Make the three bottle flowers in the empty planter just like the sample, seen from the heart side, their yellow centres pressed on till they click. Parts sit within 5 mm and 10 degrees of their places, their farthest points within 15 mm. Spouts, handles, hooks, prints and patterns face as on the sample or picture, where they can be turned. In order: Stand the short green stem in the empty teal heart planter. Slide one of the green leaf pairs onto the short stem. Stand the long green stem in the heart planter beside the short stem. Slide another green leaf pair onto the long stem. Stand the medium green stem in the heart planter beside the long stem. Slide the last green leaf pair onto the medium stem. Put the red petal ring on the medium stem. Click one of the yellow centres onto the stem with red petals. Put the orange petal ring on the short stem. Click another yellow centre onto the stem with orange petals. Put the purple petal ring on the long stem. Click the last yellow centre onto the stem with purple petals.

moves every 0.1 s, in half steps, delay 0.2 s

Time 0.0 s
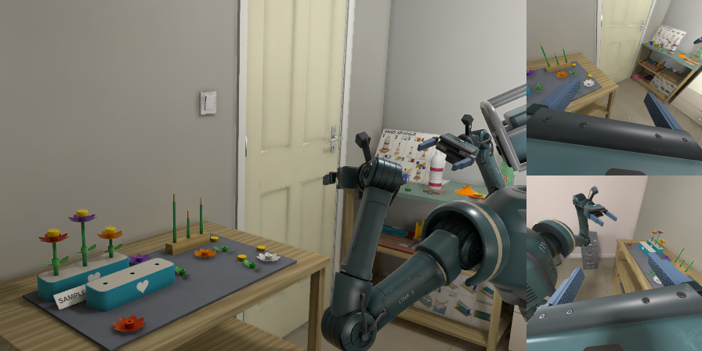C512 R625568607423516439437467571110e703625636 L553573543488530595599507510110e543627470

hold
R500498500 L500496500
R500488500e500488500 L500488500e500488500
R500476500e500476500 L500476500e500478500
R500466500e500464500 L500466500e502466500
R500458500e500458500 L500458500e500456500
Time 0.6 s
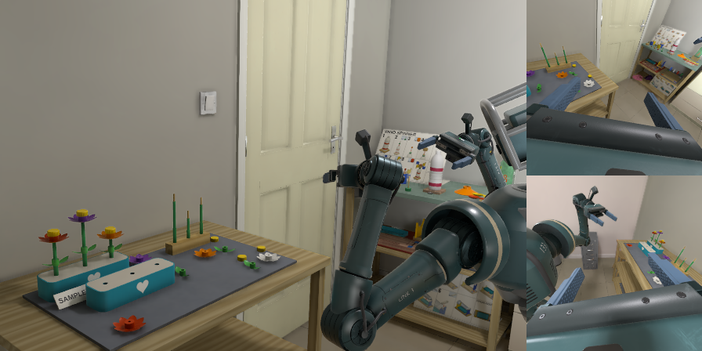C512 R625565607423516439437467571110e703622636 L553570543488530595599507510110e543624470

R500446500e498448502 L500446500e496446498
R500444500e496446504 L500444500e496444498
R500452500e498452502 L500452500e498452500
R500458500e500458500 L500458500e500458500
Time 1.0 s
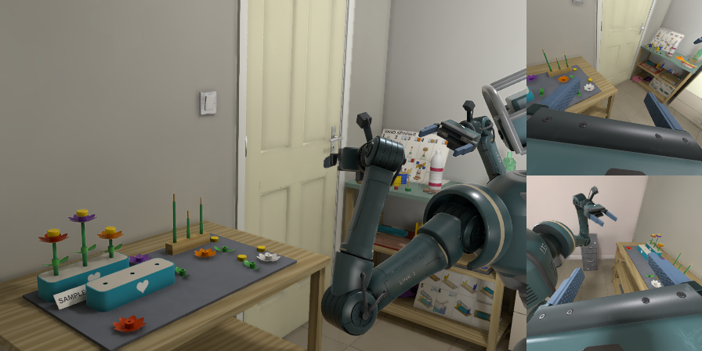C512 R625555607423516439437467571110e703612637 L553560543488530595599507510110e543613469

R500462500e502460500 L500462500e502462500
R500460500e500460500 L500460500e500460500
R500460500e500460500 L500460500e500462502
R500458500e500458500 L500458500e500460500
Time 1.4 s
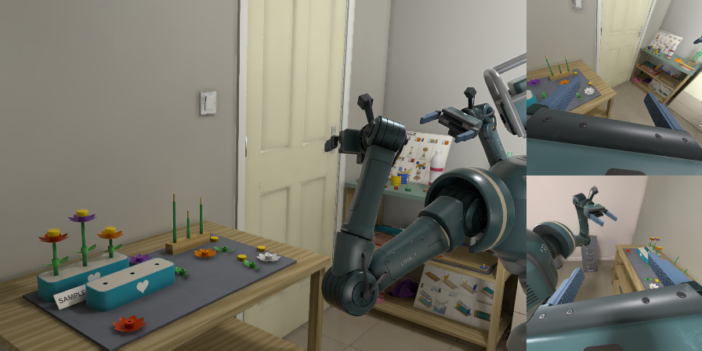C512 R625547607423516439437467571110e703605637 L553552543488530595599507510110e543606469

R500458500e500458500 L500458500e500458500
R500456500e500458500 L500458500e500456500
R500458500e500460500 L500460500e500460500
R500460500e500460500 L500460500e500460500
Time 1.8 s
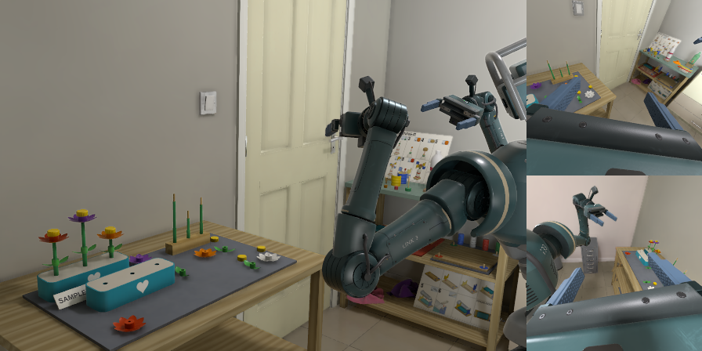C512 R625538607423516439437467571110e703596637 L553543543488530595599507510110e543597469

R500462500e502462498 L500462500e502462500
R500462500e502460498 L500460500e502460500
R500456500e500456500 L500456500e500456500
R500458500e500458500 L500458500e500458500
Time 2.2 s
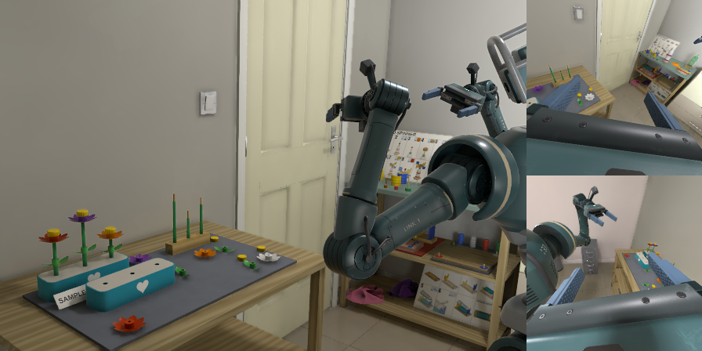C512 R625529607423516439437467571110e703585637 L553533543488530595599507510110e543587469

R500466500e502466498 L500466500e504468502
R500478500e504476496 L500478500e506480504
L500490500
hold
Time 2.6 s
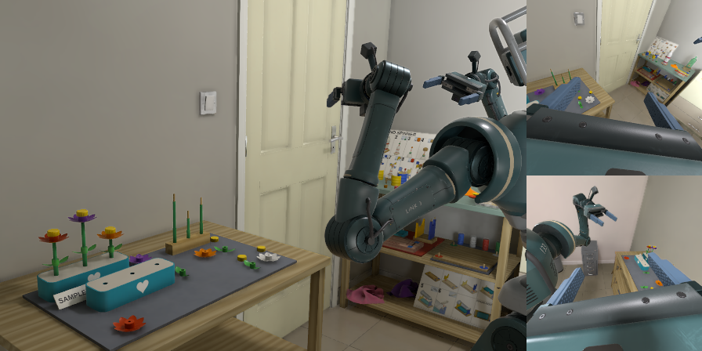C512 R625522607423516439437467571110e703579637 L553526543488530595599507510110e543581469

hold
hold
hold
hold
B502502504
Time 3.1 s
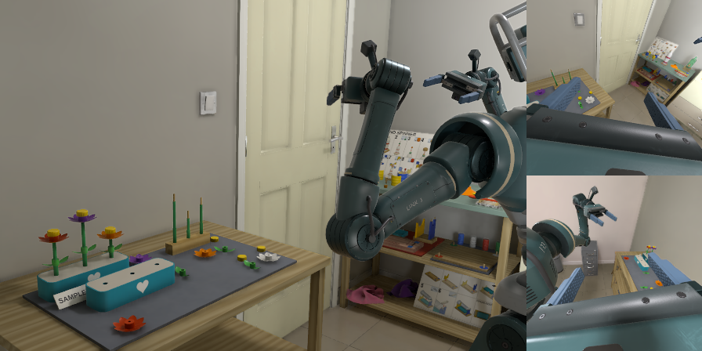C512 R625521607423516439437467571110e703578636 L553526543488530595599507510110e543580470

B507506513
B513511524
B518515534
B523520543
B527524552
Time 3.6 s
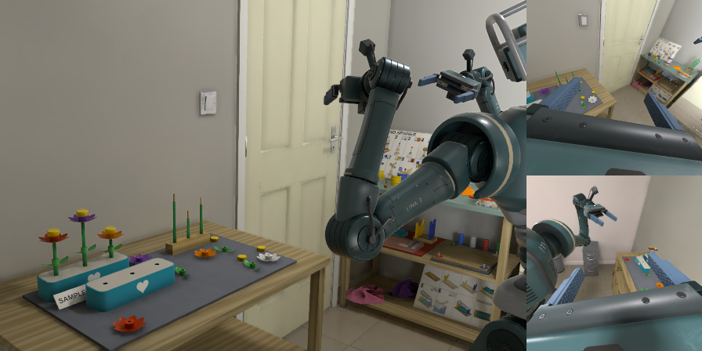C512 R619521607425516436435467568110e696578639 L550526541485530594599507514110e542580467

B530527559
B534531566
B537534572
B539537577
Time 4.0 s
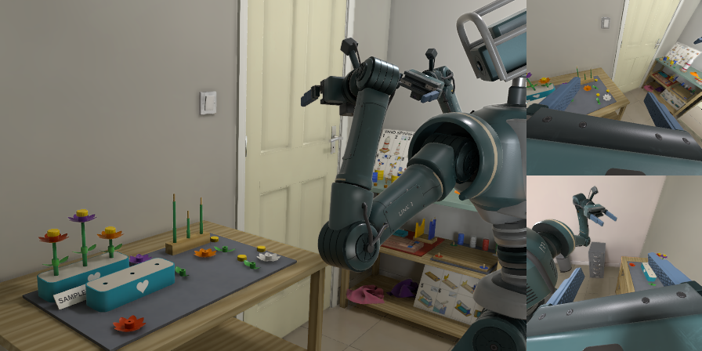C512 R589521603437516424424467556110e654578648 L532526526469530590595507530110e537580450

B540538580
B541539582
B542539583
B542540583
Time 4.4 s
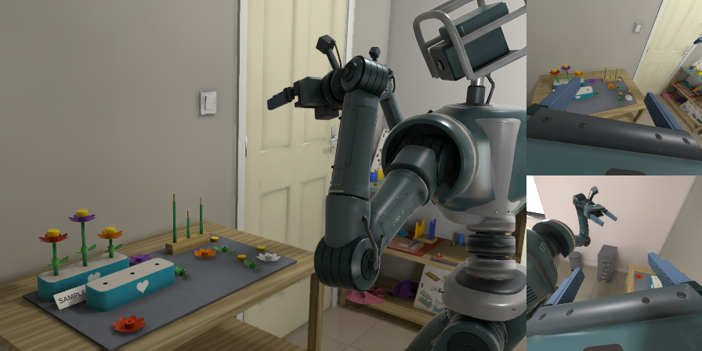C512 R551521590455516412413467538110e603578649 L512526502449530581586507551110e535580428

B540538580
B538536577
B537534573
B535532567
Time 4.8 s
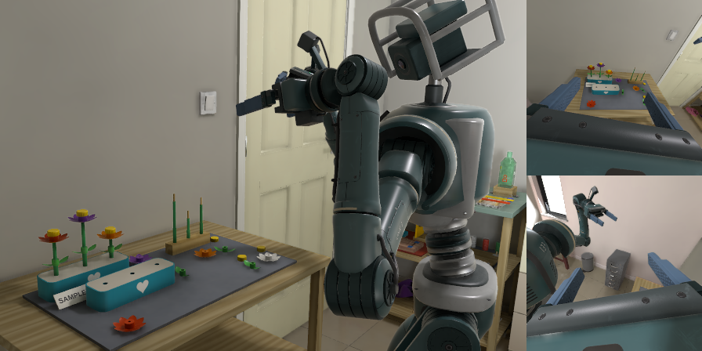C512 R515521567478516404407467516110e553578637 L499526473432530567571507570110e538580406

B531528559
B526524551
B522520544
B518515535
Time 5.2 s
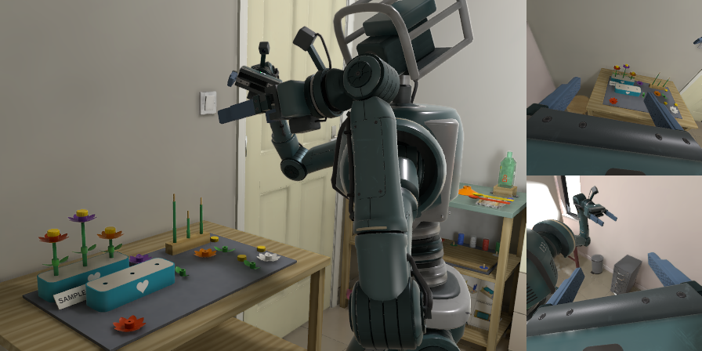C512 R493521546494516402406467500110e523578624 L493526450421530554558507581110e542580394

B513510524
B507506514
hold
hold
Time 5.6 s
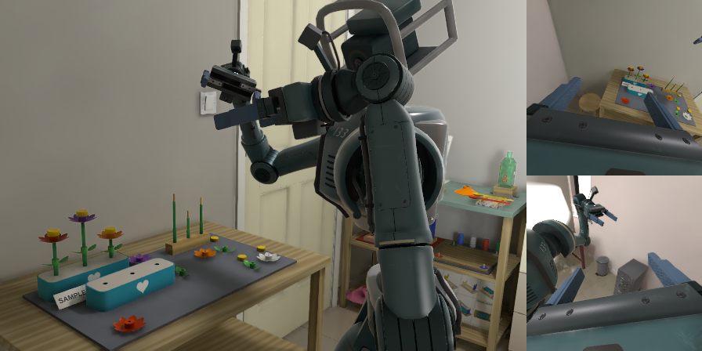C512 R481521531505516401406467490110e503578612 L492526435416530545549507587110e547580385

hold
hold
hold
hold
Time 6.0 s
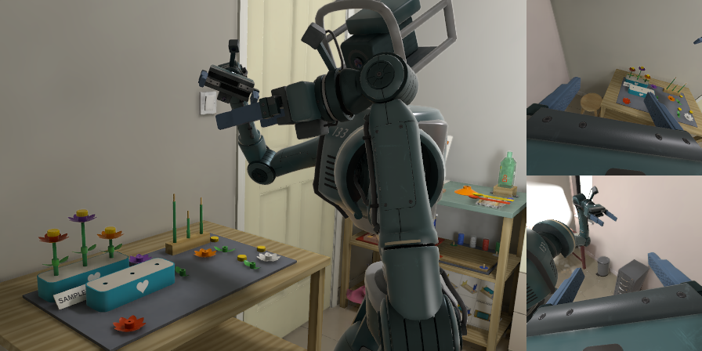C512 R481521530506516401406467489110e502578611 L492526435416530544548507587110e547580384

hold
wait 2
R502498502496500500500e506500508
R504494506492498498500e512502516
R506490510486498498500e520502524
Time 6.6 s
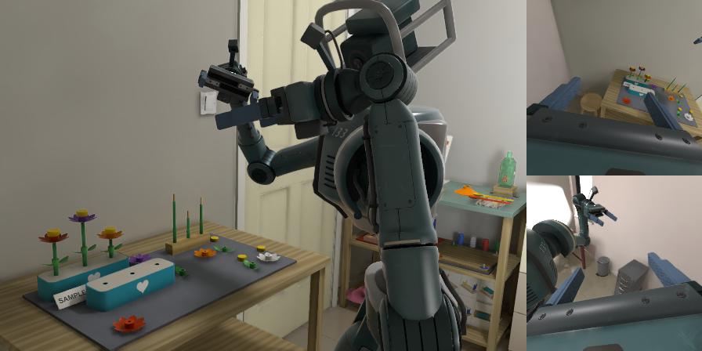C512 R481521530506515401406467489110e502578611 L492526434416530544548507587110e547580384

R504486514482498496500e526502532
R502482518476498494500e534502540
R498476524472502492500e542498548
R492474528468506490500e552494554
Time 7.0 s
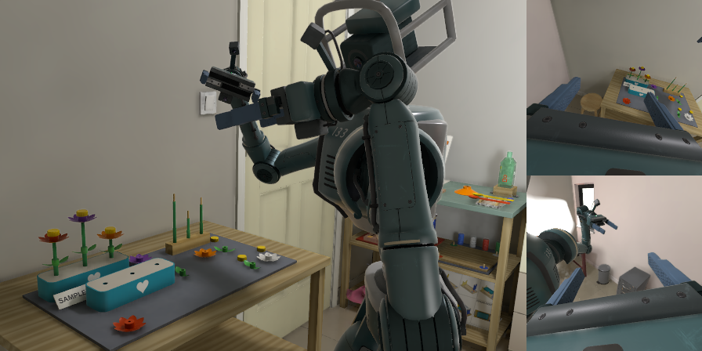C512 R482519532507505400406468491110e506578616 L492526434416530544548507587110e547580384

R480474536466512486500e560490558
R464476544464520480500e566488558
R448480556464528476500e572480558
R430490566466538472500e576470556
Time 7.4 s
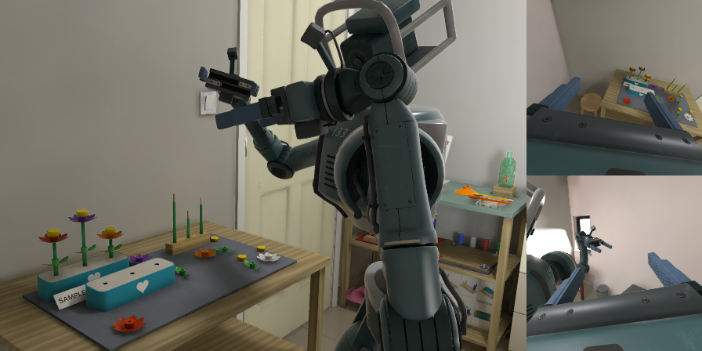C512 R479513539500481402403476505110e517577626 L492526434416530544548507587110e547580384

R412506579468548468500e582464553
R403528591474556462500e584458547
R397552607482564458500e582450539
R399578621490570454500e584442535
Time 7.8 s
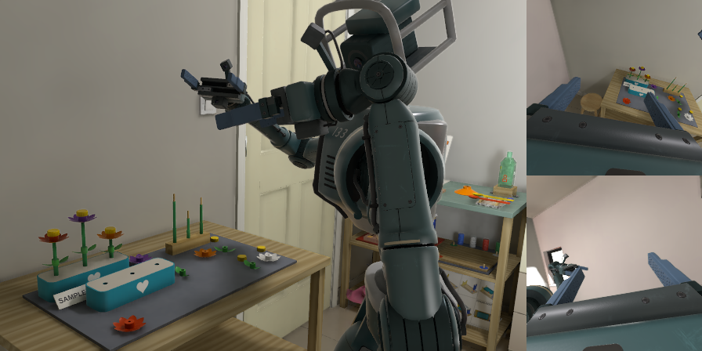C512 R461514556459462417409505542110e538569641 L492526434416530544548507587110e547580384

R409606635500574448500
R431628642508572444500
R457640652516572442500
R489648656522568440500
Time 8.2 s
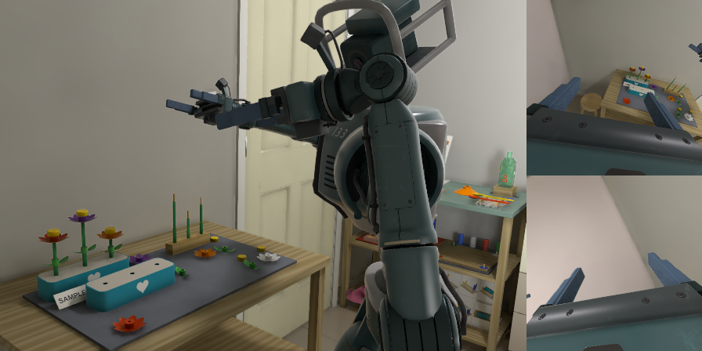C512 R442535584414485451449532580110e554556646 L492526434416530544548507587110e547580384

R521646648524560438500
R545636638524554438500
R563618622524548442500
R573598604522540446500
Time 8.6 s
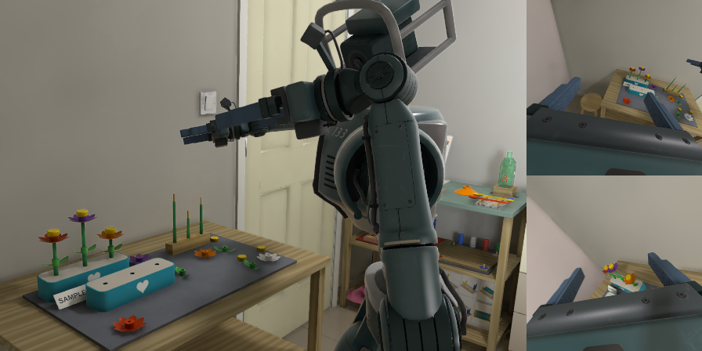C512 R445566615405531495504528596110e567542647 L492526434416530544548507587110e547580384

R577580588520532452500
R572562570516526460500
R560546552512520468500
R542528534508514478500
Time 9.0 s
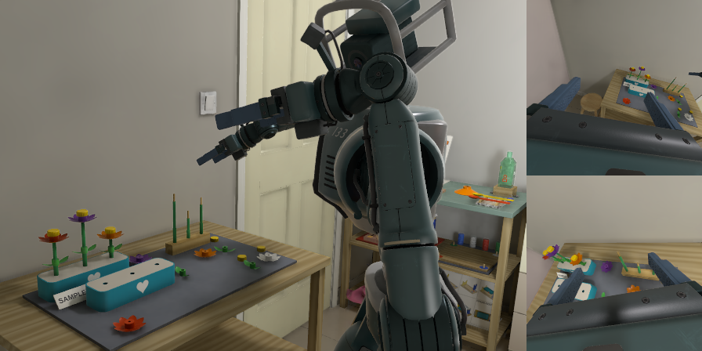C512 R461583634423560523534507594110e572531644 L492526434416530544548507587110e547580384

R522514518504506488500
R508504506
hold
hold
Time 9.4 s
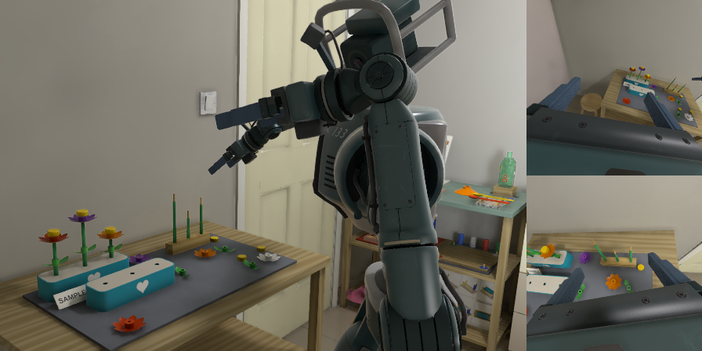C512 R467587639432567530540500592110e573527643 L492526434416530544548507587110e547580384

R490522502500500500460
R480548504500500500460
R472574506498500502460
R466584510500502502460
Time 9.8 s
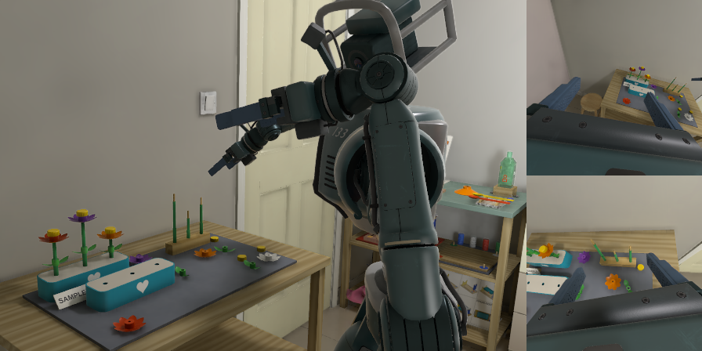C512 R466592639432567530540500592097e571531644 L492526434416530544548507587110e547580384

R466590510500500502460
R466592508500500502460
R466592508502500502460
R464592508502500502465
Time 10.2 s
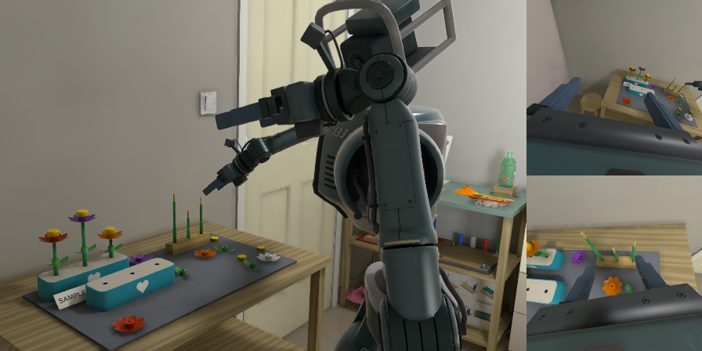C512 R459610641431566530540501592061e563547647 L492526434416530544548507587110e547580384

R464592510
R466588510
R472576506
R478558506
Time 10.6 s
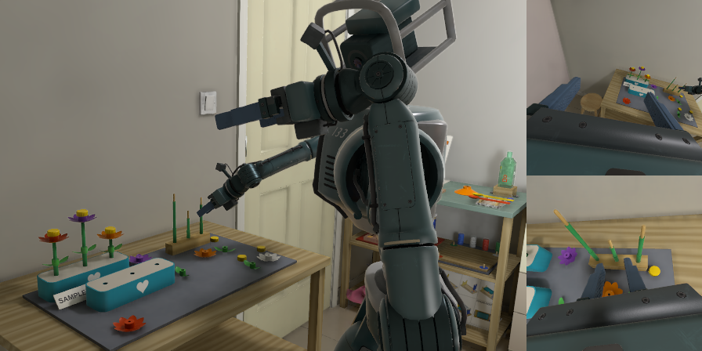C512 R451630643430565530540500592026e556565645 L492526434416530544548507587110e547580384

R488532504
hold
hold
hold
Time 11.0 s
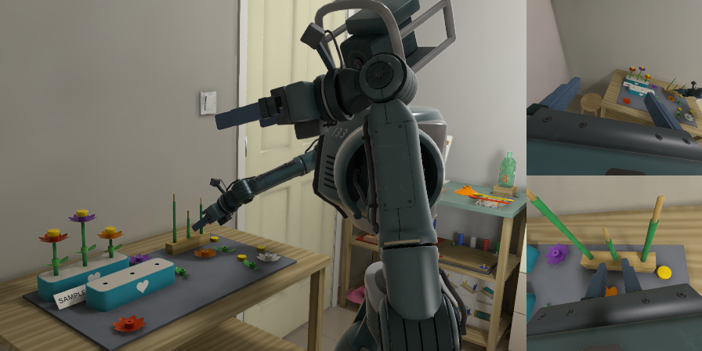C512 R448638644430565530540500592026e553572643 L492526434416530544548507587110e547580384

R500500500
hold
R486508506
R460522516
R450528520
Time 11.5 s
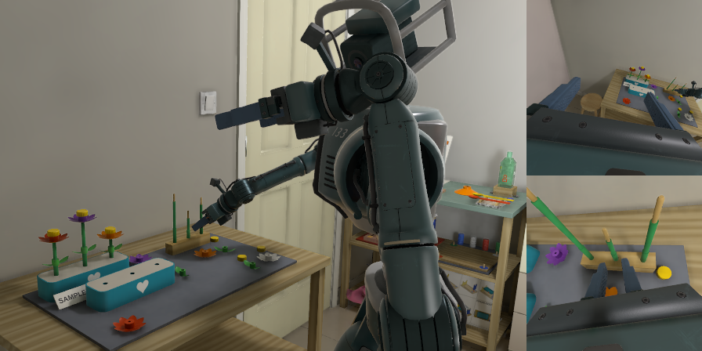C512 R447638645430565530540500592026e553572643 L492526434416530544548507587110e547580384

R458520516
R476510510
R490504504500500502500
hold
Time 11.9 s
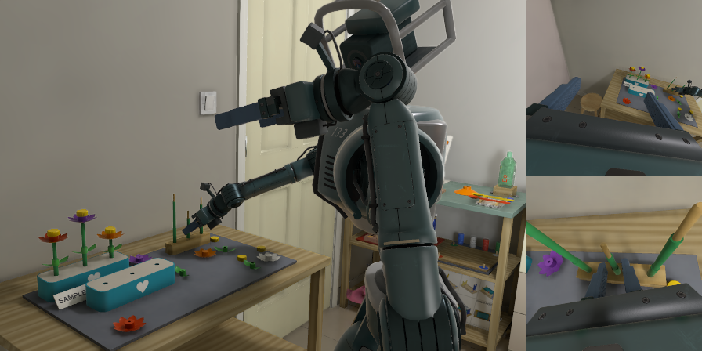C512 R439642648430565530540500592026e547578640 L492526434416530544548507587110e547580384

hold
hold
R502500502
R502500504
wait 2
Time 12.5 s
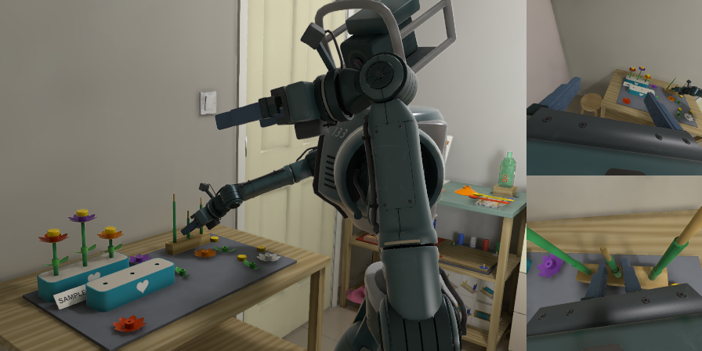C512 R439643649430565530540501592026e546579640 L492526434416530544548507587110e547580384

hold
R500500500500500500474
hold
hold
hold
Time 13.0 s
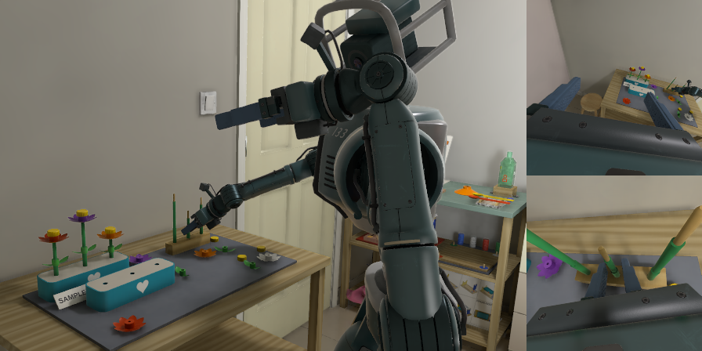C512 R439643649430565530540501592023e546579640 L492526434416530544548507587110e547580384

hold
hold
R500494500
R500482500
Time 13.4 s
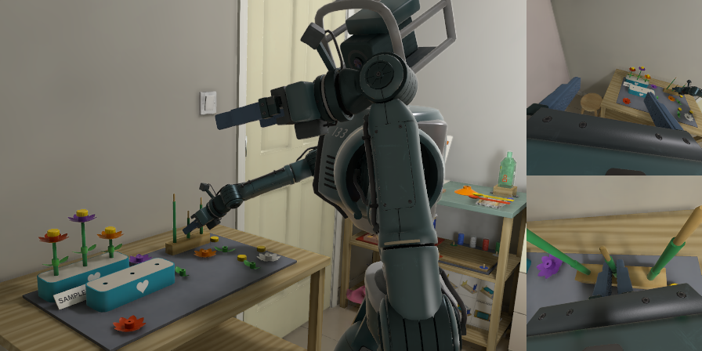C512 R439643649430565530540501592010e546579640 L492526434416530544548507587110e547580384

R500468500
R500460498
R504448486
R512436460500498498500
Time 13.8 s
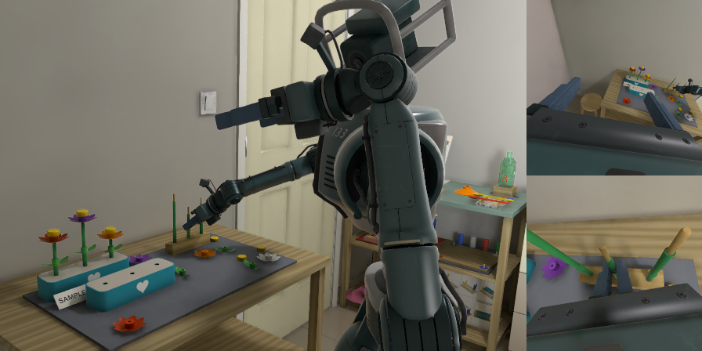C512 R439637649430565530540501592010e547576641 L492526434416530544548507587110e547580384

R518434434498496496500
R519442414498494496500
R515456404498494496500
R507472396498494496500
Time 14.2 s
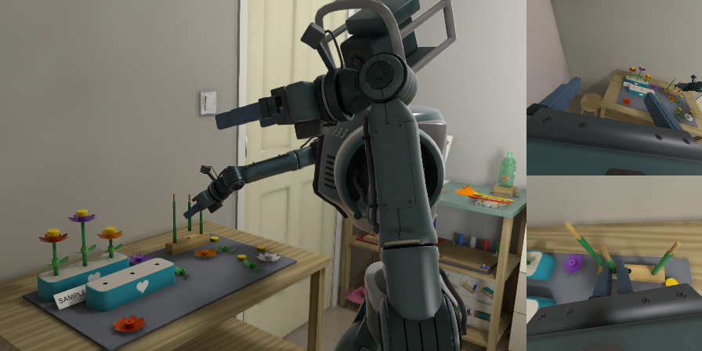C512 R442624636430566528538501593010e549570643 L492526434416530544548507587110e547580384

R497486388498492496500
R491498388498492496500
R489506388498492494500
R487510388498492494500
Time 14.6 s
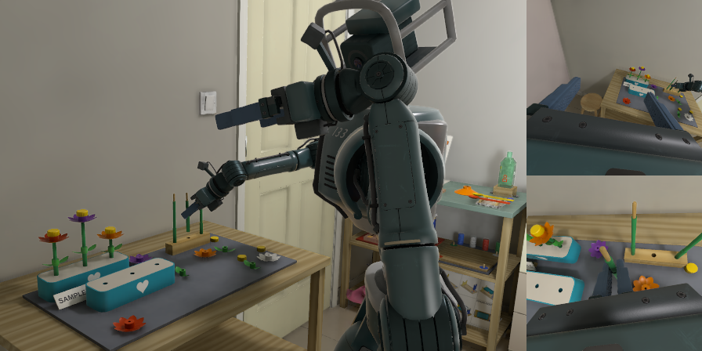C512 R442620614431568523533501594010e543576640 L492526434416530544548507587110e547580384

R485510388498490494500
R485512390498490494500
R487510396498492496500
R489508408498494496500
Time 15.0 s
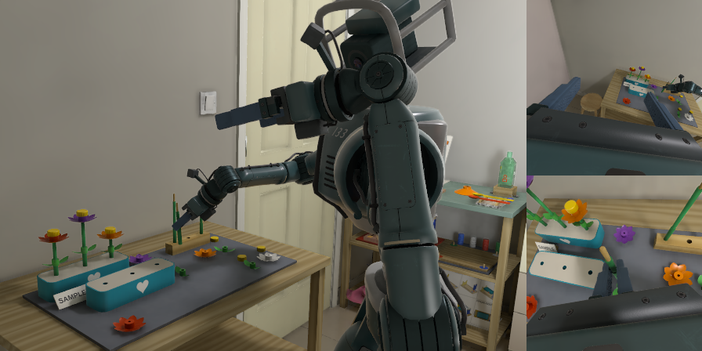C512 R439622590433572518527501596010e531586631 L492526434416530544548507587110e547580384

R492506436
R496502470500498498500
R500502494500498500500
hold
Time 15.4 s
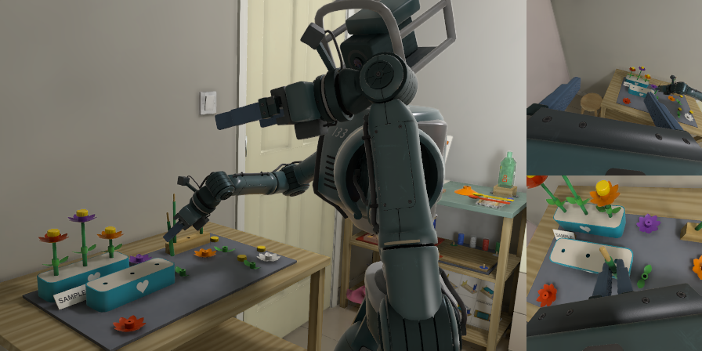C512 R437623576434573516524501597010e523591623 L492526434416530544548507587110e547580384

hold
R468510508
R440522516
R440526516
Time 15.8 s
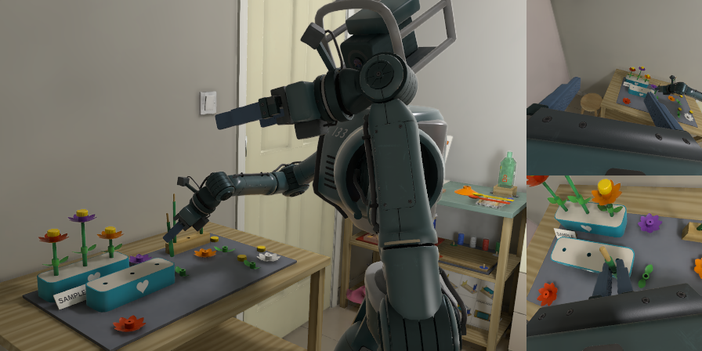C512 R437624576433573515523501597010e524591623 L492526434416530544548507587110e547580384

R458524510
R480514504
hold
hold
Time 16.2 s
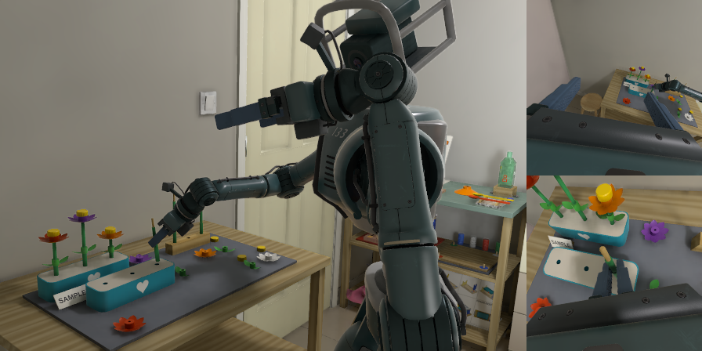C512 R426629579434573515523501597010e520591620 L492526434416530544548507587110e547580384

hold
R502506500502500500500
R502510500502500498500
R500514500502500498500
R498512500502500502500
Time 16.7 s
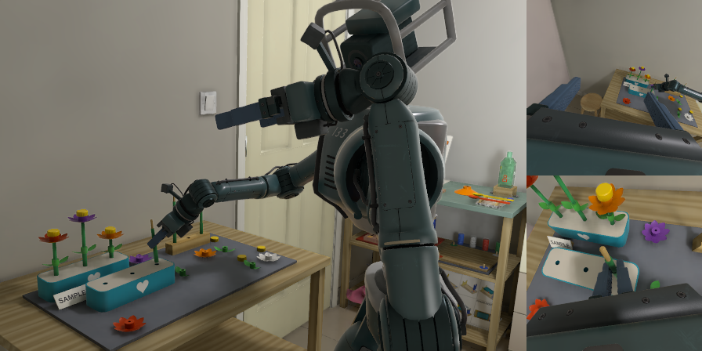C512 R426630579434573516523500597010e519592619 L492526434416530544548507587110e547580384

R504514500504500512500
R510512500504500522500
R508510500504500518500
hold
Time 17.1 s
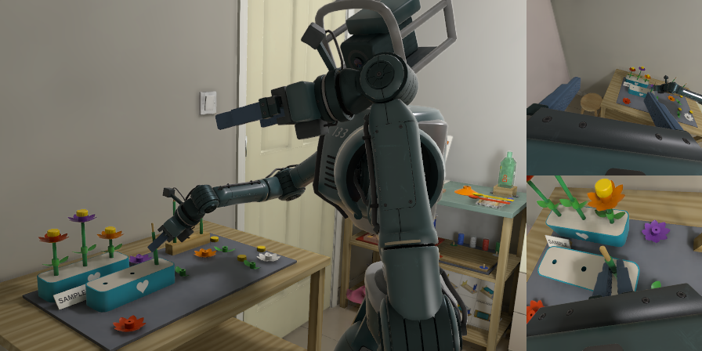C512 R426632579430569517523499597010e520593619 L492526434416530544548507587110e547580384

R500502500
hold
R500504500
R500522500
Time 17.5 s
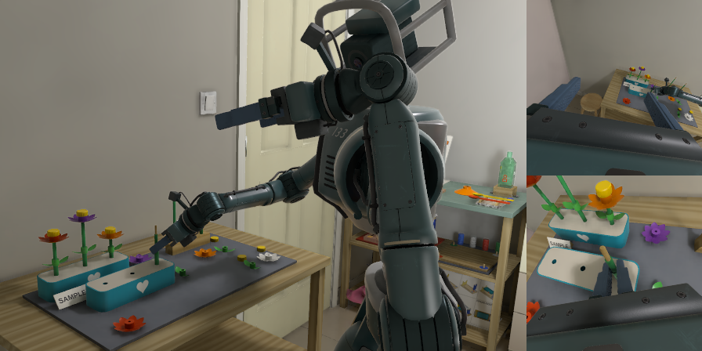C512 R427633579426565518523499597010e523594619 L492526434416530544548507587110e547580384

R500540500
R500538500
R500522500
R502510500
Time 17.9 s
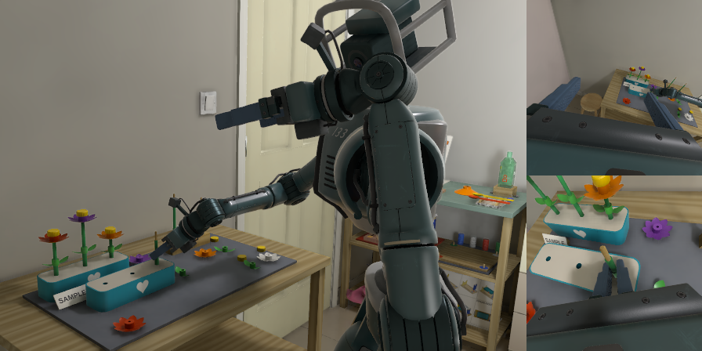C512 R427639579426565518523499597010e523596619 L492526434416530544548507587110e547580384

hold
hold
R500500500500500500514
hold
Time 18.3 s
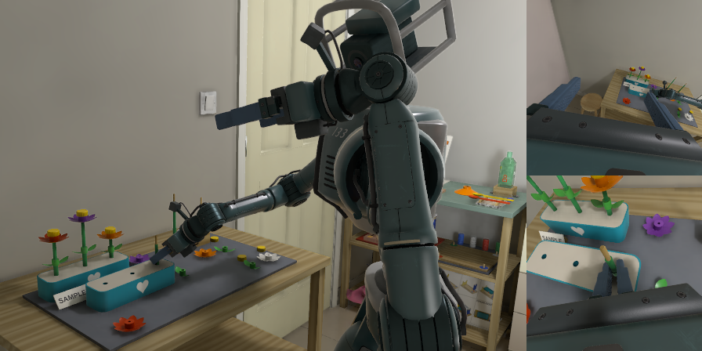C512 R427640579426565518523499597010e524597618 L492526434416530544548507587110e547580384

hold
hold
R504496500
R524482496498500500500
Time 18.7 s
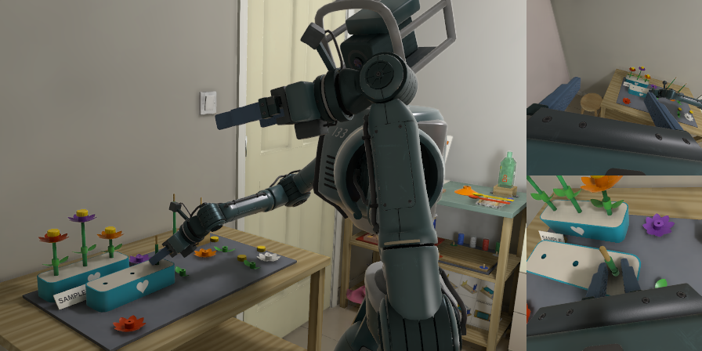C512 R427640579426565518523499597024e524597618 L492526434416530544548507587110e547580384

R548470498498504500500
R564474532498514500500
R568488570498524498500
R569498596500532498500
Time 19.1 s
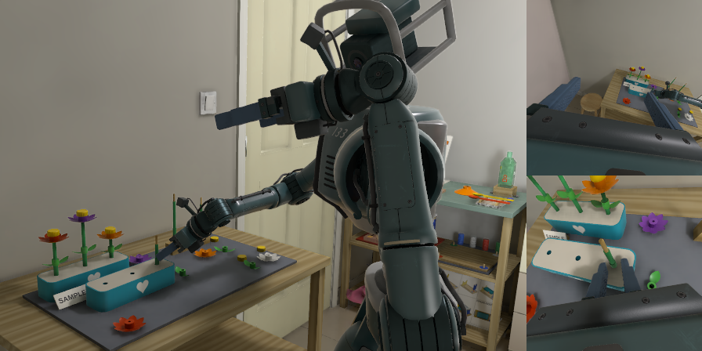C512 R436636581427565520527501596024e529595623 L492526434416530544548507587110e547580384

R569502604500534498500
R569506606500536498500
R569512604500536498500
R567518600500534498500
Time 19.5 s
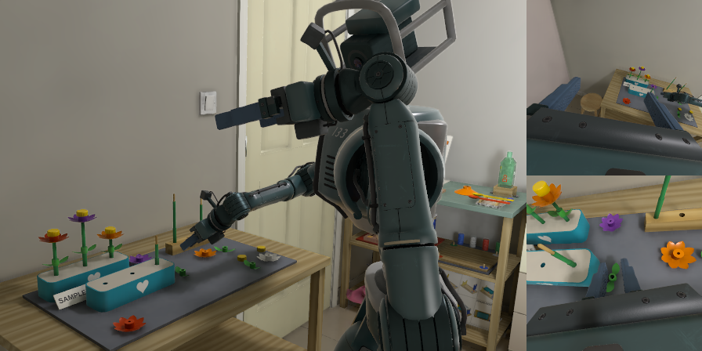C512 R451636601435566537549500587024e541590632 L492526434416530544548507587110e547580384

R567522602500534498500
R567528600498534498500
R565530598498532498500
R559528586498528498500
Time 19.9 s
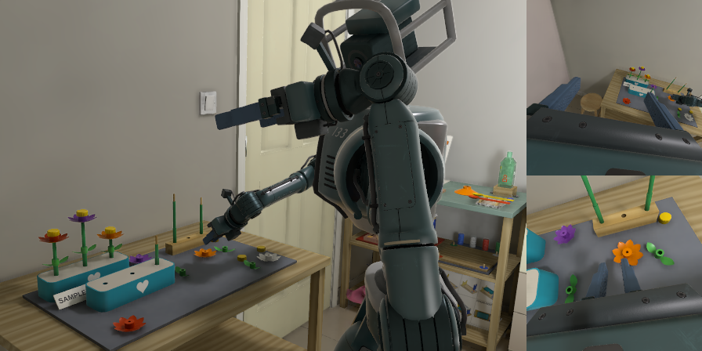C512 R463640620445567550567500574024e548584637 L492526434416530544548507587110e547580384

R548524570500524498500
R526514540500516498500
R510506514
hold
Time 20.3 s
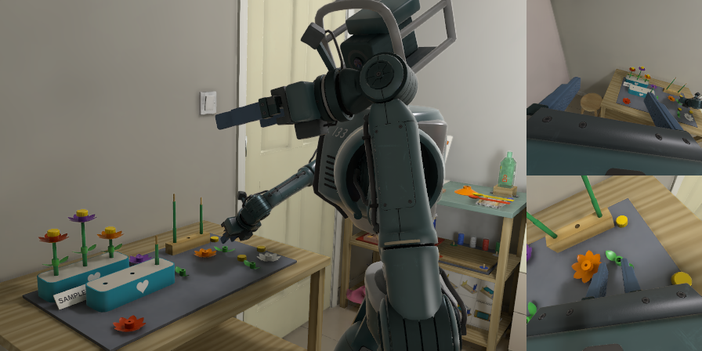C512 R475645636456568559580500560024e555577642 L492526434416530544548507587110e547580384

R500500500
R498502502
R488520514
R478538526
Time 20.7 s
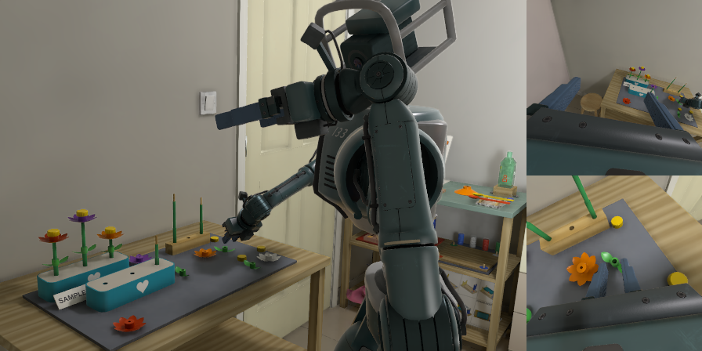C512 R475645637457568559581500559024e556577642 L492526434416530544548507587110e547580384

R478538524
R486526516
R494512508
hold
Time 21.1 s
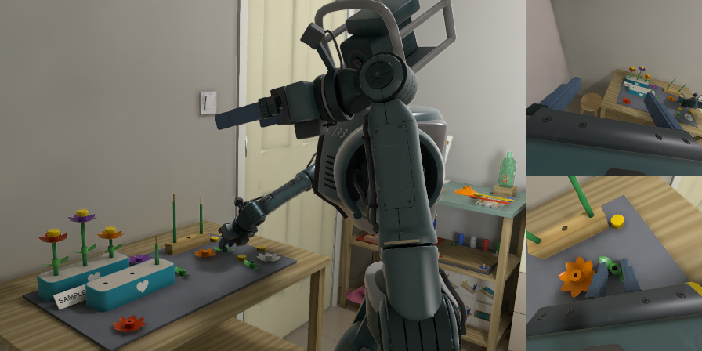C512 R471652642457568559581500559024e554581640 L492526434416530544548507587110e547580384

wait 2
R500500500500500500494
hold
R500500500500500500494
R500500500500500500494
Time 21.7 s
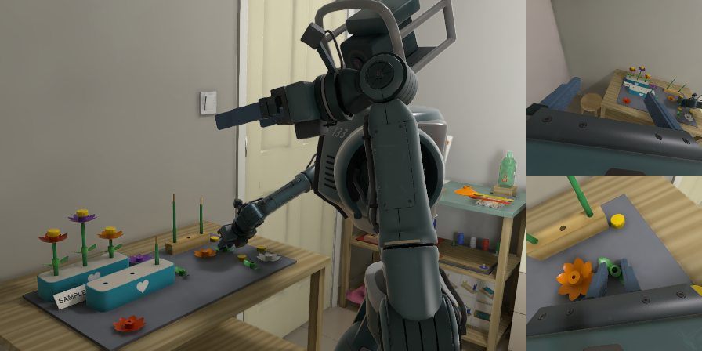C512 R471653642457568559581500559024e554581640 L492526434416530544548507587110e547580384

hold
R500500500500500500494
R500484500
R500456500
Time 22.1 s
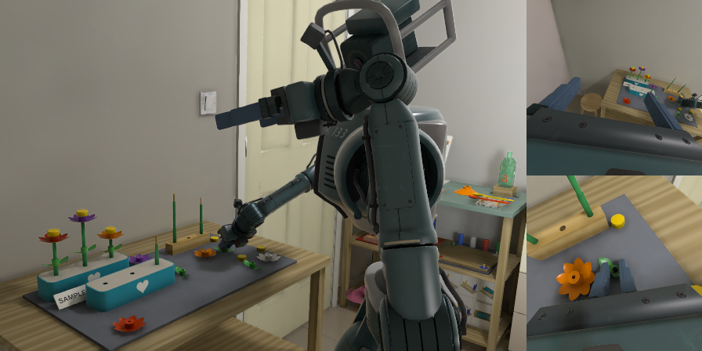C512 R471653642457568559581500559017e554581640 L492526434416530544548507587110e547580384

R490434484502492502500
R472432456502478502500
R456440434504468504500
R450450424504464504500
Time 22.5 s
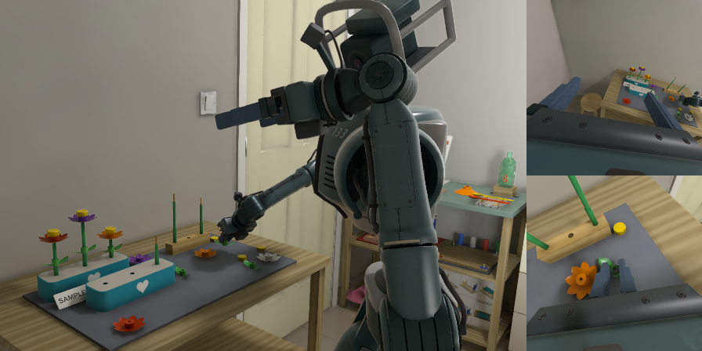C512 R470643640454568558578500562017e554576642 L492526434416530544548507587110e547580384

R448456422504462504500
R447458420502460506500
R447458420502460506500
R450458422502462506500
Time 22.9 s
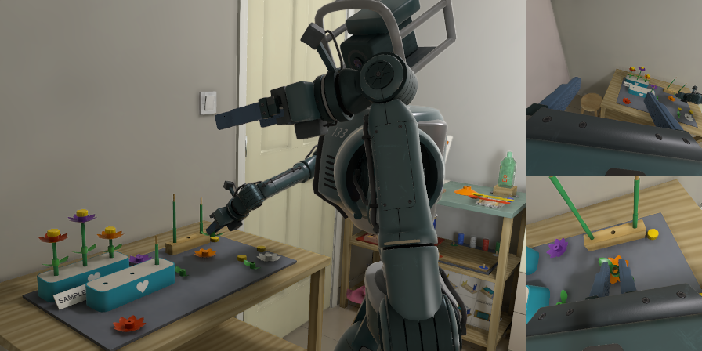C512 R460634626441565547562500578017e552577641 L492526434416530544548507587110e547580384

R450458422502462506500
R450458422502462506500
R450460422500462506500
R452462424500462506500
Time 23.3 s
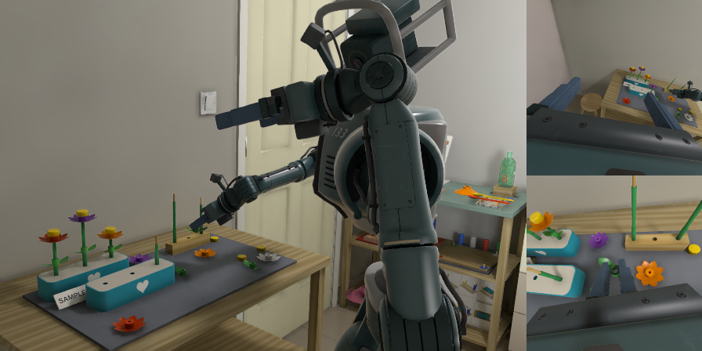C512 R448624608426561527534500594017e546579639 L492526434416530544548507587110e547580384

R452464422500462506500
R450468422500462506500
R452476426500464506500
R458484432500466506500
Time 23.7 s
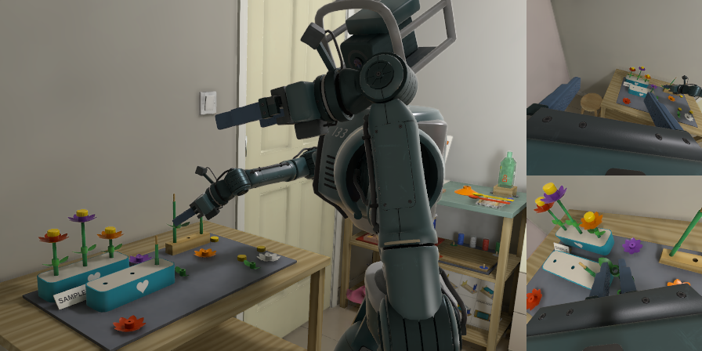C512 R437616591419558505507501600017e538581636 L492526434416530544548507587110e547580384

R470498448498474504500
R482516470498486502500
R492520488500494502500
R498514496
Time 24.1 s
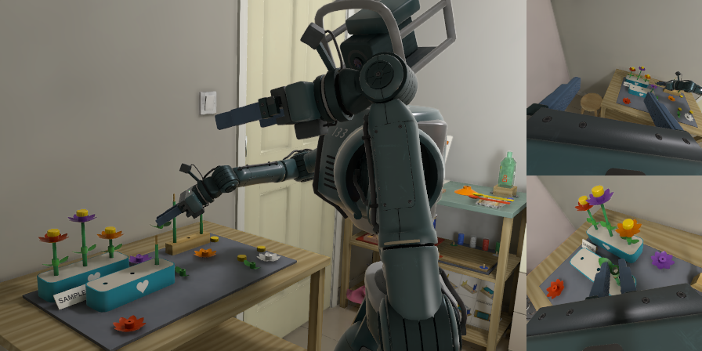C512 R429614579418555487486501599017e532582633 L492526434416530544548507587110e547580384

hold
hold
hold
R500514502
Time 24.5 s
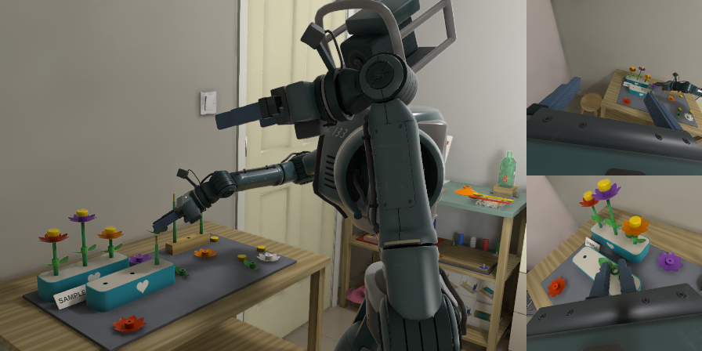C512 R428616578417555486484501599017e532583633 L492526434416530544548507587110e547580384

R500528502
R502536500
R504534500
R502528500
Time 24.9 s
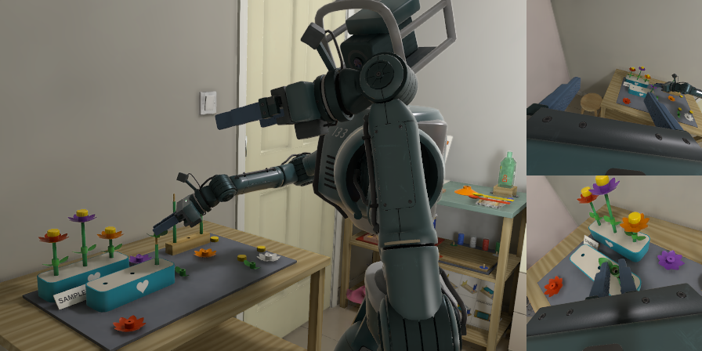C512 R429621578417555486484501599017e533585632 L492526434416530544548507587110e547580384

R500522500
R500510500
hold
hold
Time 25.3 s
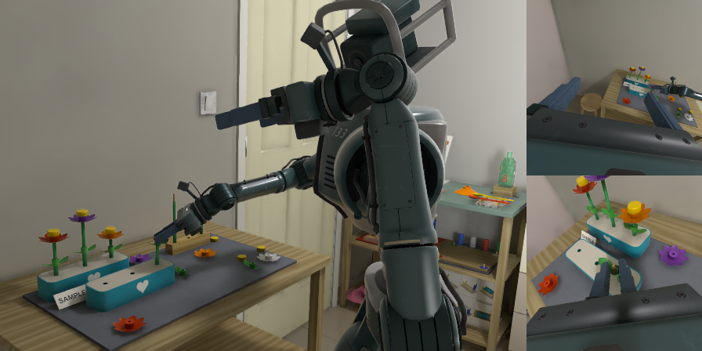C512 R429626578417555486484501599017e533587631 L492526434416530544548507587110e547580384

hold
R496512500502500484500
R492524500504500470500
R492536498504500474500
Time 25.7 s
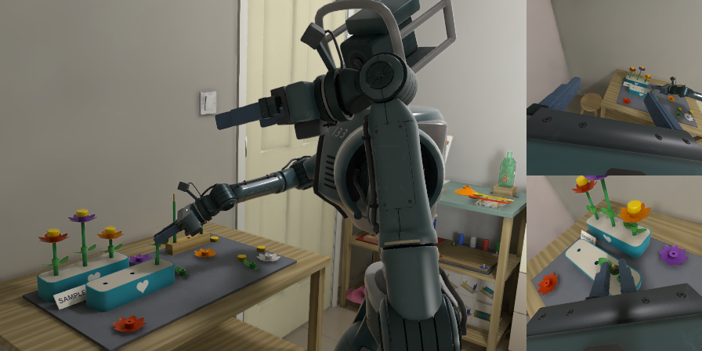C512 R429626578420558487485501599017e532586631 L492526434416530544548507587110e547580384

R498544498504500486500
R502536500502500494500
R500520500500500498500
R500508500
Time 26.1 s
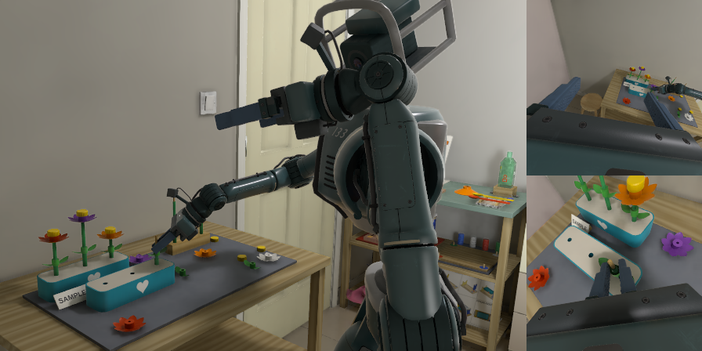C512 R428634578428568488485501599017e527586629 L492526434416530544548507587110e547580384

hold
hold
hold
R500500500500500500510
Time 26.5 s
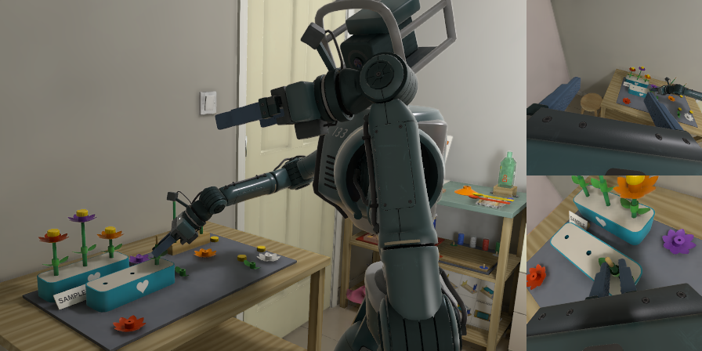C512 R428635578428568488485501599017e527586629 L492526434416530544548507587110e547580384

R500500500500500500509
hold
hold
R512492502
R534476506
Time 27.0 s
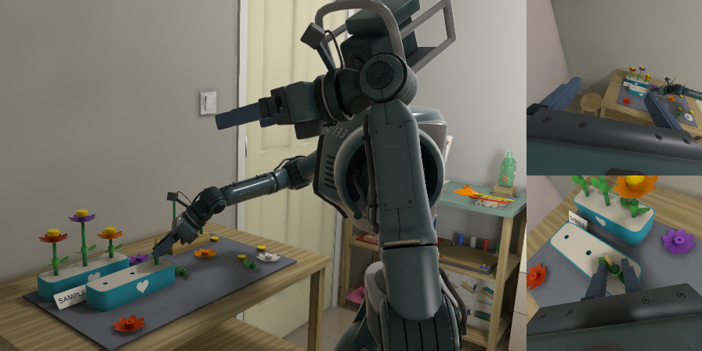C512 R428635578428568488485501599026e527586629 L492526434416530544548507587110e547580384

R542464528500502500500
R534460564500504500500
R521474594500510500500
R511496608500520502500
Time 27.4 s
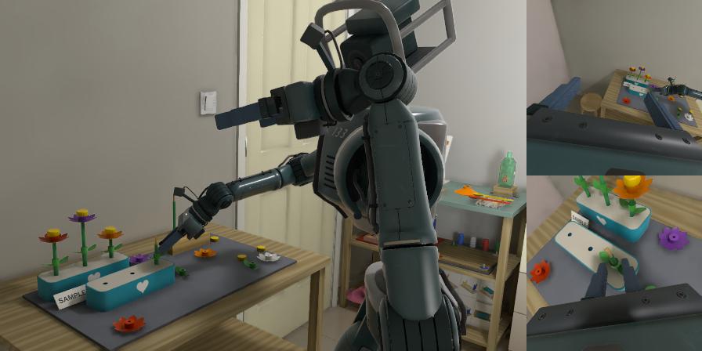C512 R433631580428568488485501599026e532583633 L492526434416530544548507587110e547580384

R507516614500528502500
R505526614500532502500
R505532614500534504500
R507534614500536504500
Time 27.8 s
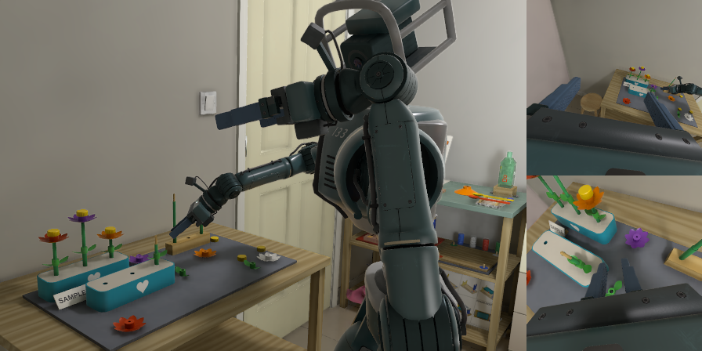C512 R437630605426567500501501600026e542575640 L492526434416530544548507587110e547580384

R509532606500534502500
R507528592502530502500
R504520568502520502500
R502508530
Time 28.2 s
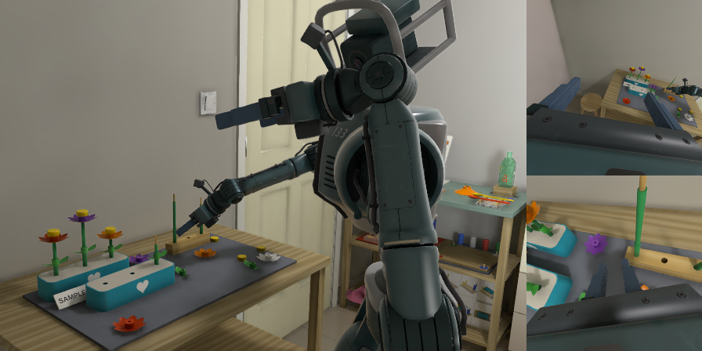C512 R438636625426566516523502597026e545575641 L492526434416530544548507587110e547580384

R502502508500504500500
hold
hold
R474512506
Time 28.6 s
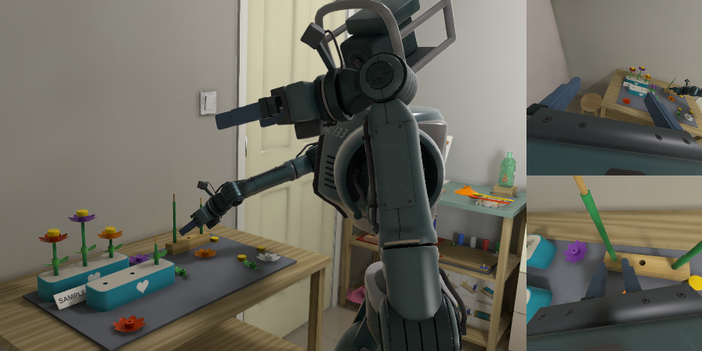C512 R439638634428565524532501595026e546576641 L492526434416530544548507587110e547580384

R450524514
R448524514
R466514510
R484506504
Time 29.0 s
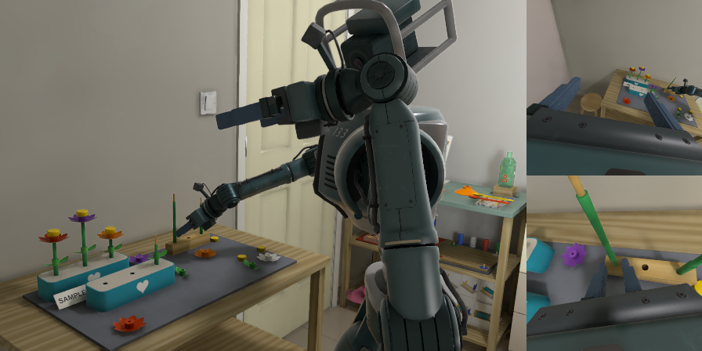C512 R433642636428565524532501595026e540580637 L492526434416530544548507587110e547580384

hold
hold
hold
hold
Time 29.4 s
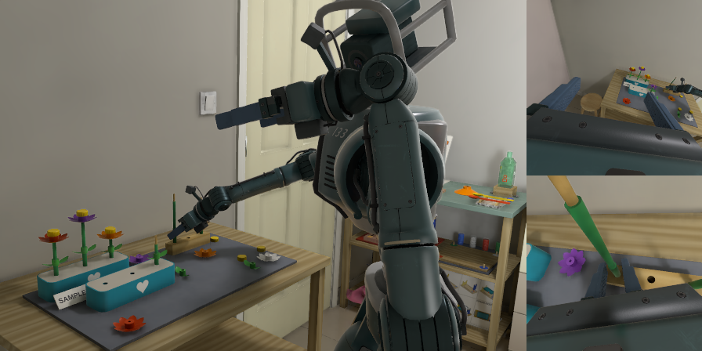C512 R429643637428565524532501595026e538581636 L492526434416530544548507587110e547580384

hold
R500500502
hold
hold
hold
R500500500500500500474
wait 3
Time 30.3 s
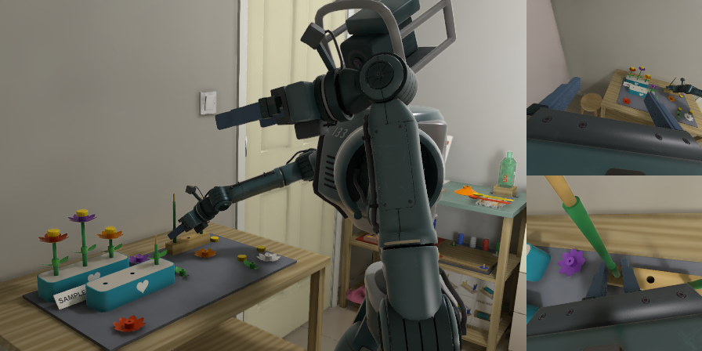C512 R429643637428565524532501595014e538581636 L492526434416530544548507587110e547580384

hold
hold
R500494500
R502484500
R500470500
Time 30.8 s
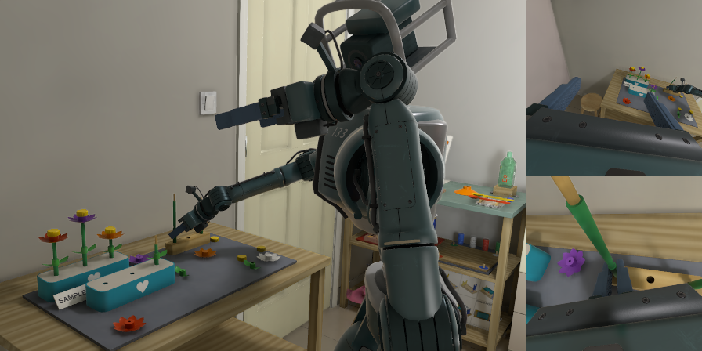C512 R429643637428565524532501595010e538581636 L492526434416530544548507587110e547580384

R500460500
R492448484
R478440458500500498500
R464438430500498496500
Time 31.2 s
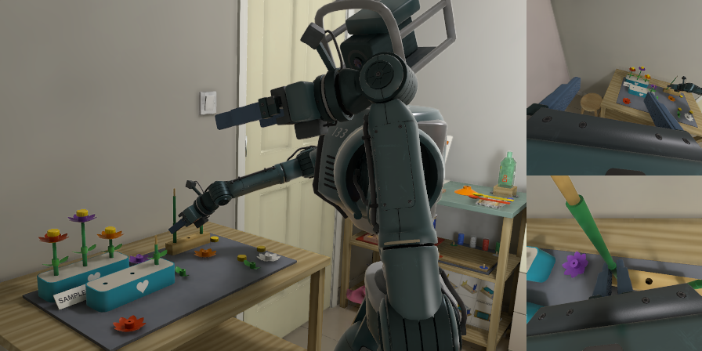C512 R430636637428565524532501595010e539578638 L492526434416530544548507587110e547580384

R455442414498498494500
R455450406498500494500
R455454400498500496500
R463468398498500496500
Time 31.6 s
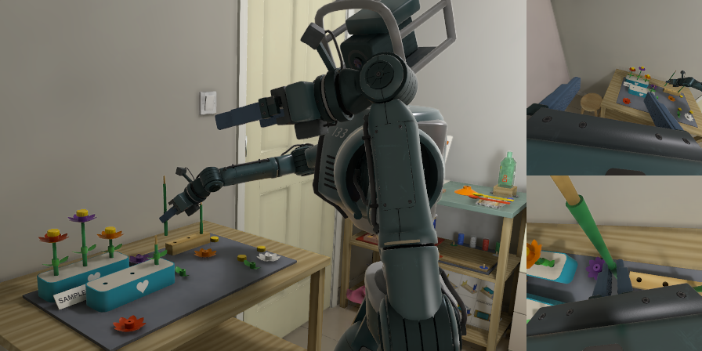C512 R423625625429567523531501595010e532578636 L492526434416530544548507587110e547580384

R471480392498500496500
R481498388500500496500
R489512386500500496500
R495522386498500496500
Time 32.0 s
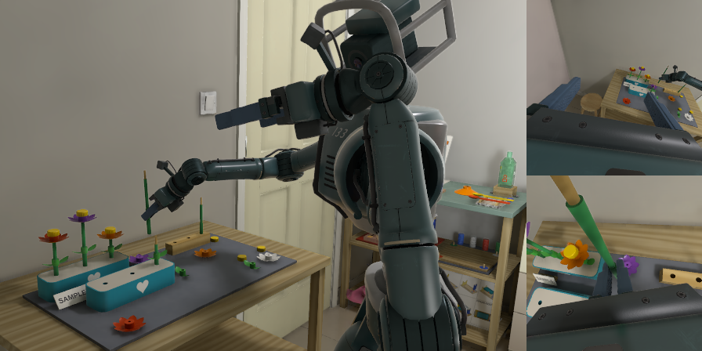C512 R414618600432570522532501595010e516582623 L492526434416530544548507587110e547580384

R497528388498500496500
R499530392498500496500
R499528400498500496500
R500528426
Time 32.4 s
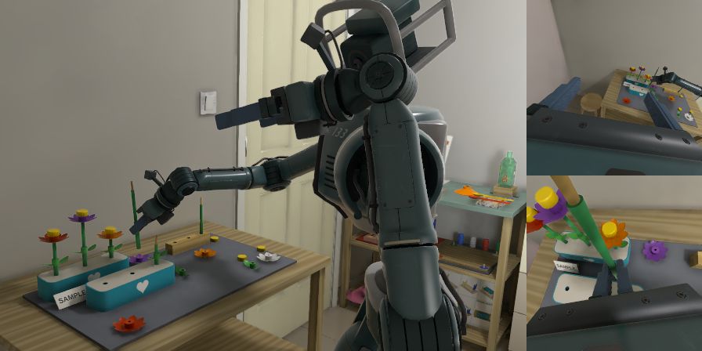C512 R413622576434572522532501595010e506587610 L492526434416530544548507587110e547580384

R502530460
R502526486
R500514498
hold
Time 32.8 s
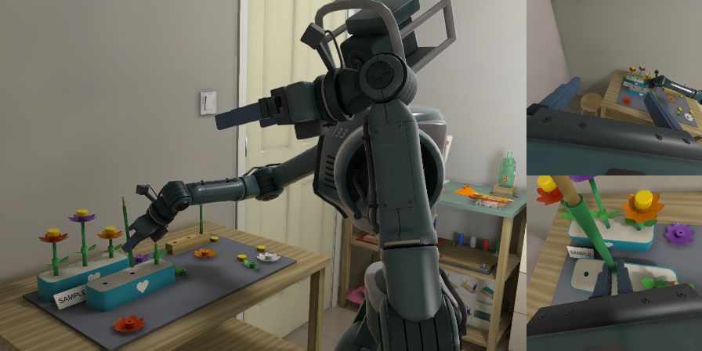C512 R413628563435573521532501595010e504590602 L492526434416530544548507587110e547580384

R500500500500500498500
hold
R500498500
R500502500
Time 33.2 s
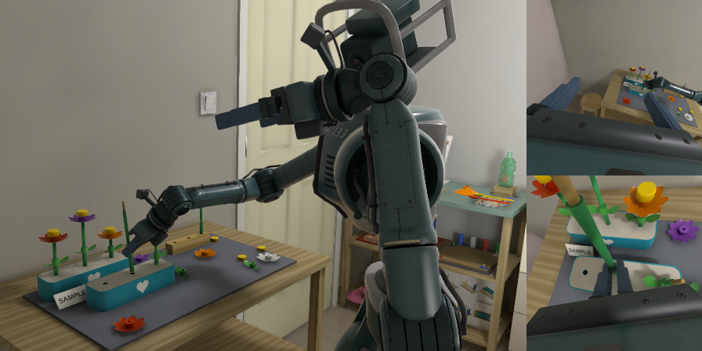C512 R413630563436574521532501595010e504590602 L492526434416530544548507587110e547580384

R502508498502500500500
R502512500
R500512500
R500512502502500506500
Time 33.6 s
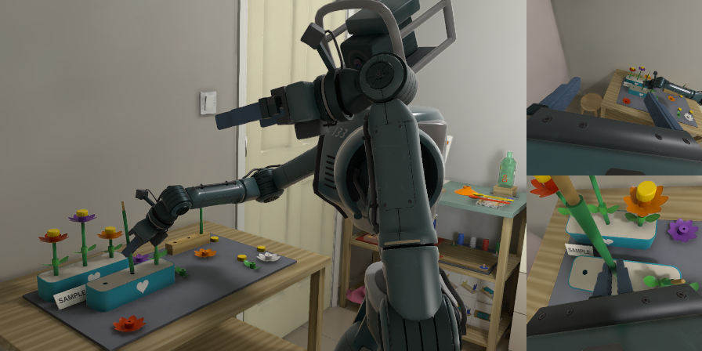C512 R413631563436574522532500595010e504590602 L492526434416530544548507587110e547580384

R506514498506500518500
R510512498506500520500
R508508498504500512500
hold
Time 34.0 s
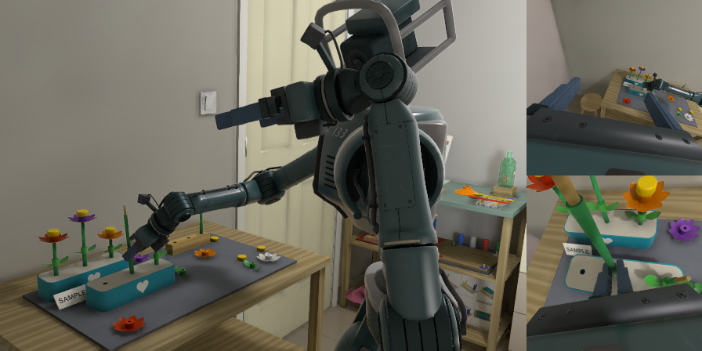C512 R413633563432569523532499595010e505592602 L492526434416530544548507587110e547580384

hold
hold
R500522500
R500542500
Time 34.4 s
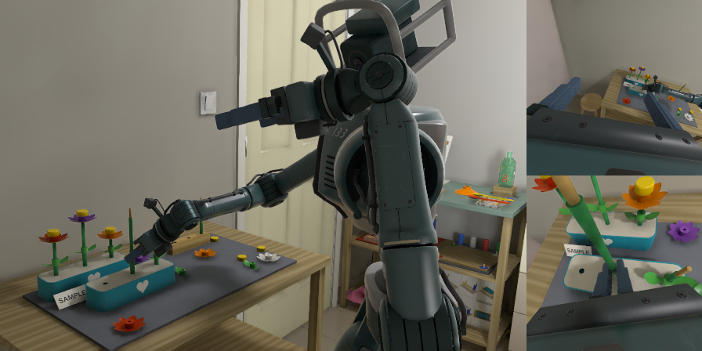C512 R414634563428565525532499595010e507593602 L492526434416530544548507587110e547580384

R500540500
R500522500
hold
hold
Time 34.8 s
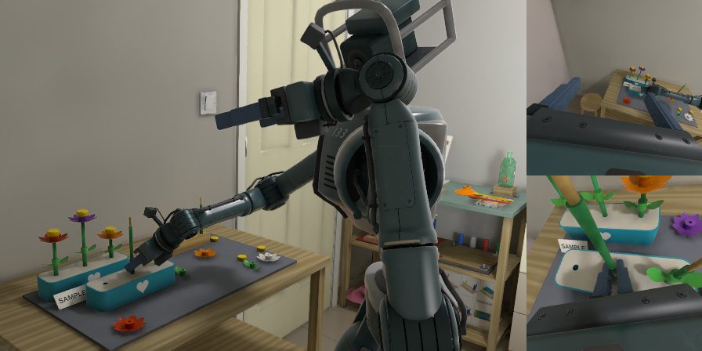C512 R414640563428565524532499595010e507595601 L492526434416530544548507587110e547580384

hold
R500502500500500498514
hold
hold
hold
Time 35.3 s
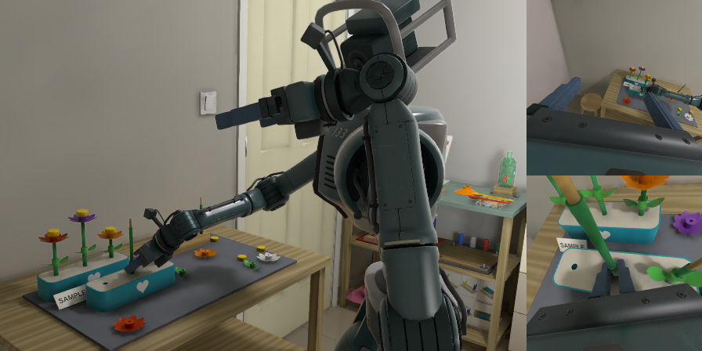C512 R414641563429566525532499595018e507595601 L492526434416530544548507587110e547580384

R512490496
R532478490498500502500
R552474494496492500500
R568480504496482494500
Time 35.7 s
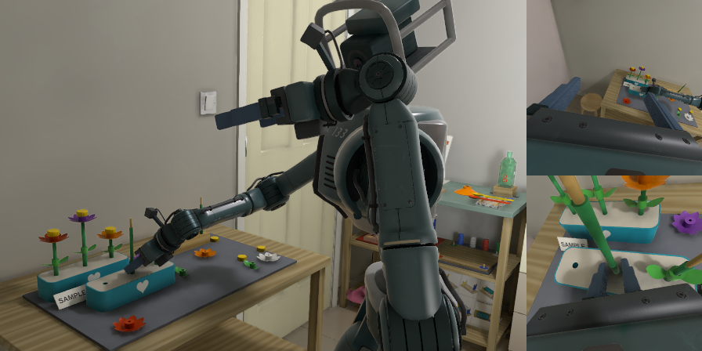C512 R417639562429566524532500595024e508595602 L492526434416530544548507587110e547580384

R576490514498472490500
R576498520498468488500
R576506520498464488500
R580516519500464492500
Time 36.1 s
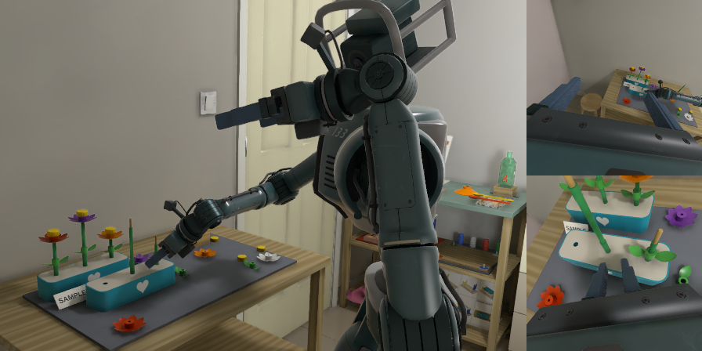C512 R432636564429570510515501599024e518593617 L492526434416530545548507587110e547580384

R584524515500464496500
R590534511500464500500
R590542507498464506500
R590548503498466510500
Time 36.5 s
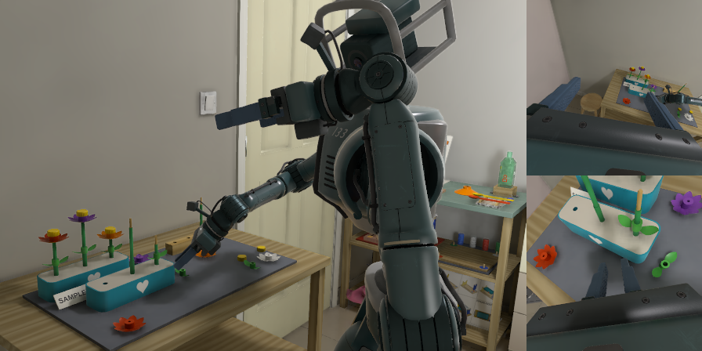C512 R450640567432572491489501599024e532587631 L492526434416530545548507587110e547580384

R586550505496466510500
R578548510496466510500
R552538524496466510500
R518522546496468508500
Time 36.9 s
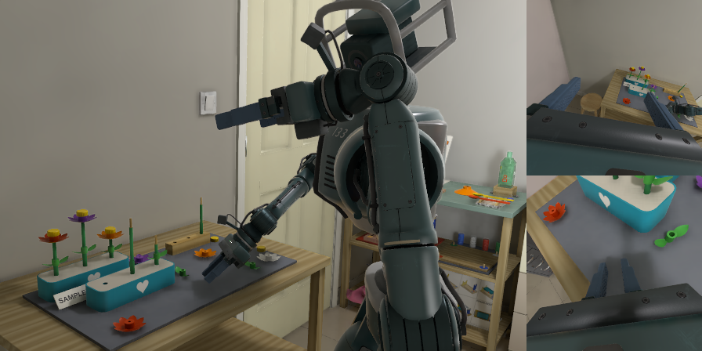C512 R468650568431567473464502593024e547582638 L492526434416530545548507587110e547580384

R482502560498474504500
R456488558500482500500
R444480550500488500500
R444478546500492500500
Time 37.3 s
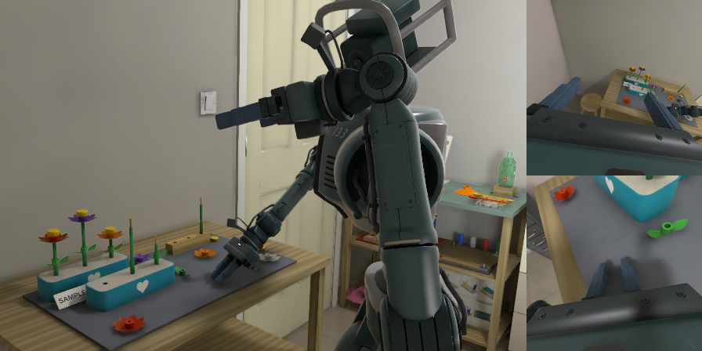C512 R467652578435564459447502585024e549574642 L492526434416530544548507587110e547580384

R450480544500494498500
R450480542500496498500
R448480542502496498500
R450482544502494498500
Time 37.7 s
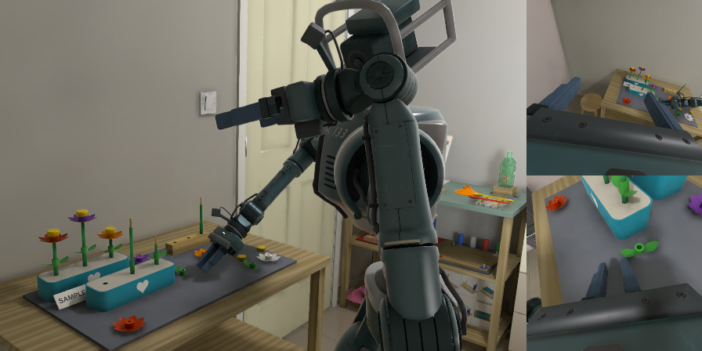C512 R458648587437564456444502583024e542566643 L492526434416530544548507587110e547580384

R462484534
hold
R500500502
hold
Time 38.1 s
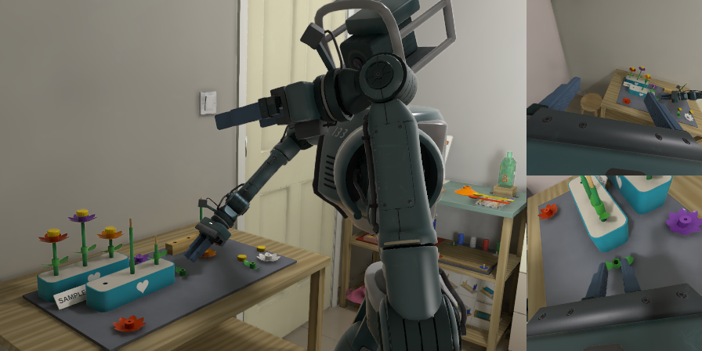C512 R449645595439565454441502581024e531556641 L492526434416530544548507587110e547580384

hold
R490516490
R476536480
R474540478
R480530484
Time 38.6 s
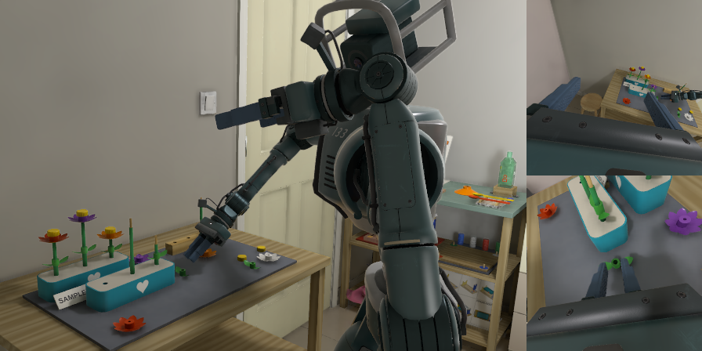C512 R449646594439565454441502581024e531557640 L492526434416530544548507587110e547580384

R488516492
hold
hold
R500500500
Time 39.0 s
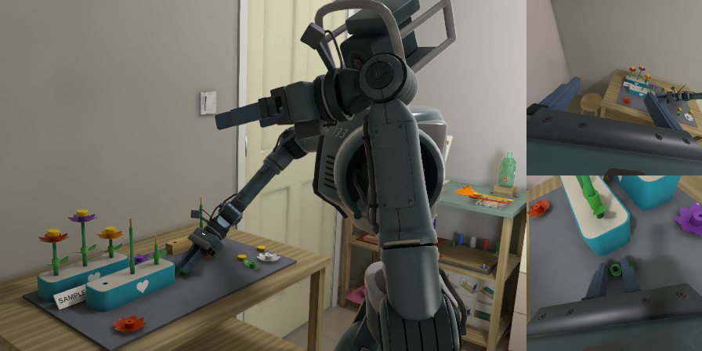C512 R444652591439565454441502581024e526563637 L492526434416530544548507587110e547580384

R500500500500500500494
hold
R500500500500500500494
hold
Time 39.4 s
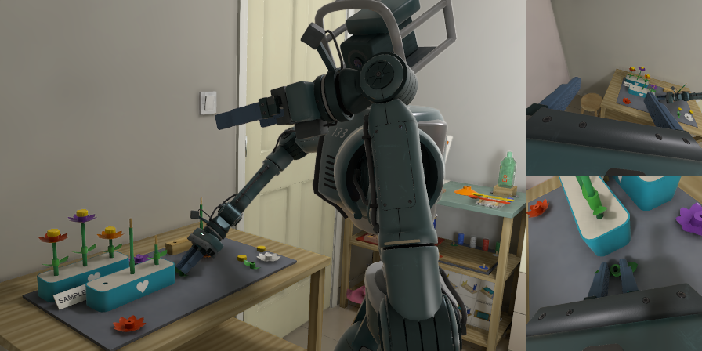C512 R444653591439565454441502581018e526564637 L492526434416530544548507587110e547580384

R500500500500500500494
R500500500500500500494
hold
R502478496500502500500
R502450488500506502500
R502430472500516502500
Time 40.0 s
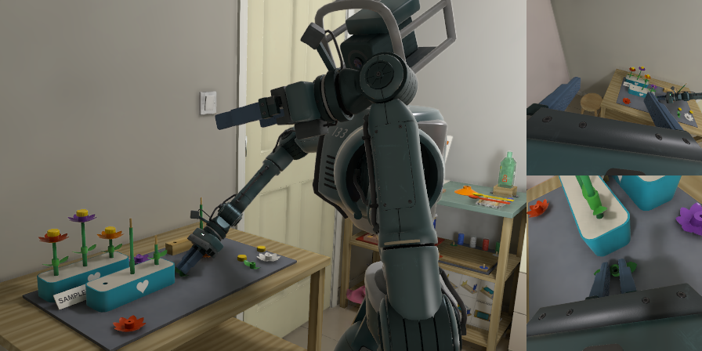C512 R444652591439565454441502581017e526563638 L492526434416530544548507587110e547580384

R502422456498528502500e542508518
R496424452498536504500e538528512
R490434460498540504500
R478438466498540506500
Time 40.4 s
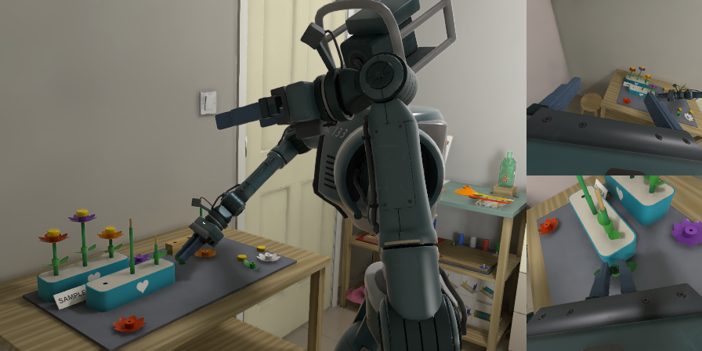C512 R444638584432564463454502589017e533563641 L492526434416530544548507587110e547580384

R476442468498538506500
R474444470500538506500
R472446470500540506500
R472446472500540506500
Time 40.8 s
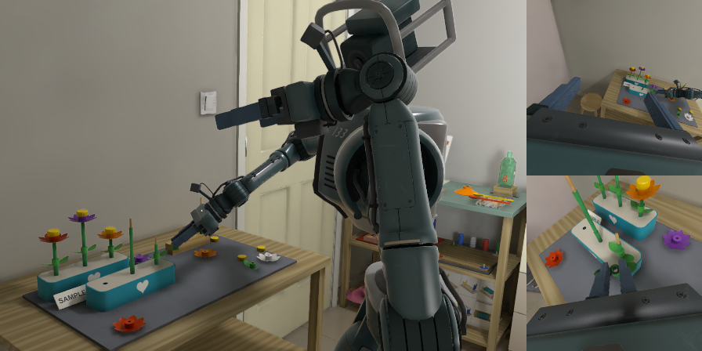C512 R440625577422561483480501598017e529567638 L492526434416530544548507587110e547580384

R472448472500540504500
R470448472500540504500
R470450474502540504500
R470450474502538504500
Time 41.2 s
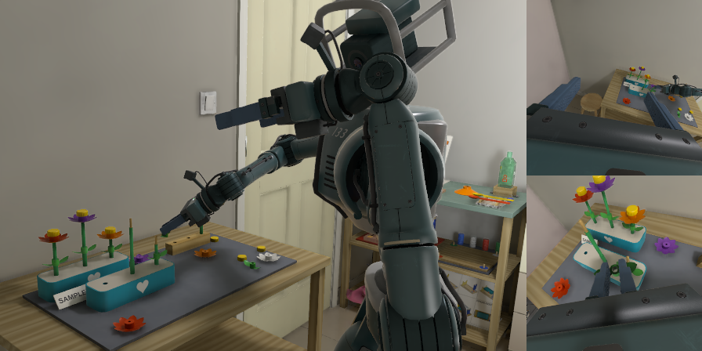C512 R434614570419558507509501600017e515570628 L492526434416530544548507587110e547580384

R470450474502538506500
R466452478502540506500
R462456480504540504500
R456464486504536504500
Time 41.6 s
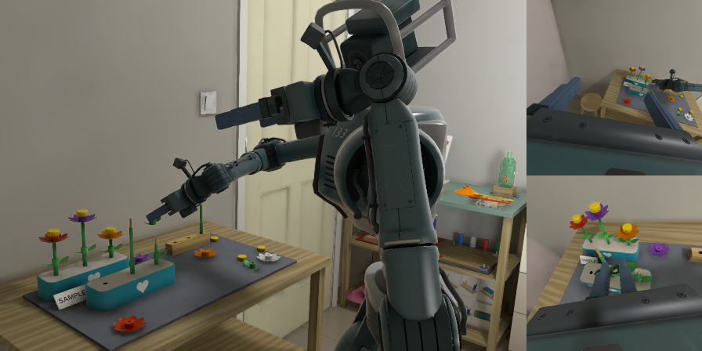C512 R427603565422555530536501593017e501571614 L492526434416530544548507587110e547580384

R454476494502534504500
R462496500502524502500
R476514500500514502500
R490518500500506502500
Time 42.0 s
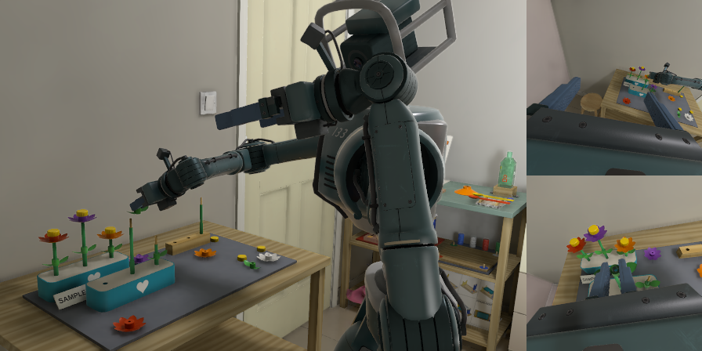C512 R418597563431552551559500581017e492569599 L492526434416530544548507587110e547580384

hold
hold
hold
R500514500
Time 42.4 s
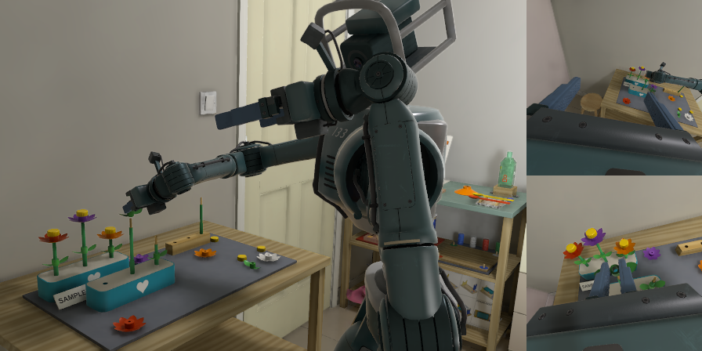C512 R416599563433551554563500578017e492570597 L492526434416530544548507587110e547580384

R500528500
R502536498
R504534498
R504528498
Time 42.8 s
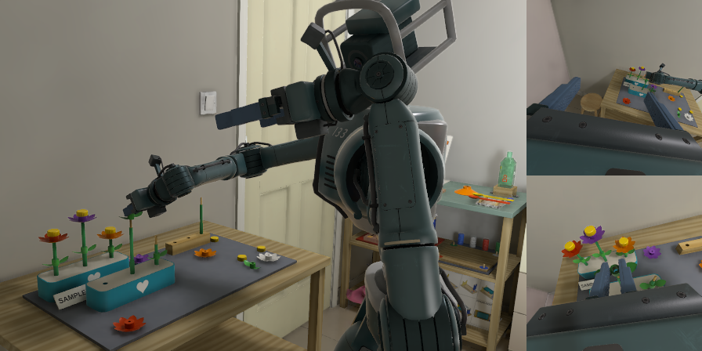C512 R416603563433552554563500578017e492573597 L492526434416530544548507587110e547580384

R502522498
hold
hold
hold
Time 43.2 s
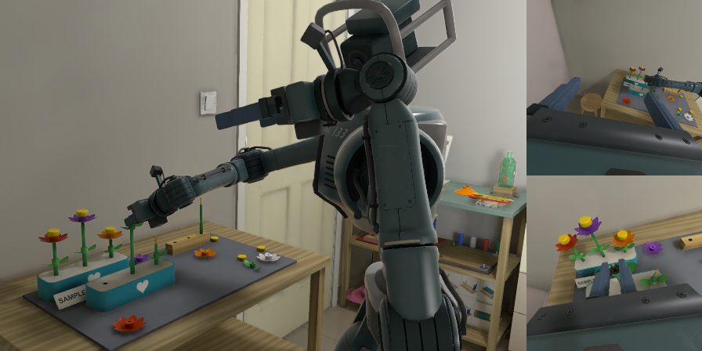C512 R416608562433551554563500578017e493575596 L492526434416530544548507587110e547580384

hold
R496512504490500488500
R492526506482500478500
R494540506484500480500
R498550502492500488500
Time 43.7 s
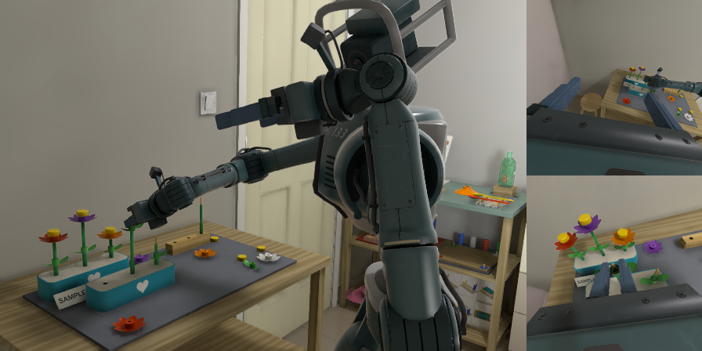C512 R416609562435555552562500578017e493575596 L492526434416530544548507587110e547580384

R500554500
R500554500
R500554500
R500550500
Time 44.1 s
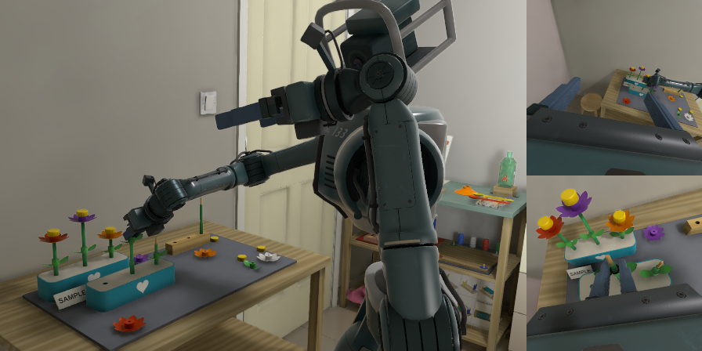C512 R415620563441565548563500578017e494579595 L492526434416530544548507587110e547580384

R500538500
R500520498
R500508500
hold
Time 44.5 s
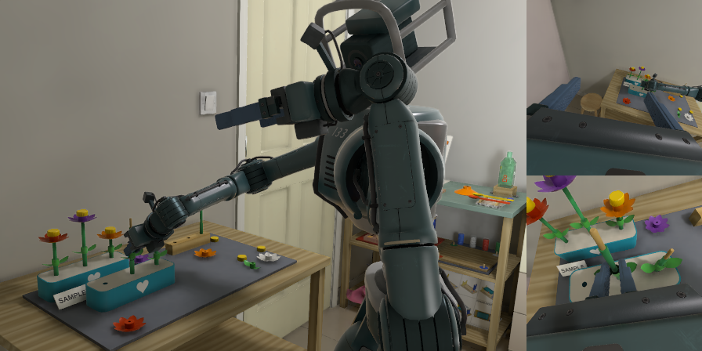C512 R415629563441565548563500578017e495582594 L492526434416530544548507587110e547580384

hold
R500502500500500500510
R500502500500500500509
hold
hold
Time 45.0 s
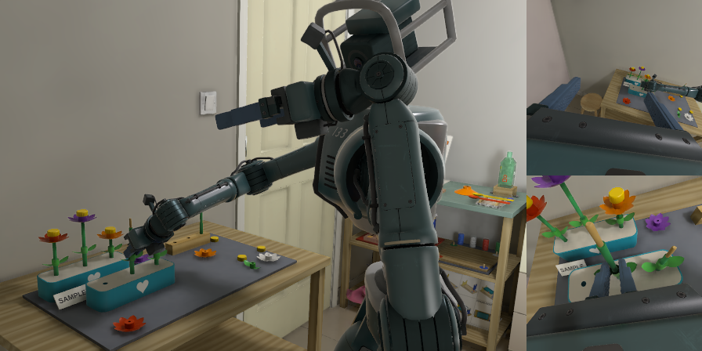C512 R415630563440565548563500578021e495582594 L492526434416530544548507587110e547580384

R510494494
R530478480
R556474482
R580484499500498500500e520500546
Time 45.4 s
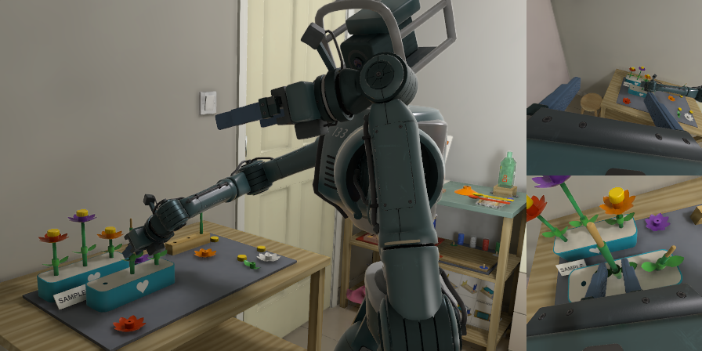C512 R417629562441565548563500578026e495582594 L492526434416530544548507587110e547580384

R592502529500496500500
R586510559500494500500
R573516582500494498500
R559516596500496498500
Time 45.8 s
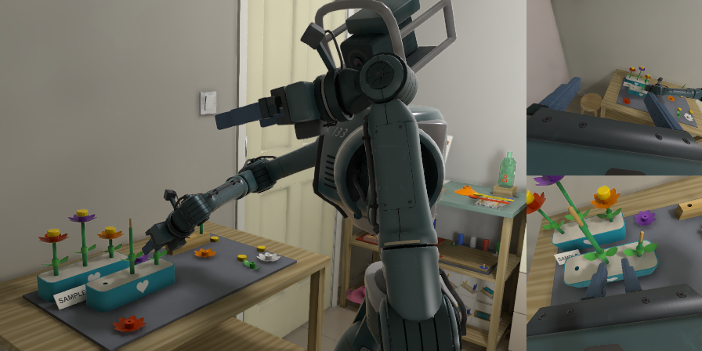C512 R433626564439565546561500579026e502583607 L492526434416530545548507587110e547580384

R547516600500496500500
R539514604500494500500
R537516606500494500500
R537514608500496500500
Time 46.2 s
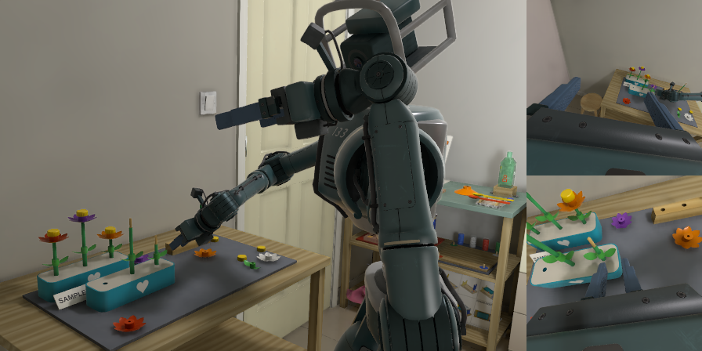C512 R445629581438565544558500581026e513581622 L492526434416530545548507587110e547580384

R539514606500496500500
R537514602500494500500
R535516604500494500500
R531514606500494500500
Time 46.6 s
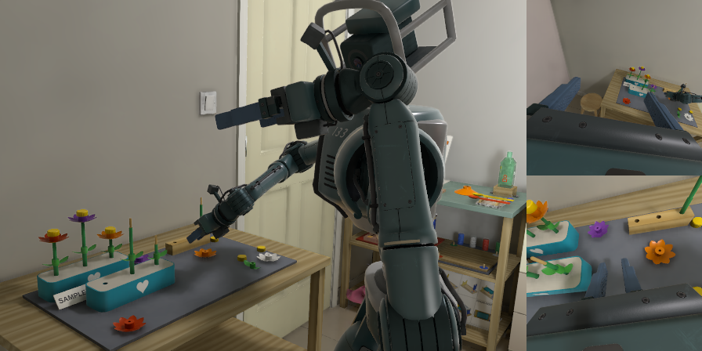C512 R454633606436565541555501584026e536571639 L492526434416530545548507587110e547580384

R525512608
R515512608500496500500
R505512612500496500500
R493510612500494500500
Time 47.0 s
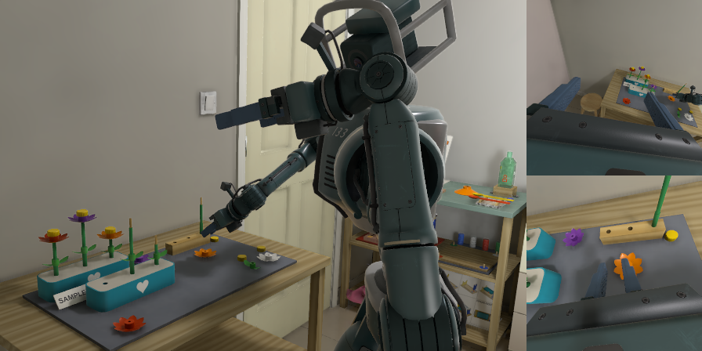C512 R460635628435565539551501586026e550562645 L492526434416530544548507587110e547580384

R485508604
R481508586
R484504558500498500500
R492502526
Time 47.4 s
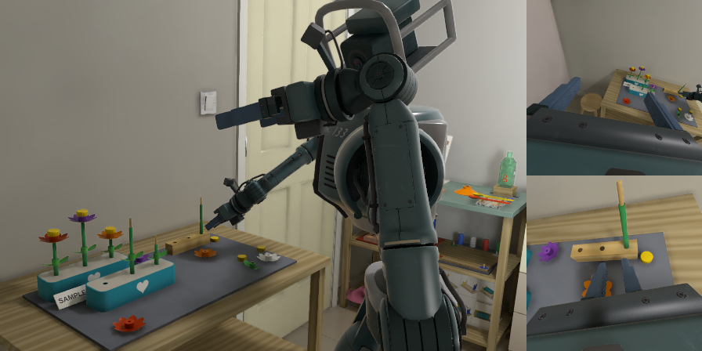C512 R458638651433565536549501587026e554559646 L492526434416530544548507587110e547580384

hold
hold
hold
hold
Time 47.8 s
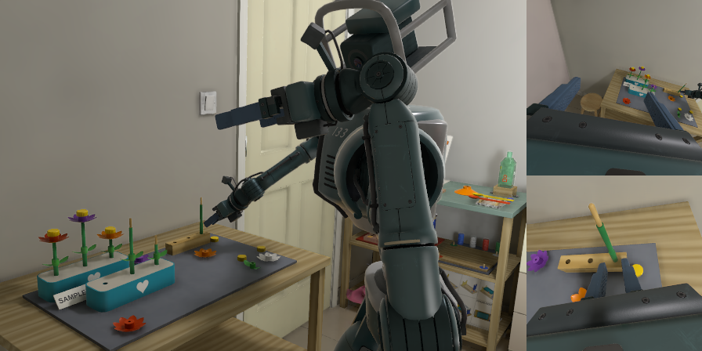C512 R457638656433565536548501588026e554559646 L492526434416530544548507587110e547580384

hold
hold
R500502498
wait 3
R476510514
R454522524
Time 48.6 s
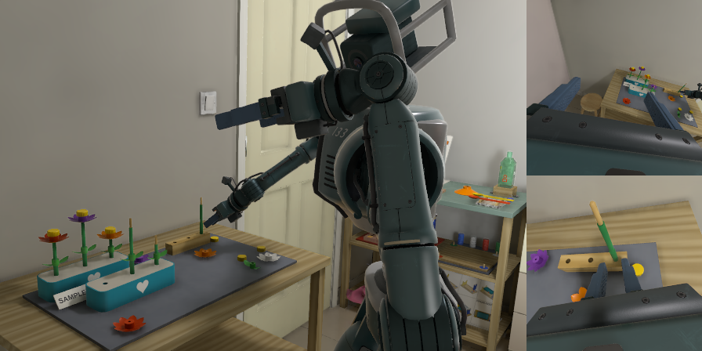C512 R457638656433565536548501588026e554559646 L492526434416530544548507587110e547580384

R452522524
R468516516e468512492
R486506508
hold
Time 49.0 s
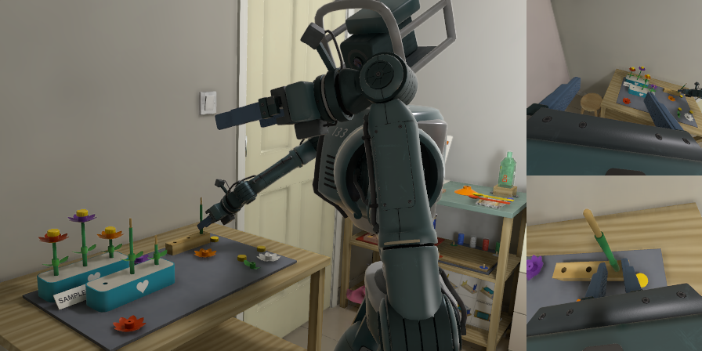C512 R450642659433565536548501588026e548563645 L492526434416530544548507587110e547580384

hold
R500500500500500500474
hold
hold
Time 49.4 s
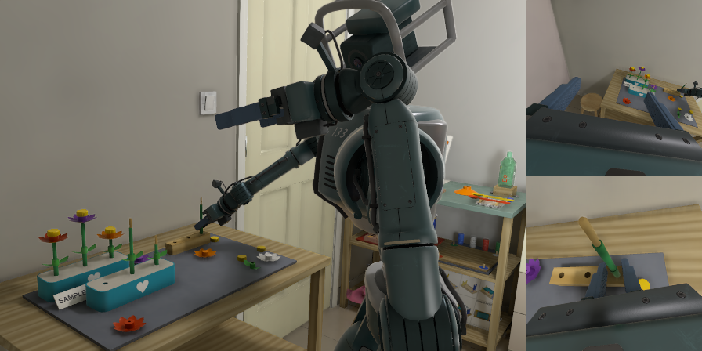C512 R448643661433565536548501588024e546563644 L492526434416530544548507587110e547580384

hold
hold
hold
hold
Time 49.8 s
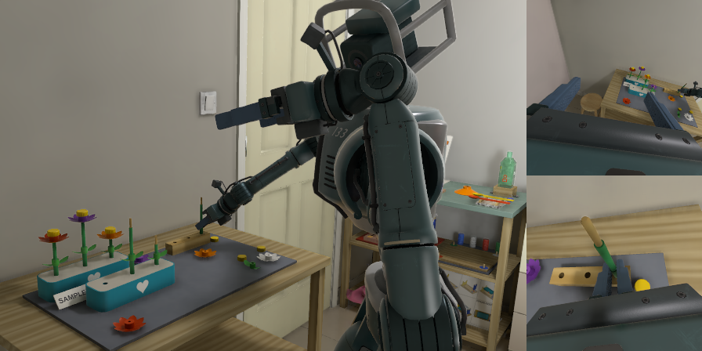C512 R448643661433565536548501588010e546563644 L492526434416530544548507587110e547580384

R500490500
R500476500
R500462500
R502454496
R510446472
R520440444500498498500
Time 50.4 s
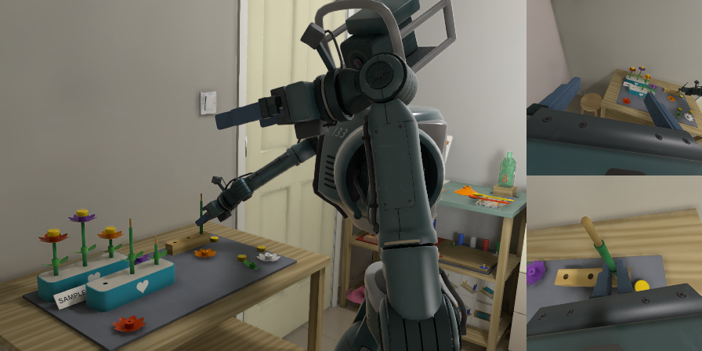C512 R448637660433565536548501588010e548560645 L492526434416530544548507587110e547580384

R530440422
R533448412
R531452404498498500500
R525456402498496498500
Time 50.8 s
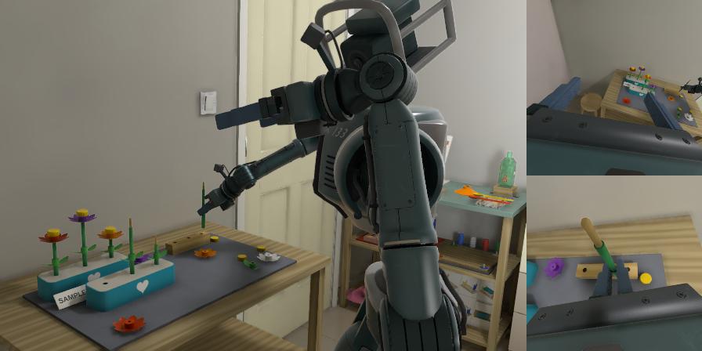C512 R453625648433566535547500588010e555555647 L492526434416530544548507587110e547580384

R511464398
R497470392500496498500
R483482390498496498500
R471490392498496496500
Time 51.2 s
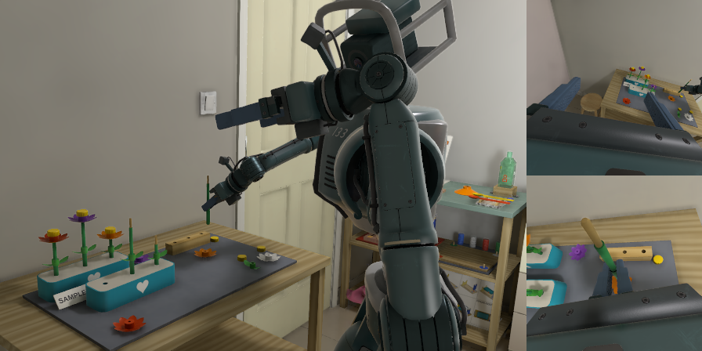C512 R457616627433567534545501589010e552556646 L492526434416530544548507587110e547580384

R463498392498496496500e406532471
R457498394498494498500
R455500396498494498500
R457502396
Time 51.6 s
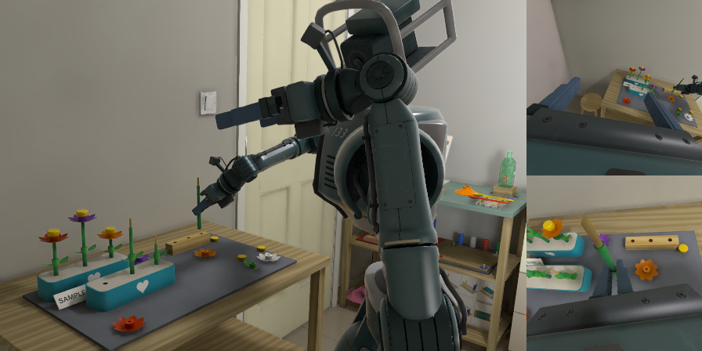C512 R452614607434568531543500590010e539561643 L492526434416530544548507587110e547580384

R457500394500496498500
R457500396500494498500
R457500396498494496500
R457500396498496496500
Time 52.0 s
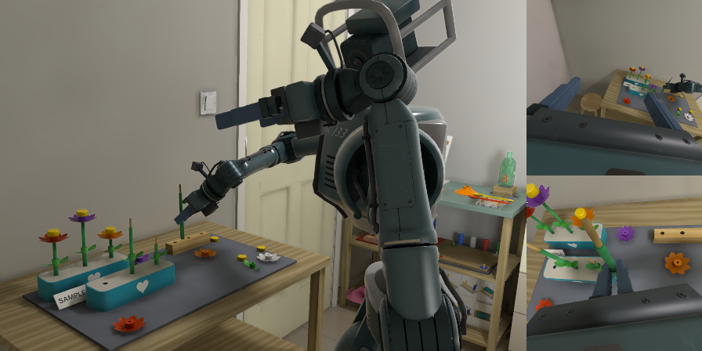C512 R441614582434570528539500592010e515569628 L492526434416530544548507587110e547580384

R453502396498496498500
R447506402498494498500
R435514414498494498500
R422522430498496498500
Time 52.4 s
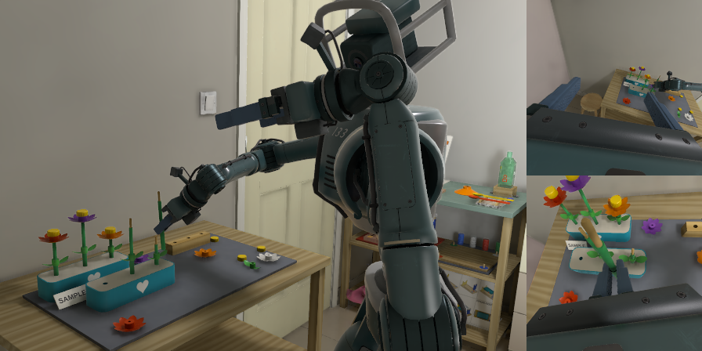C512 R431615561435572525536500593010e500572611 L492526434416530544548507587110e547580384

R410532455500496498500
R402538475500496498500
R408538491
R424536496498496500500
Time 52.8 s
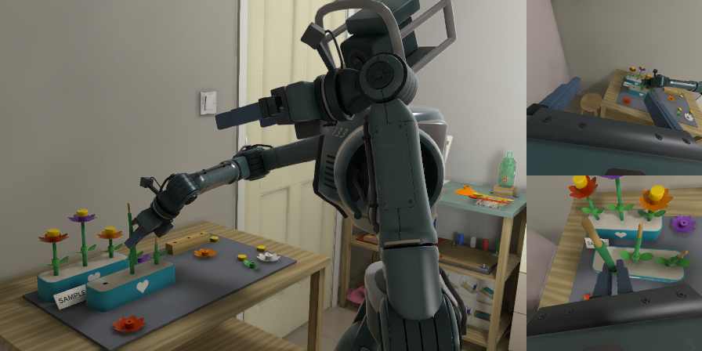C512 R416619548436573523534500594010e493574598 L492526434416530544548507587110e547580384

R452534500
R478532502
R492520504
R498508504
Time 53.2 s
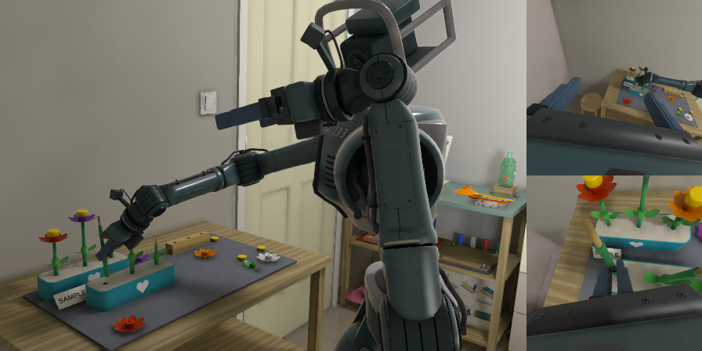C512 R400628546436574521532500595010e490575585 L492526434416530544548507587110e547580384

hold
hold
hold
hold
hold
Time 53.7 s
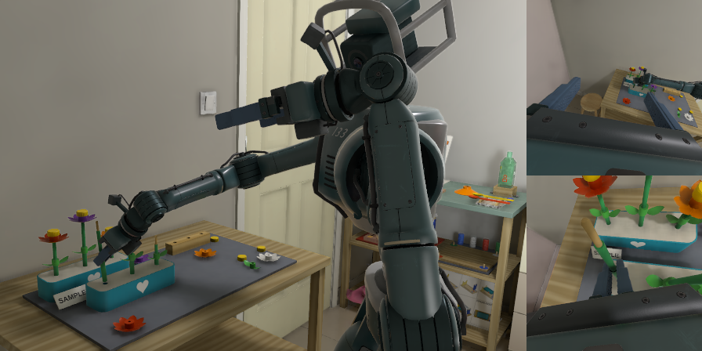C512 R400629547436573521532501595010e490576585 L492526434416530544548507587110e547580384

R500500502
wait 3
R502504498
R502510498502500498500
R500514500
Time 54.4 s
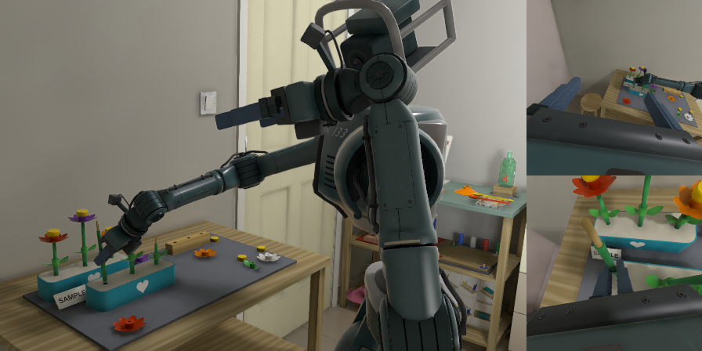C512 R400629547436573521532501595010e490576585 L492526434416530544548507587110e547580384

R498512502502500502500
R504512500504500512500
R510512496506500522500
R508508498506500518500
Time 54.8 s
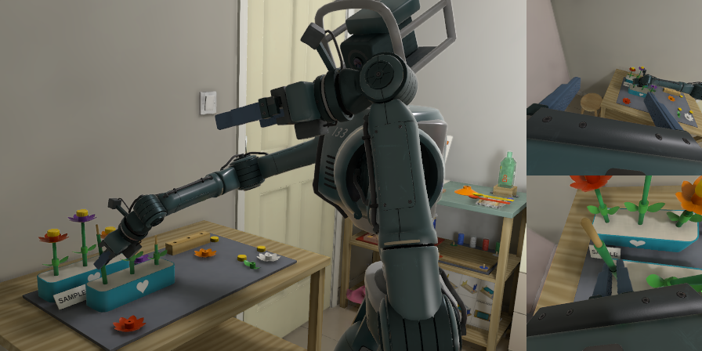C512 R400632547435573522532499595010e490577584 L492526434416530544548507587110e547580384

hold
R500500500500500500500
hold
R500504500
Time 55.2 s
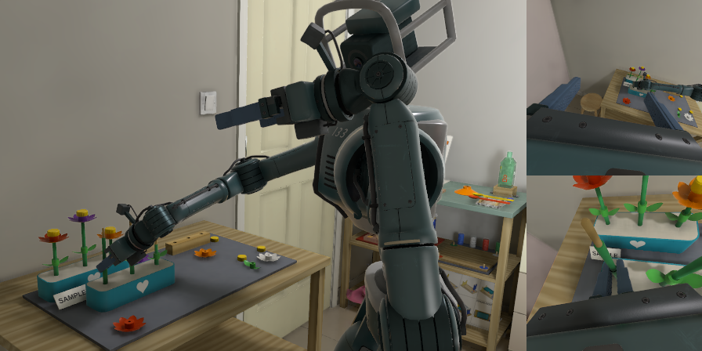C512 R401633547428565524532500595010e492579586 L492526434416530544548507587110e547580384

R500522500
R500540500
R500536500
R500522500
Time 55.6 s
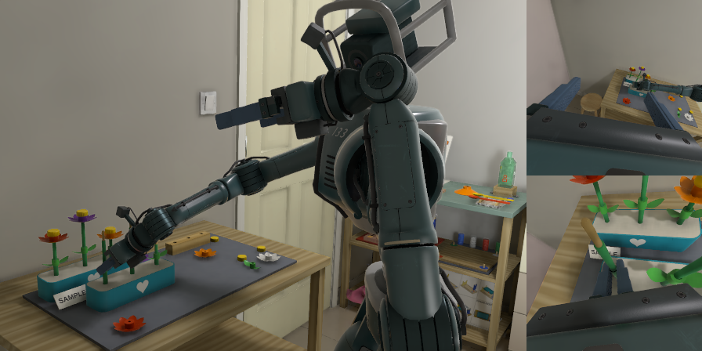C512 R401637547428565524532499595010e492581584 L492526434416530544548507587110e547580384

R500508500
hold
hold
R500500500500500500514
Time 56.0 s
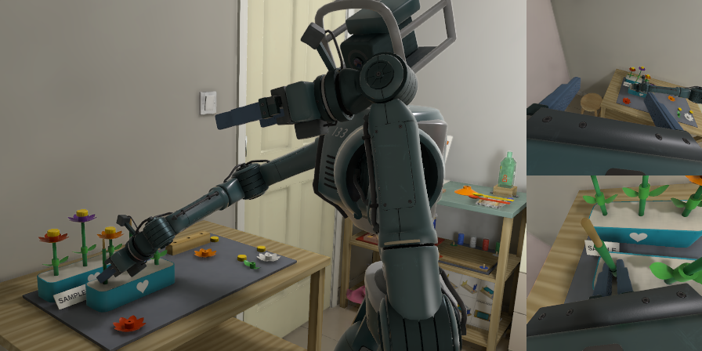C512 R401640547428565524532500595010e492582583 L492526434416530544548507587110e547580384

hold
hold
hold
R512492496e498492510
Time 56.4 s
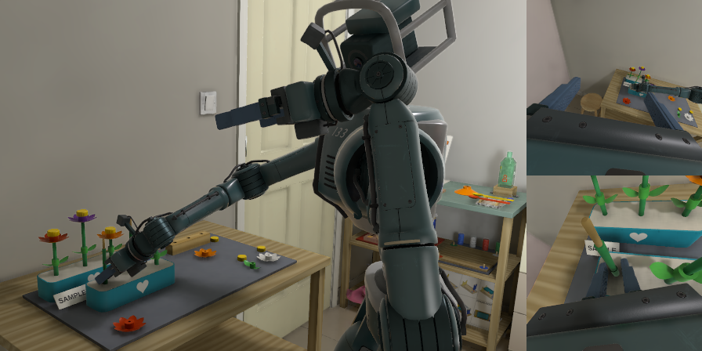C512 R401640547428565524532500595024e492582583 L492526434416530544548507587110e547580384

R536476488498500500500
R564466488498496500500
R588468493498490500500
R602474503500486500500
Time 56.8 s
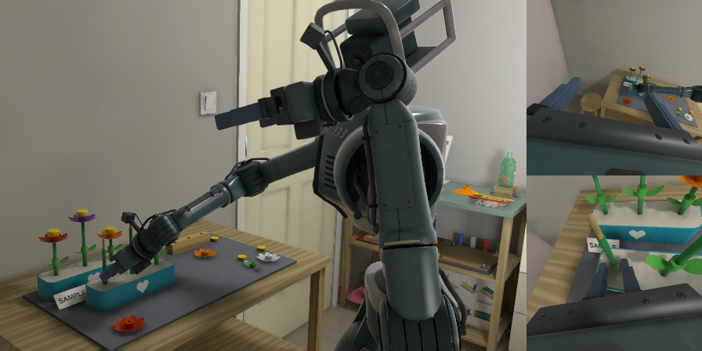C512 R408636545428566523531501595024e493581589 L492526434416530544548507587110e547580384

R608480511500482500500
R608484521500478498500
R606490535500476498500
R600494549500476498500
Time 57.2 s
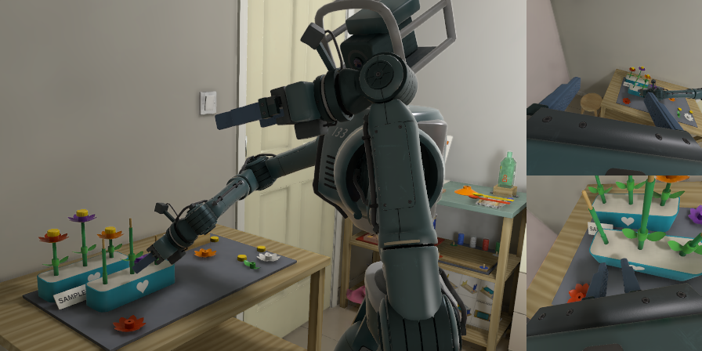C512 R428631546426566515520501598024e498581602 L492526434416530545548507587110e547580384

R596498557500474498500
R592500563502472498500
R590502567500472500500e595456591
R590502567500472500500
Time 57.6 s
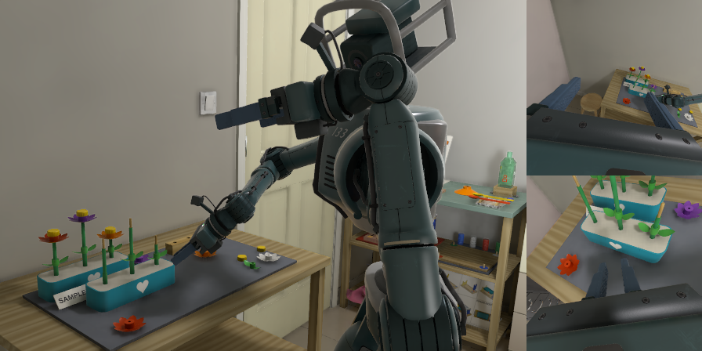C512 R451630557425567499500501600024e516576627 L492526434416530545548507587110e547580384

R590500567500472498500
R590500567500472498500
R590500567500474498500
R588502567500474498500
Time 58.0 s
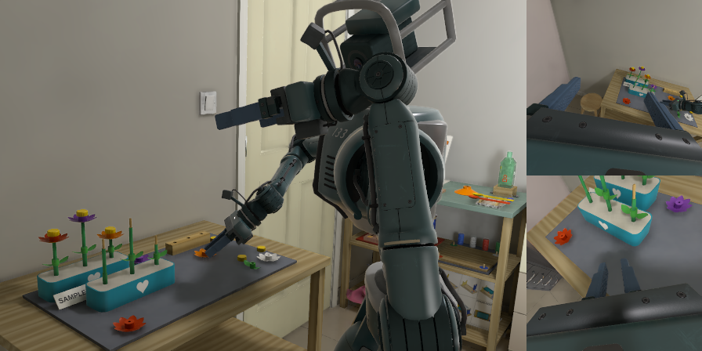C512 R468630570427567486482501598024e534567640 L492526434416530545548507587110e547580384

R586504569500472500500
R580512575500472500500
R571522582500472500500
R555532582500474498500
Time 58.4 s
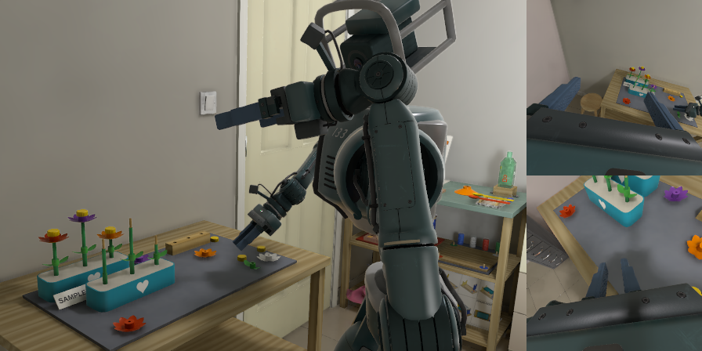C512 R489630586432567470461502592024e568549647 L492526434416530545548507587110e547580384

R538540576502478498500
R526544568500482498500
R516546564500484498500
R510544558500486498500e502526498
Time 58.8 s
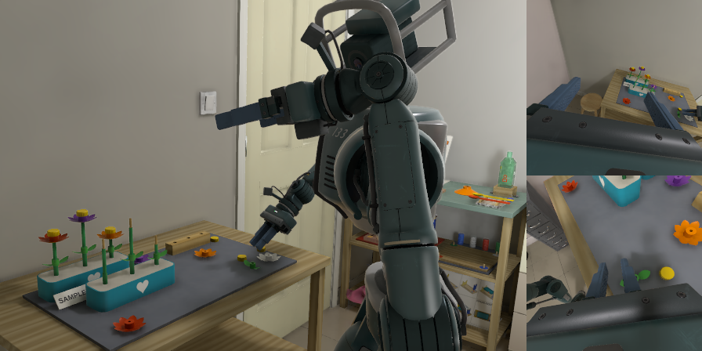C512 R498638602438567459446502584024e582548644 L492526434416530544548507587110e547580384

R504530540500492500500e496516500
R500512516e498508500
R500502502e498502500
hold
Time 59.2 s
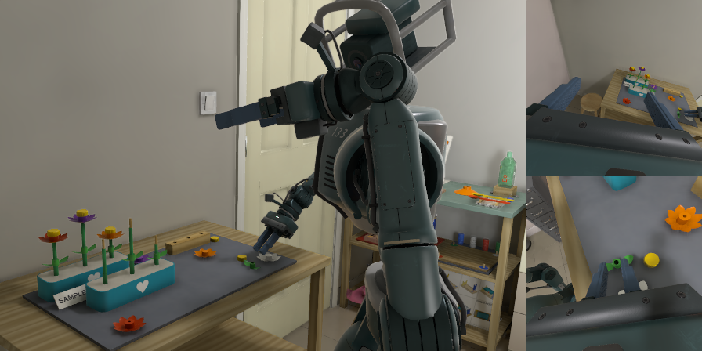C512 R499644611441567455441502581024e582552644 L492526434416530544548507587110e547580384

hold
R492510494
R486520490e472510506
R482524488e460508508
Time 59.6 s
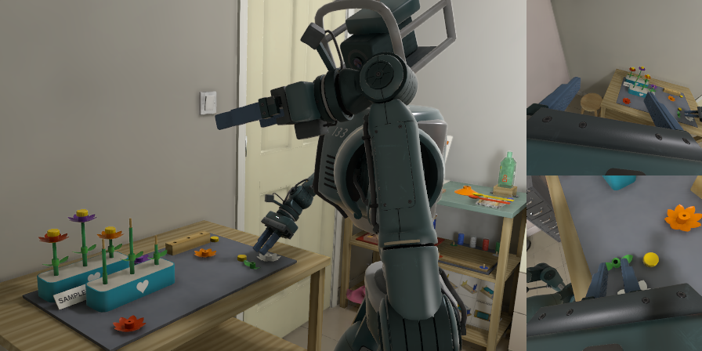C512 R499645610441567455441502581024e581553644 L492526434416530544548507587110e547580384

R484524488e448498510
R486522488
R486524490
R490518492
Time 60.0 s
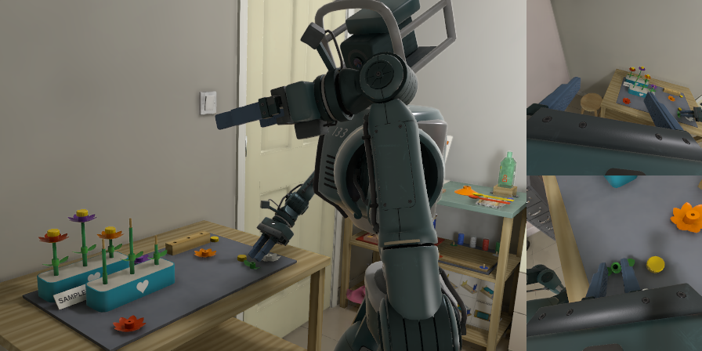C512 R496650608441567455441502581024e571553646 L492526434416530544548507587110e547580384

hold
hold
hold
R498500500
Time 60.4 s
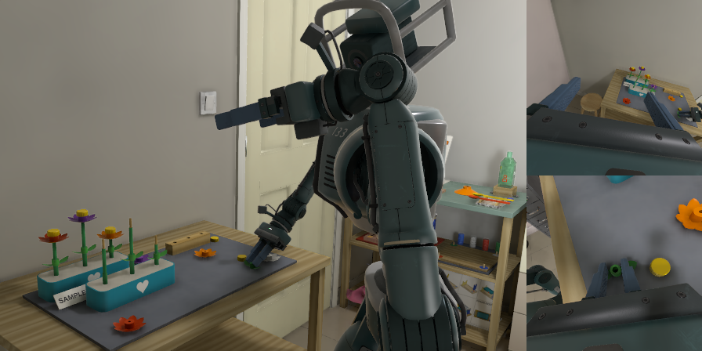C512 R494652607441567456441502581024e566553647 L492526434416530544548507587110e547580384

hold
hold
hold
R500500500500500500494
hold
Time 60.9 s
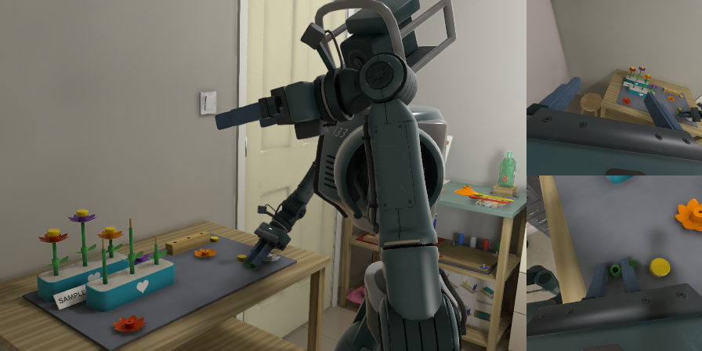C512 R494652607441567456441502581024e566553647 L492526434416530544548507587110e547580384

hold
R500500500500500500494
hold
R500500500500500500494
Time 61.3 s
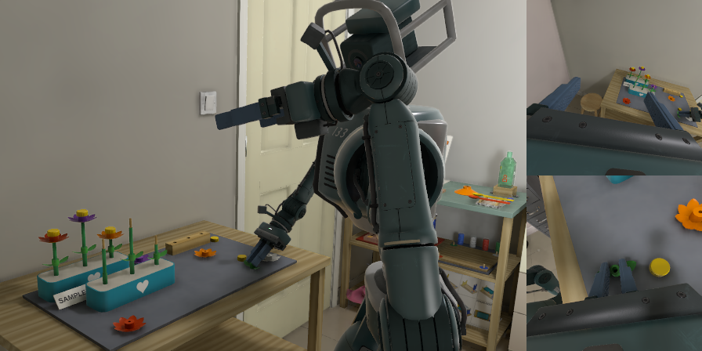C512 R494652607441567456441502581017e566553647 L492526434416530544548507587110e547580384

R500496498
R492474492500502500500
R484452486500504500500
R474452480500508500500
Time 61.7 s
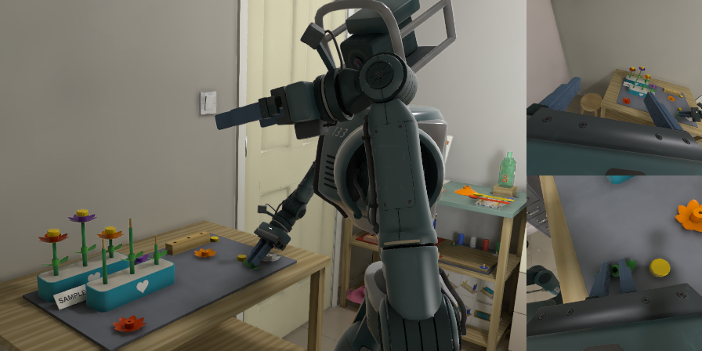C512 R494650606441567456442502581016e568553647 L492526434416530544548507587110e547580384

R468462476500510498500
R462468472500510498500
R464472470500510500500
R452460460500516500500
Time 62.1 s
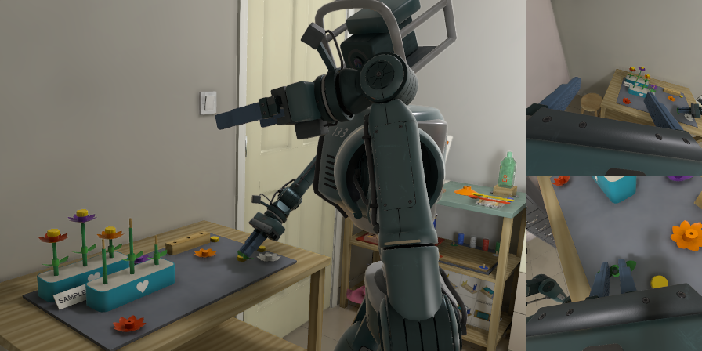C512 R488642602439568459446502584016e569551647 L492526434416530544548507587110e547580384

R438448446500522500500
R434448434500526502500
R432444430498532506500e438532494
R434446430498536508500e426544490
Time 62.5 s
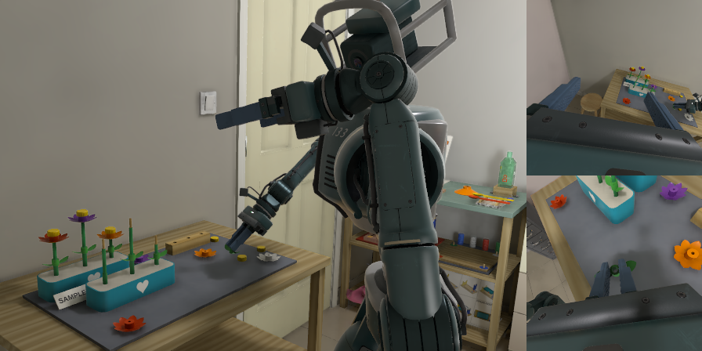C512 R476633591434568469460502591016e560553647 L492526434416530544548507587110e547580384

R442452430498538510500
R442452430498538512500
R444456432498538512500
R440458434500538510500
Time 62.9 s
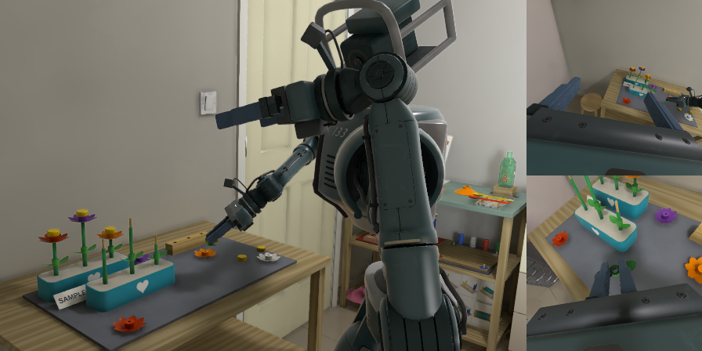C512 R462622576423563487485501599016e542563643 L492526434416530544548507587110e547580384

R438458436502538510500
R436462442502538508500
R432468446502538508500e393528405
R424472454502538506500
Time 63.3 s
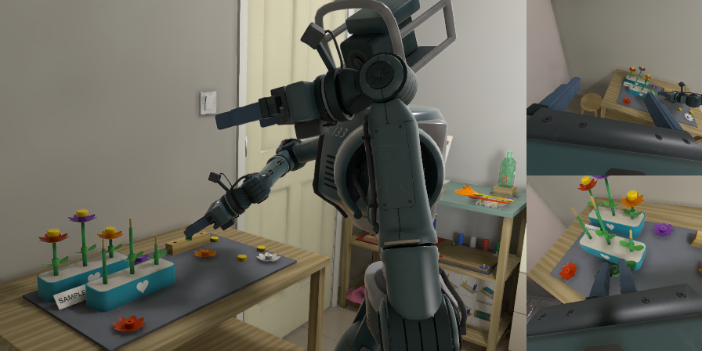C512 R449614563419558509512501599016e517575628 L492526434416530544548507587110e547580384

R416476459502538504500
R410480465500538502500
R406484471500538500500
R402486475500538500500
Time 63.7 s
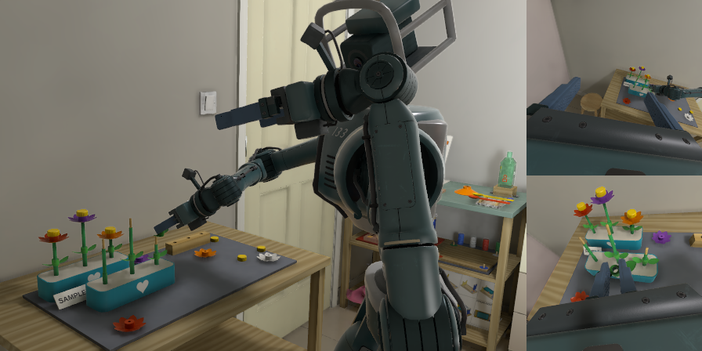C512 R431609554423555533539500592016e499577606 L492526434416530544548507587110e547580384

R402486475500538502500
R408488475500534502500
R418490477500530500500
R442500486500522500500
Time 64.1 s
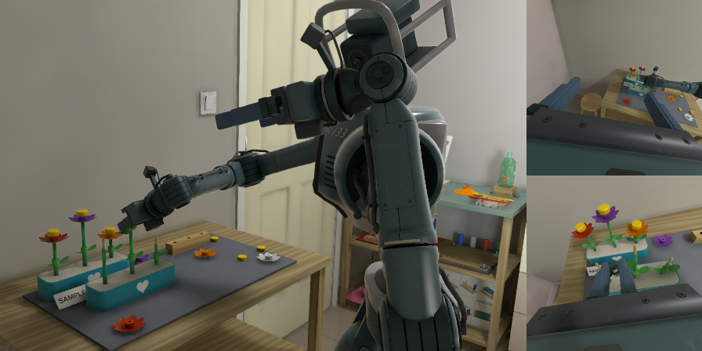C512 R411606549435555553563500577016e489574582 L492526434416530544548507587110e547580384

R470516494
R486520500500502502500
hold
hold
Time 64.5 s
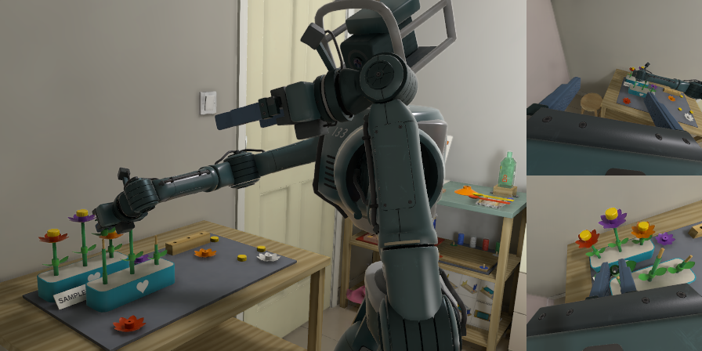C512 R403608547441554560571500570016e487572568 L492526434416530544548507587110e547580384

hold
R502514500498500502500
R502528500
R502536500498500502500
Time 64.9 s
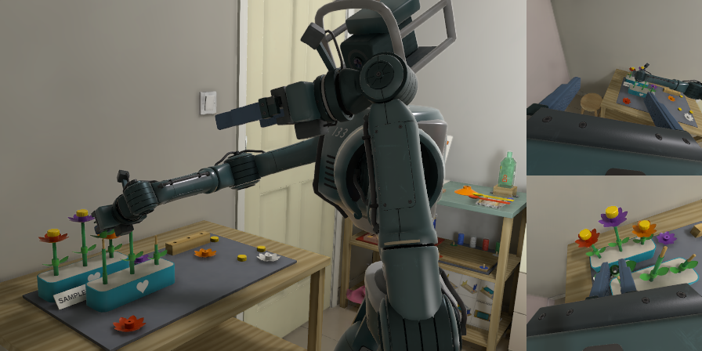C512 R403609547440554559571501570016e487573568 L492526434416530544548507587110e547580384

R502534498
R502528498
R502520498
R500512498
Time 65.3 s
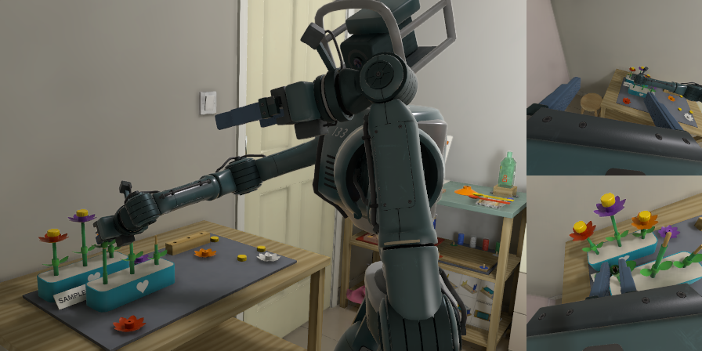C512 R403616546440554559571502570016e488576567 L492526434416530544548507587110e547580384

hold
R500500500
hold
hold
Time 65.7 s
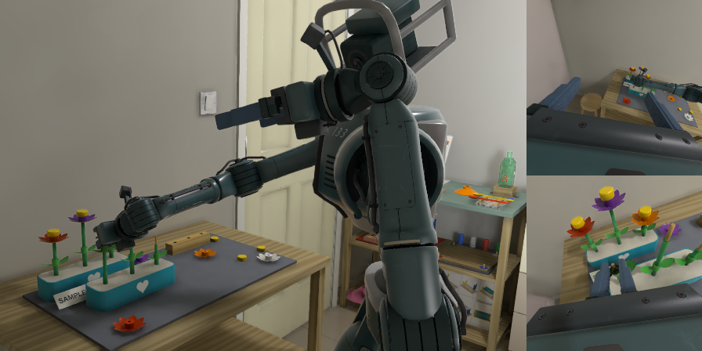C512 R403617546440554559571502570016e489577566 L492526434416530544548507587110e547580384

R496512502490500488500
R494526504482500476500
R494538504486500480500
R498548502492500490500
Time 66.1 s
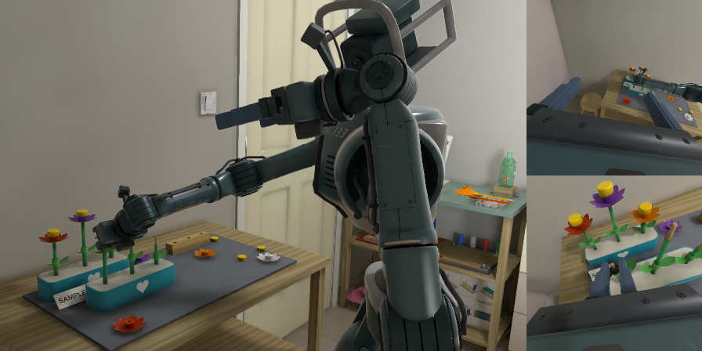C512 R403620547445563555571501570016e488576566 L492526434416530544548507587110e547580384

R500554500
R500550500498498498500
R500536500
R500520500500500500500
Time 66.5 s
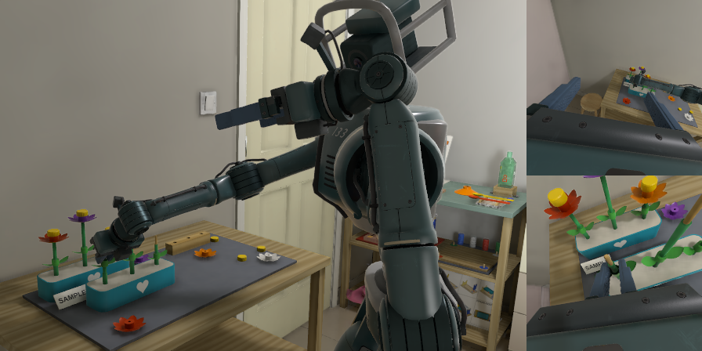C512 R402629547448567553571501570016e489578563 L492526434416530544548507587110e547580384

hold
hold
hold
R500502502500500500512
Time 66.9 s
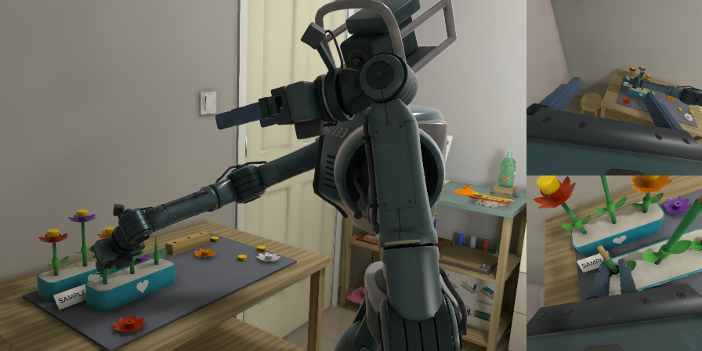C512 R402632547448567553571500570016e490579561 L492526434416530544548507587110e547580384

hold
hold
hold
R502500496
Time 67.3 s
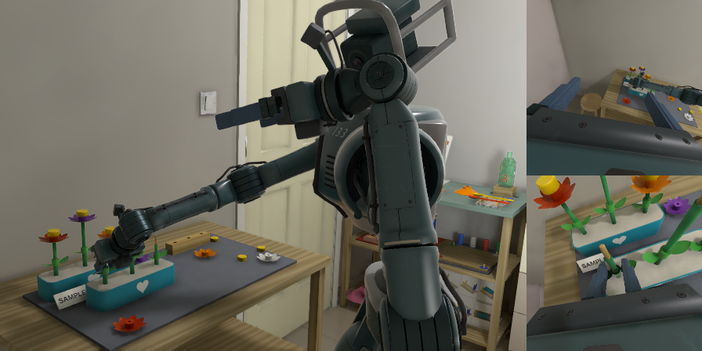C512 R402632547448567553571500570028e490579562 L492526434416530544548507587110e547580384

R516488484
R532476466500498500500
R544486454500486500500
R550510450500474500500
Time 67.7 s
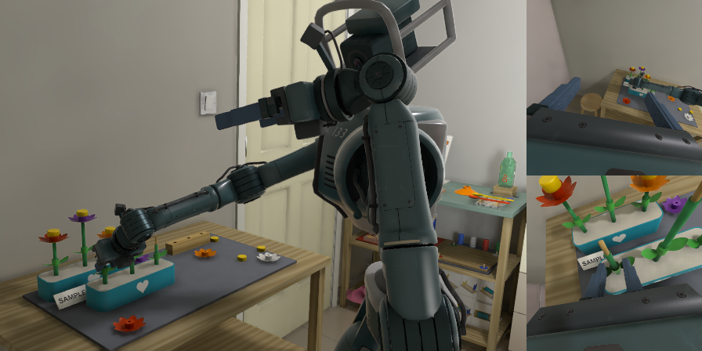C512 R406630543447567552571500571028e490580563 L492526434416530544548507587110e547580384

R552528448502466500500e510526542
R550534446502464502500
R548536446500462502500
R550538446500460502500
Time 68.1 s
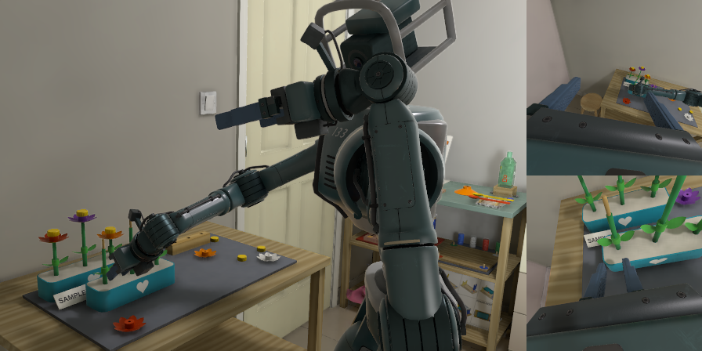C512 R415633534438567542556500583028e492584570 L492526434416530544548507587110e547580384

R550538446502460502500
R548538446502462500500
R542532452500468500500
R536526464500474500500
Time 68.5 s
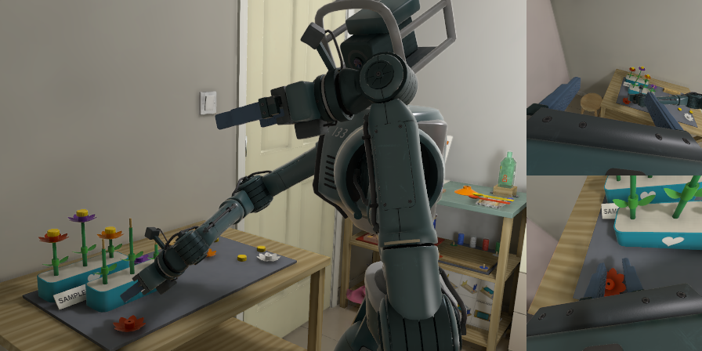C512 R427642521427565520527500596028e496590577 L492526434416530544548507587110e547580384

R520514478500484502500
R508506492
hold
hold
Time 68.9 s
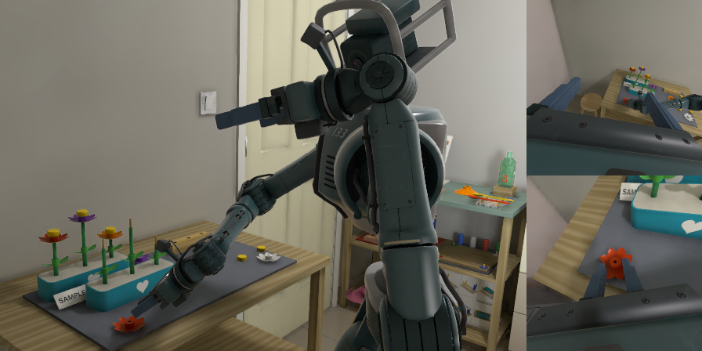C512 R431645515425565511515500599028e497592578 L492526434416530544548507587110e547580384

R480520504
R462538506
R464538504
R478524502
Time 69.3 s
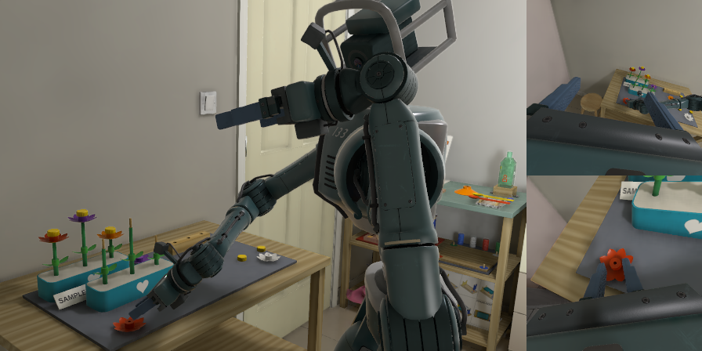C512 R428649516425565511515500599028e497593576 L492526434416530544548507587110e547580384

R490512502
hold
hold
hold
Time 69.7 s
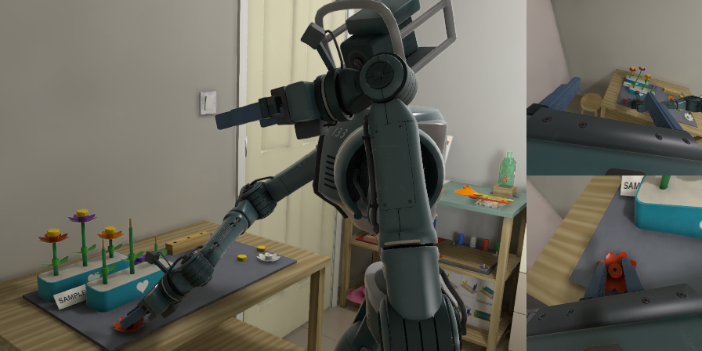C512 R425653517425565511515500599028e498594574 L492526434416530544548507587110e547580384

R500500500500500500494
hold
R500500500500500500494
hold
R500494500500500500494
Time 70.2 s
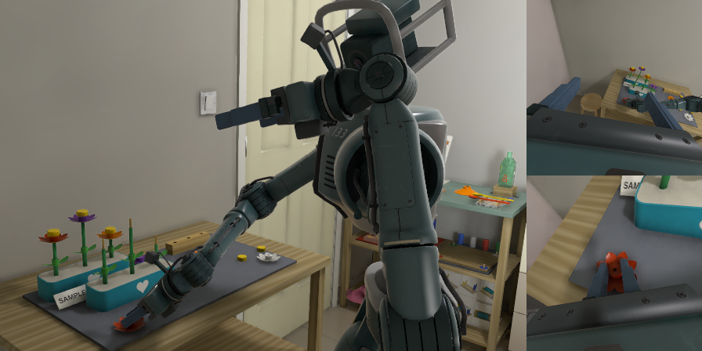C512 R425653517425565511515500599022e498594574 L492526434416530544548507587110e547580384

R496468502500500500494
R492438508
R484414520498498500500
R476400530498496500500
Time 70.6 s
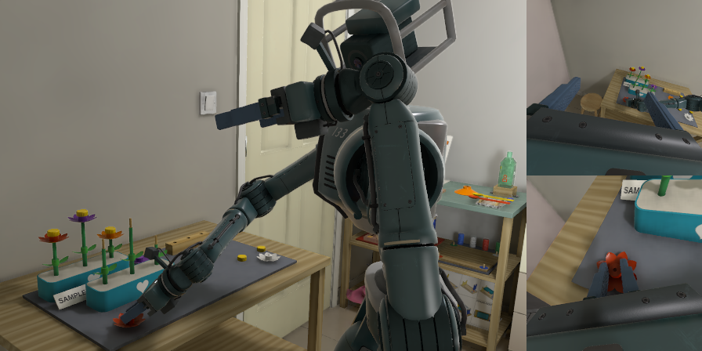C512 R424646517425565511515500599021e496591577 L492526434416530544548507587110e547580384

R470394536500496500500
R470394536502496500500
R468396538500496500500
R464400542500496500500
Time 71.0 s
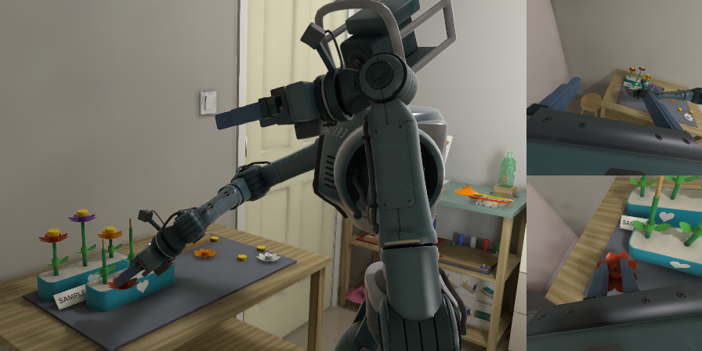C512 R419625524425565509512501599021e493581587 L492526434416530544548507587110e547580384

R456414554500496500500
R448432564500494500500
R444460572500494500500
R444488568500494500500
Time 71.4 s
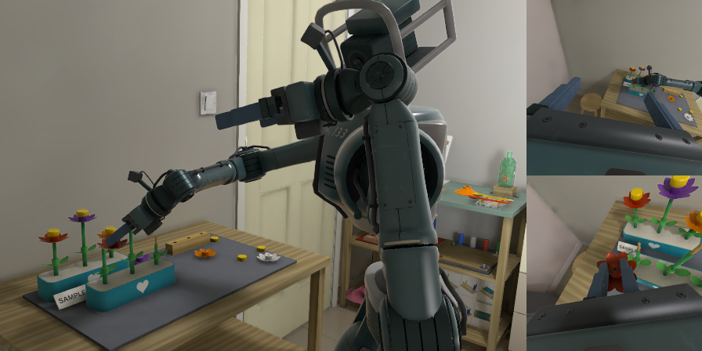C512 R411608534424565507509501600021e491573593 L492526434416530544548507587110e547580384

R462514546500494500500
R482524522
R496520508
hold
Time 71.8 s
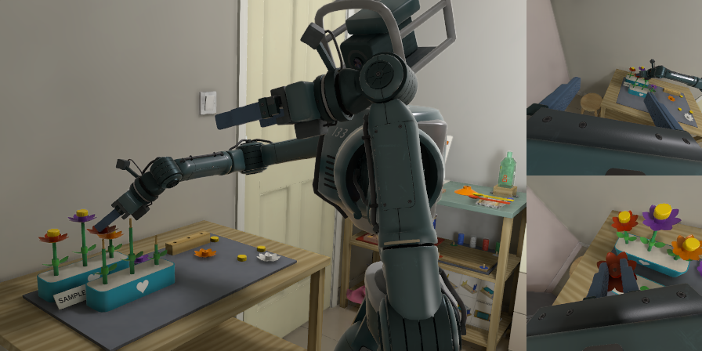C512 R402607545424565503505501600021e493570600 L492526434416530544548507587110e547580384

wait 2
R502502498
R502504498
R502506498
R500508500
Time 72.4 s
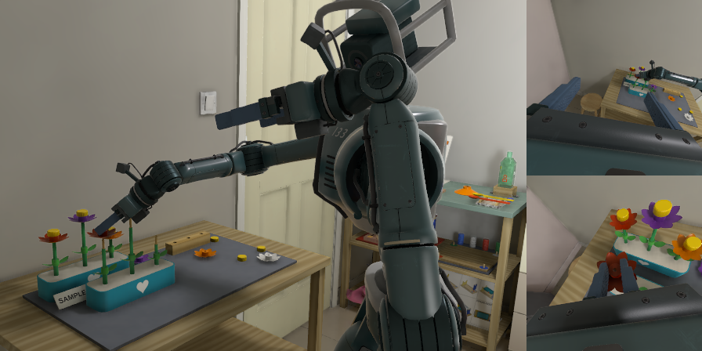C512 R402608546424565503505501600021e493571600 L492526434416530544548507587110e547580384

R500514500
R500518500
R500512500
R500504500
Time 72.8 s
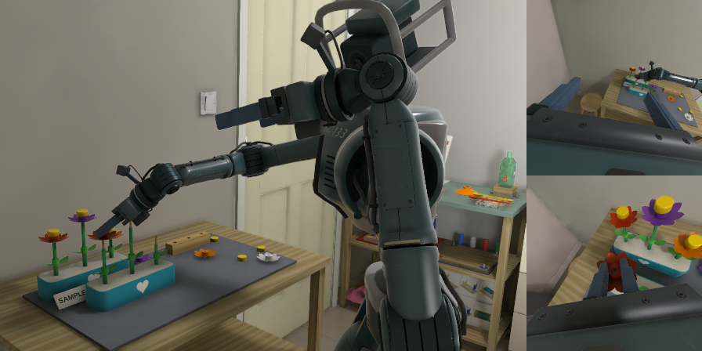C512 R402611546424565503505501600021e493572600 L492526434416530544548507587110e547580384

hold
hold
R500512500
R500522500
R500524500
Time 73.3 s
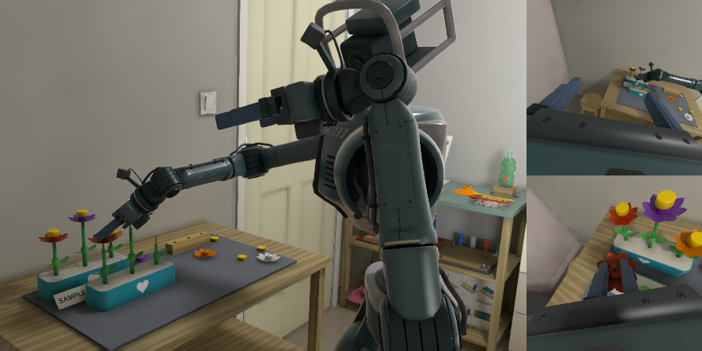C512 R402613546424565503505501600021e494573600 L492526434416530544548507587110e547580384

R500516500
hold
hold
hold
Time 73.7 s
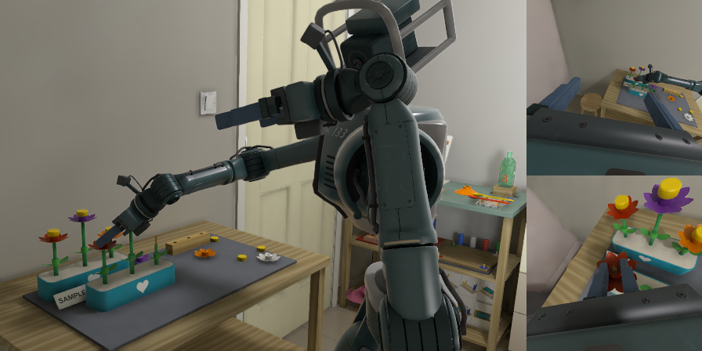C512 R402616546424565503505501600021e494574599 L492526434416530544548507587110e547580384

R500500500500500500516
hold
hold
hold
hold
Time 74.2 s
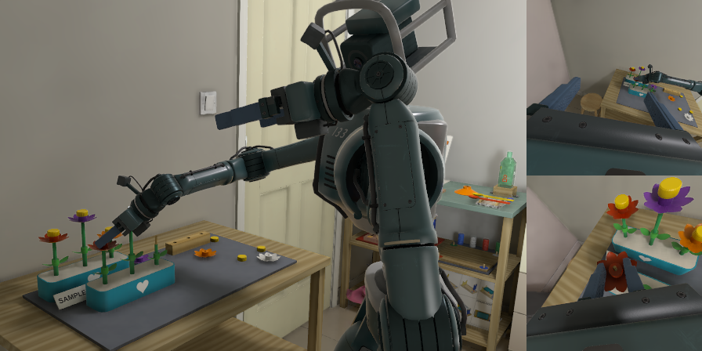C512 R402616546424565503505501600037e494574599 L492526434416530544548507587110e547580384

hold
R506486498
R520462494
R542454496500502500500
R568468506500504500500
R584494525500506498500
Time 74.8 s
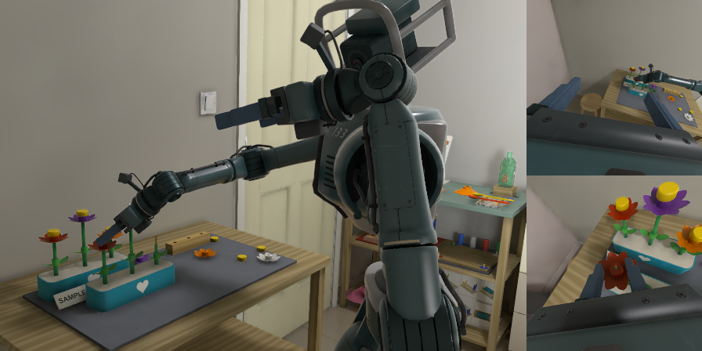C512 R404613545424565503505501600037e494573600 L492526434416530544548507587110e547580384

R586516549500508498500
R582528565500510498500e548506568
R582534571500510496500
R582536573500510496500
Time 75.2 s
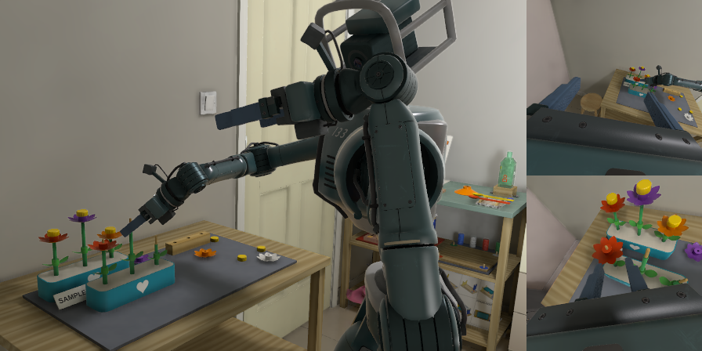C512 R422611552425566506509501600037e503573614 L492526434416530545548507587110e547580384

R582538573500510498500
R580536573500510498500
R578534572500510498500
R578534572500512498500
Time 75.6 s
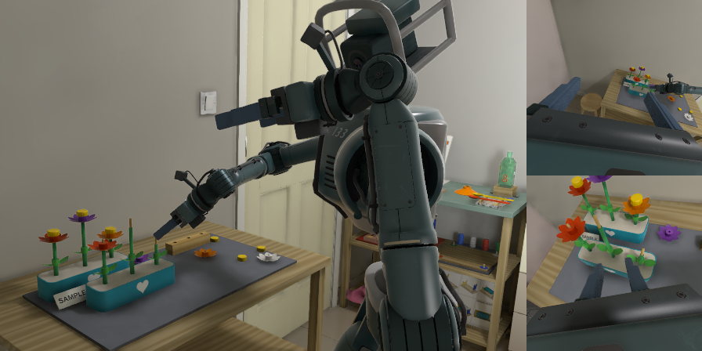C512 R439618567426567512517501599037e516574628 L492526434416530545548507587110e547580384

R580536571500510498500
R578534572500510496500
R580534573500510496500
R578534572500510498500
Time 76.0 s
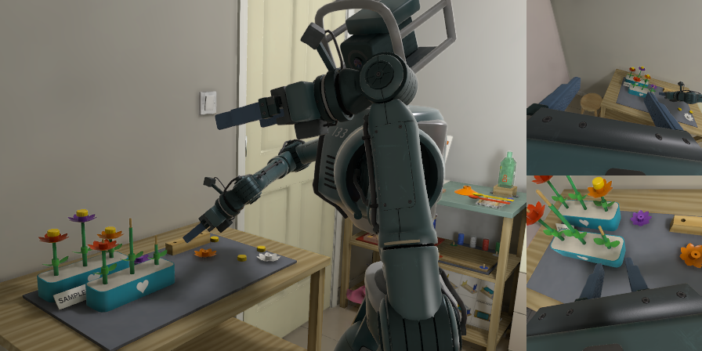C512 R454624579428568516523501597037e528573636 L492526434416530545548507587110e547580384

R578536574500510498500
R572538576500510498500
R568542578500510498500
R563544580500510498500
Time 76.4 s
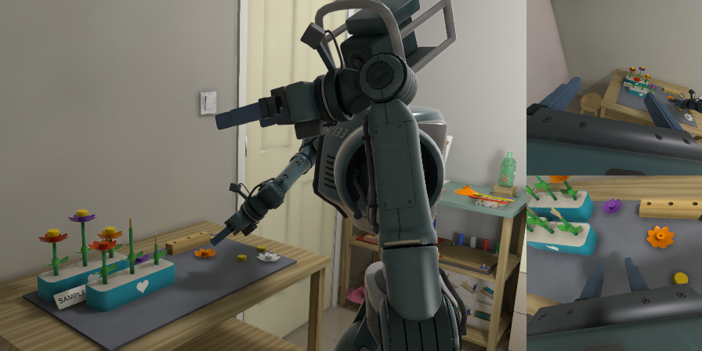C512 R473632597431569522531501595037e549565645 L492526434416530545548507587110e547580384

R561548584500510498500
R551546580500508498500
R540542570500506498500
R526528548500506498500
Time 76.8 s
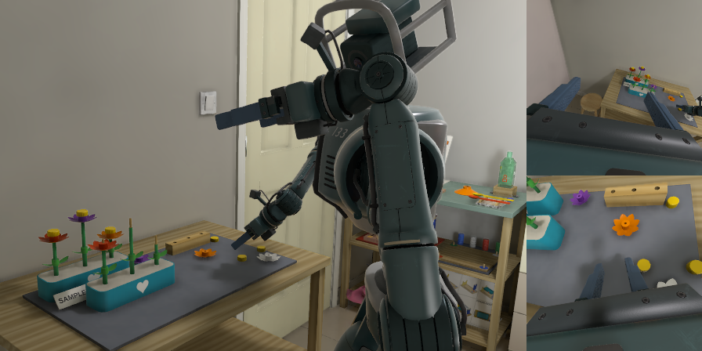C512 R486641614434570527538501593037e560557647 L492526434416530544548507587110e547580384

R512514522
hold
R500500500
hold
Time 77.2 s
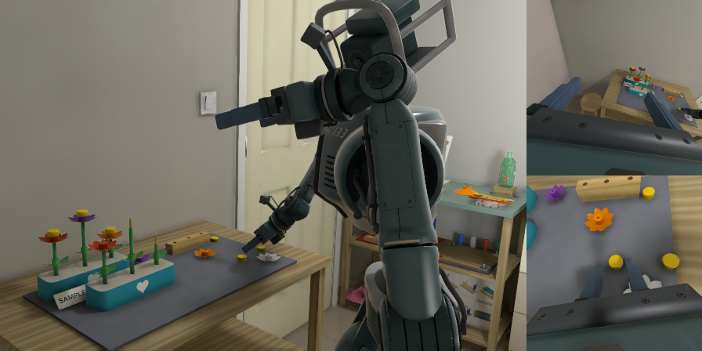C512 R491646622435571528541501591037e562555647 L492526434416530544548507587110e547580384

R492510502
R476532508
R468542512
R474534510
R486520506
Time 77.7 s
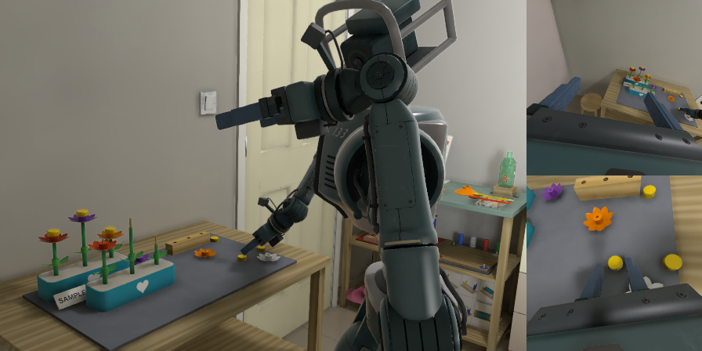C512 R488650623435571529541500591037e559559646 L492526434416530544548507587110e547580384

hold
hold
hold
R500500500500500500463
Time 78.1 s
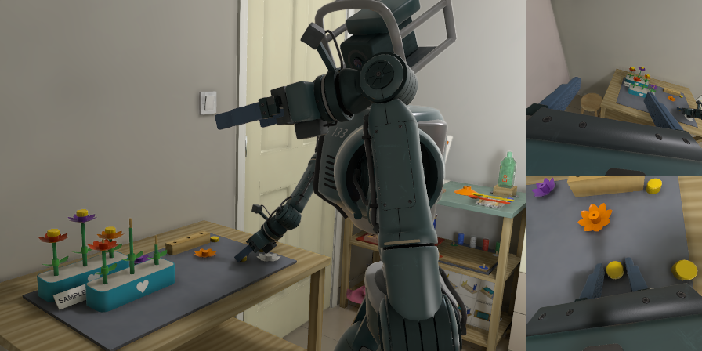C512 R485654624435571529541500591037e557561646 L492526434416530544548507587110e547580384

hold
hold
hold
hold
hold
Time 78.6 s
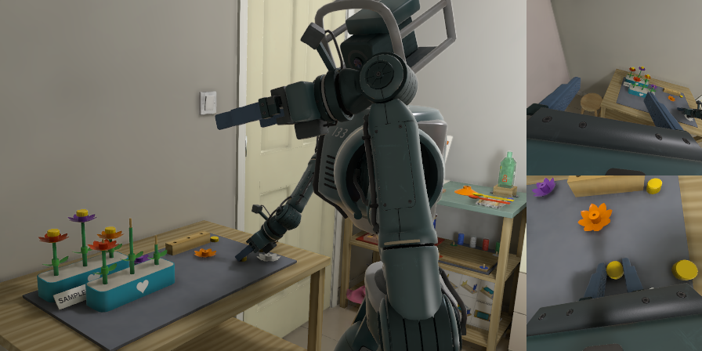C512 R485654624435571529541500591028e557561646 L492526434416530544548507587110e547580384

R496486494
R490460484500498500500
R474446464500496500500
R452448436500492500500
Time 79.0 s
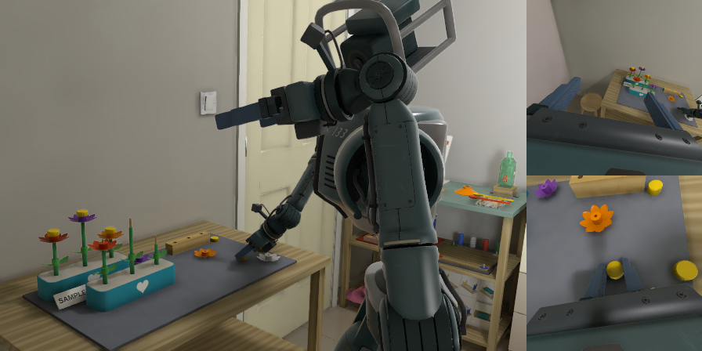C512 R484651623435571528540501592028e558560646 L492526434416530544548507587110e547580384

R437458416500490500500
R433460412500490500500e438532486
R433458412500490500500e432534480
R435456412500490500500e430532476
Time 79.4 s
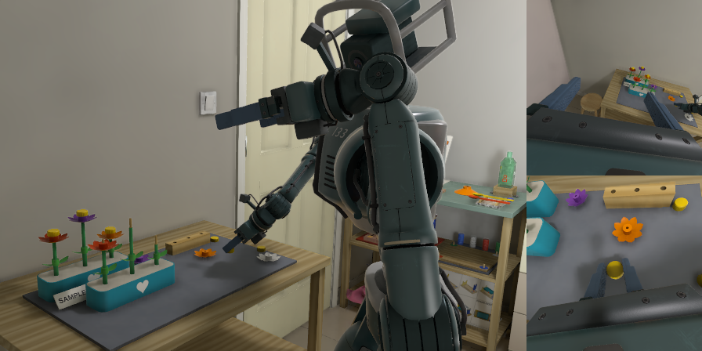C512 R473641607434571524535501594028e550565645 L492526434416530544548507587110e547580384

R437460410498490500500
R435460412498490502500
R433458412500490502500
R433458412500490500500
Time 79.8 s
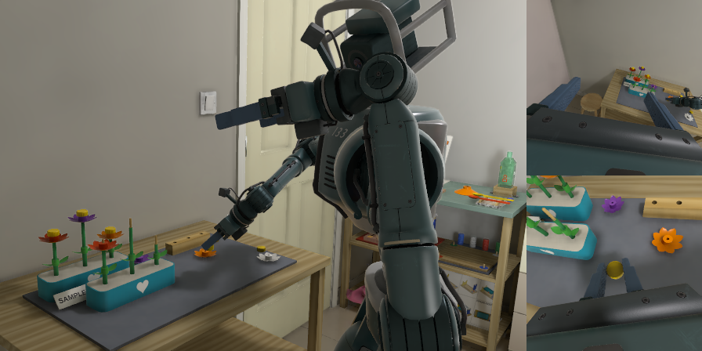C512 R459632589432571519527501596028e535571639 L492526434416530544548507587110e547580384

R435458412500490500500
R435458412500490500500
R435460414500490500500
R431460416500490500500
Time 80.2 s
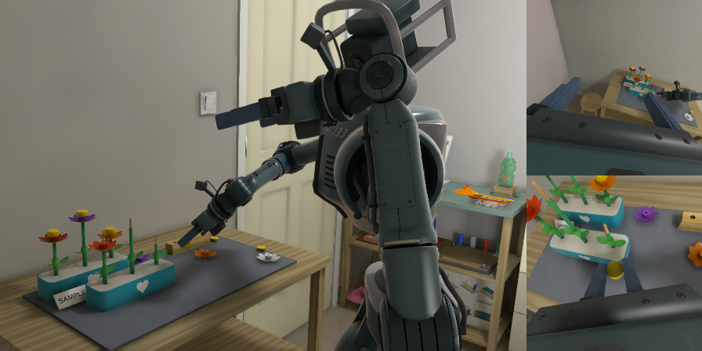C512 R445623571431571514520501598028e518575628 L492526434416530544548507587110e547580384

R426460422500490502500
R418458431500490502500
R410460443498492500500
R402462455498492500500
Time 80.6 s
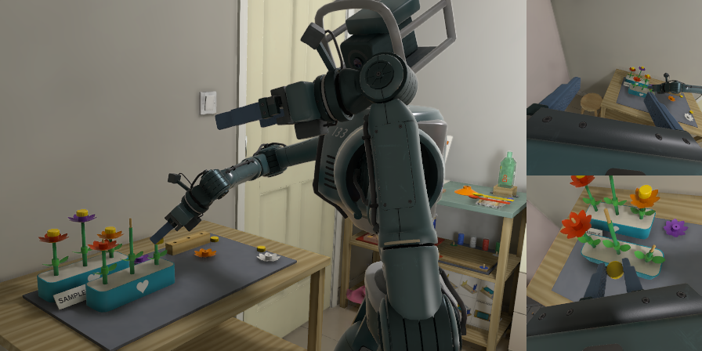C512 R429615555430570509513500599028e504574615 L492526434416530544548507587110e547580384

R400466467500492502500
R402468475500492502500
R424484482500494500500
R456506492
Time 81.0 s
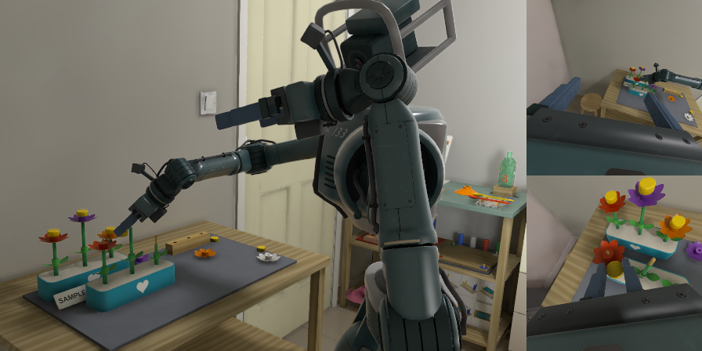C512 R408608547429570505508501600028e494569602 L492526434416530544548507587110e547580384

R482518498500498502500
hold
hold
hold
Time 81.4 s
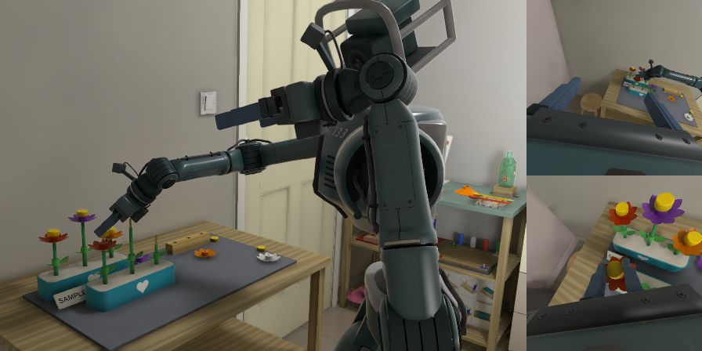C512 R402609545429570504506501600028e492570598 L492526434416530544548507587110e547580384

R500504502
R500508502
R500510502
R502508502
R502512500
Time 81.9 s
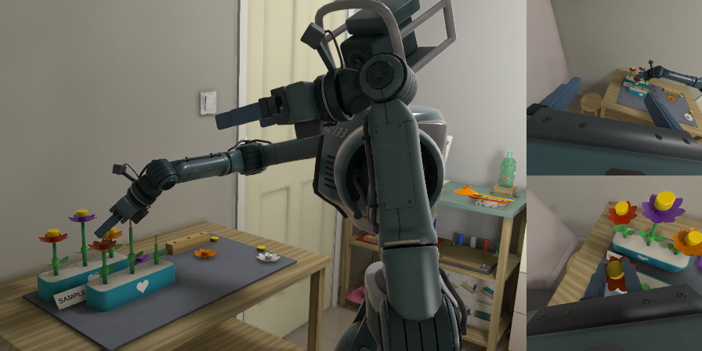C512 R402610546429570504506501600028e492570598 L492526434416530544548507587110e547580384

R500516500
R500514500
hold
hold
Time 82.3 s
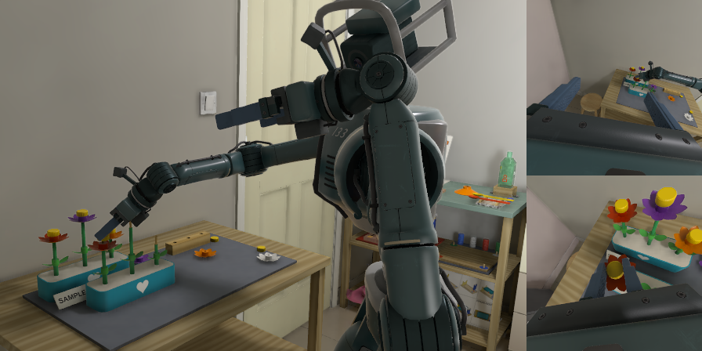C512 R402612546428569504506501600028e492571598 L493526434416530544548507587110e547580384

hold
R500502502
R500494502
R500492502
hold
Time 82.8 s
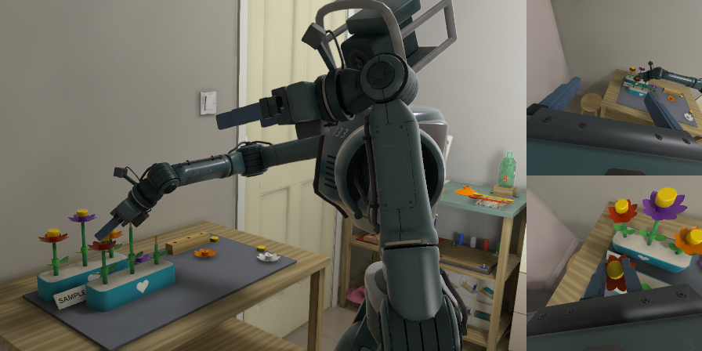C512 R402612546429570504506501600028e492570599 L492526434416530544548507587110e547580384

hold
hold
R498502500
R500506500
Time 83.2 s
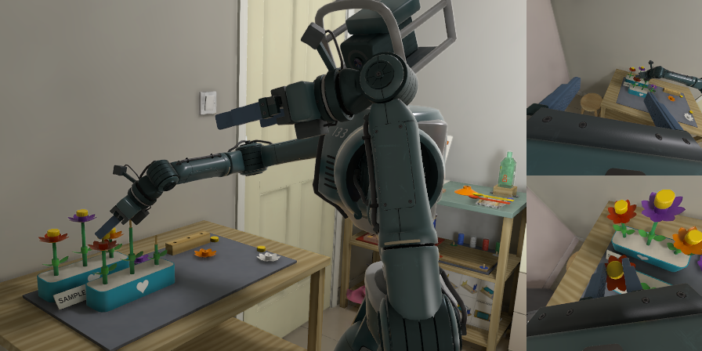C512 R402611546429570504506501600028e492570599 L492526434416530544548507587110e547580384

R500512498500500498500
R500516498
R500512500
hold
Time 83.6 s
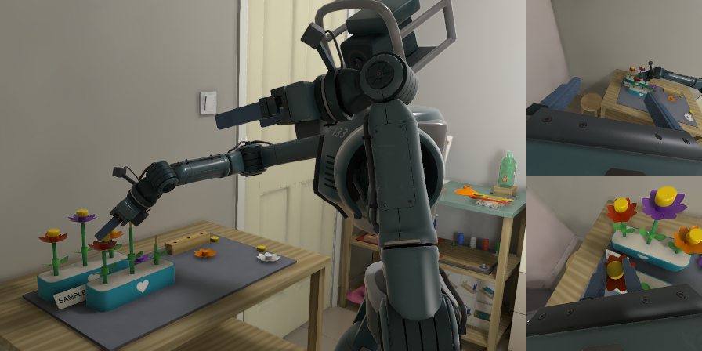C512 R402612546429571504506501600028e492571598 L492526434416530544548507587110e547580384

hold
R500500500
R500504500
R500516500
R500532500
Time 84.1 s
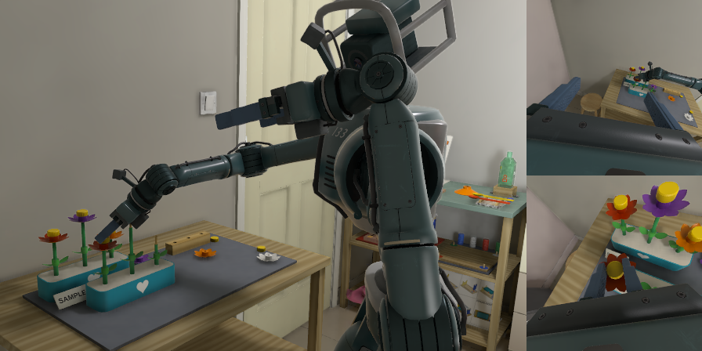C512 R402613546429571504506501600028e492571598 L492526434416530544548507587110e547580384

R502544500
R502554502
R502556502
R502556504
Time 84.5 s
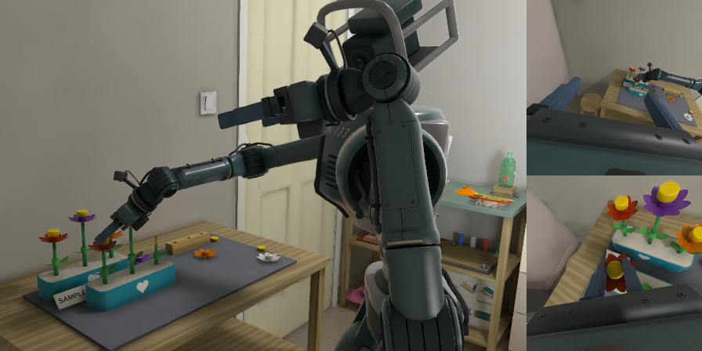C512 R402614545427568504506501600028e493572598 L493526434415529544548507587110e547580384

hold
hold
R502524504
R502496504
R500490502
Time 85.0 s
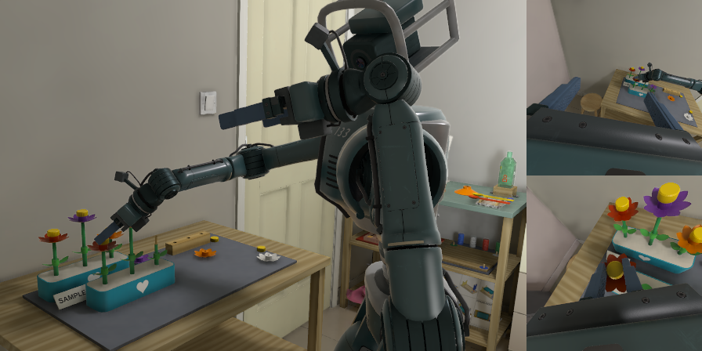C512 R402614545426567504506501600028e493573598 L494526434415529544548507587110e547580384

R502488500
hold
hold
hold
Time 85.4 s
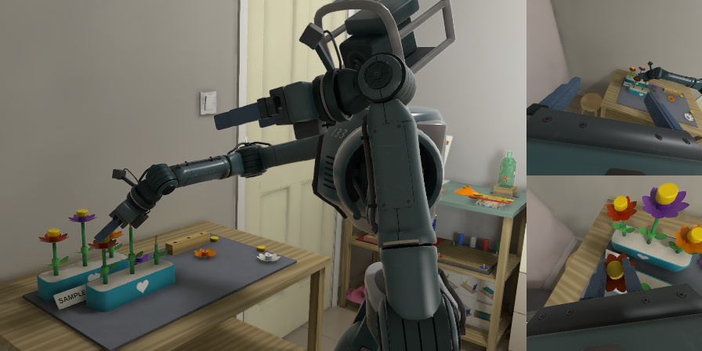C512 R402612546429570504506501600028e492571598 L492526434416530544548507587110e547580384

R502506500
R502510500
R502510498
hold
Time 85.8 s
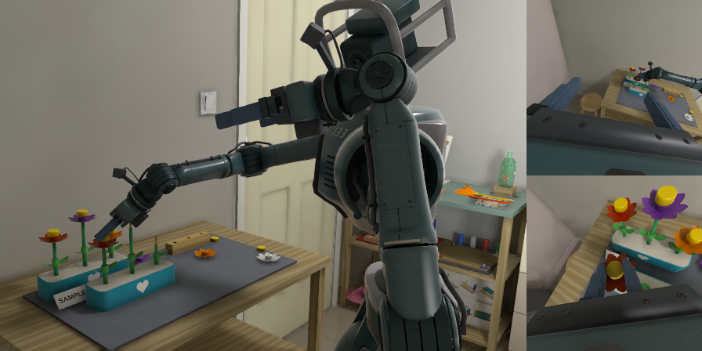C512 R402613546429570504506501600028e493571598 L492526434416530544548507587110e547580384

R502504500
hold
R502502500500500498510
R500502500500500498508
hold
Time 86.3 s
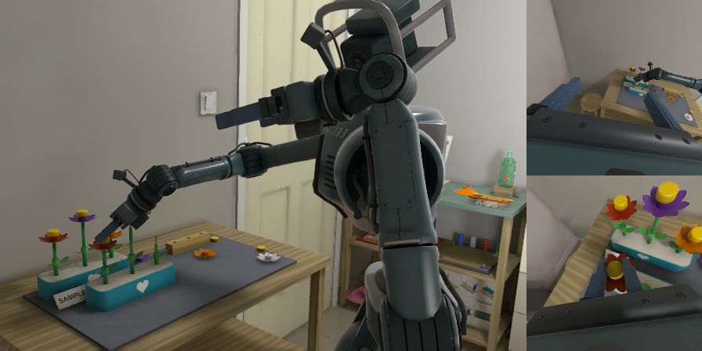C512 R402614546429570504506501600029e493572598 L492526434416530544548507587110e547580384

hold
R502494500
R512470496
R524444494e498472516
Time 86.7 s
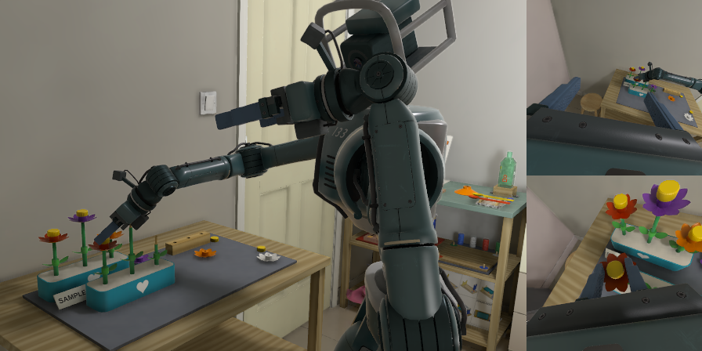C512 R402614546429571504506501600036e492571598 L492526434416530544548507587110e547580384

R544434500500504500500e504466530
R562444514500506500500e512476540
R568480544500510500500
R568514574500514502500
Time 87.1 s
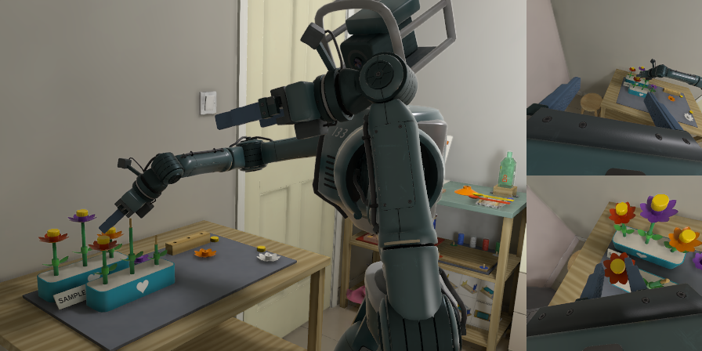C512 R409603545429570505508501600036e494566604 L492526434416530544548507587110e547580384

R567536592500514502500
R565542594500514500500
R563544594500514500500
R561544594500514500500
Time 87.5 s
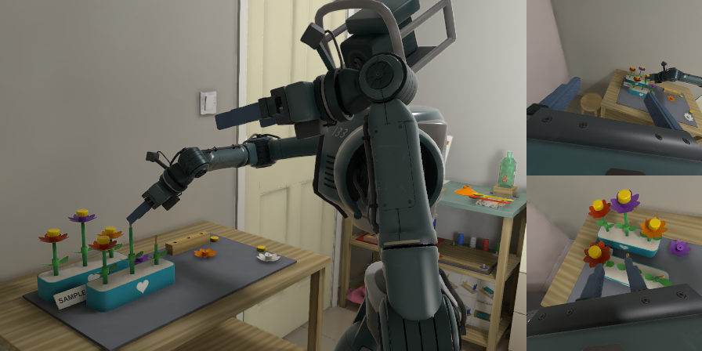C512 R423605560429570511516501599036e505569619 L492526434416530545548507587110e547580384

R561542592500514500500
R561542592502514500500
R561540590502514500500
R561540592500514500500
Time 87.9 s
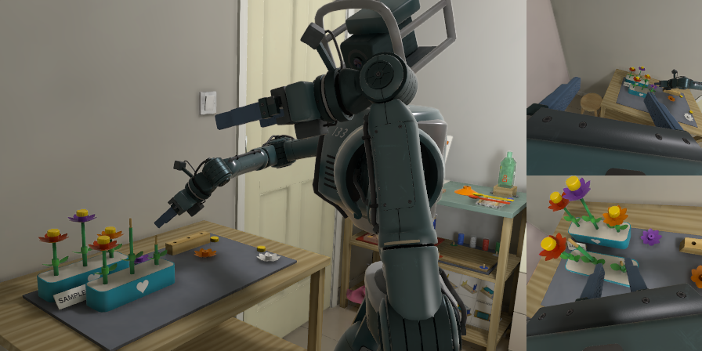C512 R435613577430569517525501597036e516570629 L492526434416530545548507587110e547580384

R559544592500514500500
R555548592500514502500
R549554590502514502500
R543560590502512500500
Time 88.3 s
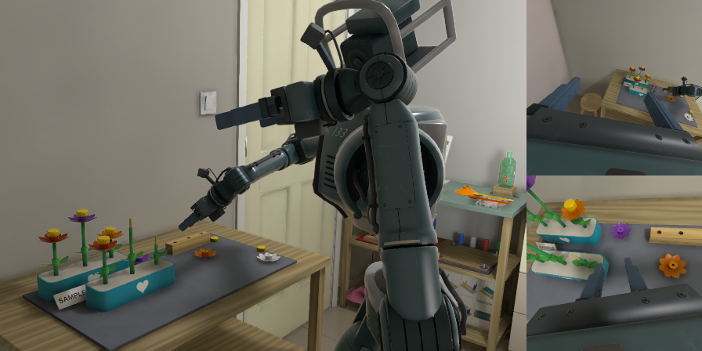C512 R450623599432569526536501593036e536567641 L492526434416530545548507587110e547580384

R537566590500512500500
R531570590500512500500
R522564578500510500500
R516552560500506500500
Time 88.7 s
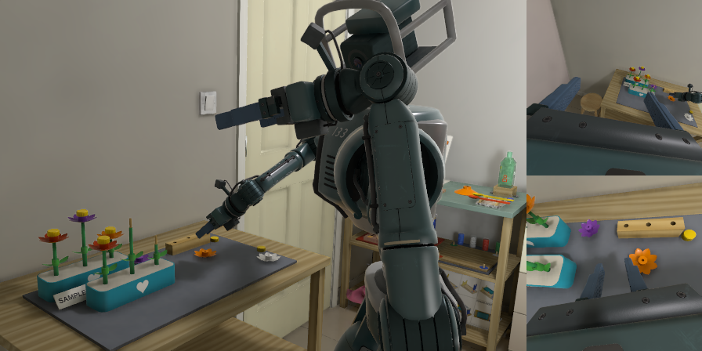C512 R458636618434568532545501590036e547565644 L492526434416530544548507587110e547580384

R510530534500504500500
R504510512
hold
hold
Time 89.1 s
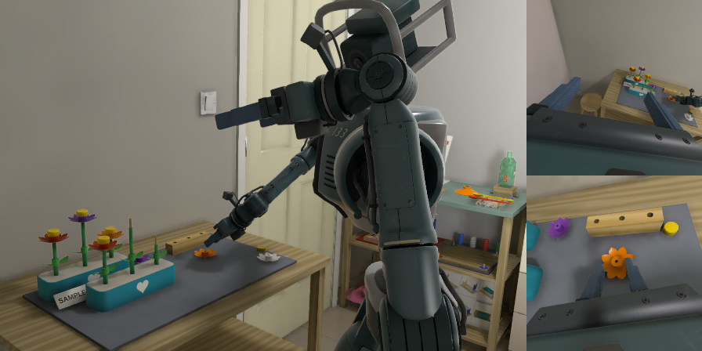C512 R462645628436568535548501588036e549566644 L492526434416530544548507587110e547580384

hold
hold
R498500496
hold
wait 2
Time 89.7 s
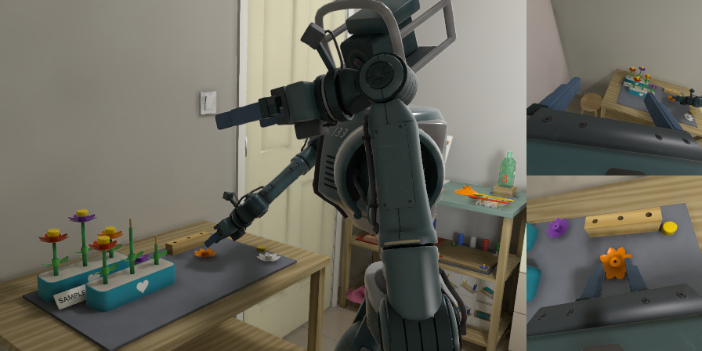C512 R461645628436568535548501588036e548566644 L492526434416530544548507587110e547580384

R484520510500500500492
R470540518
R472540516
R482528510
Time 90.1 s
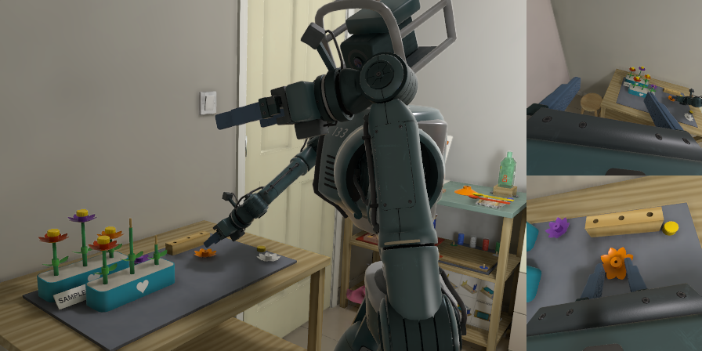C512 R460646629436568535548501587031e547567644 L492526434416530544548507587110e547580384

R492512504
R496504502
hold
hold
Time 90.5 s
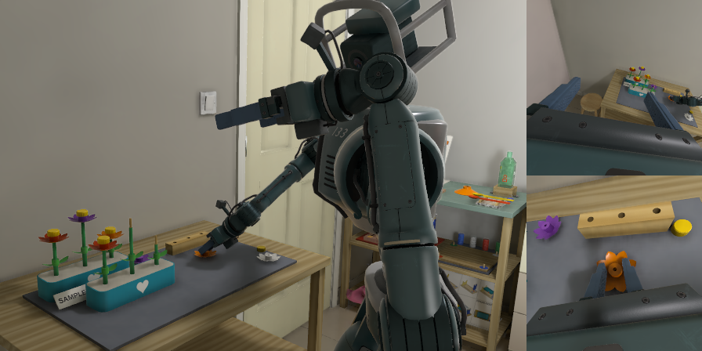C512 R456652631436568535548501588028e544571642 L492526434416530544548507587110e547580384

R500500500500500500494
hold
R500500500500500500494
R500500500500500500494
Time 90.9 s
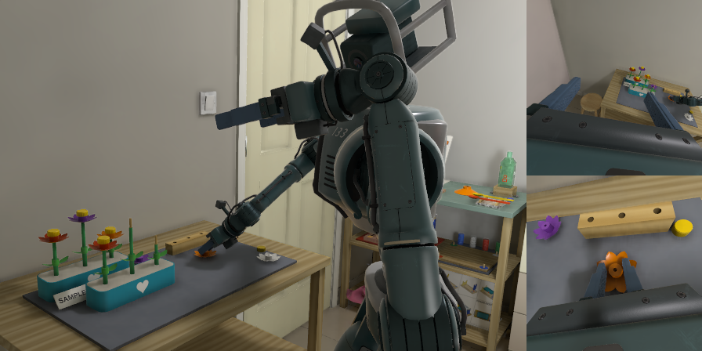C512 R456653631436568535548501588022e544571642 L492526434416530544548507587110e547580384

hold
R500500500500500500494
R500496500
R498472492500498500500
R494448480502496500500
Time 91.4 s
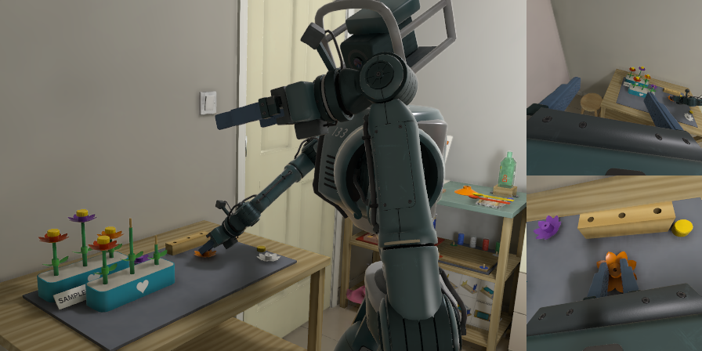C512 R456653631436568535548501588021e544571642 L492526434416530544548507587110e547580384

R484436452500490500500e496476506
R474434428500484500500e484484500
R469436414500482500500e476492496
R469438412500480500500
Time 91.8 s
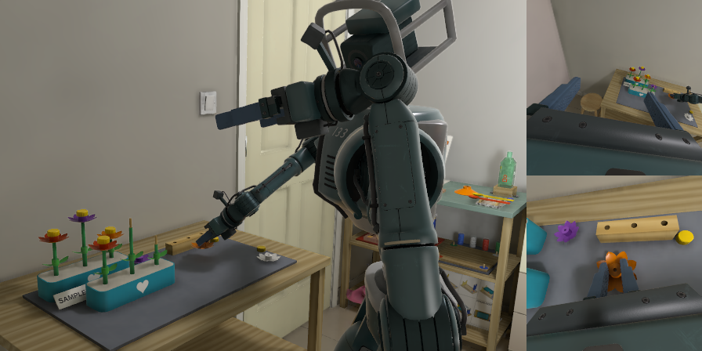C512 R452640622434568531542501591021e543567643 L492526434416530544548507587110e547580384

R471438414500480500500
R469436412500480500500
R469436410500482500500
R467438412500482500500
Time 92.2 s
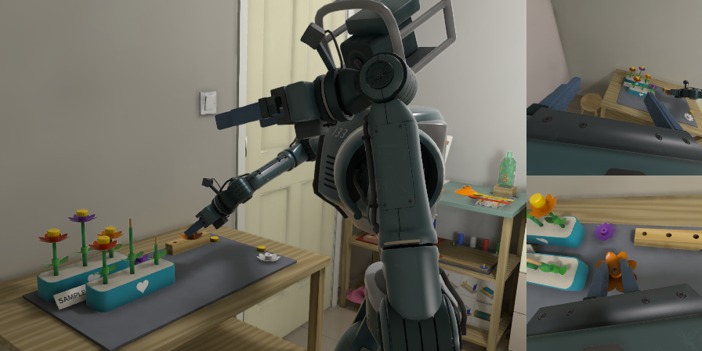C512 R446627604430568521529500596021e537566641 L492526434416530544548507587110e547580384

R459442414500480500500
R451450416498478500500
R442470434498480500500
R438490452500482502500
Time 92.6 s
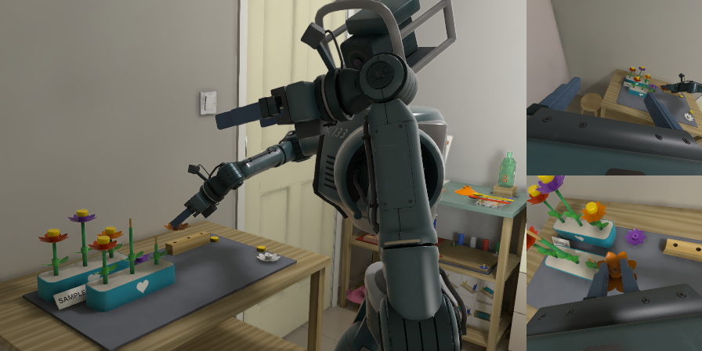C512 R437615585428568510515501599021e525567636 L492526434416530544548507587110e547580384

R456510472500488502500
R478522486
R494518496
hold
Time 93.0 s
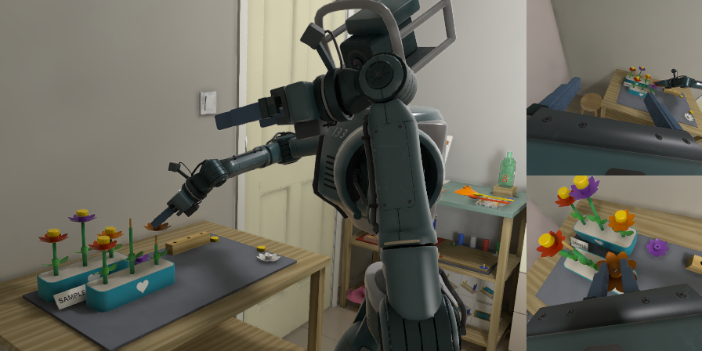C512 R428616579427568504506501600021e518568631 L492526434416530544548507587110e547580384

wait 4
R500500502
hold
R500500502
hold
hold
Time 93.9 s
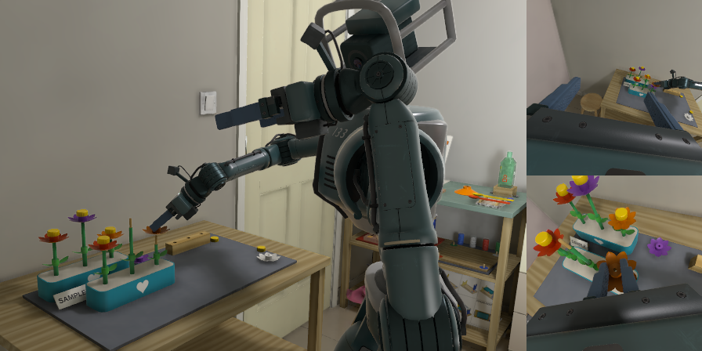C512 R428616579427568504506501600021e518569631 L492526434416530544548507587110e547580384

R500506500
R500512500500500498500
R500518500
R500518500
R502512500
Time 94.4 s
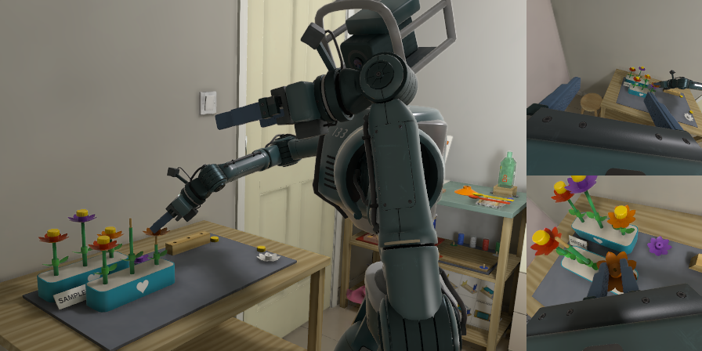C512 R428619579427568504506501600021e518569631 L492526434416530544548507587110e547580384

hold
hold
hold
R500512500
R500524500
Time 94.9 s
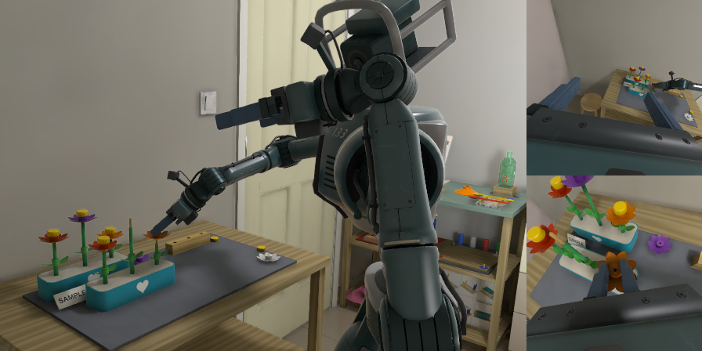C512 R428620579427569504506501600021e518570631 L492526434416530544548507587110e547580384

R500524498
R498516500
R500508500
hold
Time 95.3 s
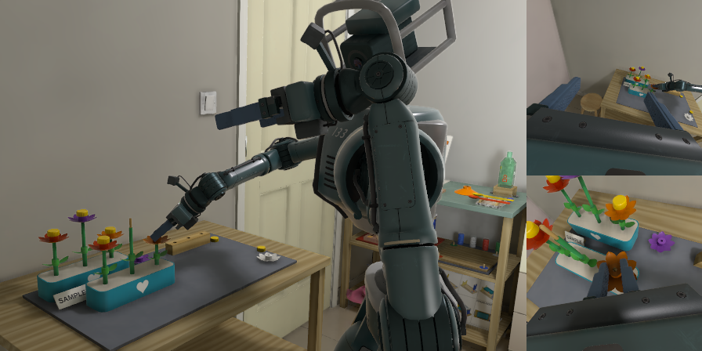C512 R428624579427568504506501600021e518572630 L492526434416530544548507587110e547580384

hold
hold
R500500500500500500516
hold
hold
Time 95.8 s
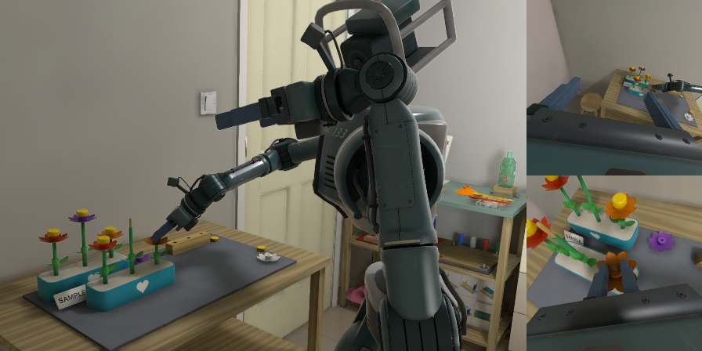C512 R428625579427568504506501600023e518572630 L492526434416530544548507587110e547580384

hold
R508490502
R520470508500502500500
R540464526500508500500
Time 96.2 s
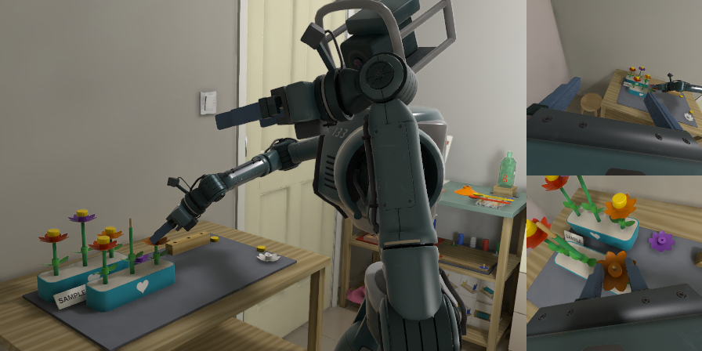C512 R428624579427568504506501600037e519572631 L492526434416530544548507587110e547580384

R562482548500516500500
R576502566500520500500
R582514571500522498500
R580522569500522498500
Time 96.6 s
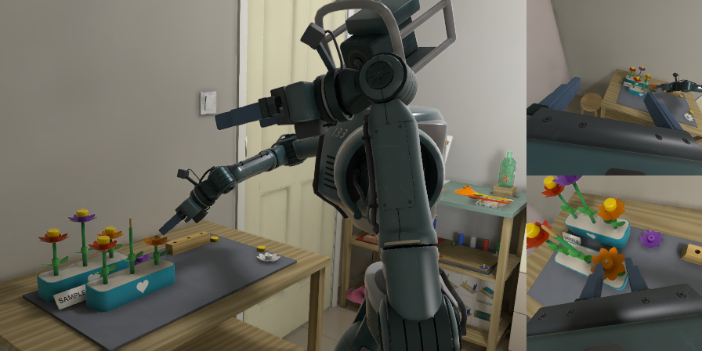C512 R438620586428569509514501599037e528568637 L492526434416530544548507587110e547580384

R578528568500522498500
R578532568500522500500
R576534568500522500500
R578536568500522498500
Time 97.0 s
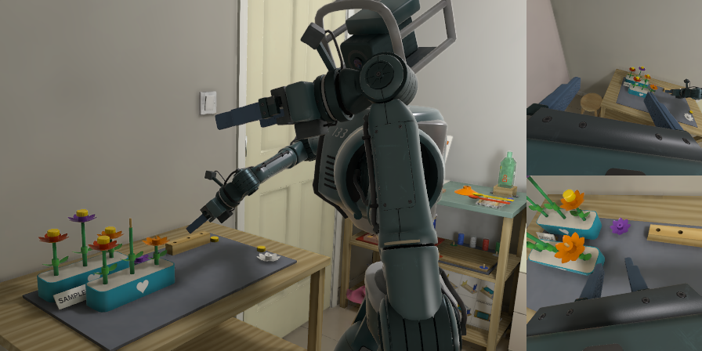C512 R455624600431569521529501596037e543565643 L492526434416530544548507587110e547580384

R578536568500522498500
R576534566500520498500
R576536566500520498500
R578536568500522498500
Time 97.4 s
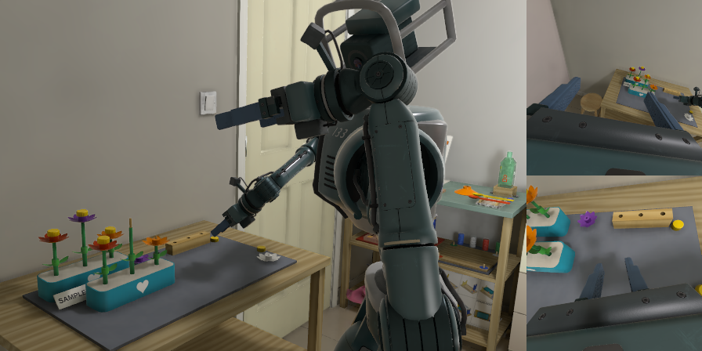C512 R472631614435570531544501590037e555559646 L492526434416530544548507587110e547580384

R578536568500522500500
R578534568500522500500
R580536567500522498500
R574534564500520498500
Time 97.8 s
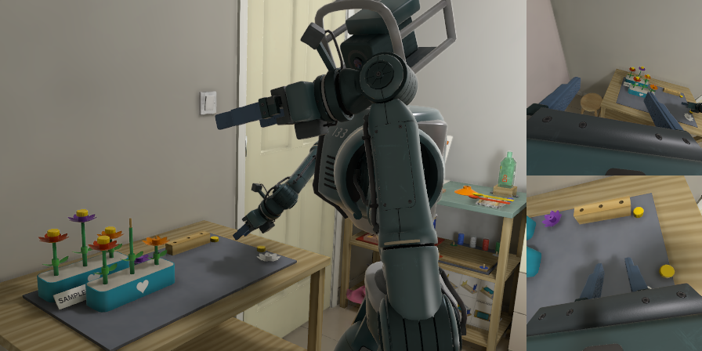C512 R489639628441570541557501582037e563552647 L492526434416530544548507587110e547580384

R566530556500518500500
R548522542500514500500
R524510520
R504502504
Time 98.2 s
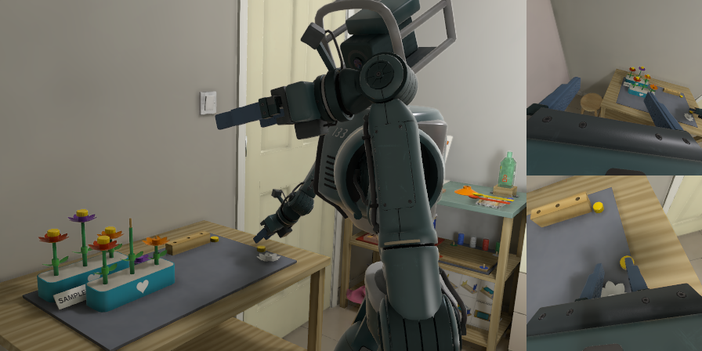C512 R502644639447570548567500574037e567549647 L492526434416530544548507587110e547580384

hold
hold
hold
R486522512
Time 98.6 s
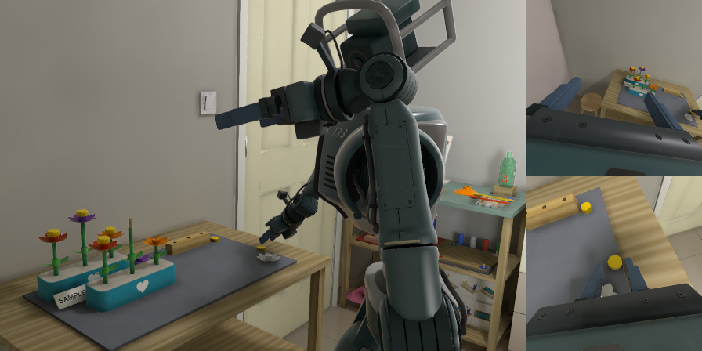C512 R506646642449570549569500572037e567548647 L492526434416530544548507587110e547580384

R476542520
R476542520
R484528514
R492514506
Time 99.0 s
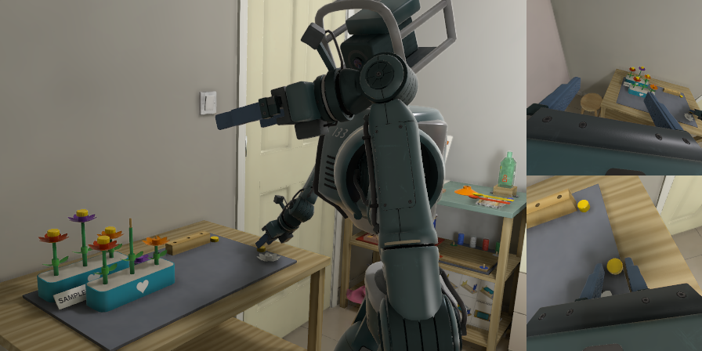C512 R502652645449570549569500572037e564553647 L492526434416530544548507587110e547580384

hold
hold
hold
R502498502500500500463
hold
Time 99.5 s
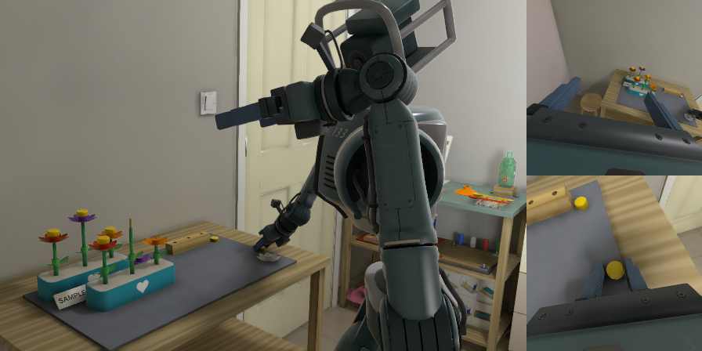C512 R501654646449570549569500572037e563555647 L492526434416530544548507587110e547580384

R500500500
hold
hold
hold
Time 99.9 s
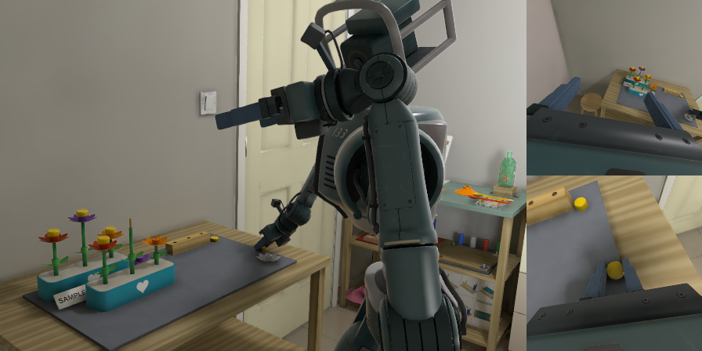C512 R501654646449570549569500572028e563554647 L492526434416530544548507587110e547580384

R496488496
R490464490500498500500
R472448476500494500500
R448448452500488500500
R432454438500486500500
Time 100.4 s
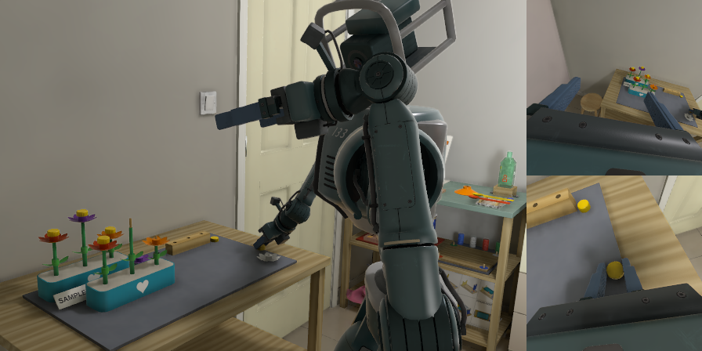C512 R499649644448570549569500573028e565551647 L492526434416530544548507587110e547580384

R428456432500486500500
R428456432500484500500
R426454430500484500500
R426456430500484500500e456524496
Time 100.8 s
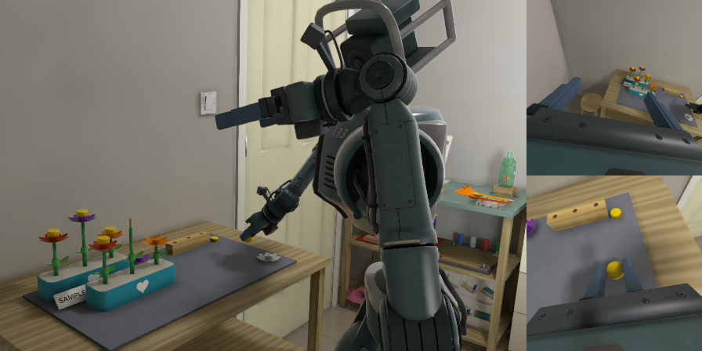C512 R485639632444571543561500579028e560555647 L492526434416530544548507587110e547580384

R426458430500484502500e446522492
R426458430500484502500e442526488
R426464430500486500500
R426466430500484500500
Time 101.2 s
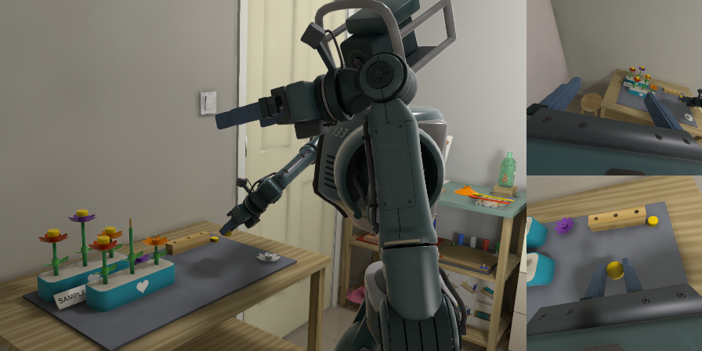C512 R471631619439570537552500585028e553559646 L492526434416530544548507587110e547580384

R424468430500484500500
R424470428498484500500
R422474426498484500500
R424474428500484502500
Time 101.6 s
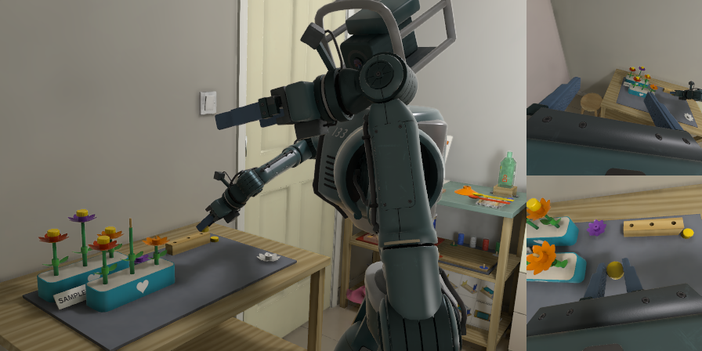C512 R453623603435571529541500591028e535567640 L492526434416530544548507587110e547580384

R424474426500484502500
R428476430500484500500
R434478438500486500500
R450490452500488500500
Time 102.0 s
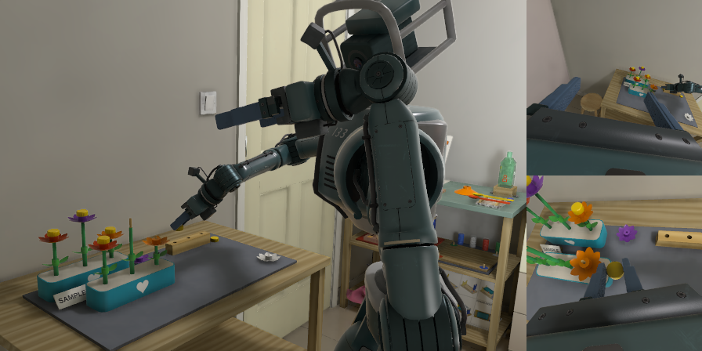C512 R437618587432570521530501595028e520570632 L492526434416530544548507587110e547580384

R472510472
R490518490
R498512498
hold
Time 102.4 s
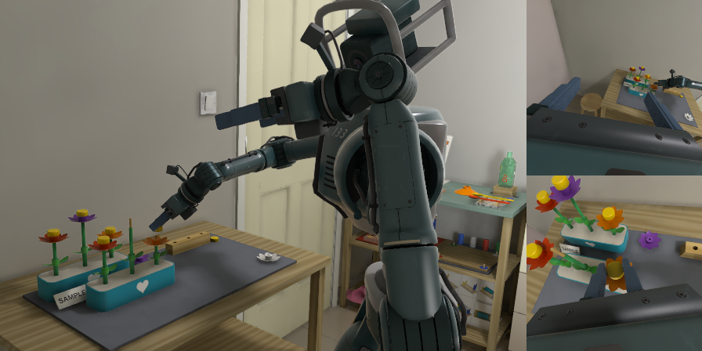C512 R428618579431571517524500597028e514571627 L492526434416530544548507587110e547580384

hold
hold
R502506500
R502510500
R500516500
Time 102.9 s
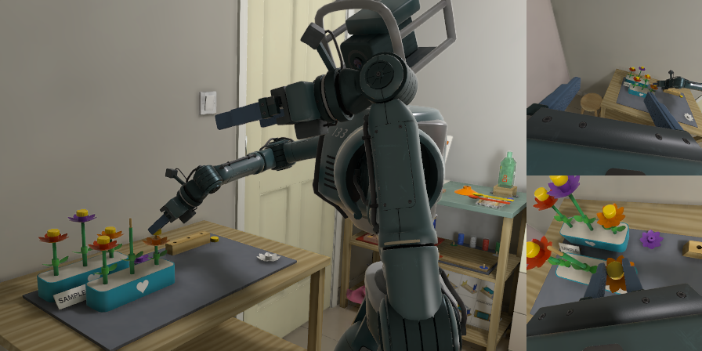C512 R428618579431571517524501597028e514572627 L492526434416530544548507587110e547580384

R500518500
R500514500
hold
hold
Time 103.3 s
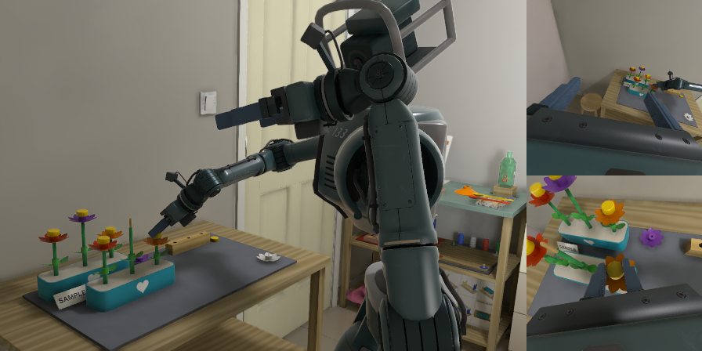C512 R428622579431571517524501597028e514573626 L492526434416530544548507587110e547580384

R500516500e500500500
R500528500e500504498
R502540500
R504546502500500496500
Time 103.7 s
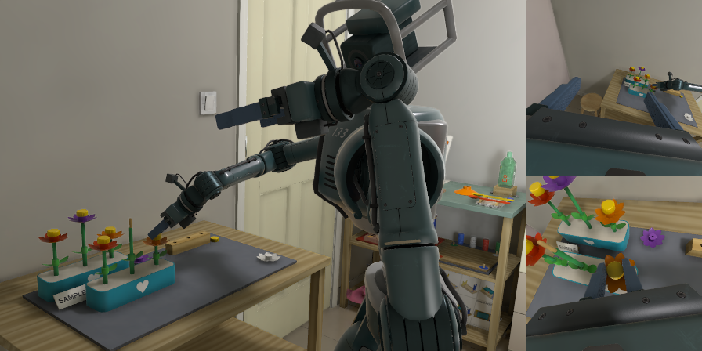C512 R427622579430569517524501597028e514573626 L493526434415530544548507587110e547580384

R504548502
hold
hold
hold
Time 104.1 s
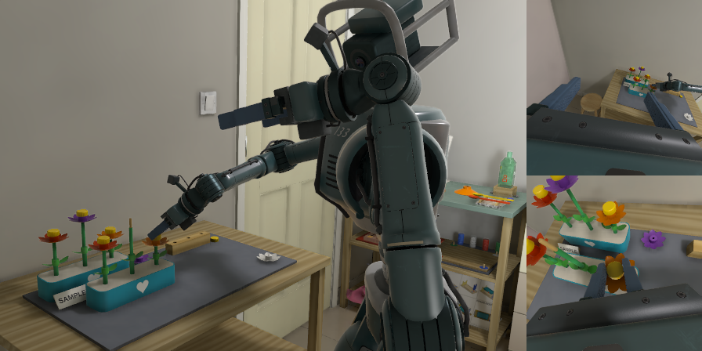C512 R427622579428567517524501597028e514573626 L493526434415529544548507587110e547580384

R504520504
R504498504
R500492502
hold
hold
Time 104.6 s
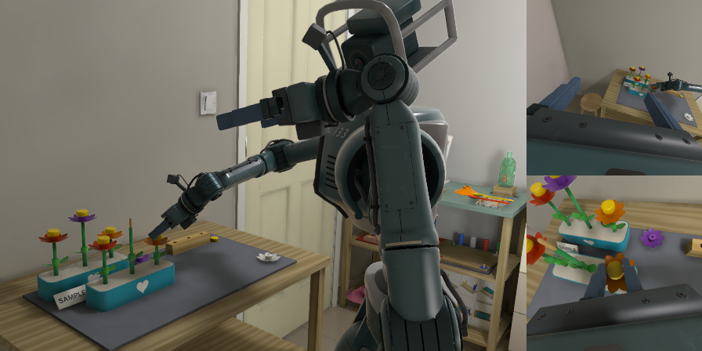C512 R428622579430570517524500597028e514572627 L492526434416530544548507587110e547580384

hold
R502498500
R502500500
R500504500
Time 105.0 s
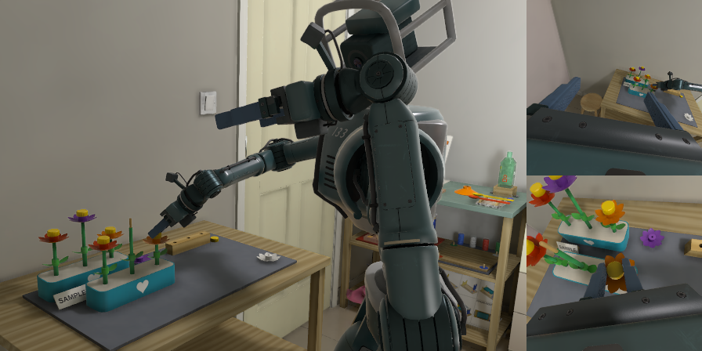C512 R428621579431570517524500597028e514572627 L492526434416530544548507587110e547580384

R500510500
hold
hold
hold
R502502500500500500510
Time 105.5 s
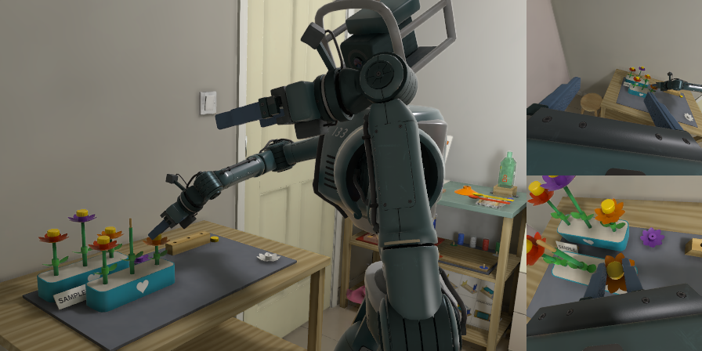C512 R428622579431570517524501597028e514572626 L492526434416530544548507587110e547580384

R502502500500500500508
hold
hold
R500486502
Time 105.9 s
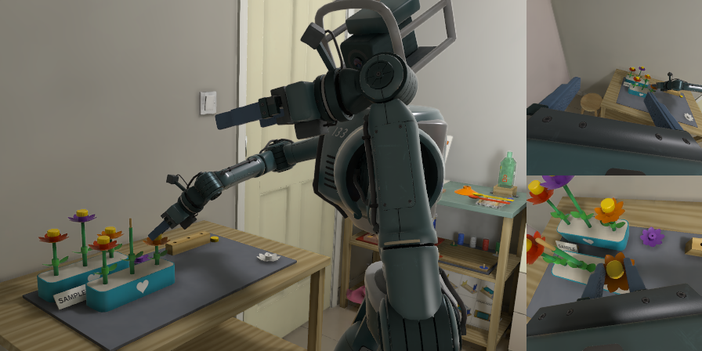C512 R428622579430570517524500597038e514573626 L492526434416530544548507587110e547580384

R502464504
R490452522
R466456548500498502500
R446476570500496502500
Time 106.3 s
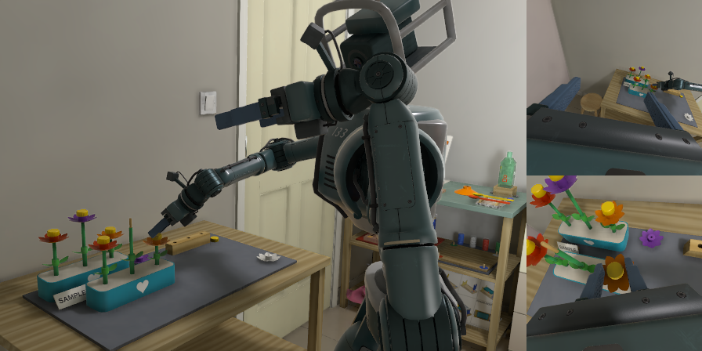C512 R428618580430570516524501597036e515570628 L492526434416530544548507587110e547580384

R444504578500496504500
R451528580502496506500
R459546580502494506500
R464560574502494506500
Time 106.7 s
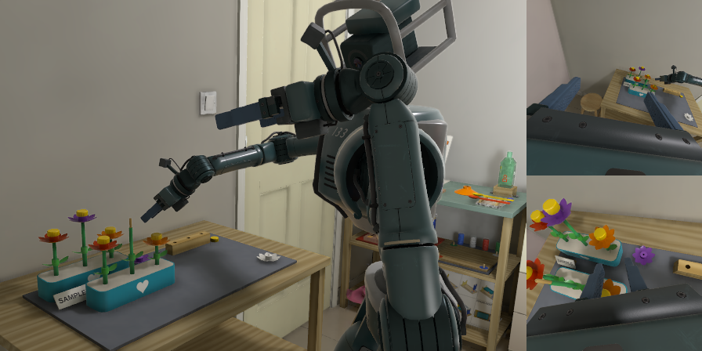C512 R418615594429568515522501598036e517568631 L492526434416530544548507587110e547580384

R472570568500494506500
R484580556500494506500
R496588544500496506500
R508586526502496506500
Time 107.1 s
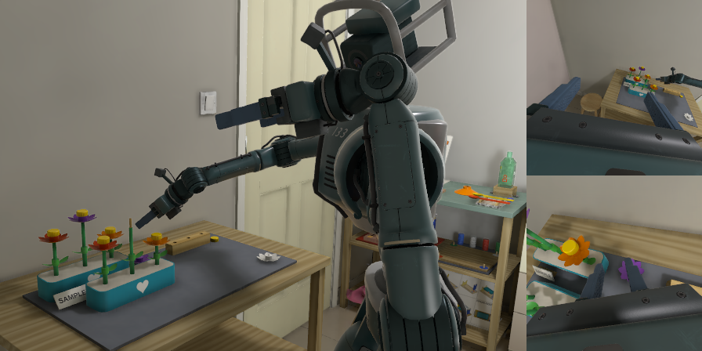C512 R411627610425565512517501598036e519572630 L492526434416530544548507587110e547580384

R516576510
R514550502
R506522498
R502504500
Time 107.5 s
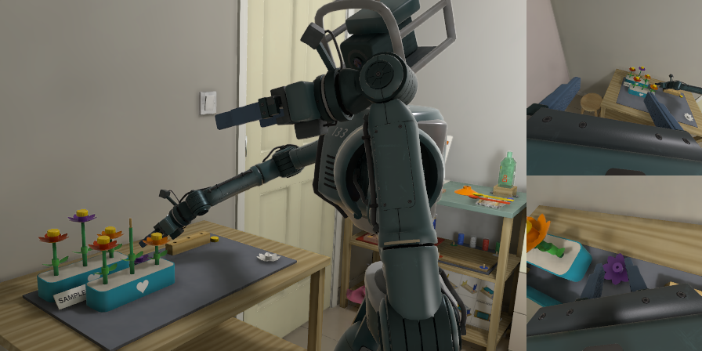C512 R413644614423563511515501599036e521579628 L492526434416530544548507587110e547580384

hold
hold
R480520502500500500492
R464538504
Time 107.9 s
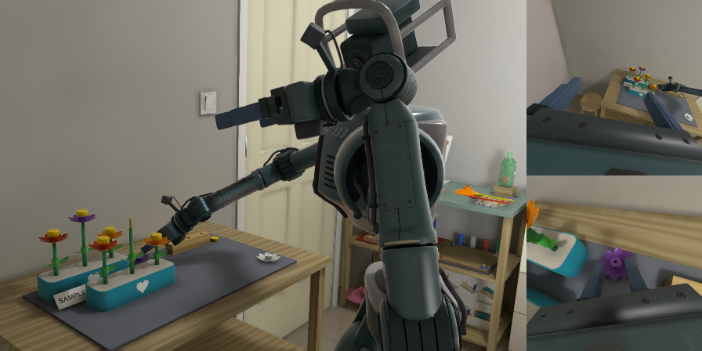C512 R413646614423563511515501599036e521579628 L492526434416530544548507587110e547580384

R464538504
R476524504
R488510502
hold
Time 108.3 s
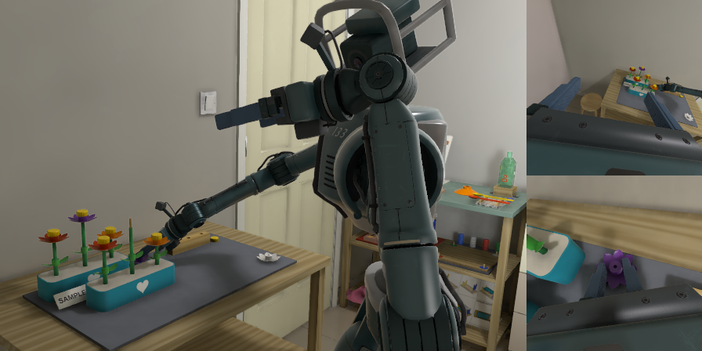C512 R407652615423563511515501599028e515583621 L492526434416530544548507587110e547580384

hold
hold
R500500500500500500494
hold
R500500500500500500494
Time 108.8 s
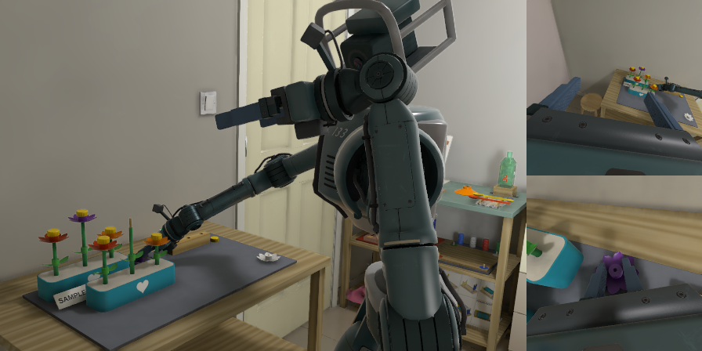C512 R406653615423563511515501599028e514583621 L492526434416530544548507587110e547580384

hold
R500500500500500500494
hold
R502484498500500500494
R504456494
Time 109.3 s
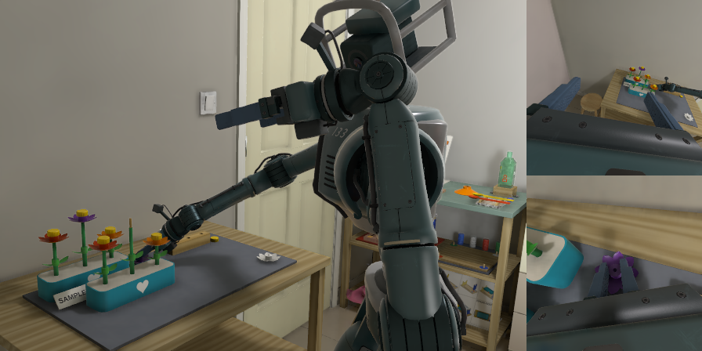C512 R406653615423563511515501599020e514583621 L492526434416530544548507587110e547580384

R510426486
R520410472500502500500
R526402462
R528402458500502500500
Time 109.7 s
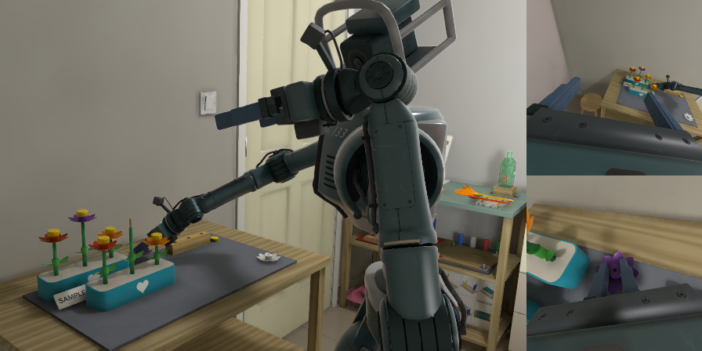C512 R408642613423563512515501599020e517577627 L492526434416530544548507587110e547580384

R528402458
R528400458498504500500
R526402454
R522406444500504500500
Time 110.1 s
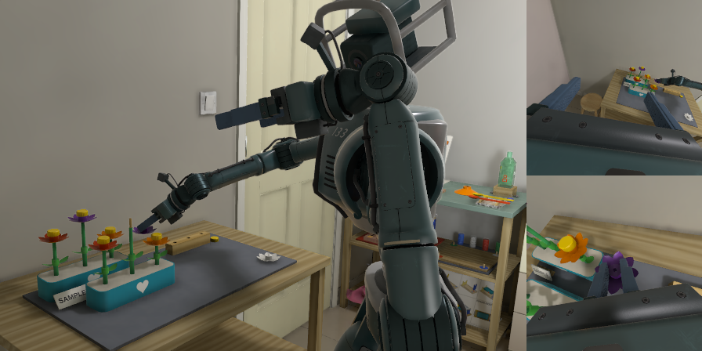C512 R414621604423562513517501599020e521569633 L492526434416530544548507587110e547580384

R516420432500508500500
R507436416500510500500
R497454404500512500500e436492450
R491468396500514500500
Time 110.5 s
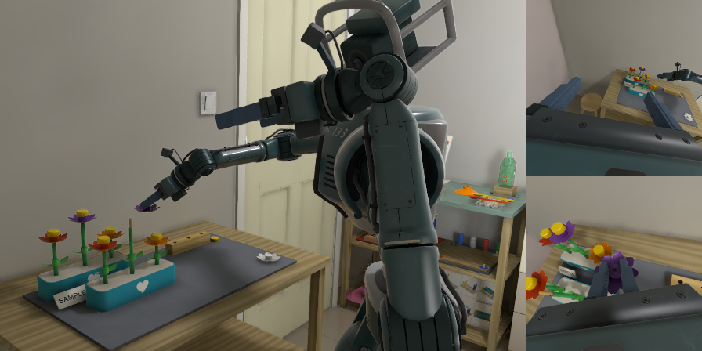C512 R418603592424563516522501598020e516565630 L492526434416530544548507587110e547580384

R487482398500514500500
R487490406500514500500
R490500428500510500500
R494516460500506500500
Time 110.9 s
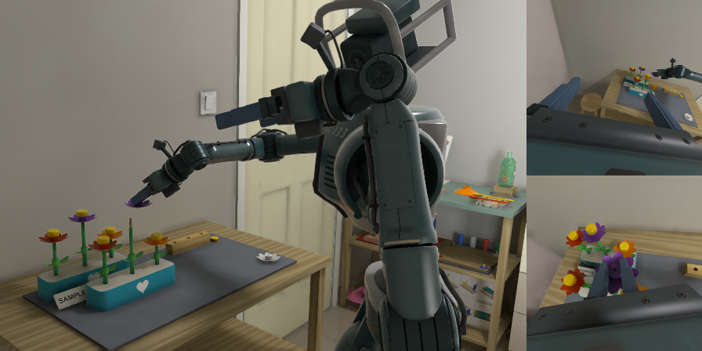C512 R416597573425563522530501596020e504565619 L492526434416530544548507587110e547580384

R498520486
R500512496
hold
R500502500
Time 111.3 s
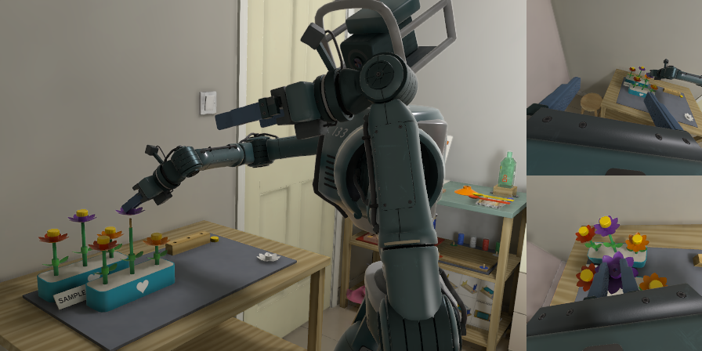C512 R415599563427563527535501594020e497567610 L492526434416530544548507587110e547580384

hold
hold
R500506500
R500512500
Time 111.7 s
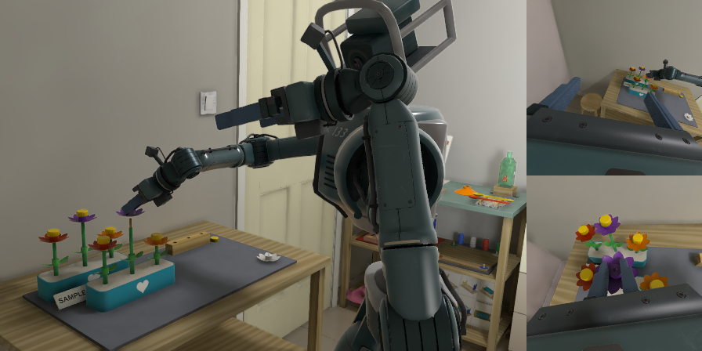C512 R415599563427563526535501594020e498567610 L492526434416530544548507587110e547580384

R500518500
R500518500
hold
R500504500
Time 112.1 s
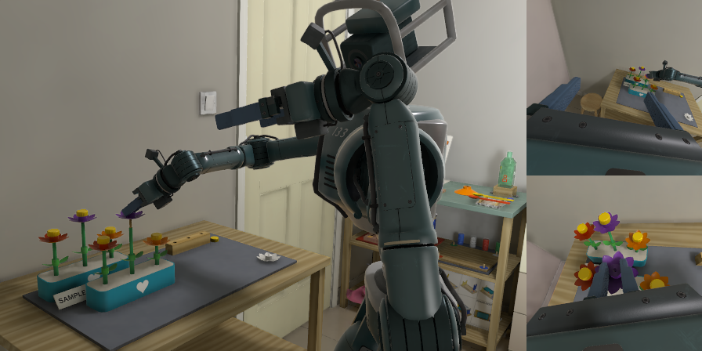C512 R415602563427563526534501594020e498568610 L492526434416530544548507587110e547580384

hold
hold
R500512500
R502522500
R500524500
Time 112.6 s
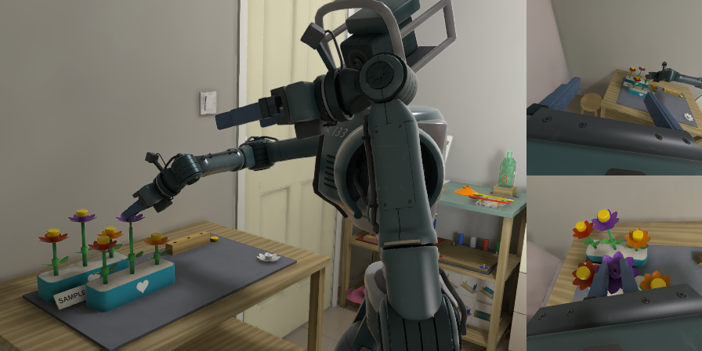C512 R415603563427563526534501594020e498569610 L492526434416530544548507587110e547580384

R500516500
hold
R500502500
hold
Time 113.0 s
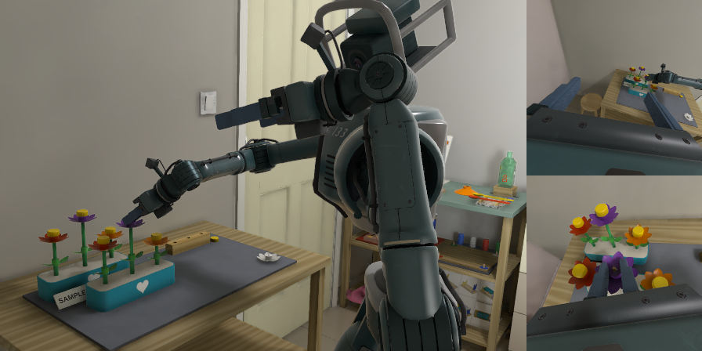C512 R415607563427563526534501594020e498571610 L492526434416530544548507587110e547580384

hold
R500500500500500500517
hold
hold
hold
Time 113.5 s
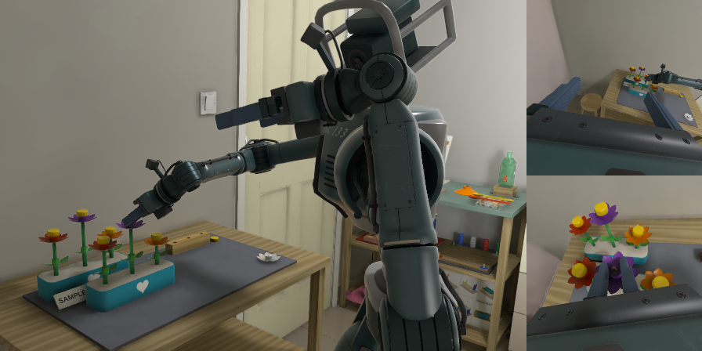C512 R415608563427563526534501594025e498571610 L492526434416530544548507587110e547580384

R502496500
R512480504500496498500
R526464510500492496500
R540470530498482492500
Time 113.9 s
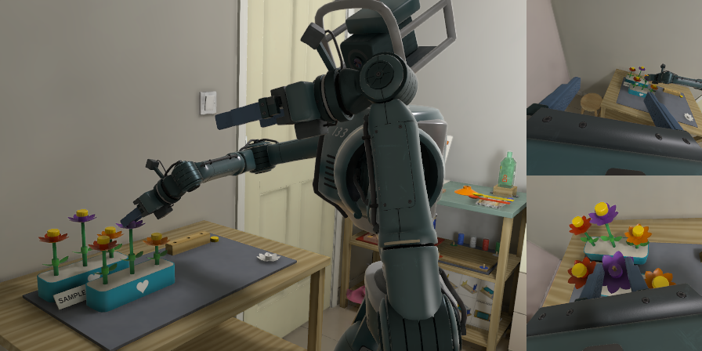C512 R415607563427563526534501594037e499570611 L492526434416530544548507587110e547580384

R550486550496472488500
R554502566498466488500
R554510572498466490500
R549520580498472494500
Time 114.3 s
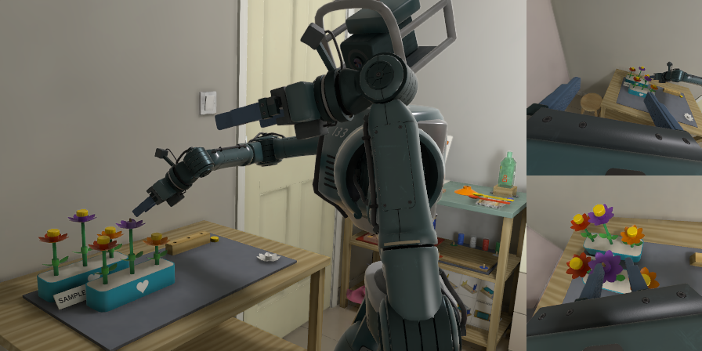C512 R424602570428568514519501598037e510565626 L492526434416530545548507587110e547580384

R541528588500478498500
R531538594500486504500
R521544594500490508500
R515548592500494512500
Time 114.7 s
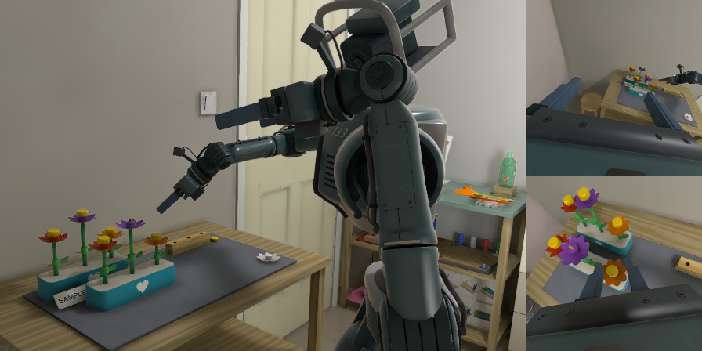C512 R434606587428570500501501600037e531562640 L492526434416530545548507587110e547580384

R511548592500498514500
R511548592498500514500
R511550594498500514500
R511550592500498514500
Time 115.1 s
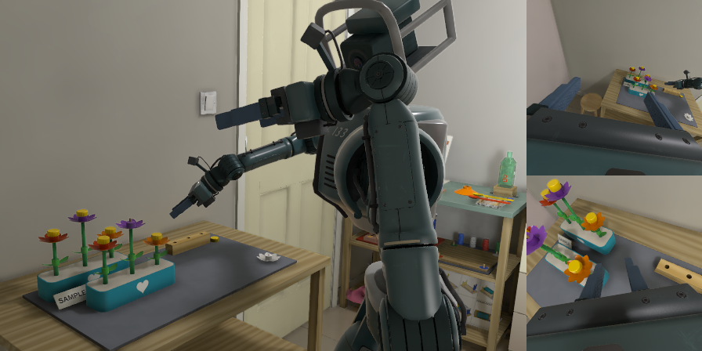C512 R437616607423563497497501600037e544561644 L492526434416530544548507587110e547580384

R513550592500498514500
R519548592500498512500
R525546590500494508500
R531544586500492502500
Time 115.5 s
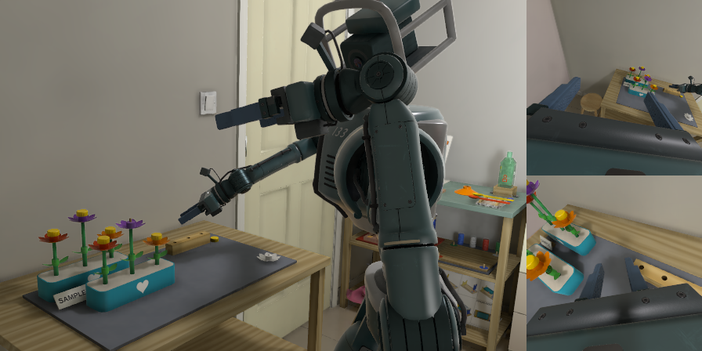C512 R440627627417555496496501600037e551562645 L492526434416530544548507587110e547580384

R539544582500490498500
R547540582500488496500e522514500
R555540582502486492500e518512500
R561540580502482488500
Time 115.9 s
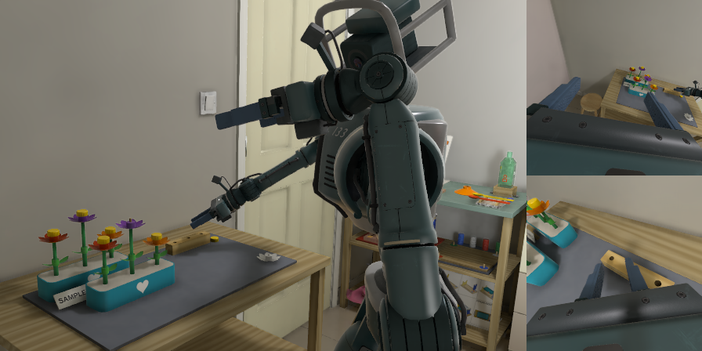C512 R447636645416554490490501599037e556565645 L492526434416530544548507587110e547580384

R564538574502480484500
R558532566504482486500
R550526554504486488500
R530516530502492492500
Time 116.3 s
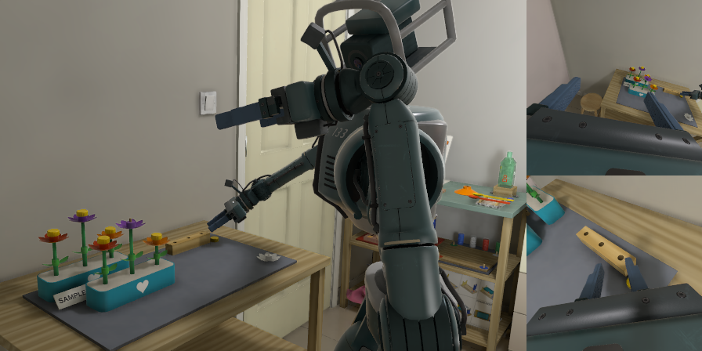C512 R461644661423561481477502597037e557566645 L492526434416530544548507587110e547580384

R512506512
hold
hold
hold
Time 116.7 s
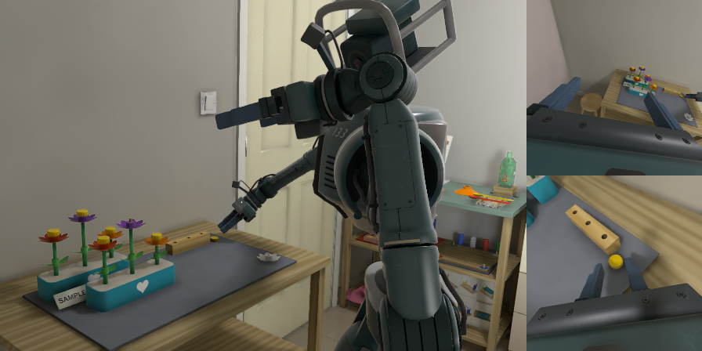C512 R466647667427565478472502596037e557567645 L492526434416530544548507587110e547580384

R480520494
R464538490
R464540488
R478524494
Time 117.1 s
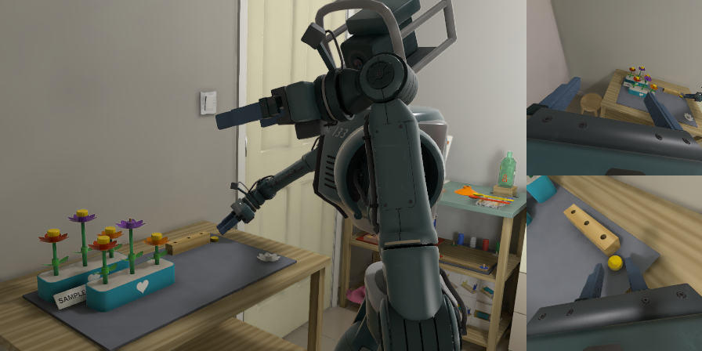C512 R462651665427565477472502596037e553572643 L492526434416530544548507587110e547580384

R490512496
hold
hold
hold
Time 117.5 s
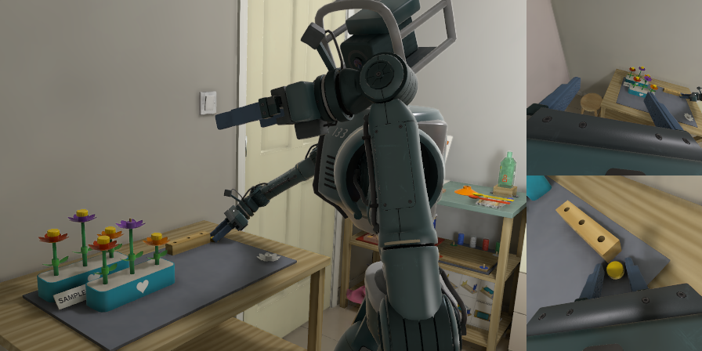C512 R459654665427565478472502596037e550576641 L492526434416530544548507587110e547580384

R500500500500500500463
hold
hold
hold
hold
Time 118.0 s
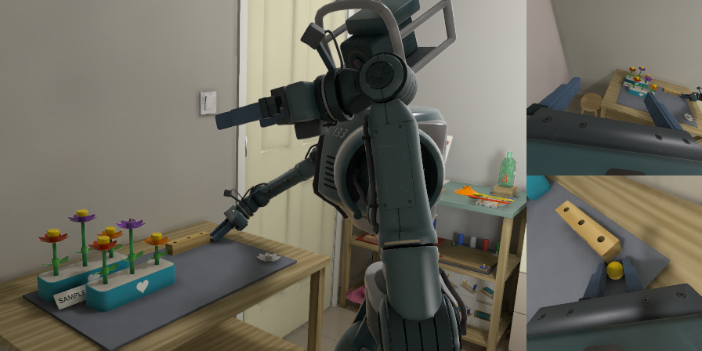C512 R459654665427565478472502596028e550576641 L492526434416530544548507587110e547580384

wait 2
Re492488502
hold
Re488484504
Re486484504
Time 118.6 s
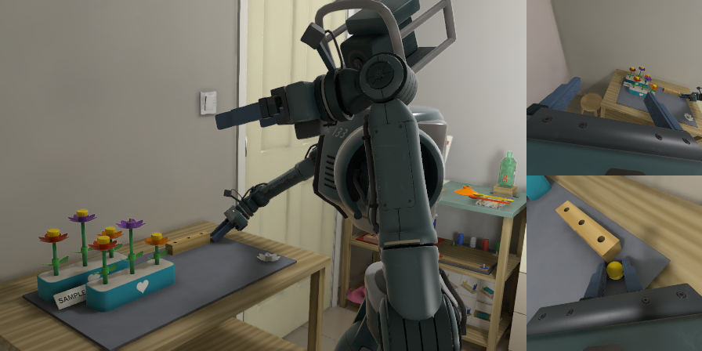C512 R459654665427565478472502596028e549574642 L492526434416530544548507587110e547580384

hold
Re488486502
hold
Re486486502
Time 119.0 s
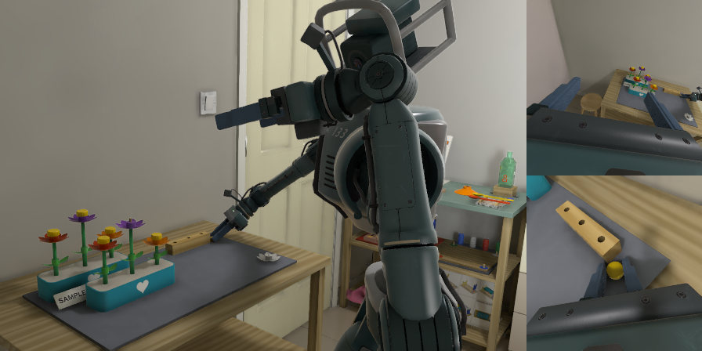C512 R459654665427565478472502596028e547571642 L492526434416530544548507587110e547580384

R500490500
R502454504
R504424498500502502500
R498410476498506510500
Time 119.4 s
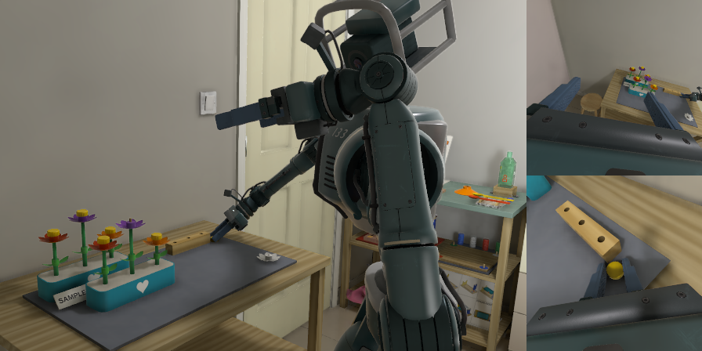C512 R459652665427565478472502596028e547567644 L492526434416530544548507587110e547580384

R488412450496510516500
R478416436494512518500
R472422426494512518500
R467428420496514514500
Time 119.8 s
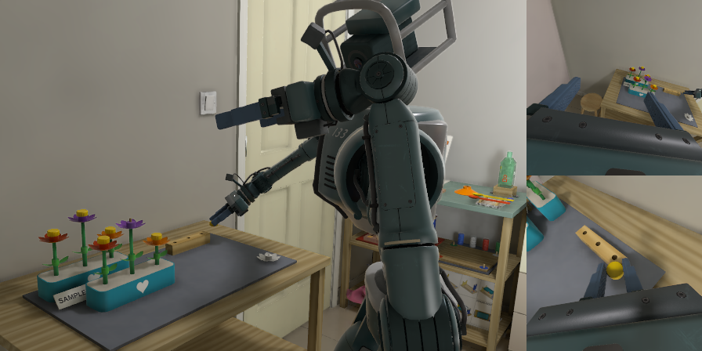C512 R458636660423560481477501597028e555558646 L492526434416530544548507587110e547580384

R472440424498514508500
R480460446500508504500
R486478470500504502500
R488486482500504502500
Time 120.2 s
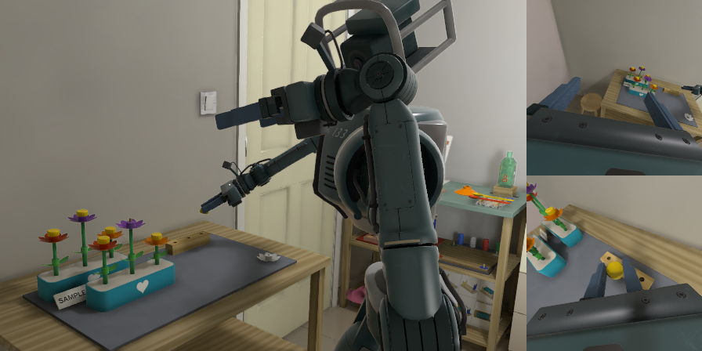C512 R452620643415552488487501599028e562552647 L492526434416530544548507587110e547580384

R490490482
R492492480500502498500
R494494480e494498500 Le500500500
R492490480500504498500
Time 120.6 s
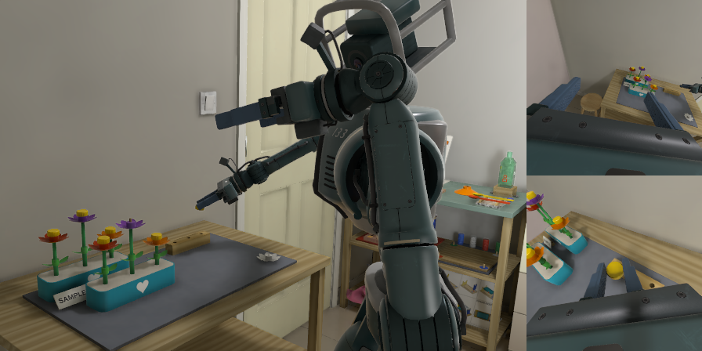C512 R450618639414551491490501599028e561552647 L492526434416530544548507587110e547580384

R494490478
R494484480500504500500
R486486462500508498500
R470476430500512496500e466504498 Le498500500
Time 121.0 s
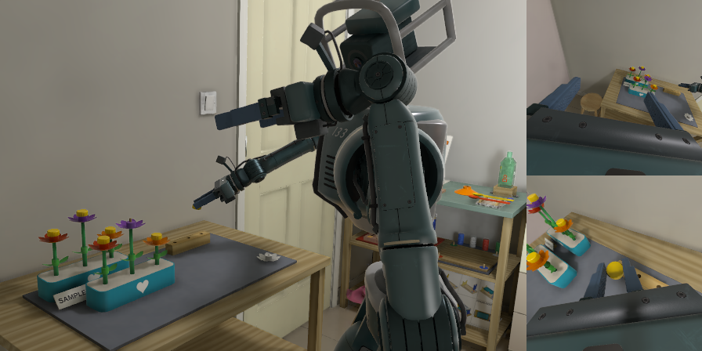C512 R448616635415552493492501600028e560552647 L492526434416530544548507587110e547580384

R459470408500516494500
R455466400500518492500
R459474400500516490500
R459472402500512492500
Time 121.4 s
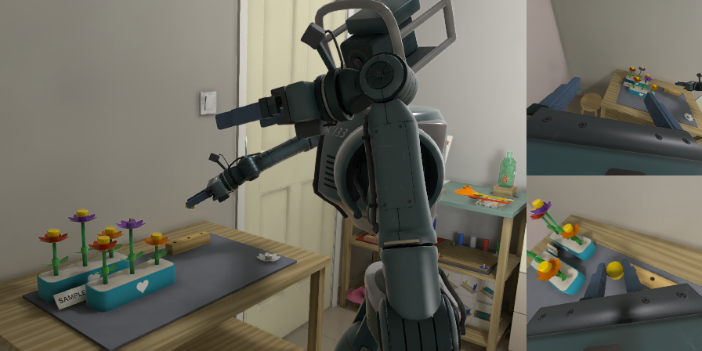C512 R443612623416554499499501600028e554553647 L492526434416530544548507587110e547580384

R457474402500510494500
R457476402500510494500e404500465
R455476402500508494500
R455476402500506494500
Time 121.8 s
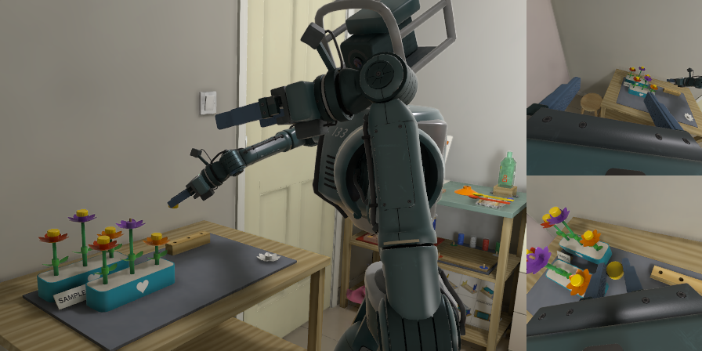C512 R433606600420559507510501600028e530555640 L492526434416530544548507587110e547580384

R453478400498504494500
R453480402498502496500
R455482406500502496500
R459484412500502496500
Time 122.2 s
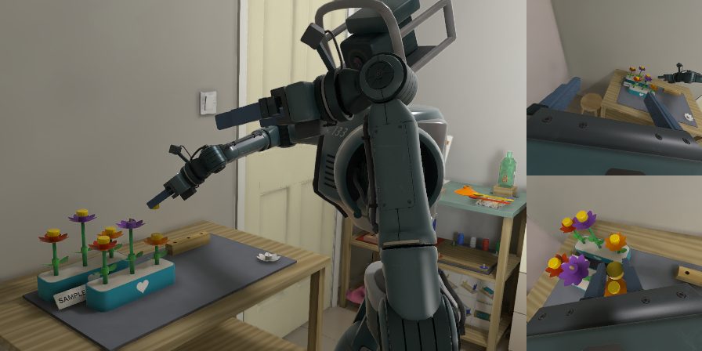C512 R423601579423563510514501599028e511555628 L492526434416530544548507587110e547580384

R470494434
R484512464e476502470
R494520488e492502490
hold
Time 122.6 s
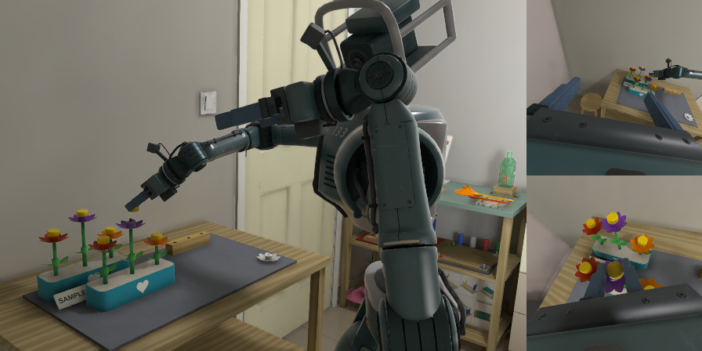C512 R415599563425565511515500599028e500555617 L492526434416530544548507587110e547580384

R500502500500500498500
hold
hold
hold
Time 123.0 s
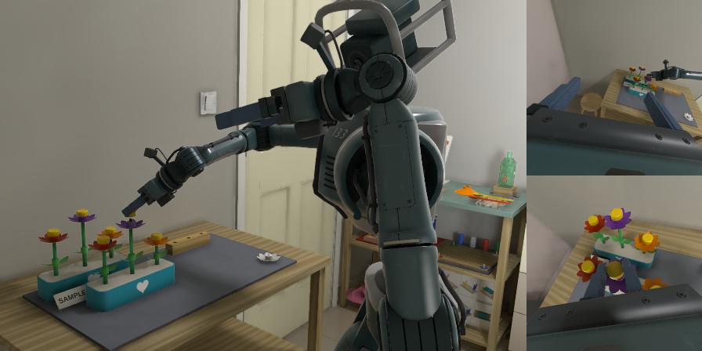C512 R415601562425565511515500599028e499555616 L492526434416530544548507587110e547580384

R502504502
R502506502
R502508502
R500510500
R500514500
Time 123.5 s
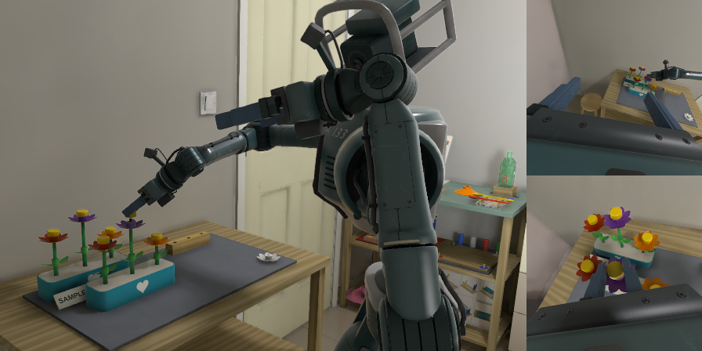C512 R415602562425565511515500599028e500555617 L492526434416530544548507587110e547580384

R500516500
R502514500
hold
hold
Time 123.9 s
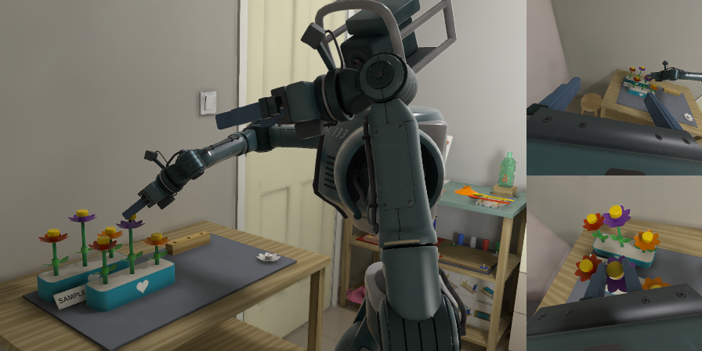C512 R415603562424564511515501599028e500556616 L493526434416530544548507587110e547580384

R500514502
hold
R500504502
R502494502
R500492502
hold
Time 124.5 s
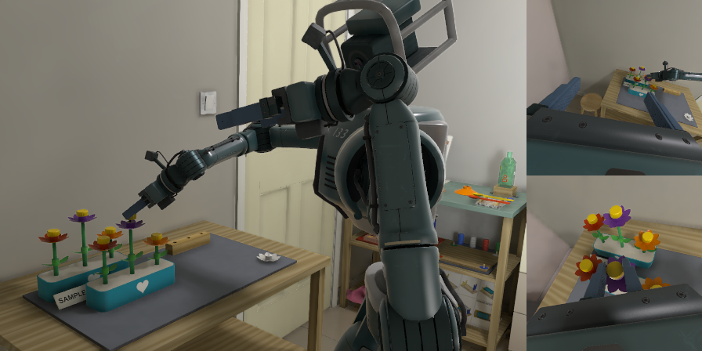C512 R415603563425565511515500599028e500556617 L492526434416530544548507587110e547580384

hold
hold
R500502498
R500506498
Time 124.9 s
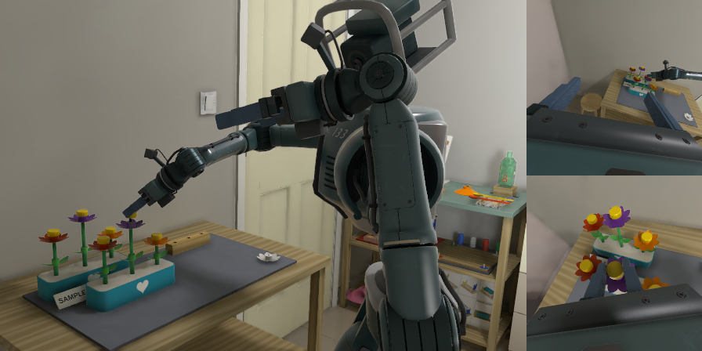C512 R415602563425565511515500599028e500555617 L492526434416530544548507587110e547580384

R500512498
R500516500
R500514500
hold
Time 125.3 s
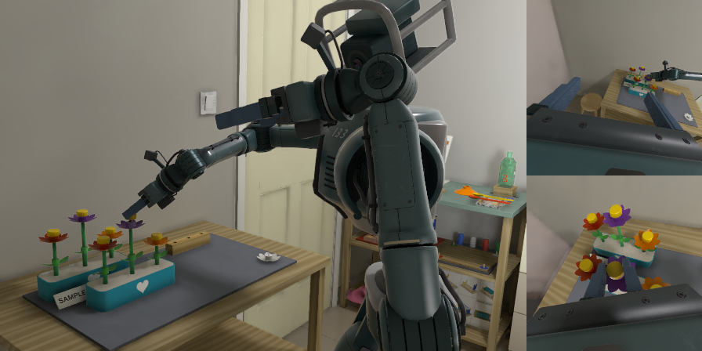C512 R415603562425565511515501599028e500556616 L492526434416530544548507587110e547580384

hold
hold
R502502502498500496500
R502494502
R500492502
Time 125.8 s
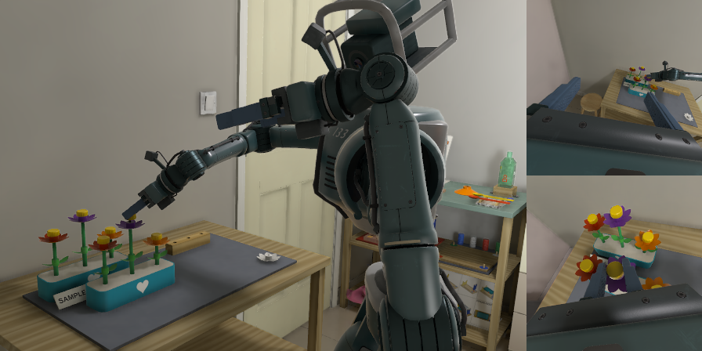C512 R415603562424564511515501599028e500556616 L493526434416530544548507587110e547580384

hold
hold
hold
R498502500
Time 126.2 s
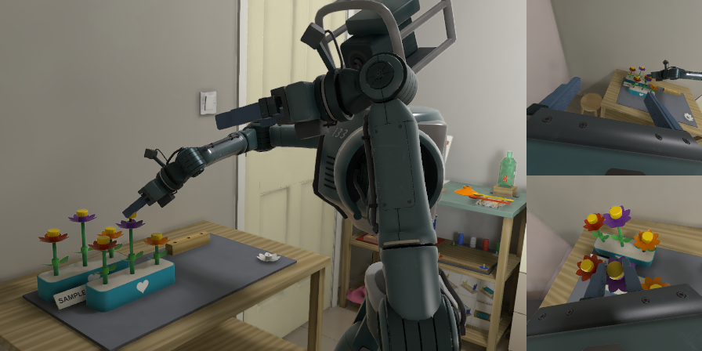C512 R415602562425565511515501599028e500555617 L492526434416530544548507587110e547580384

R498506498
R498512498
R500516498
R500514500
R502514500
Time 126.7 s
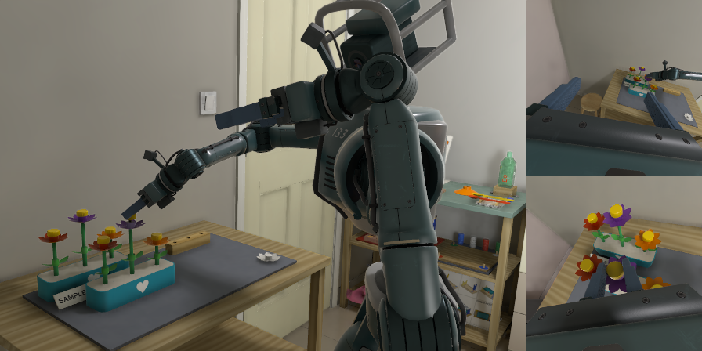C512 R414603562425565511515501599028e500556616 L492526434416530544548507587110e547580384

hold
hold
R500502502
R500494502
R500492502
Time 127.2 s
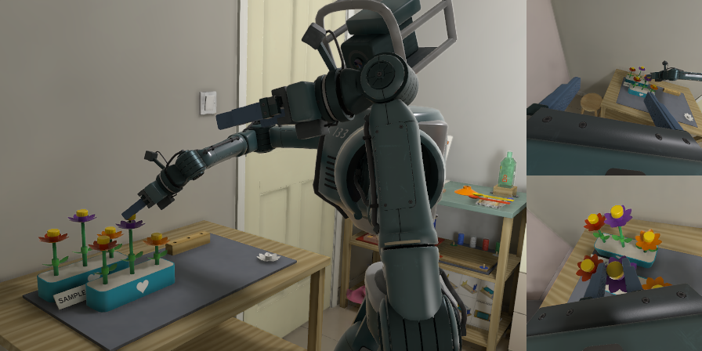C512 R415603562425565511515501599028e500556616 L493526434416530544548507587110e547580384

R500492502
hold
hold
hold
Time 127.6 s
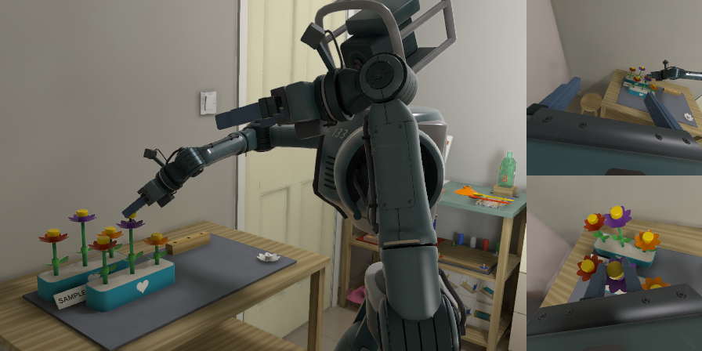C512 R415602562425565511515501599028e500556616 L492526434416530544548507587110e547580384

hold
R502502502
R502508504502500500500
R502514504
R500516502
R502514500
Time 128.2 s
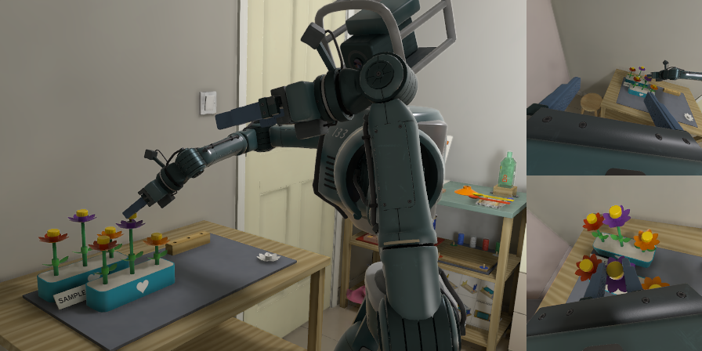C512 R415603563425565511515500599028e500556617 L492526434416530544548507587110e547580384

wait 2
R500514502
R500512502
R500502502
R500494502
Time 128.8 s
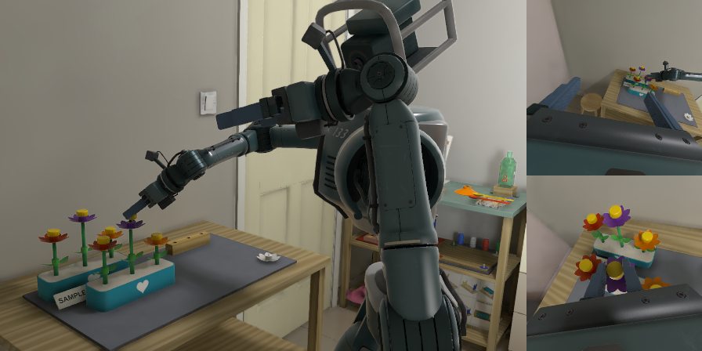C512 R415603563424564511515501599028e500556617 L493526434416530544548507587110e547580384

R500492500
hold
hold
hold
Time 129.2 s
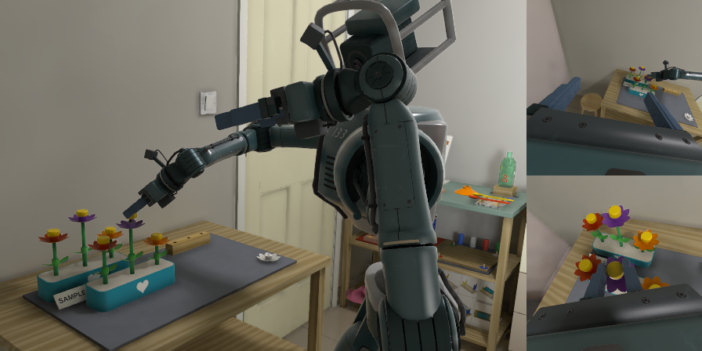C512 R415602563425565511515500599028e500556617 L492526434416530544548507587110e547580384

R496502500
R494506498
R496512498
R500516500
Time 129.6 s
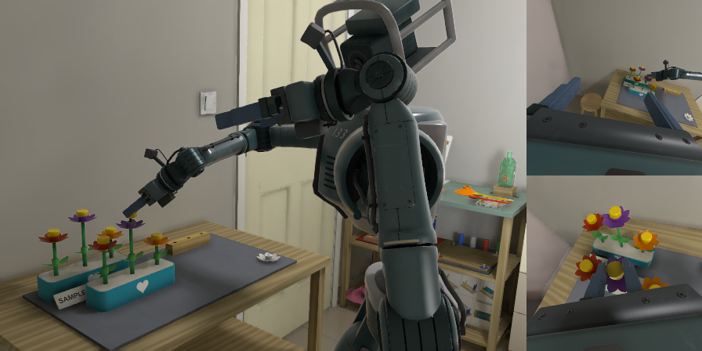C512 R415602563425565511515500599028e500556616 L492526434416530544548507587110e547580384

R500512502
hold
R500502500
hold
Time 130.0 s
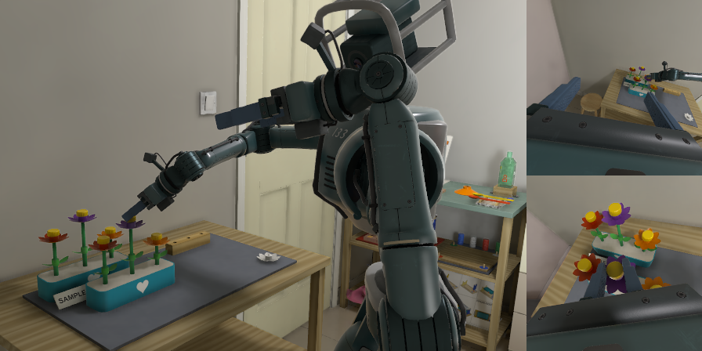C512 R414605563425565511515500599028e500557616 L492526434416530544548507587110e547580384

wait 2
R500514500
R500530500
R502540500
R502548502
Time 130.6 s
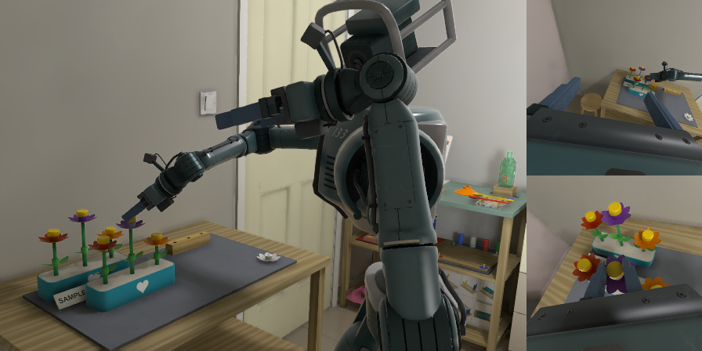C512 R414605563424564511515501599028e500558616 L493526434416530544548507587110e547580384

R502552504
R502552504
hold
hold
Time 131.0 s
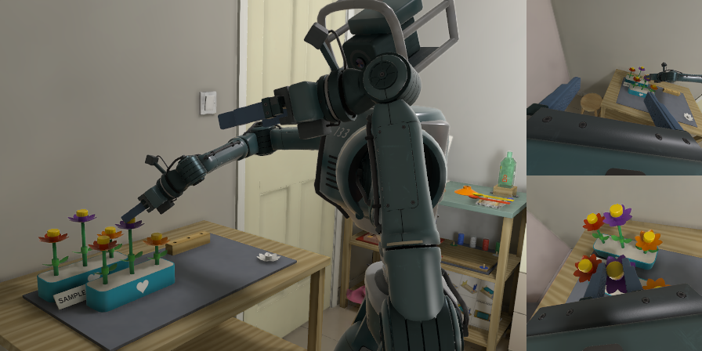C512 R414605562422562511515501599028e500559616 L493526434415529544548507587110e547580384

R502522504
R502496504
R500490504498500492500
R500490502
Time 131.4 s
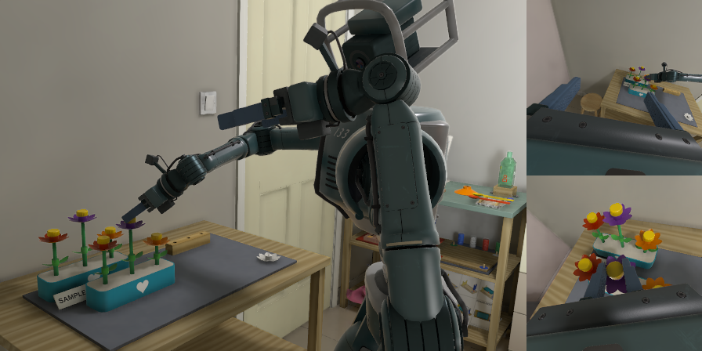C512 R414605562424563511515500599028e500558616 L493526434415530544548507587110e547580384

hold
R502498500
hold
hold
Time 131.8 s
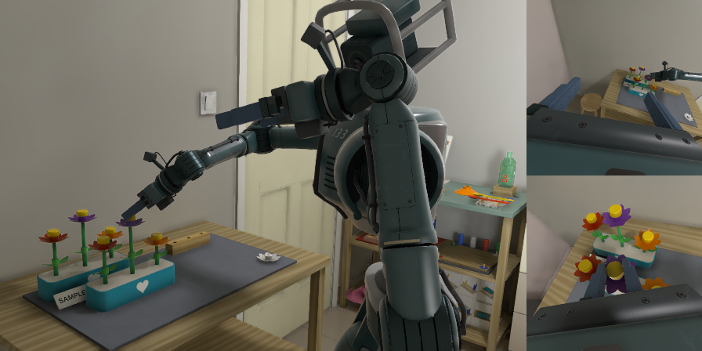C512 R414604563425565511515501599028e500557617 L492526434416530544548507587110e547580384

R502504500
R502510500
hold
hold
hold
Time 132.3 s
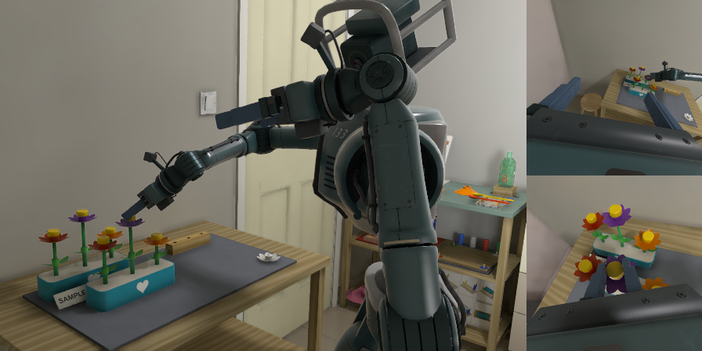C512 R414605563425565511515501599028e500558616 L492526434416530544548507587110e547580384

R500502500500500498512
hold
hold
hold
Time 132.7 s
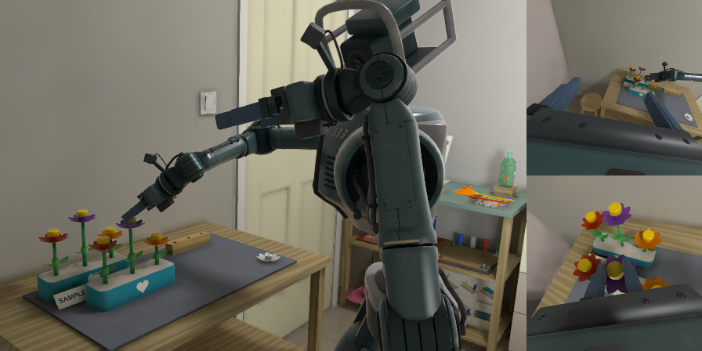C512 R414605563425565511515501599037e500558616 L492526434416530544548507587110e547580384

R502496500
R508480500
R514462498500500498500
R520446496500500496500e504462510
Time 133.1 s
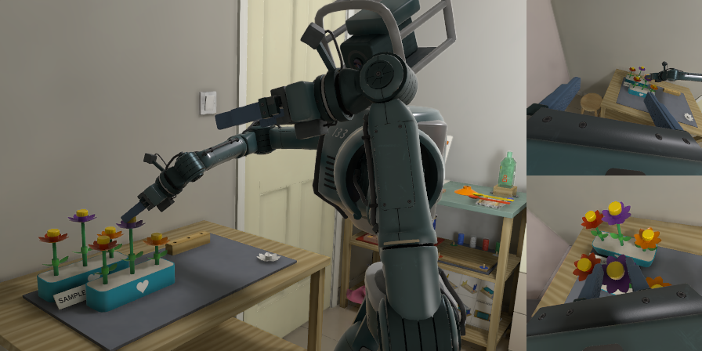C512 R415604563425565511515501599040e500557617 L492526434416530544548507587110e547580384

R524436496500500492500e502458506
R524434498500500490500
R524434498498500490500
R522442498498500490500
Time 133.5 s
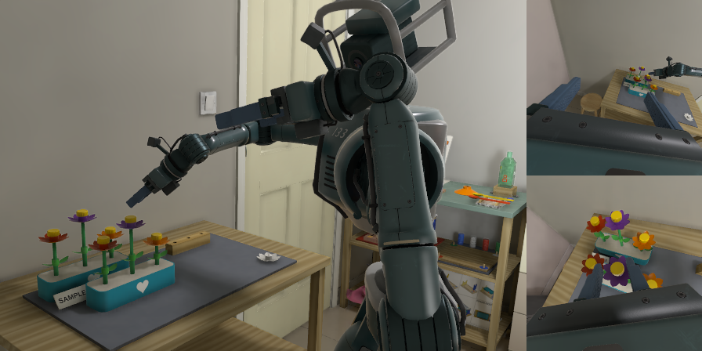C512 R419593562428568510515501599040e501551618 L492526434416530544548507587110e547580384

R520452496498500492500
R512472498
R504490500500500498500
hold
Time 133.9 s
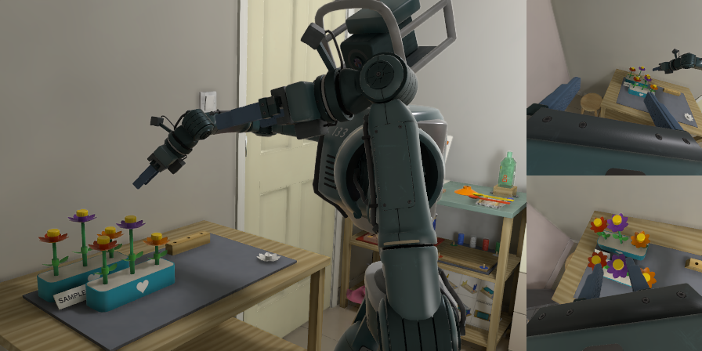C512 R423581561432573509515501599040e501545619 L492526434416530544548507587110e547580384

hold
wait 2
R498502498
hold
hold
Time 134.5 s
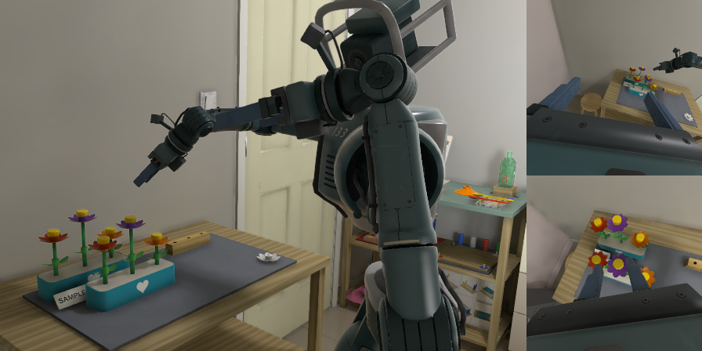C512 R423581561432573509515501599040e501544619 L492526434416530544548507587110e547580384

hold
hold
hold
hold
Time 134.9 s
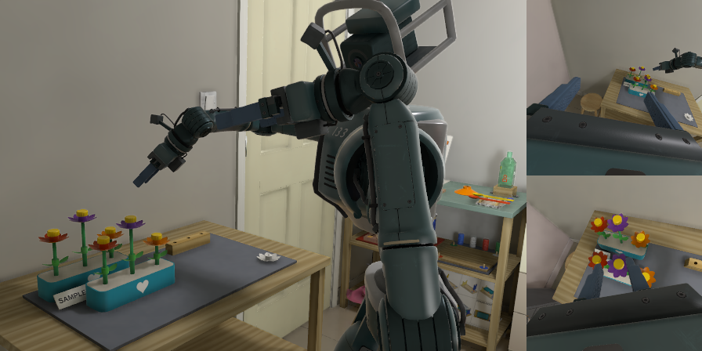C512 R423581561432573509515501599040e501544619 L492526434416530544548507587110e547580384

hold
hold
hold
hold
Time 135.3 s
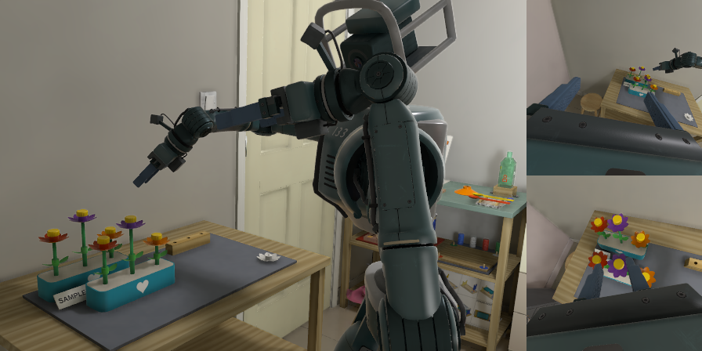C512 R423581561432573509515501599040e501544619 L492526434416530544548507587110e547580384

done
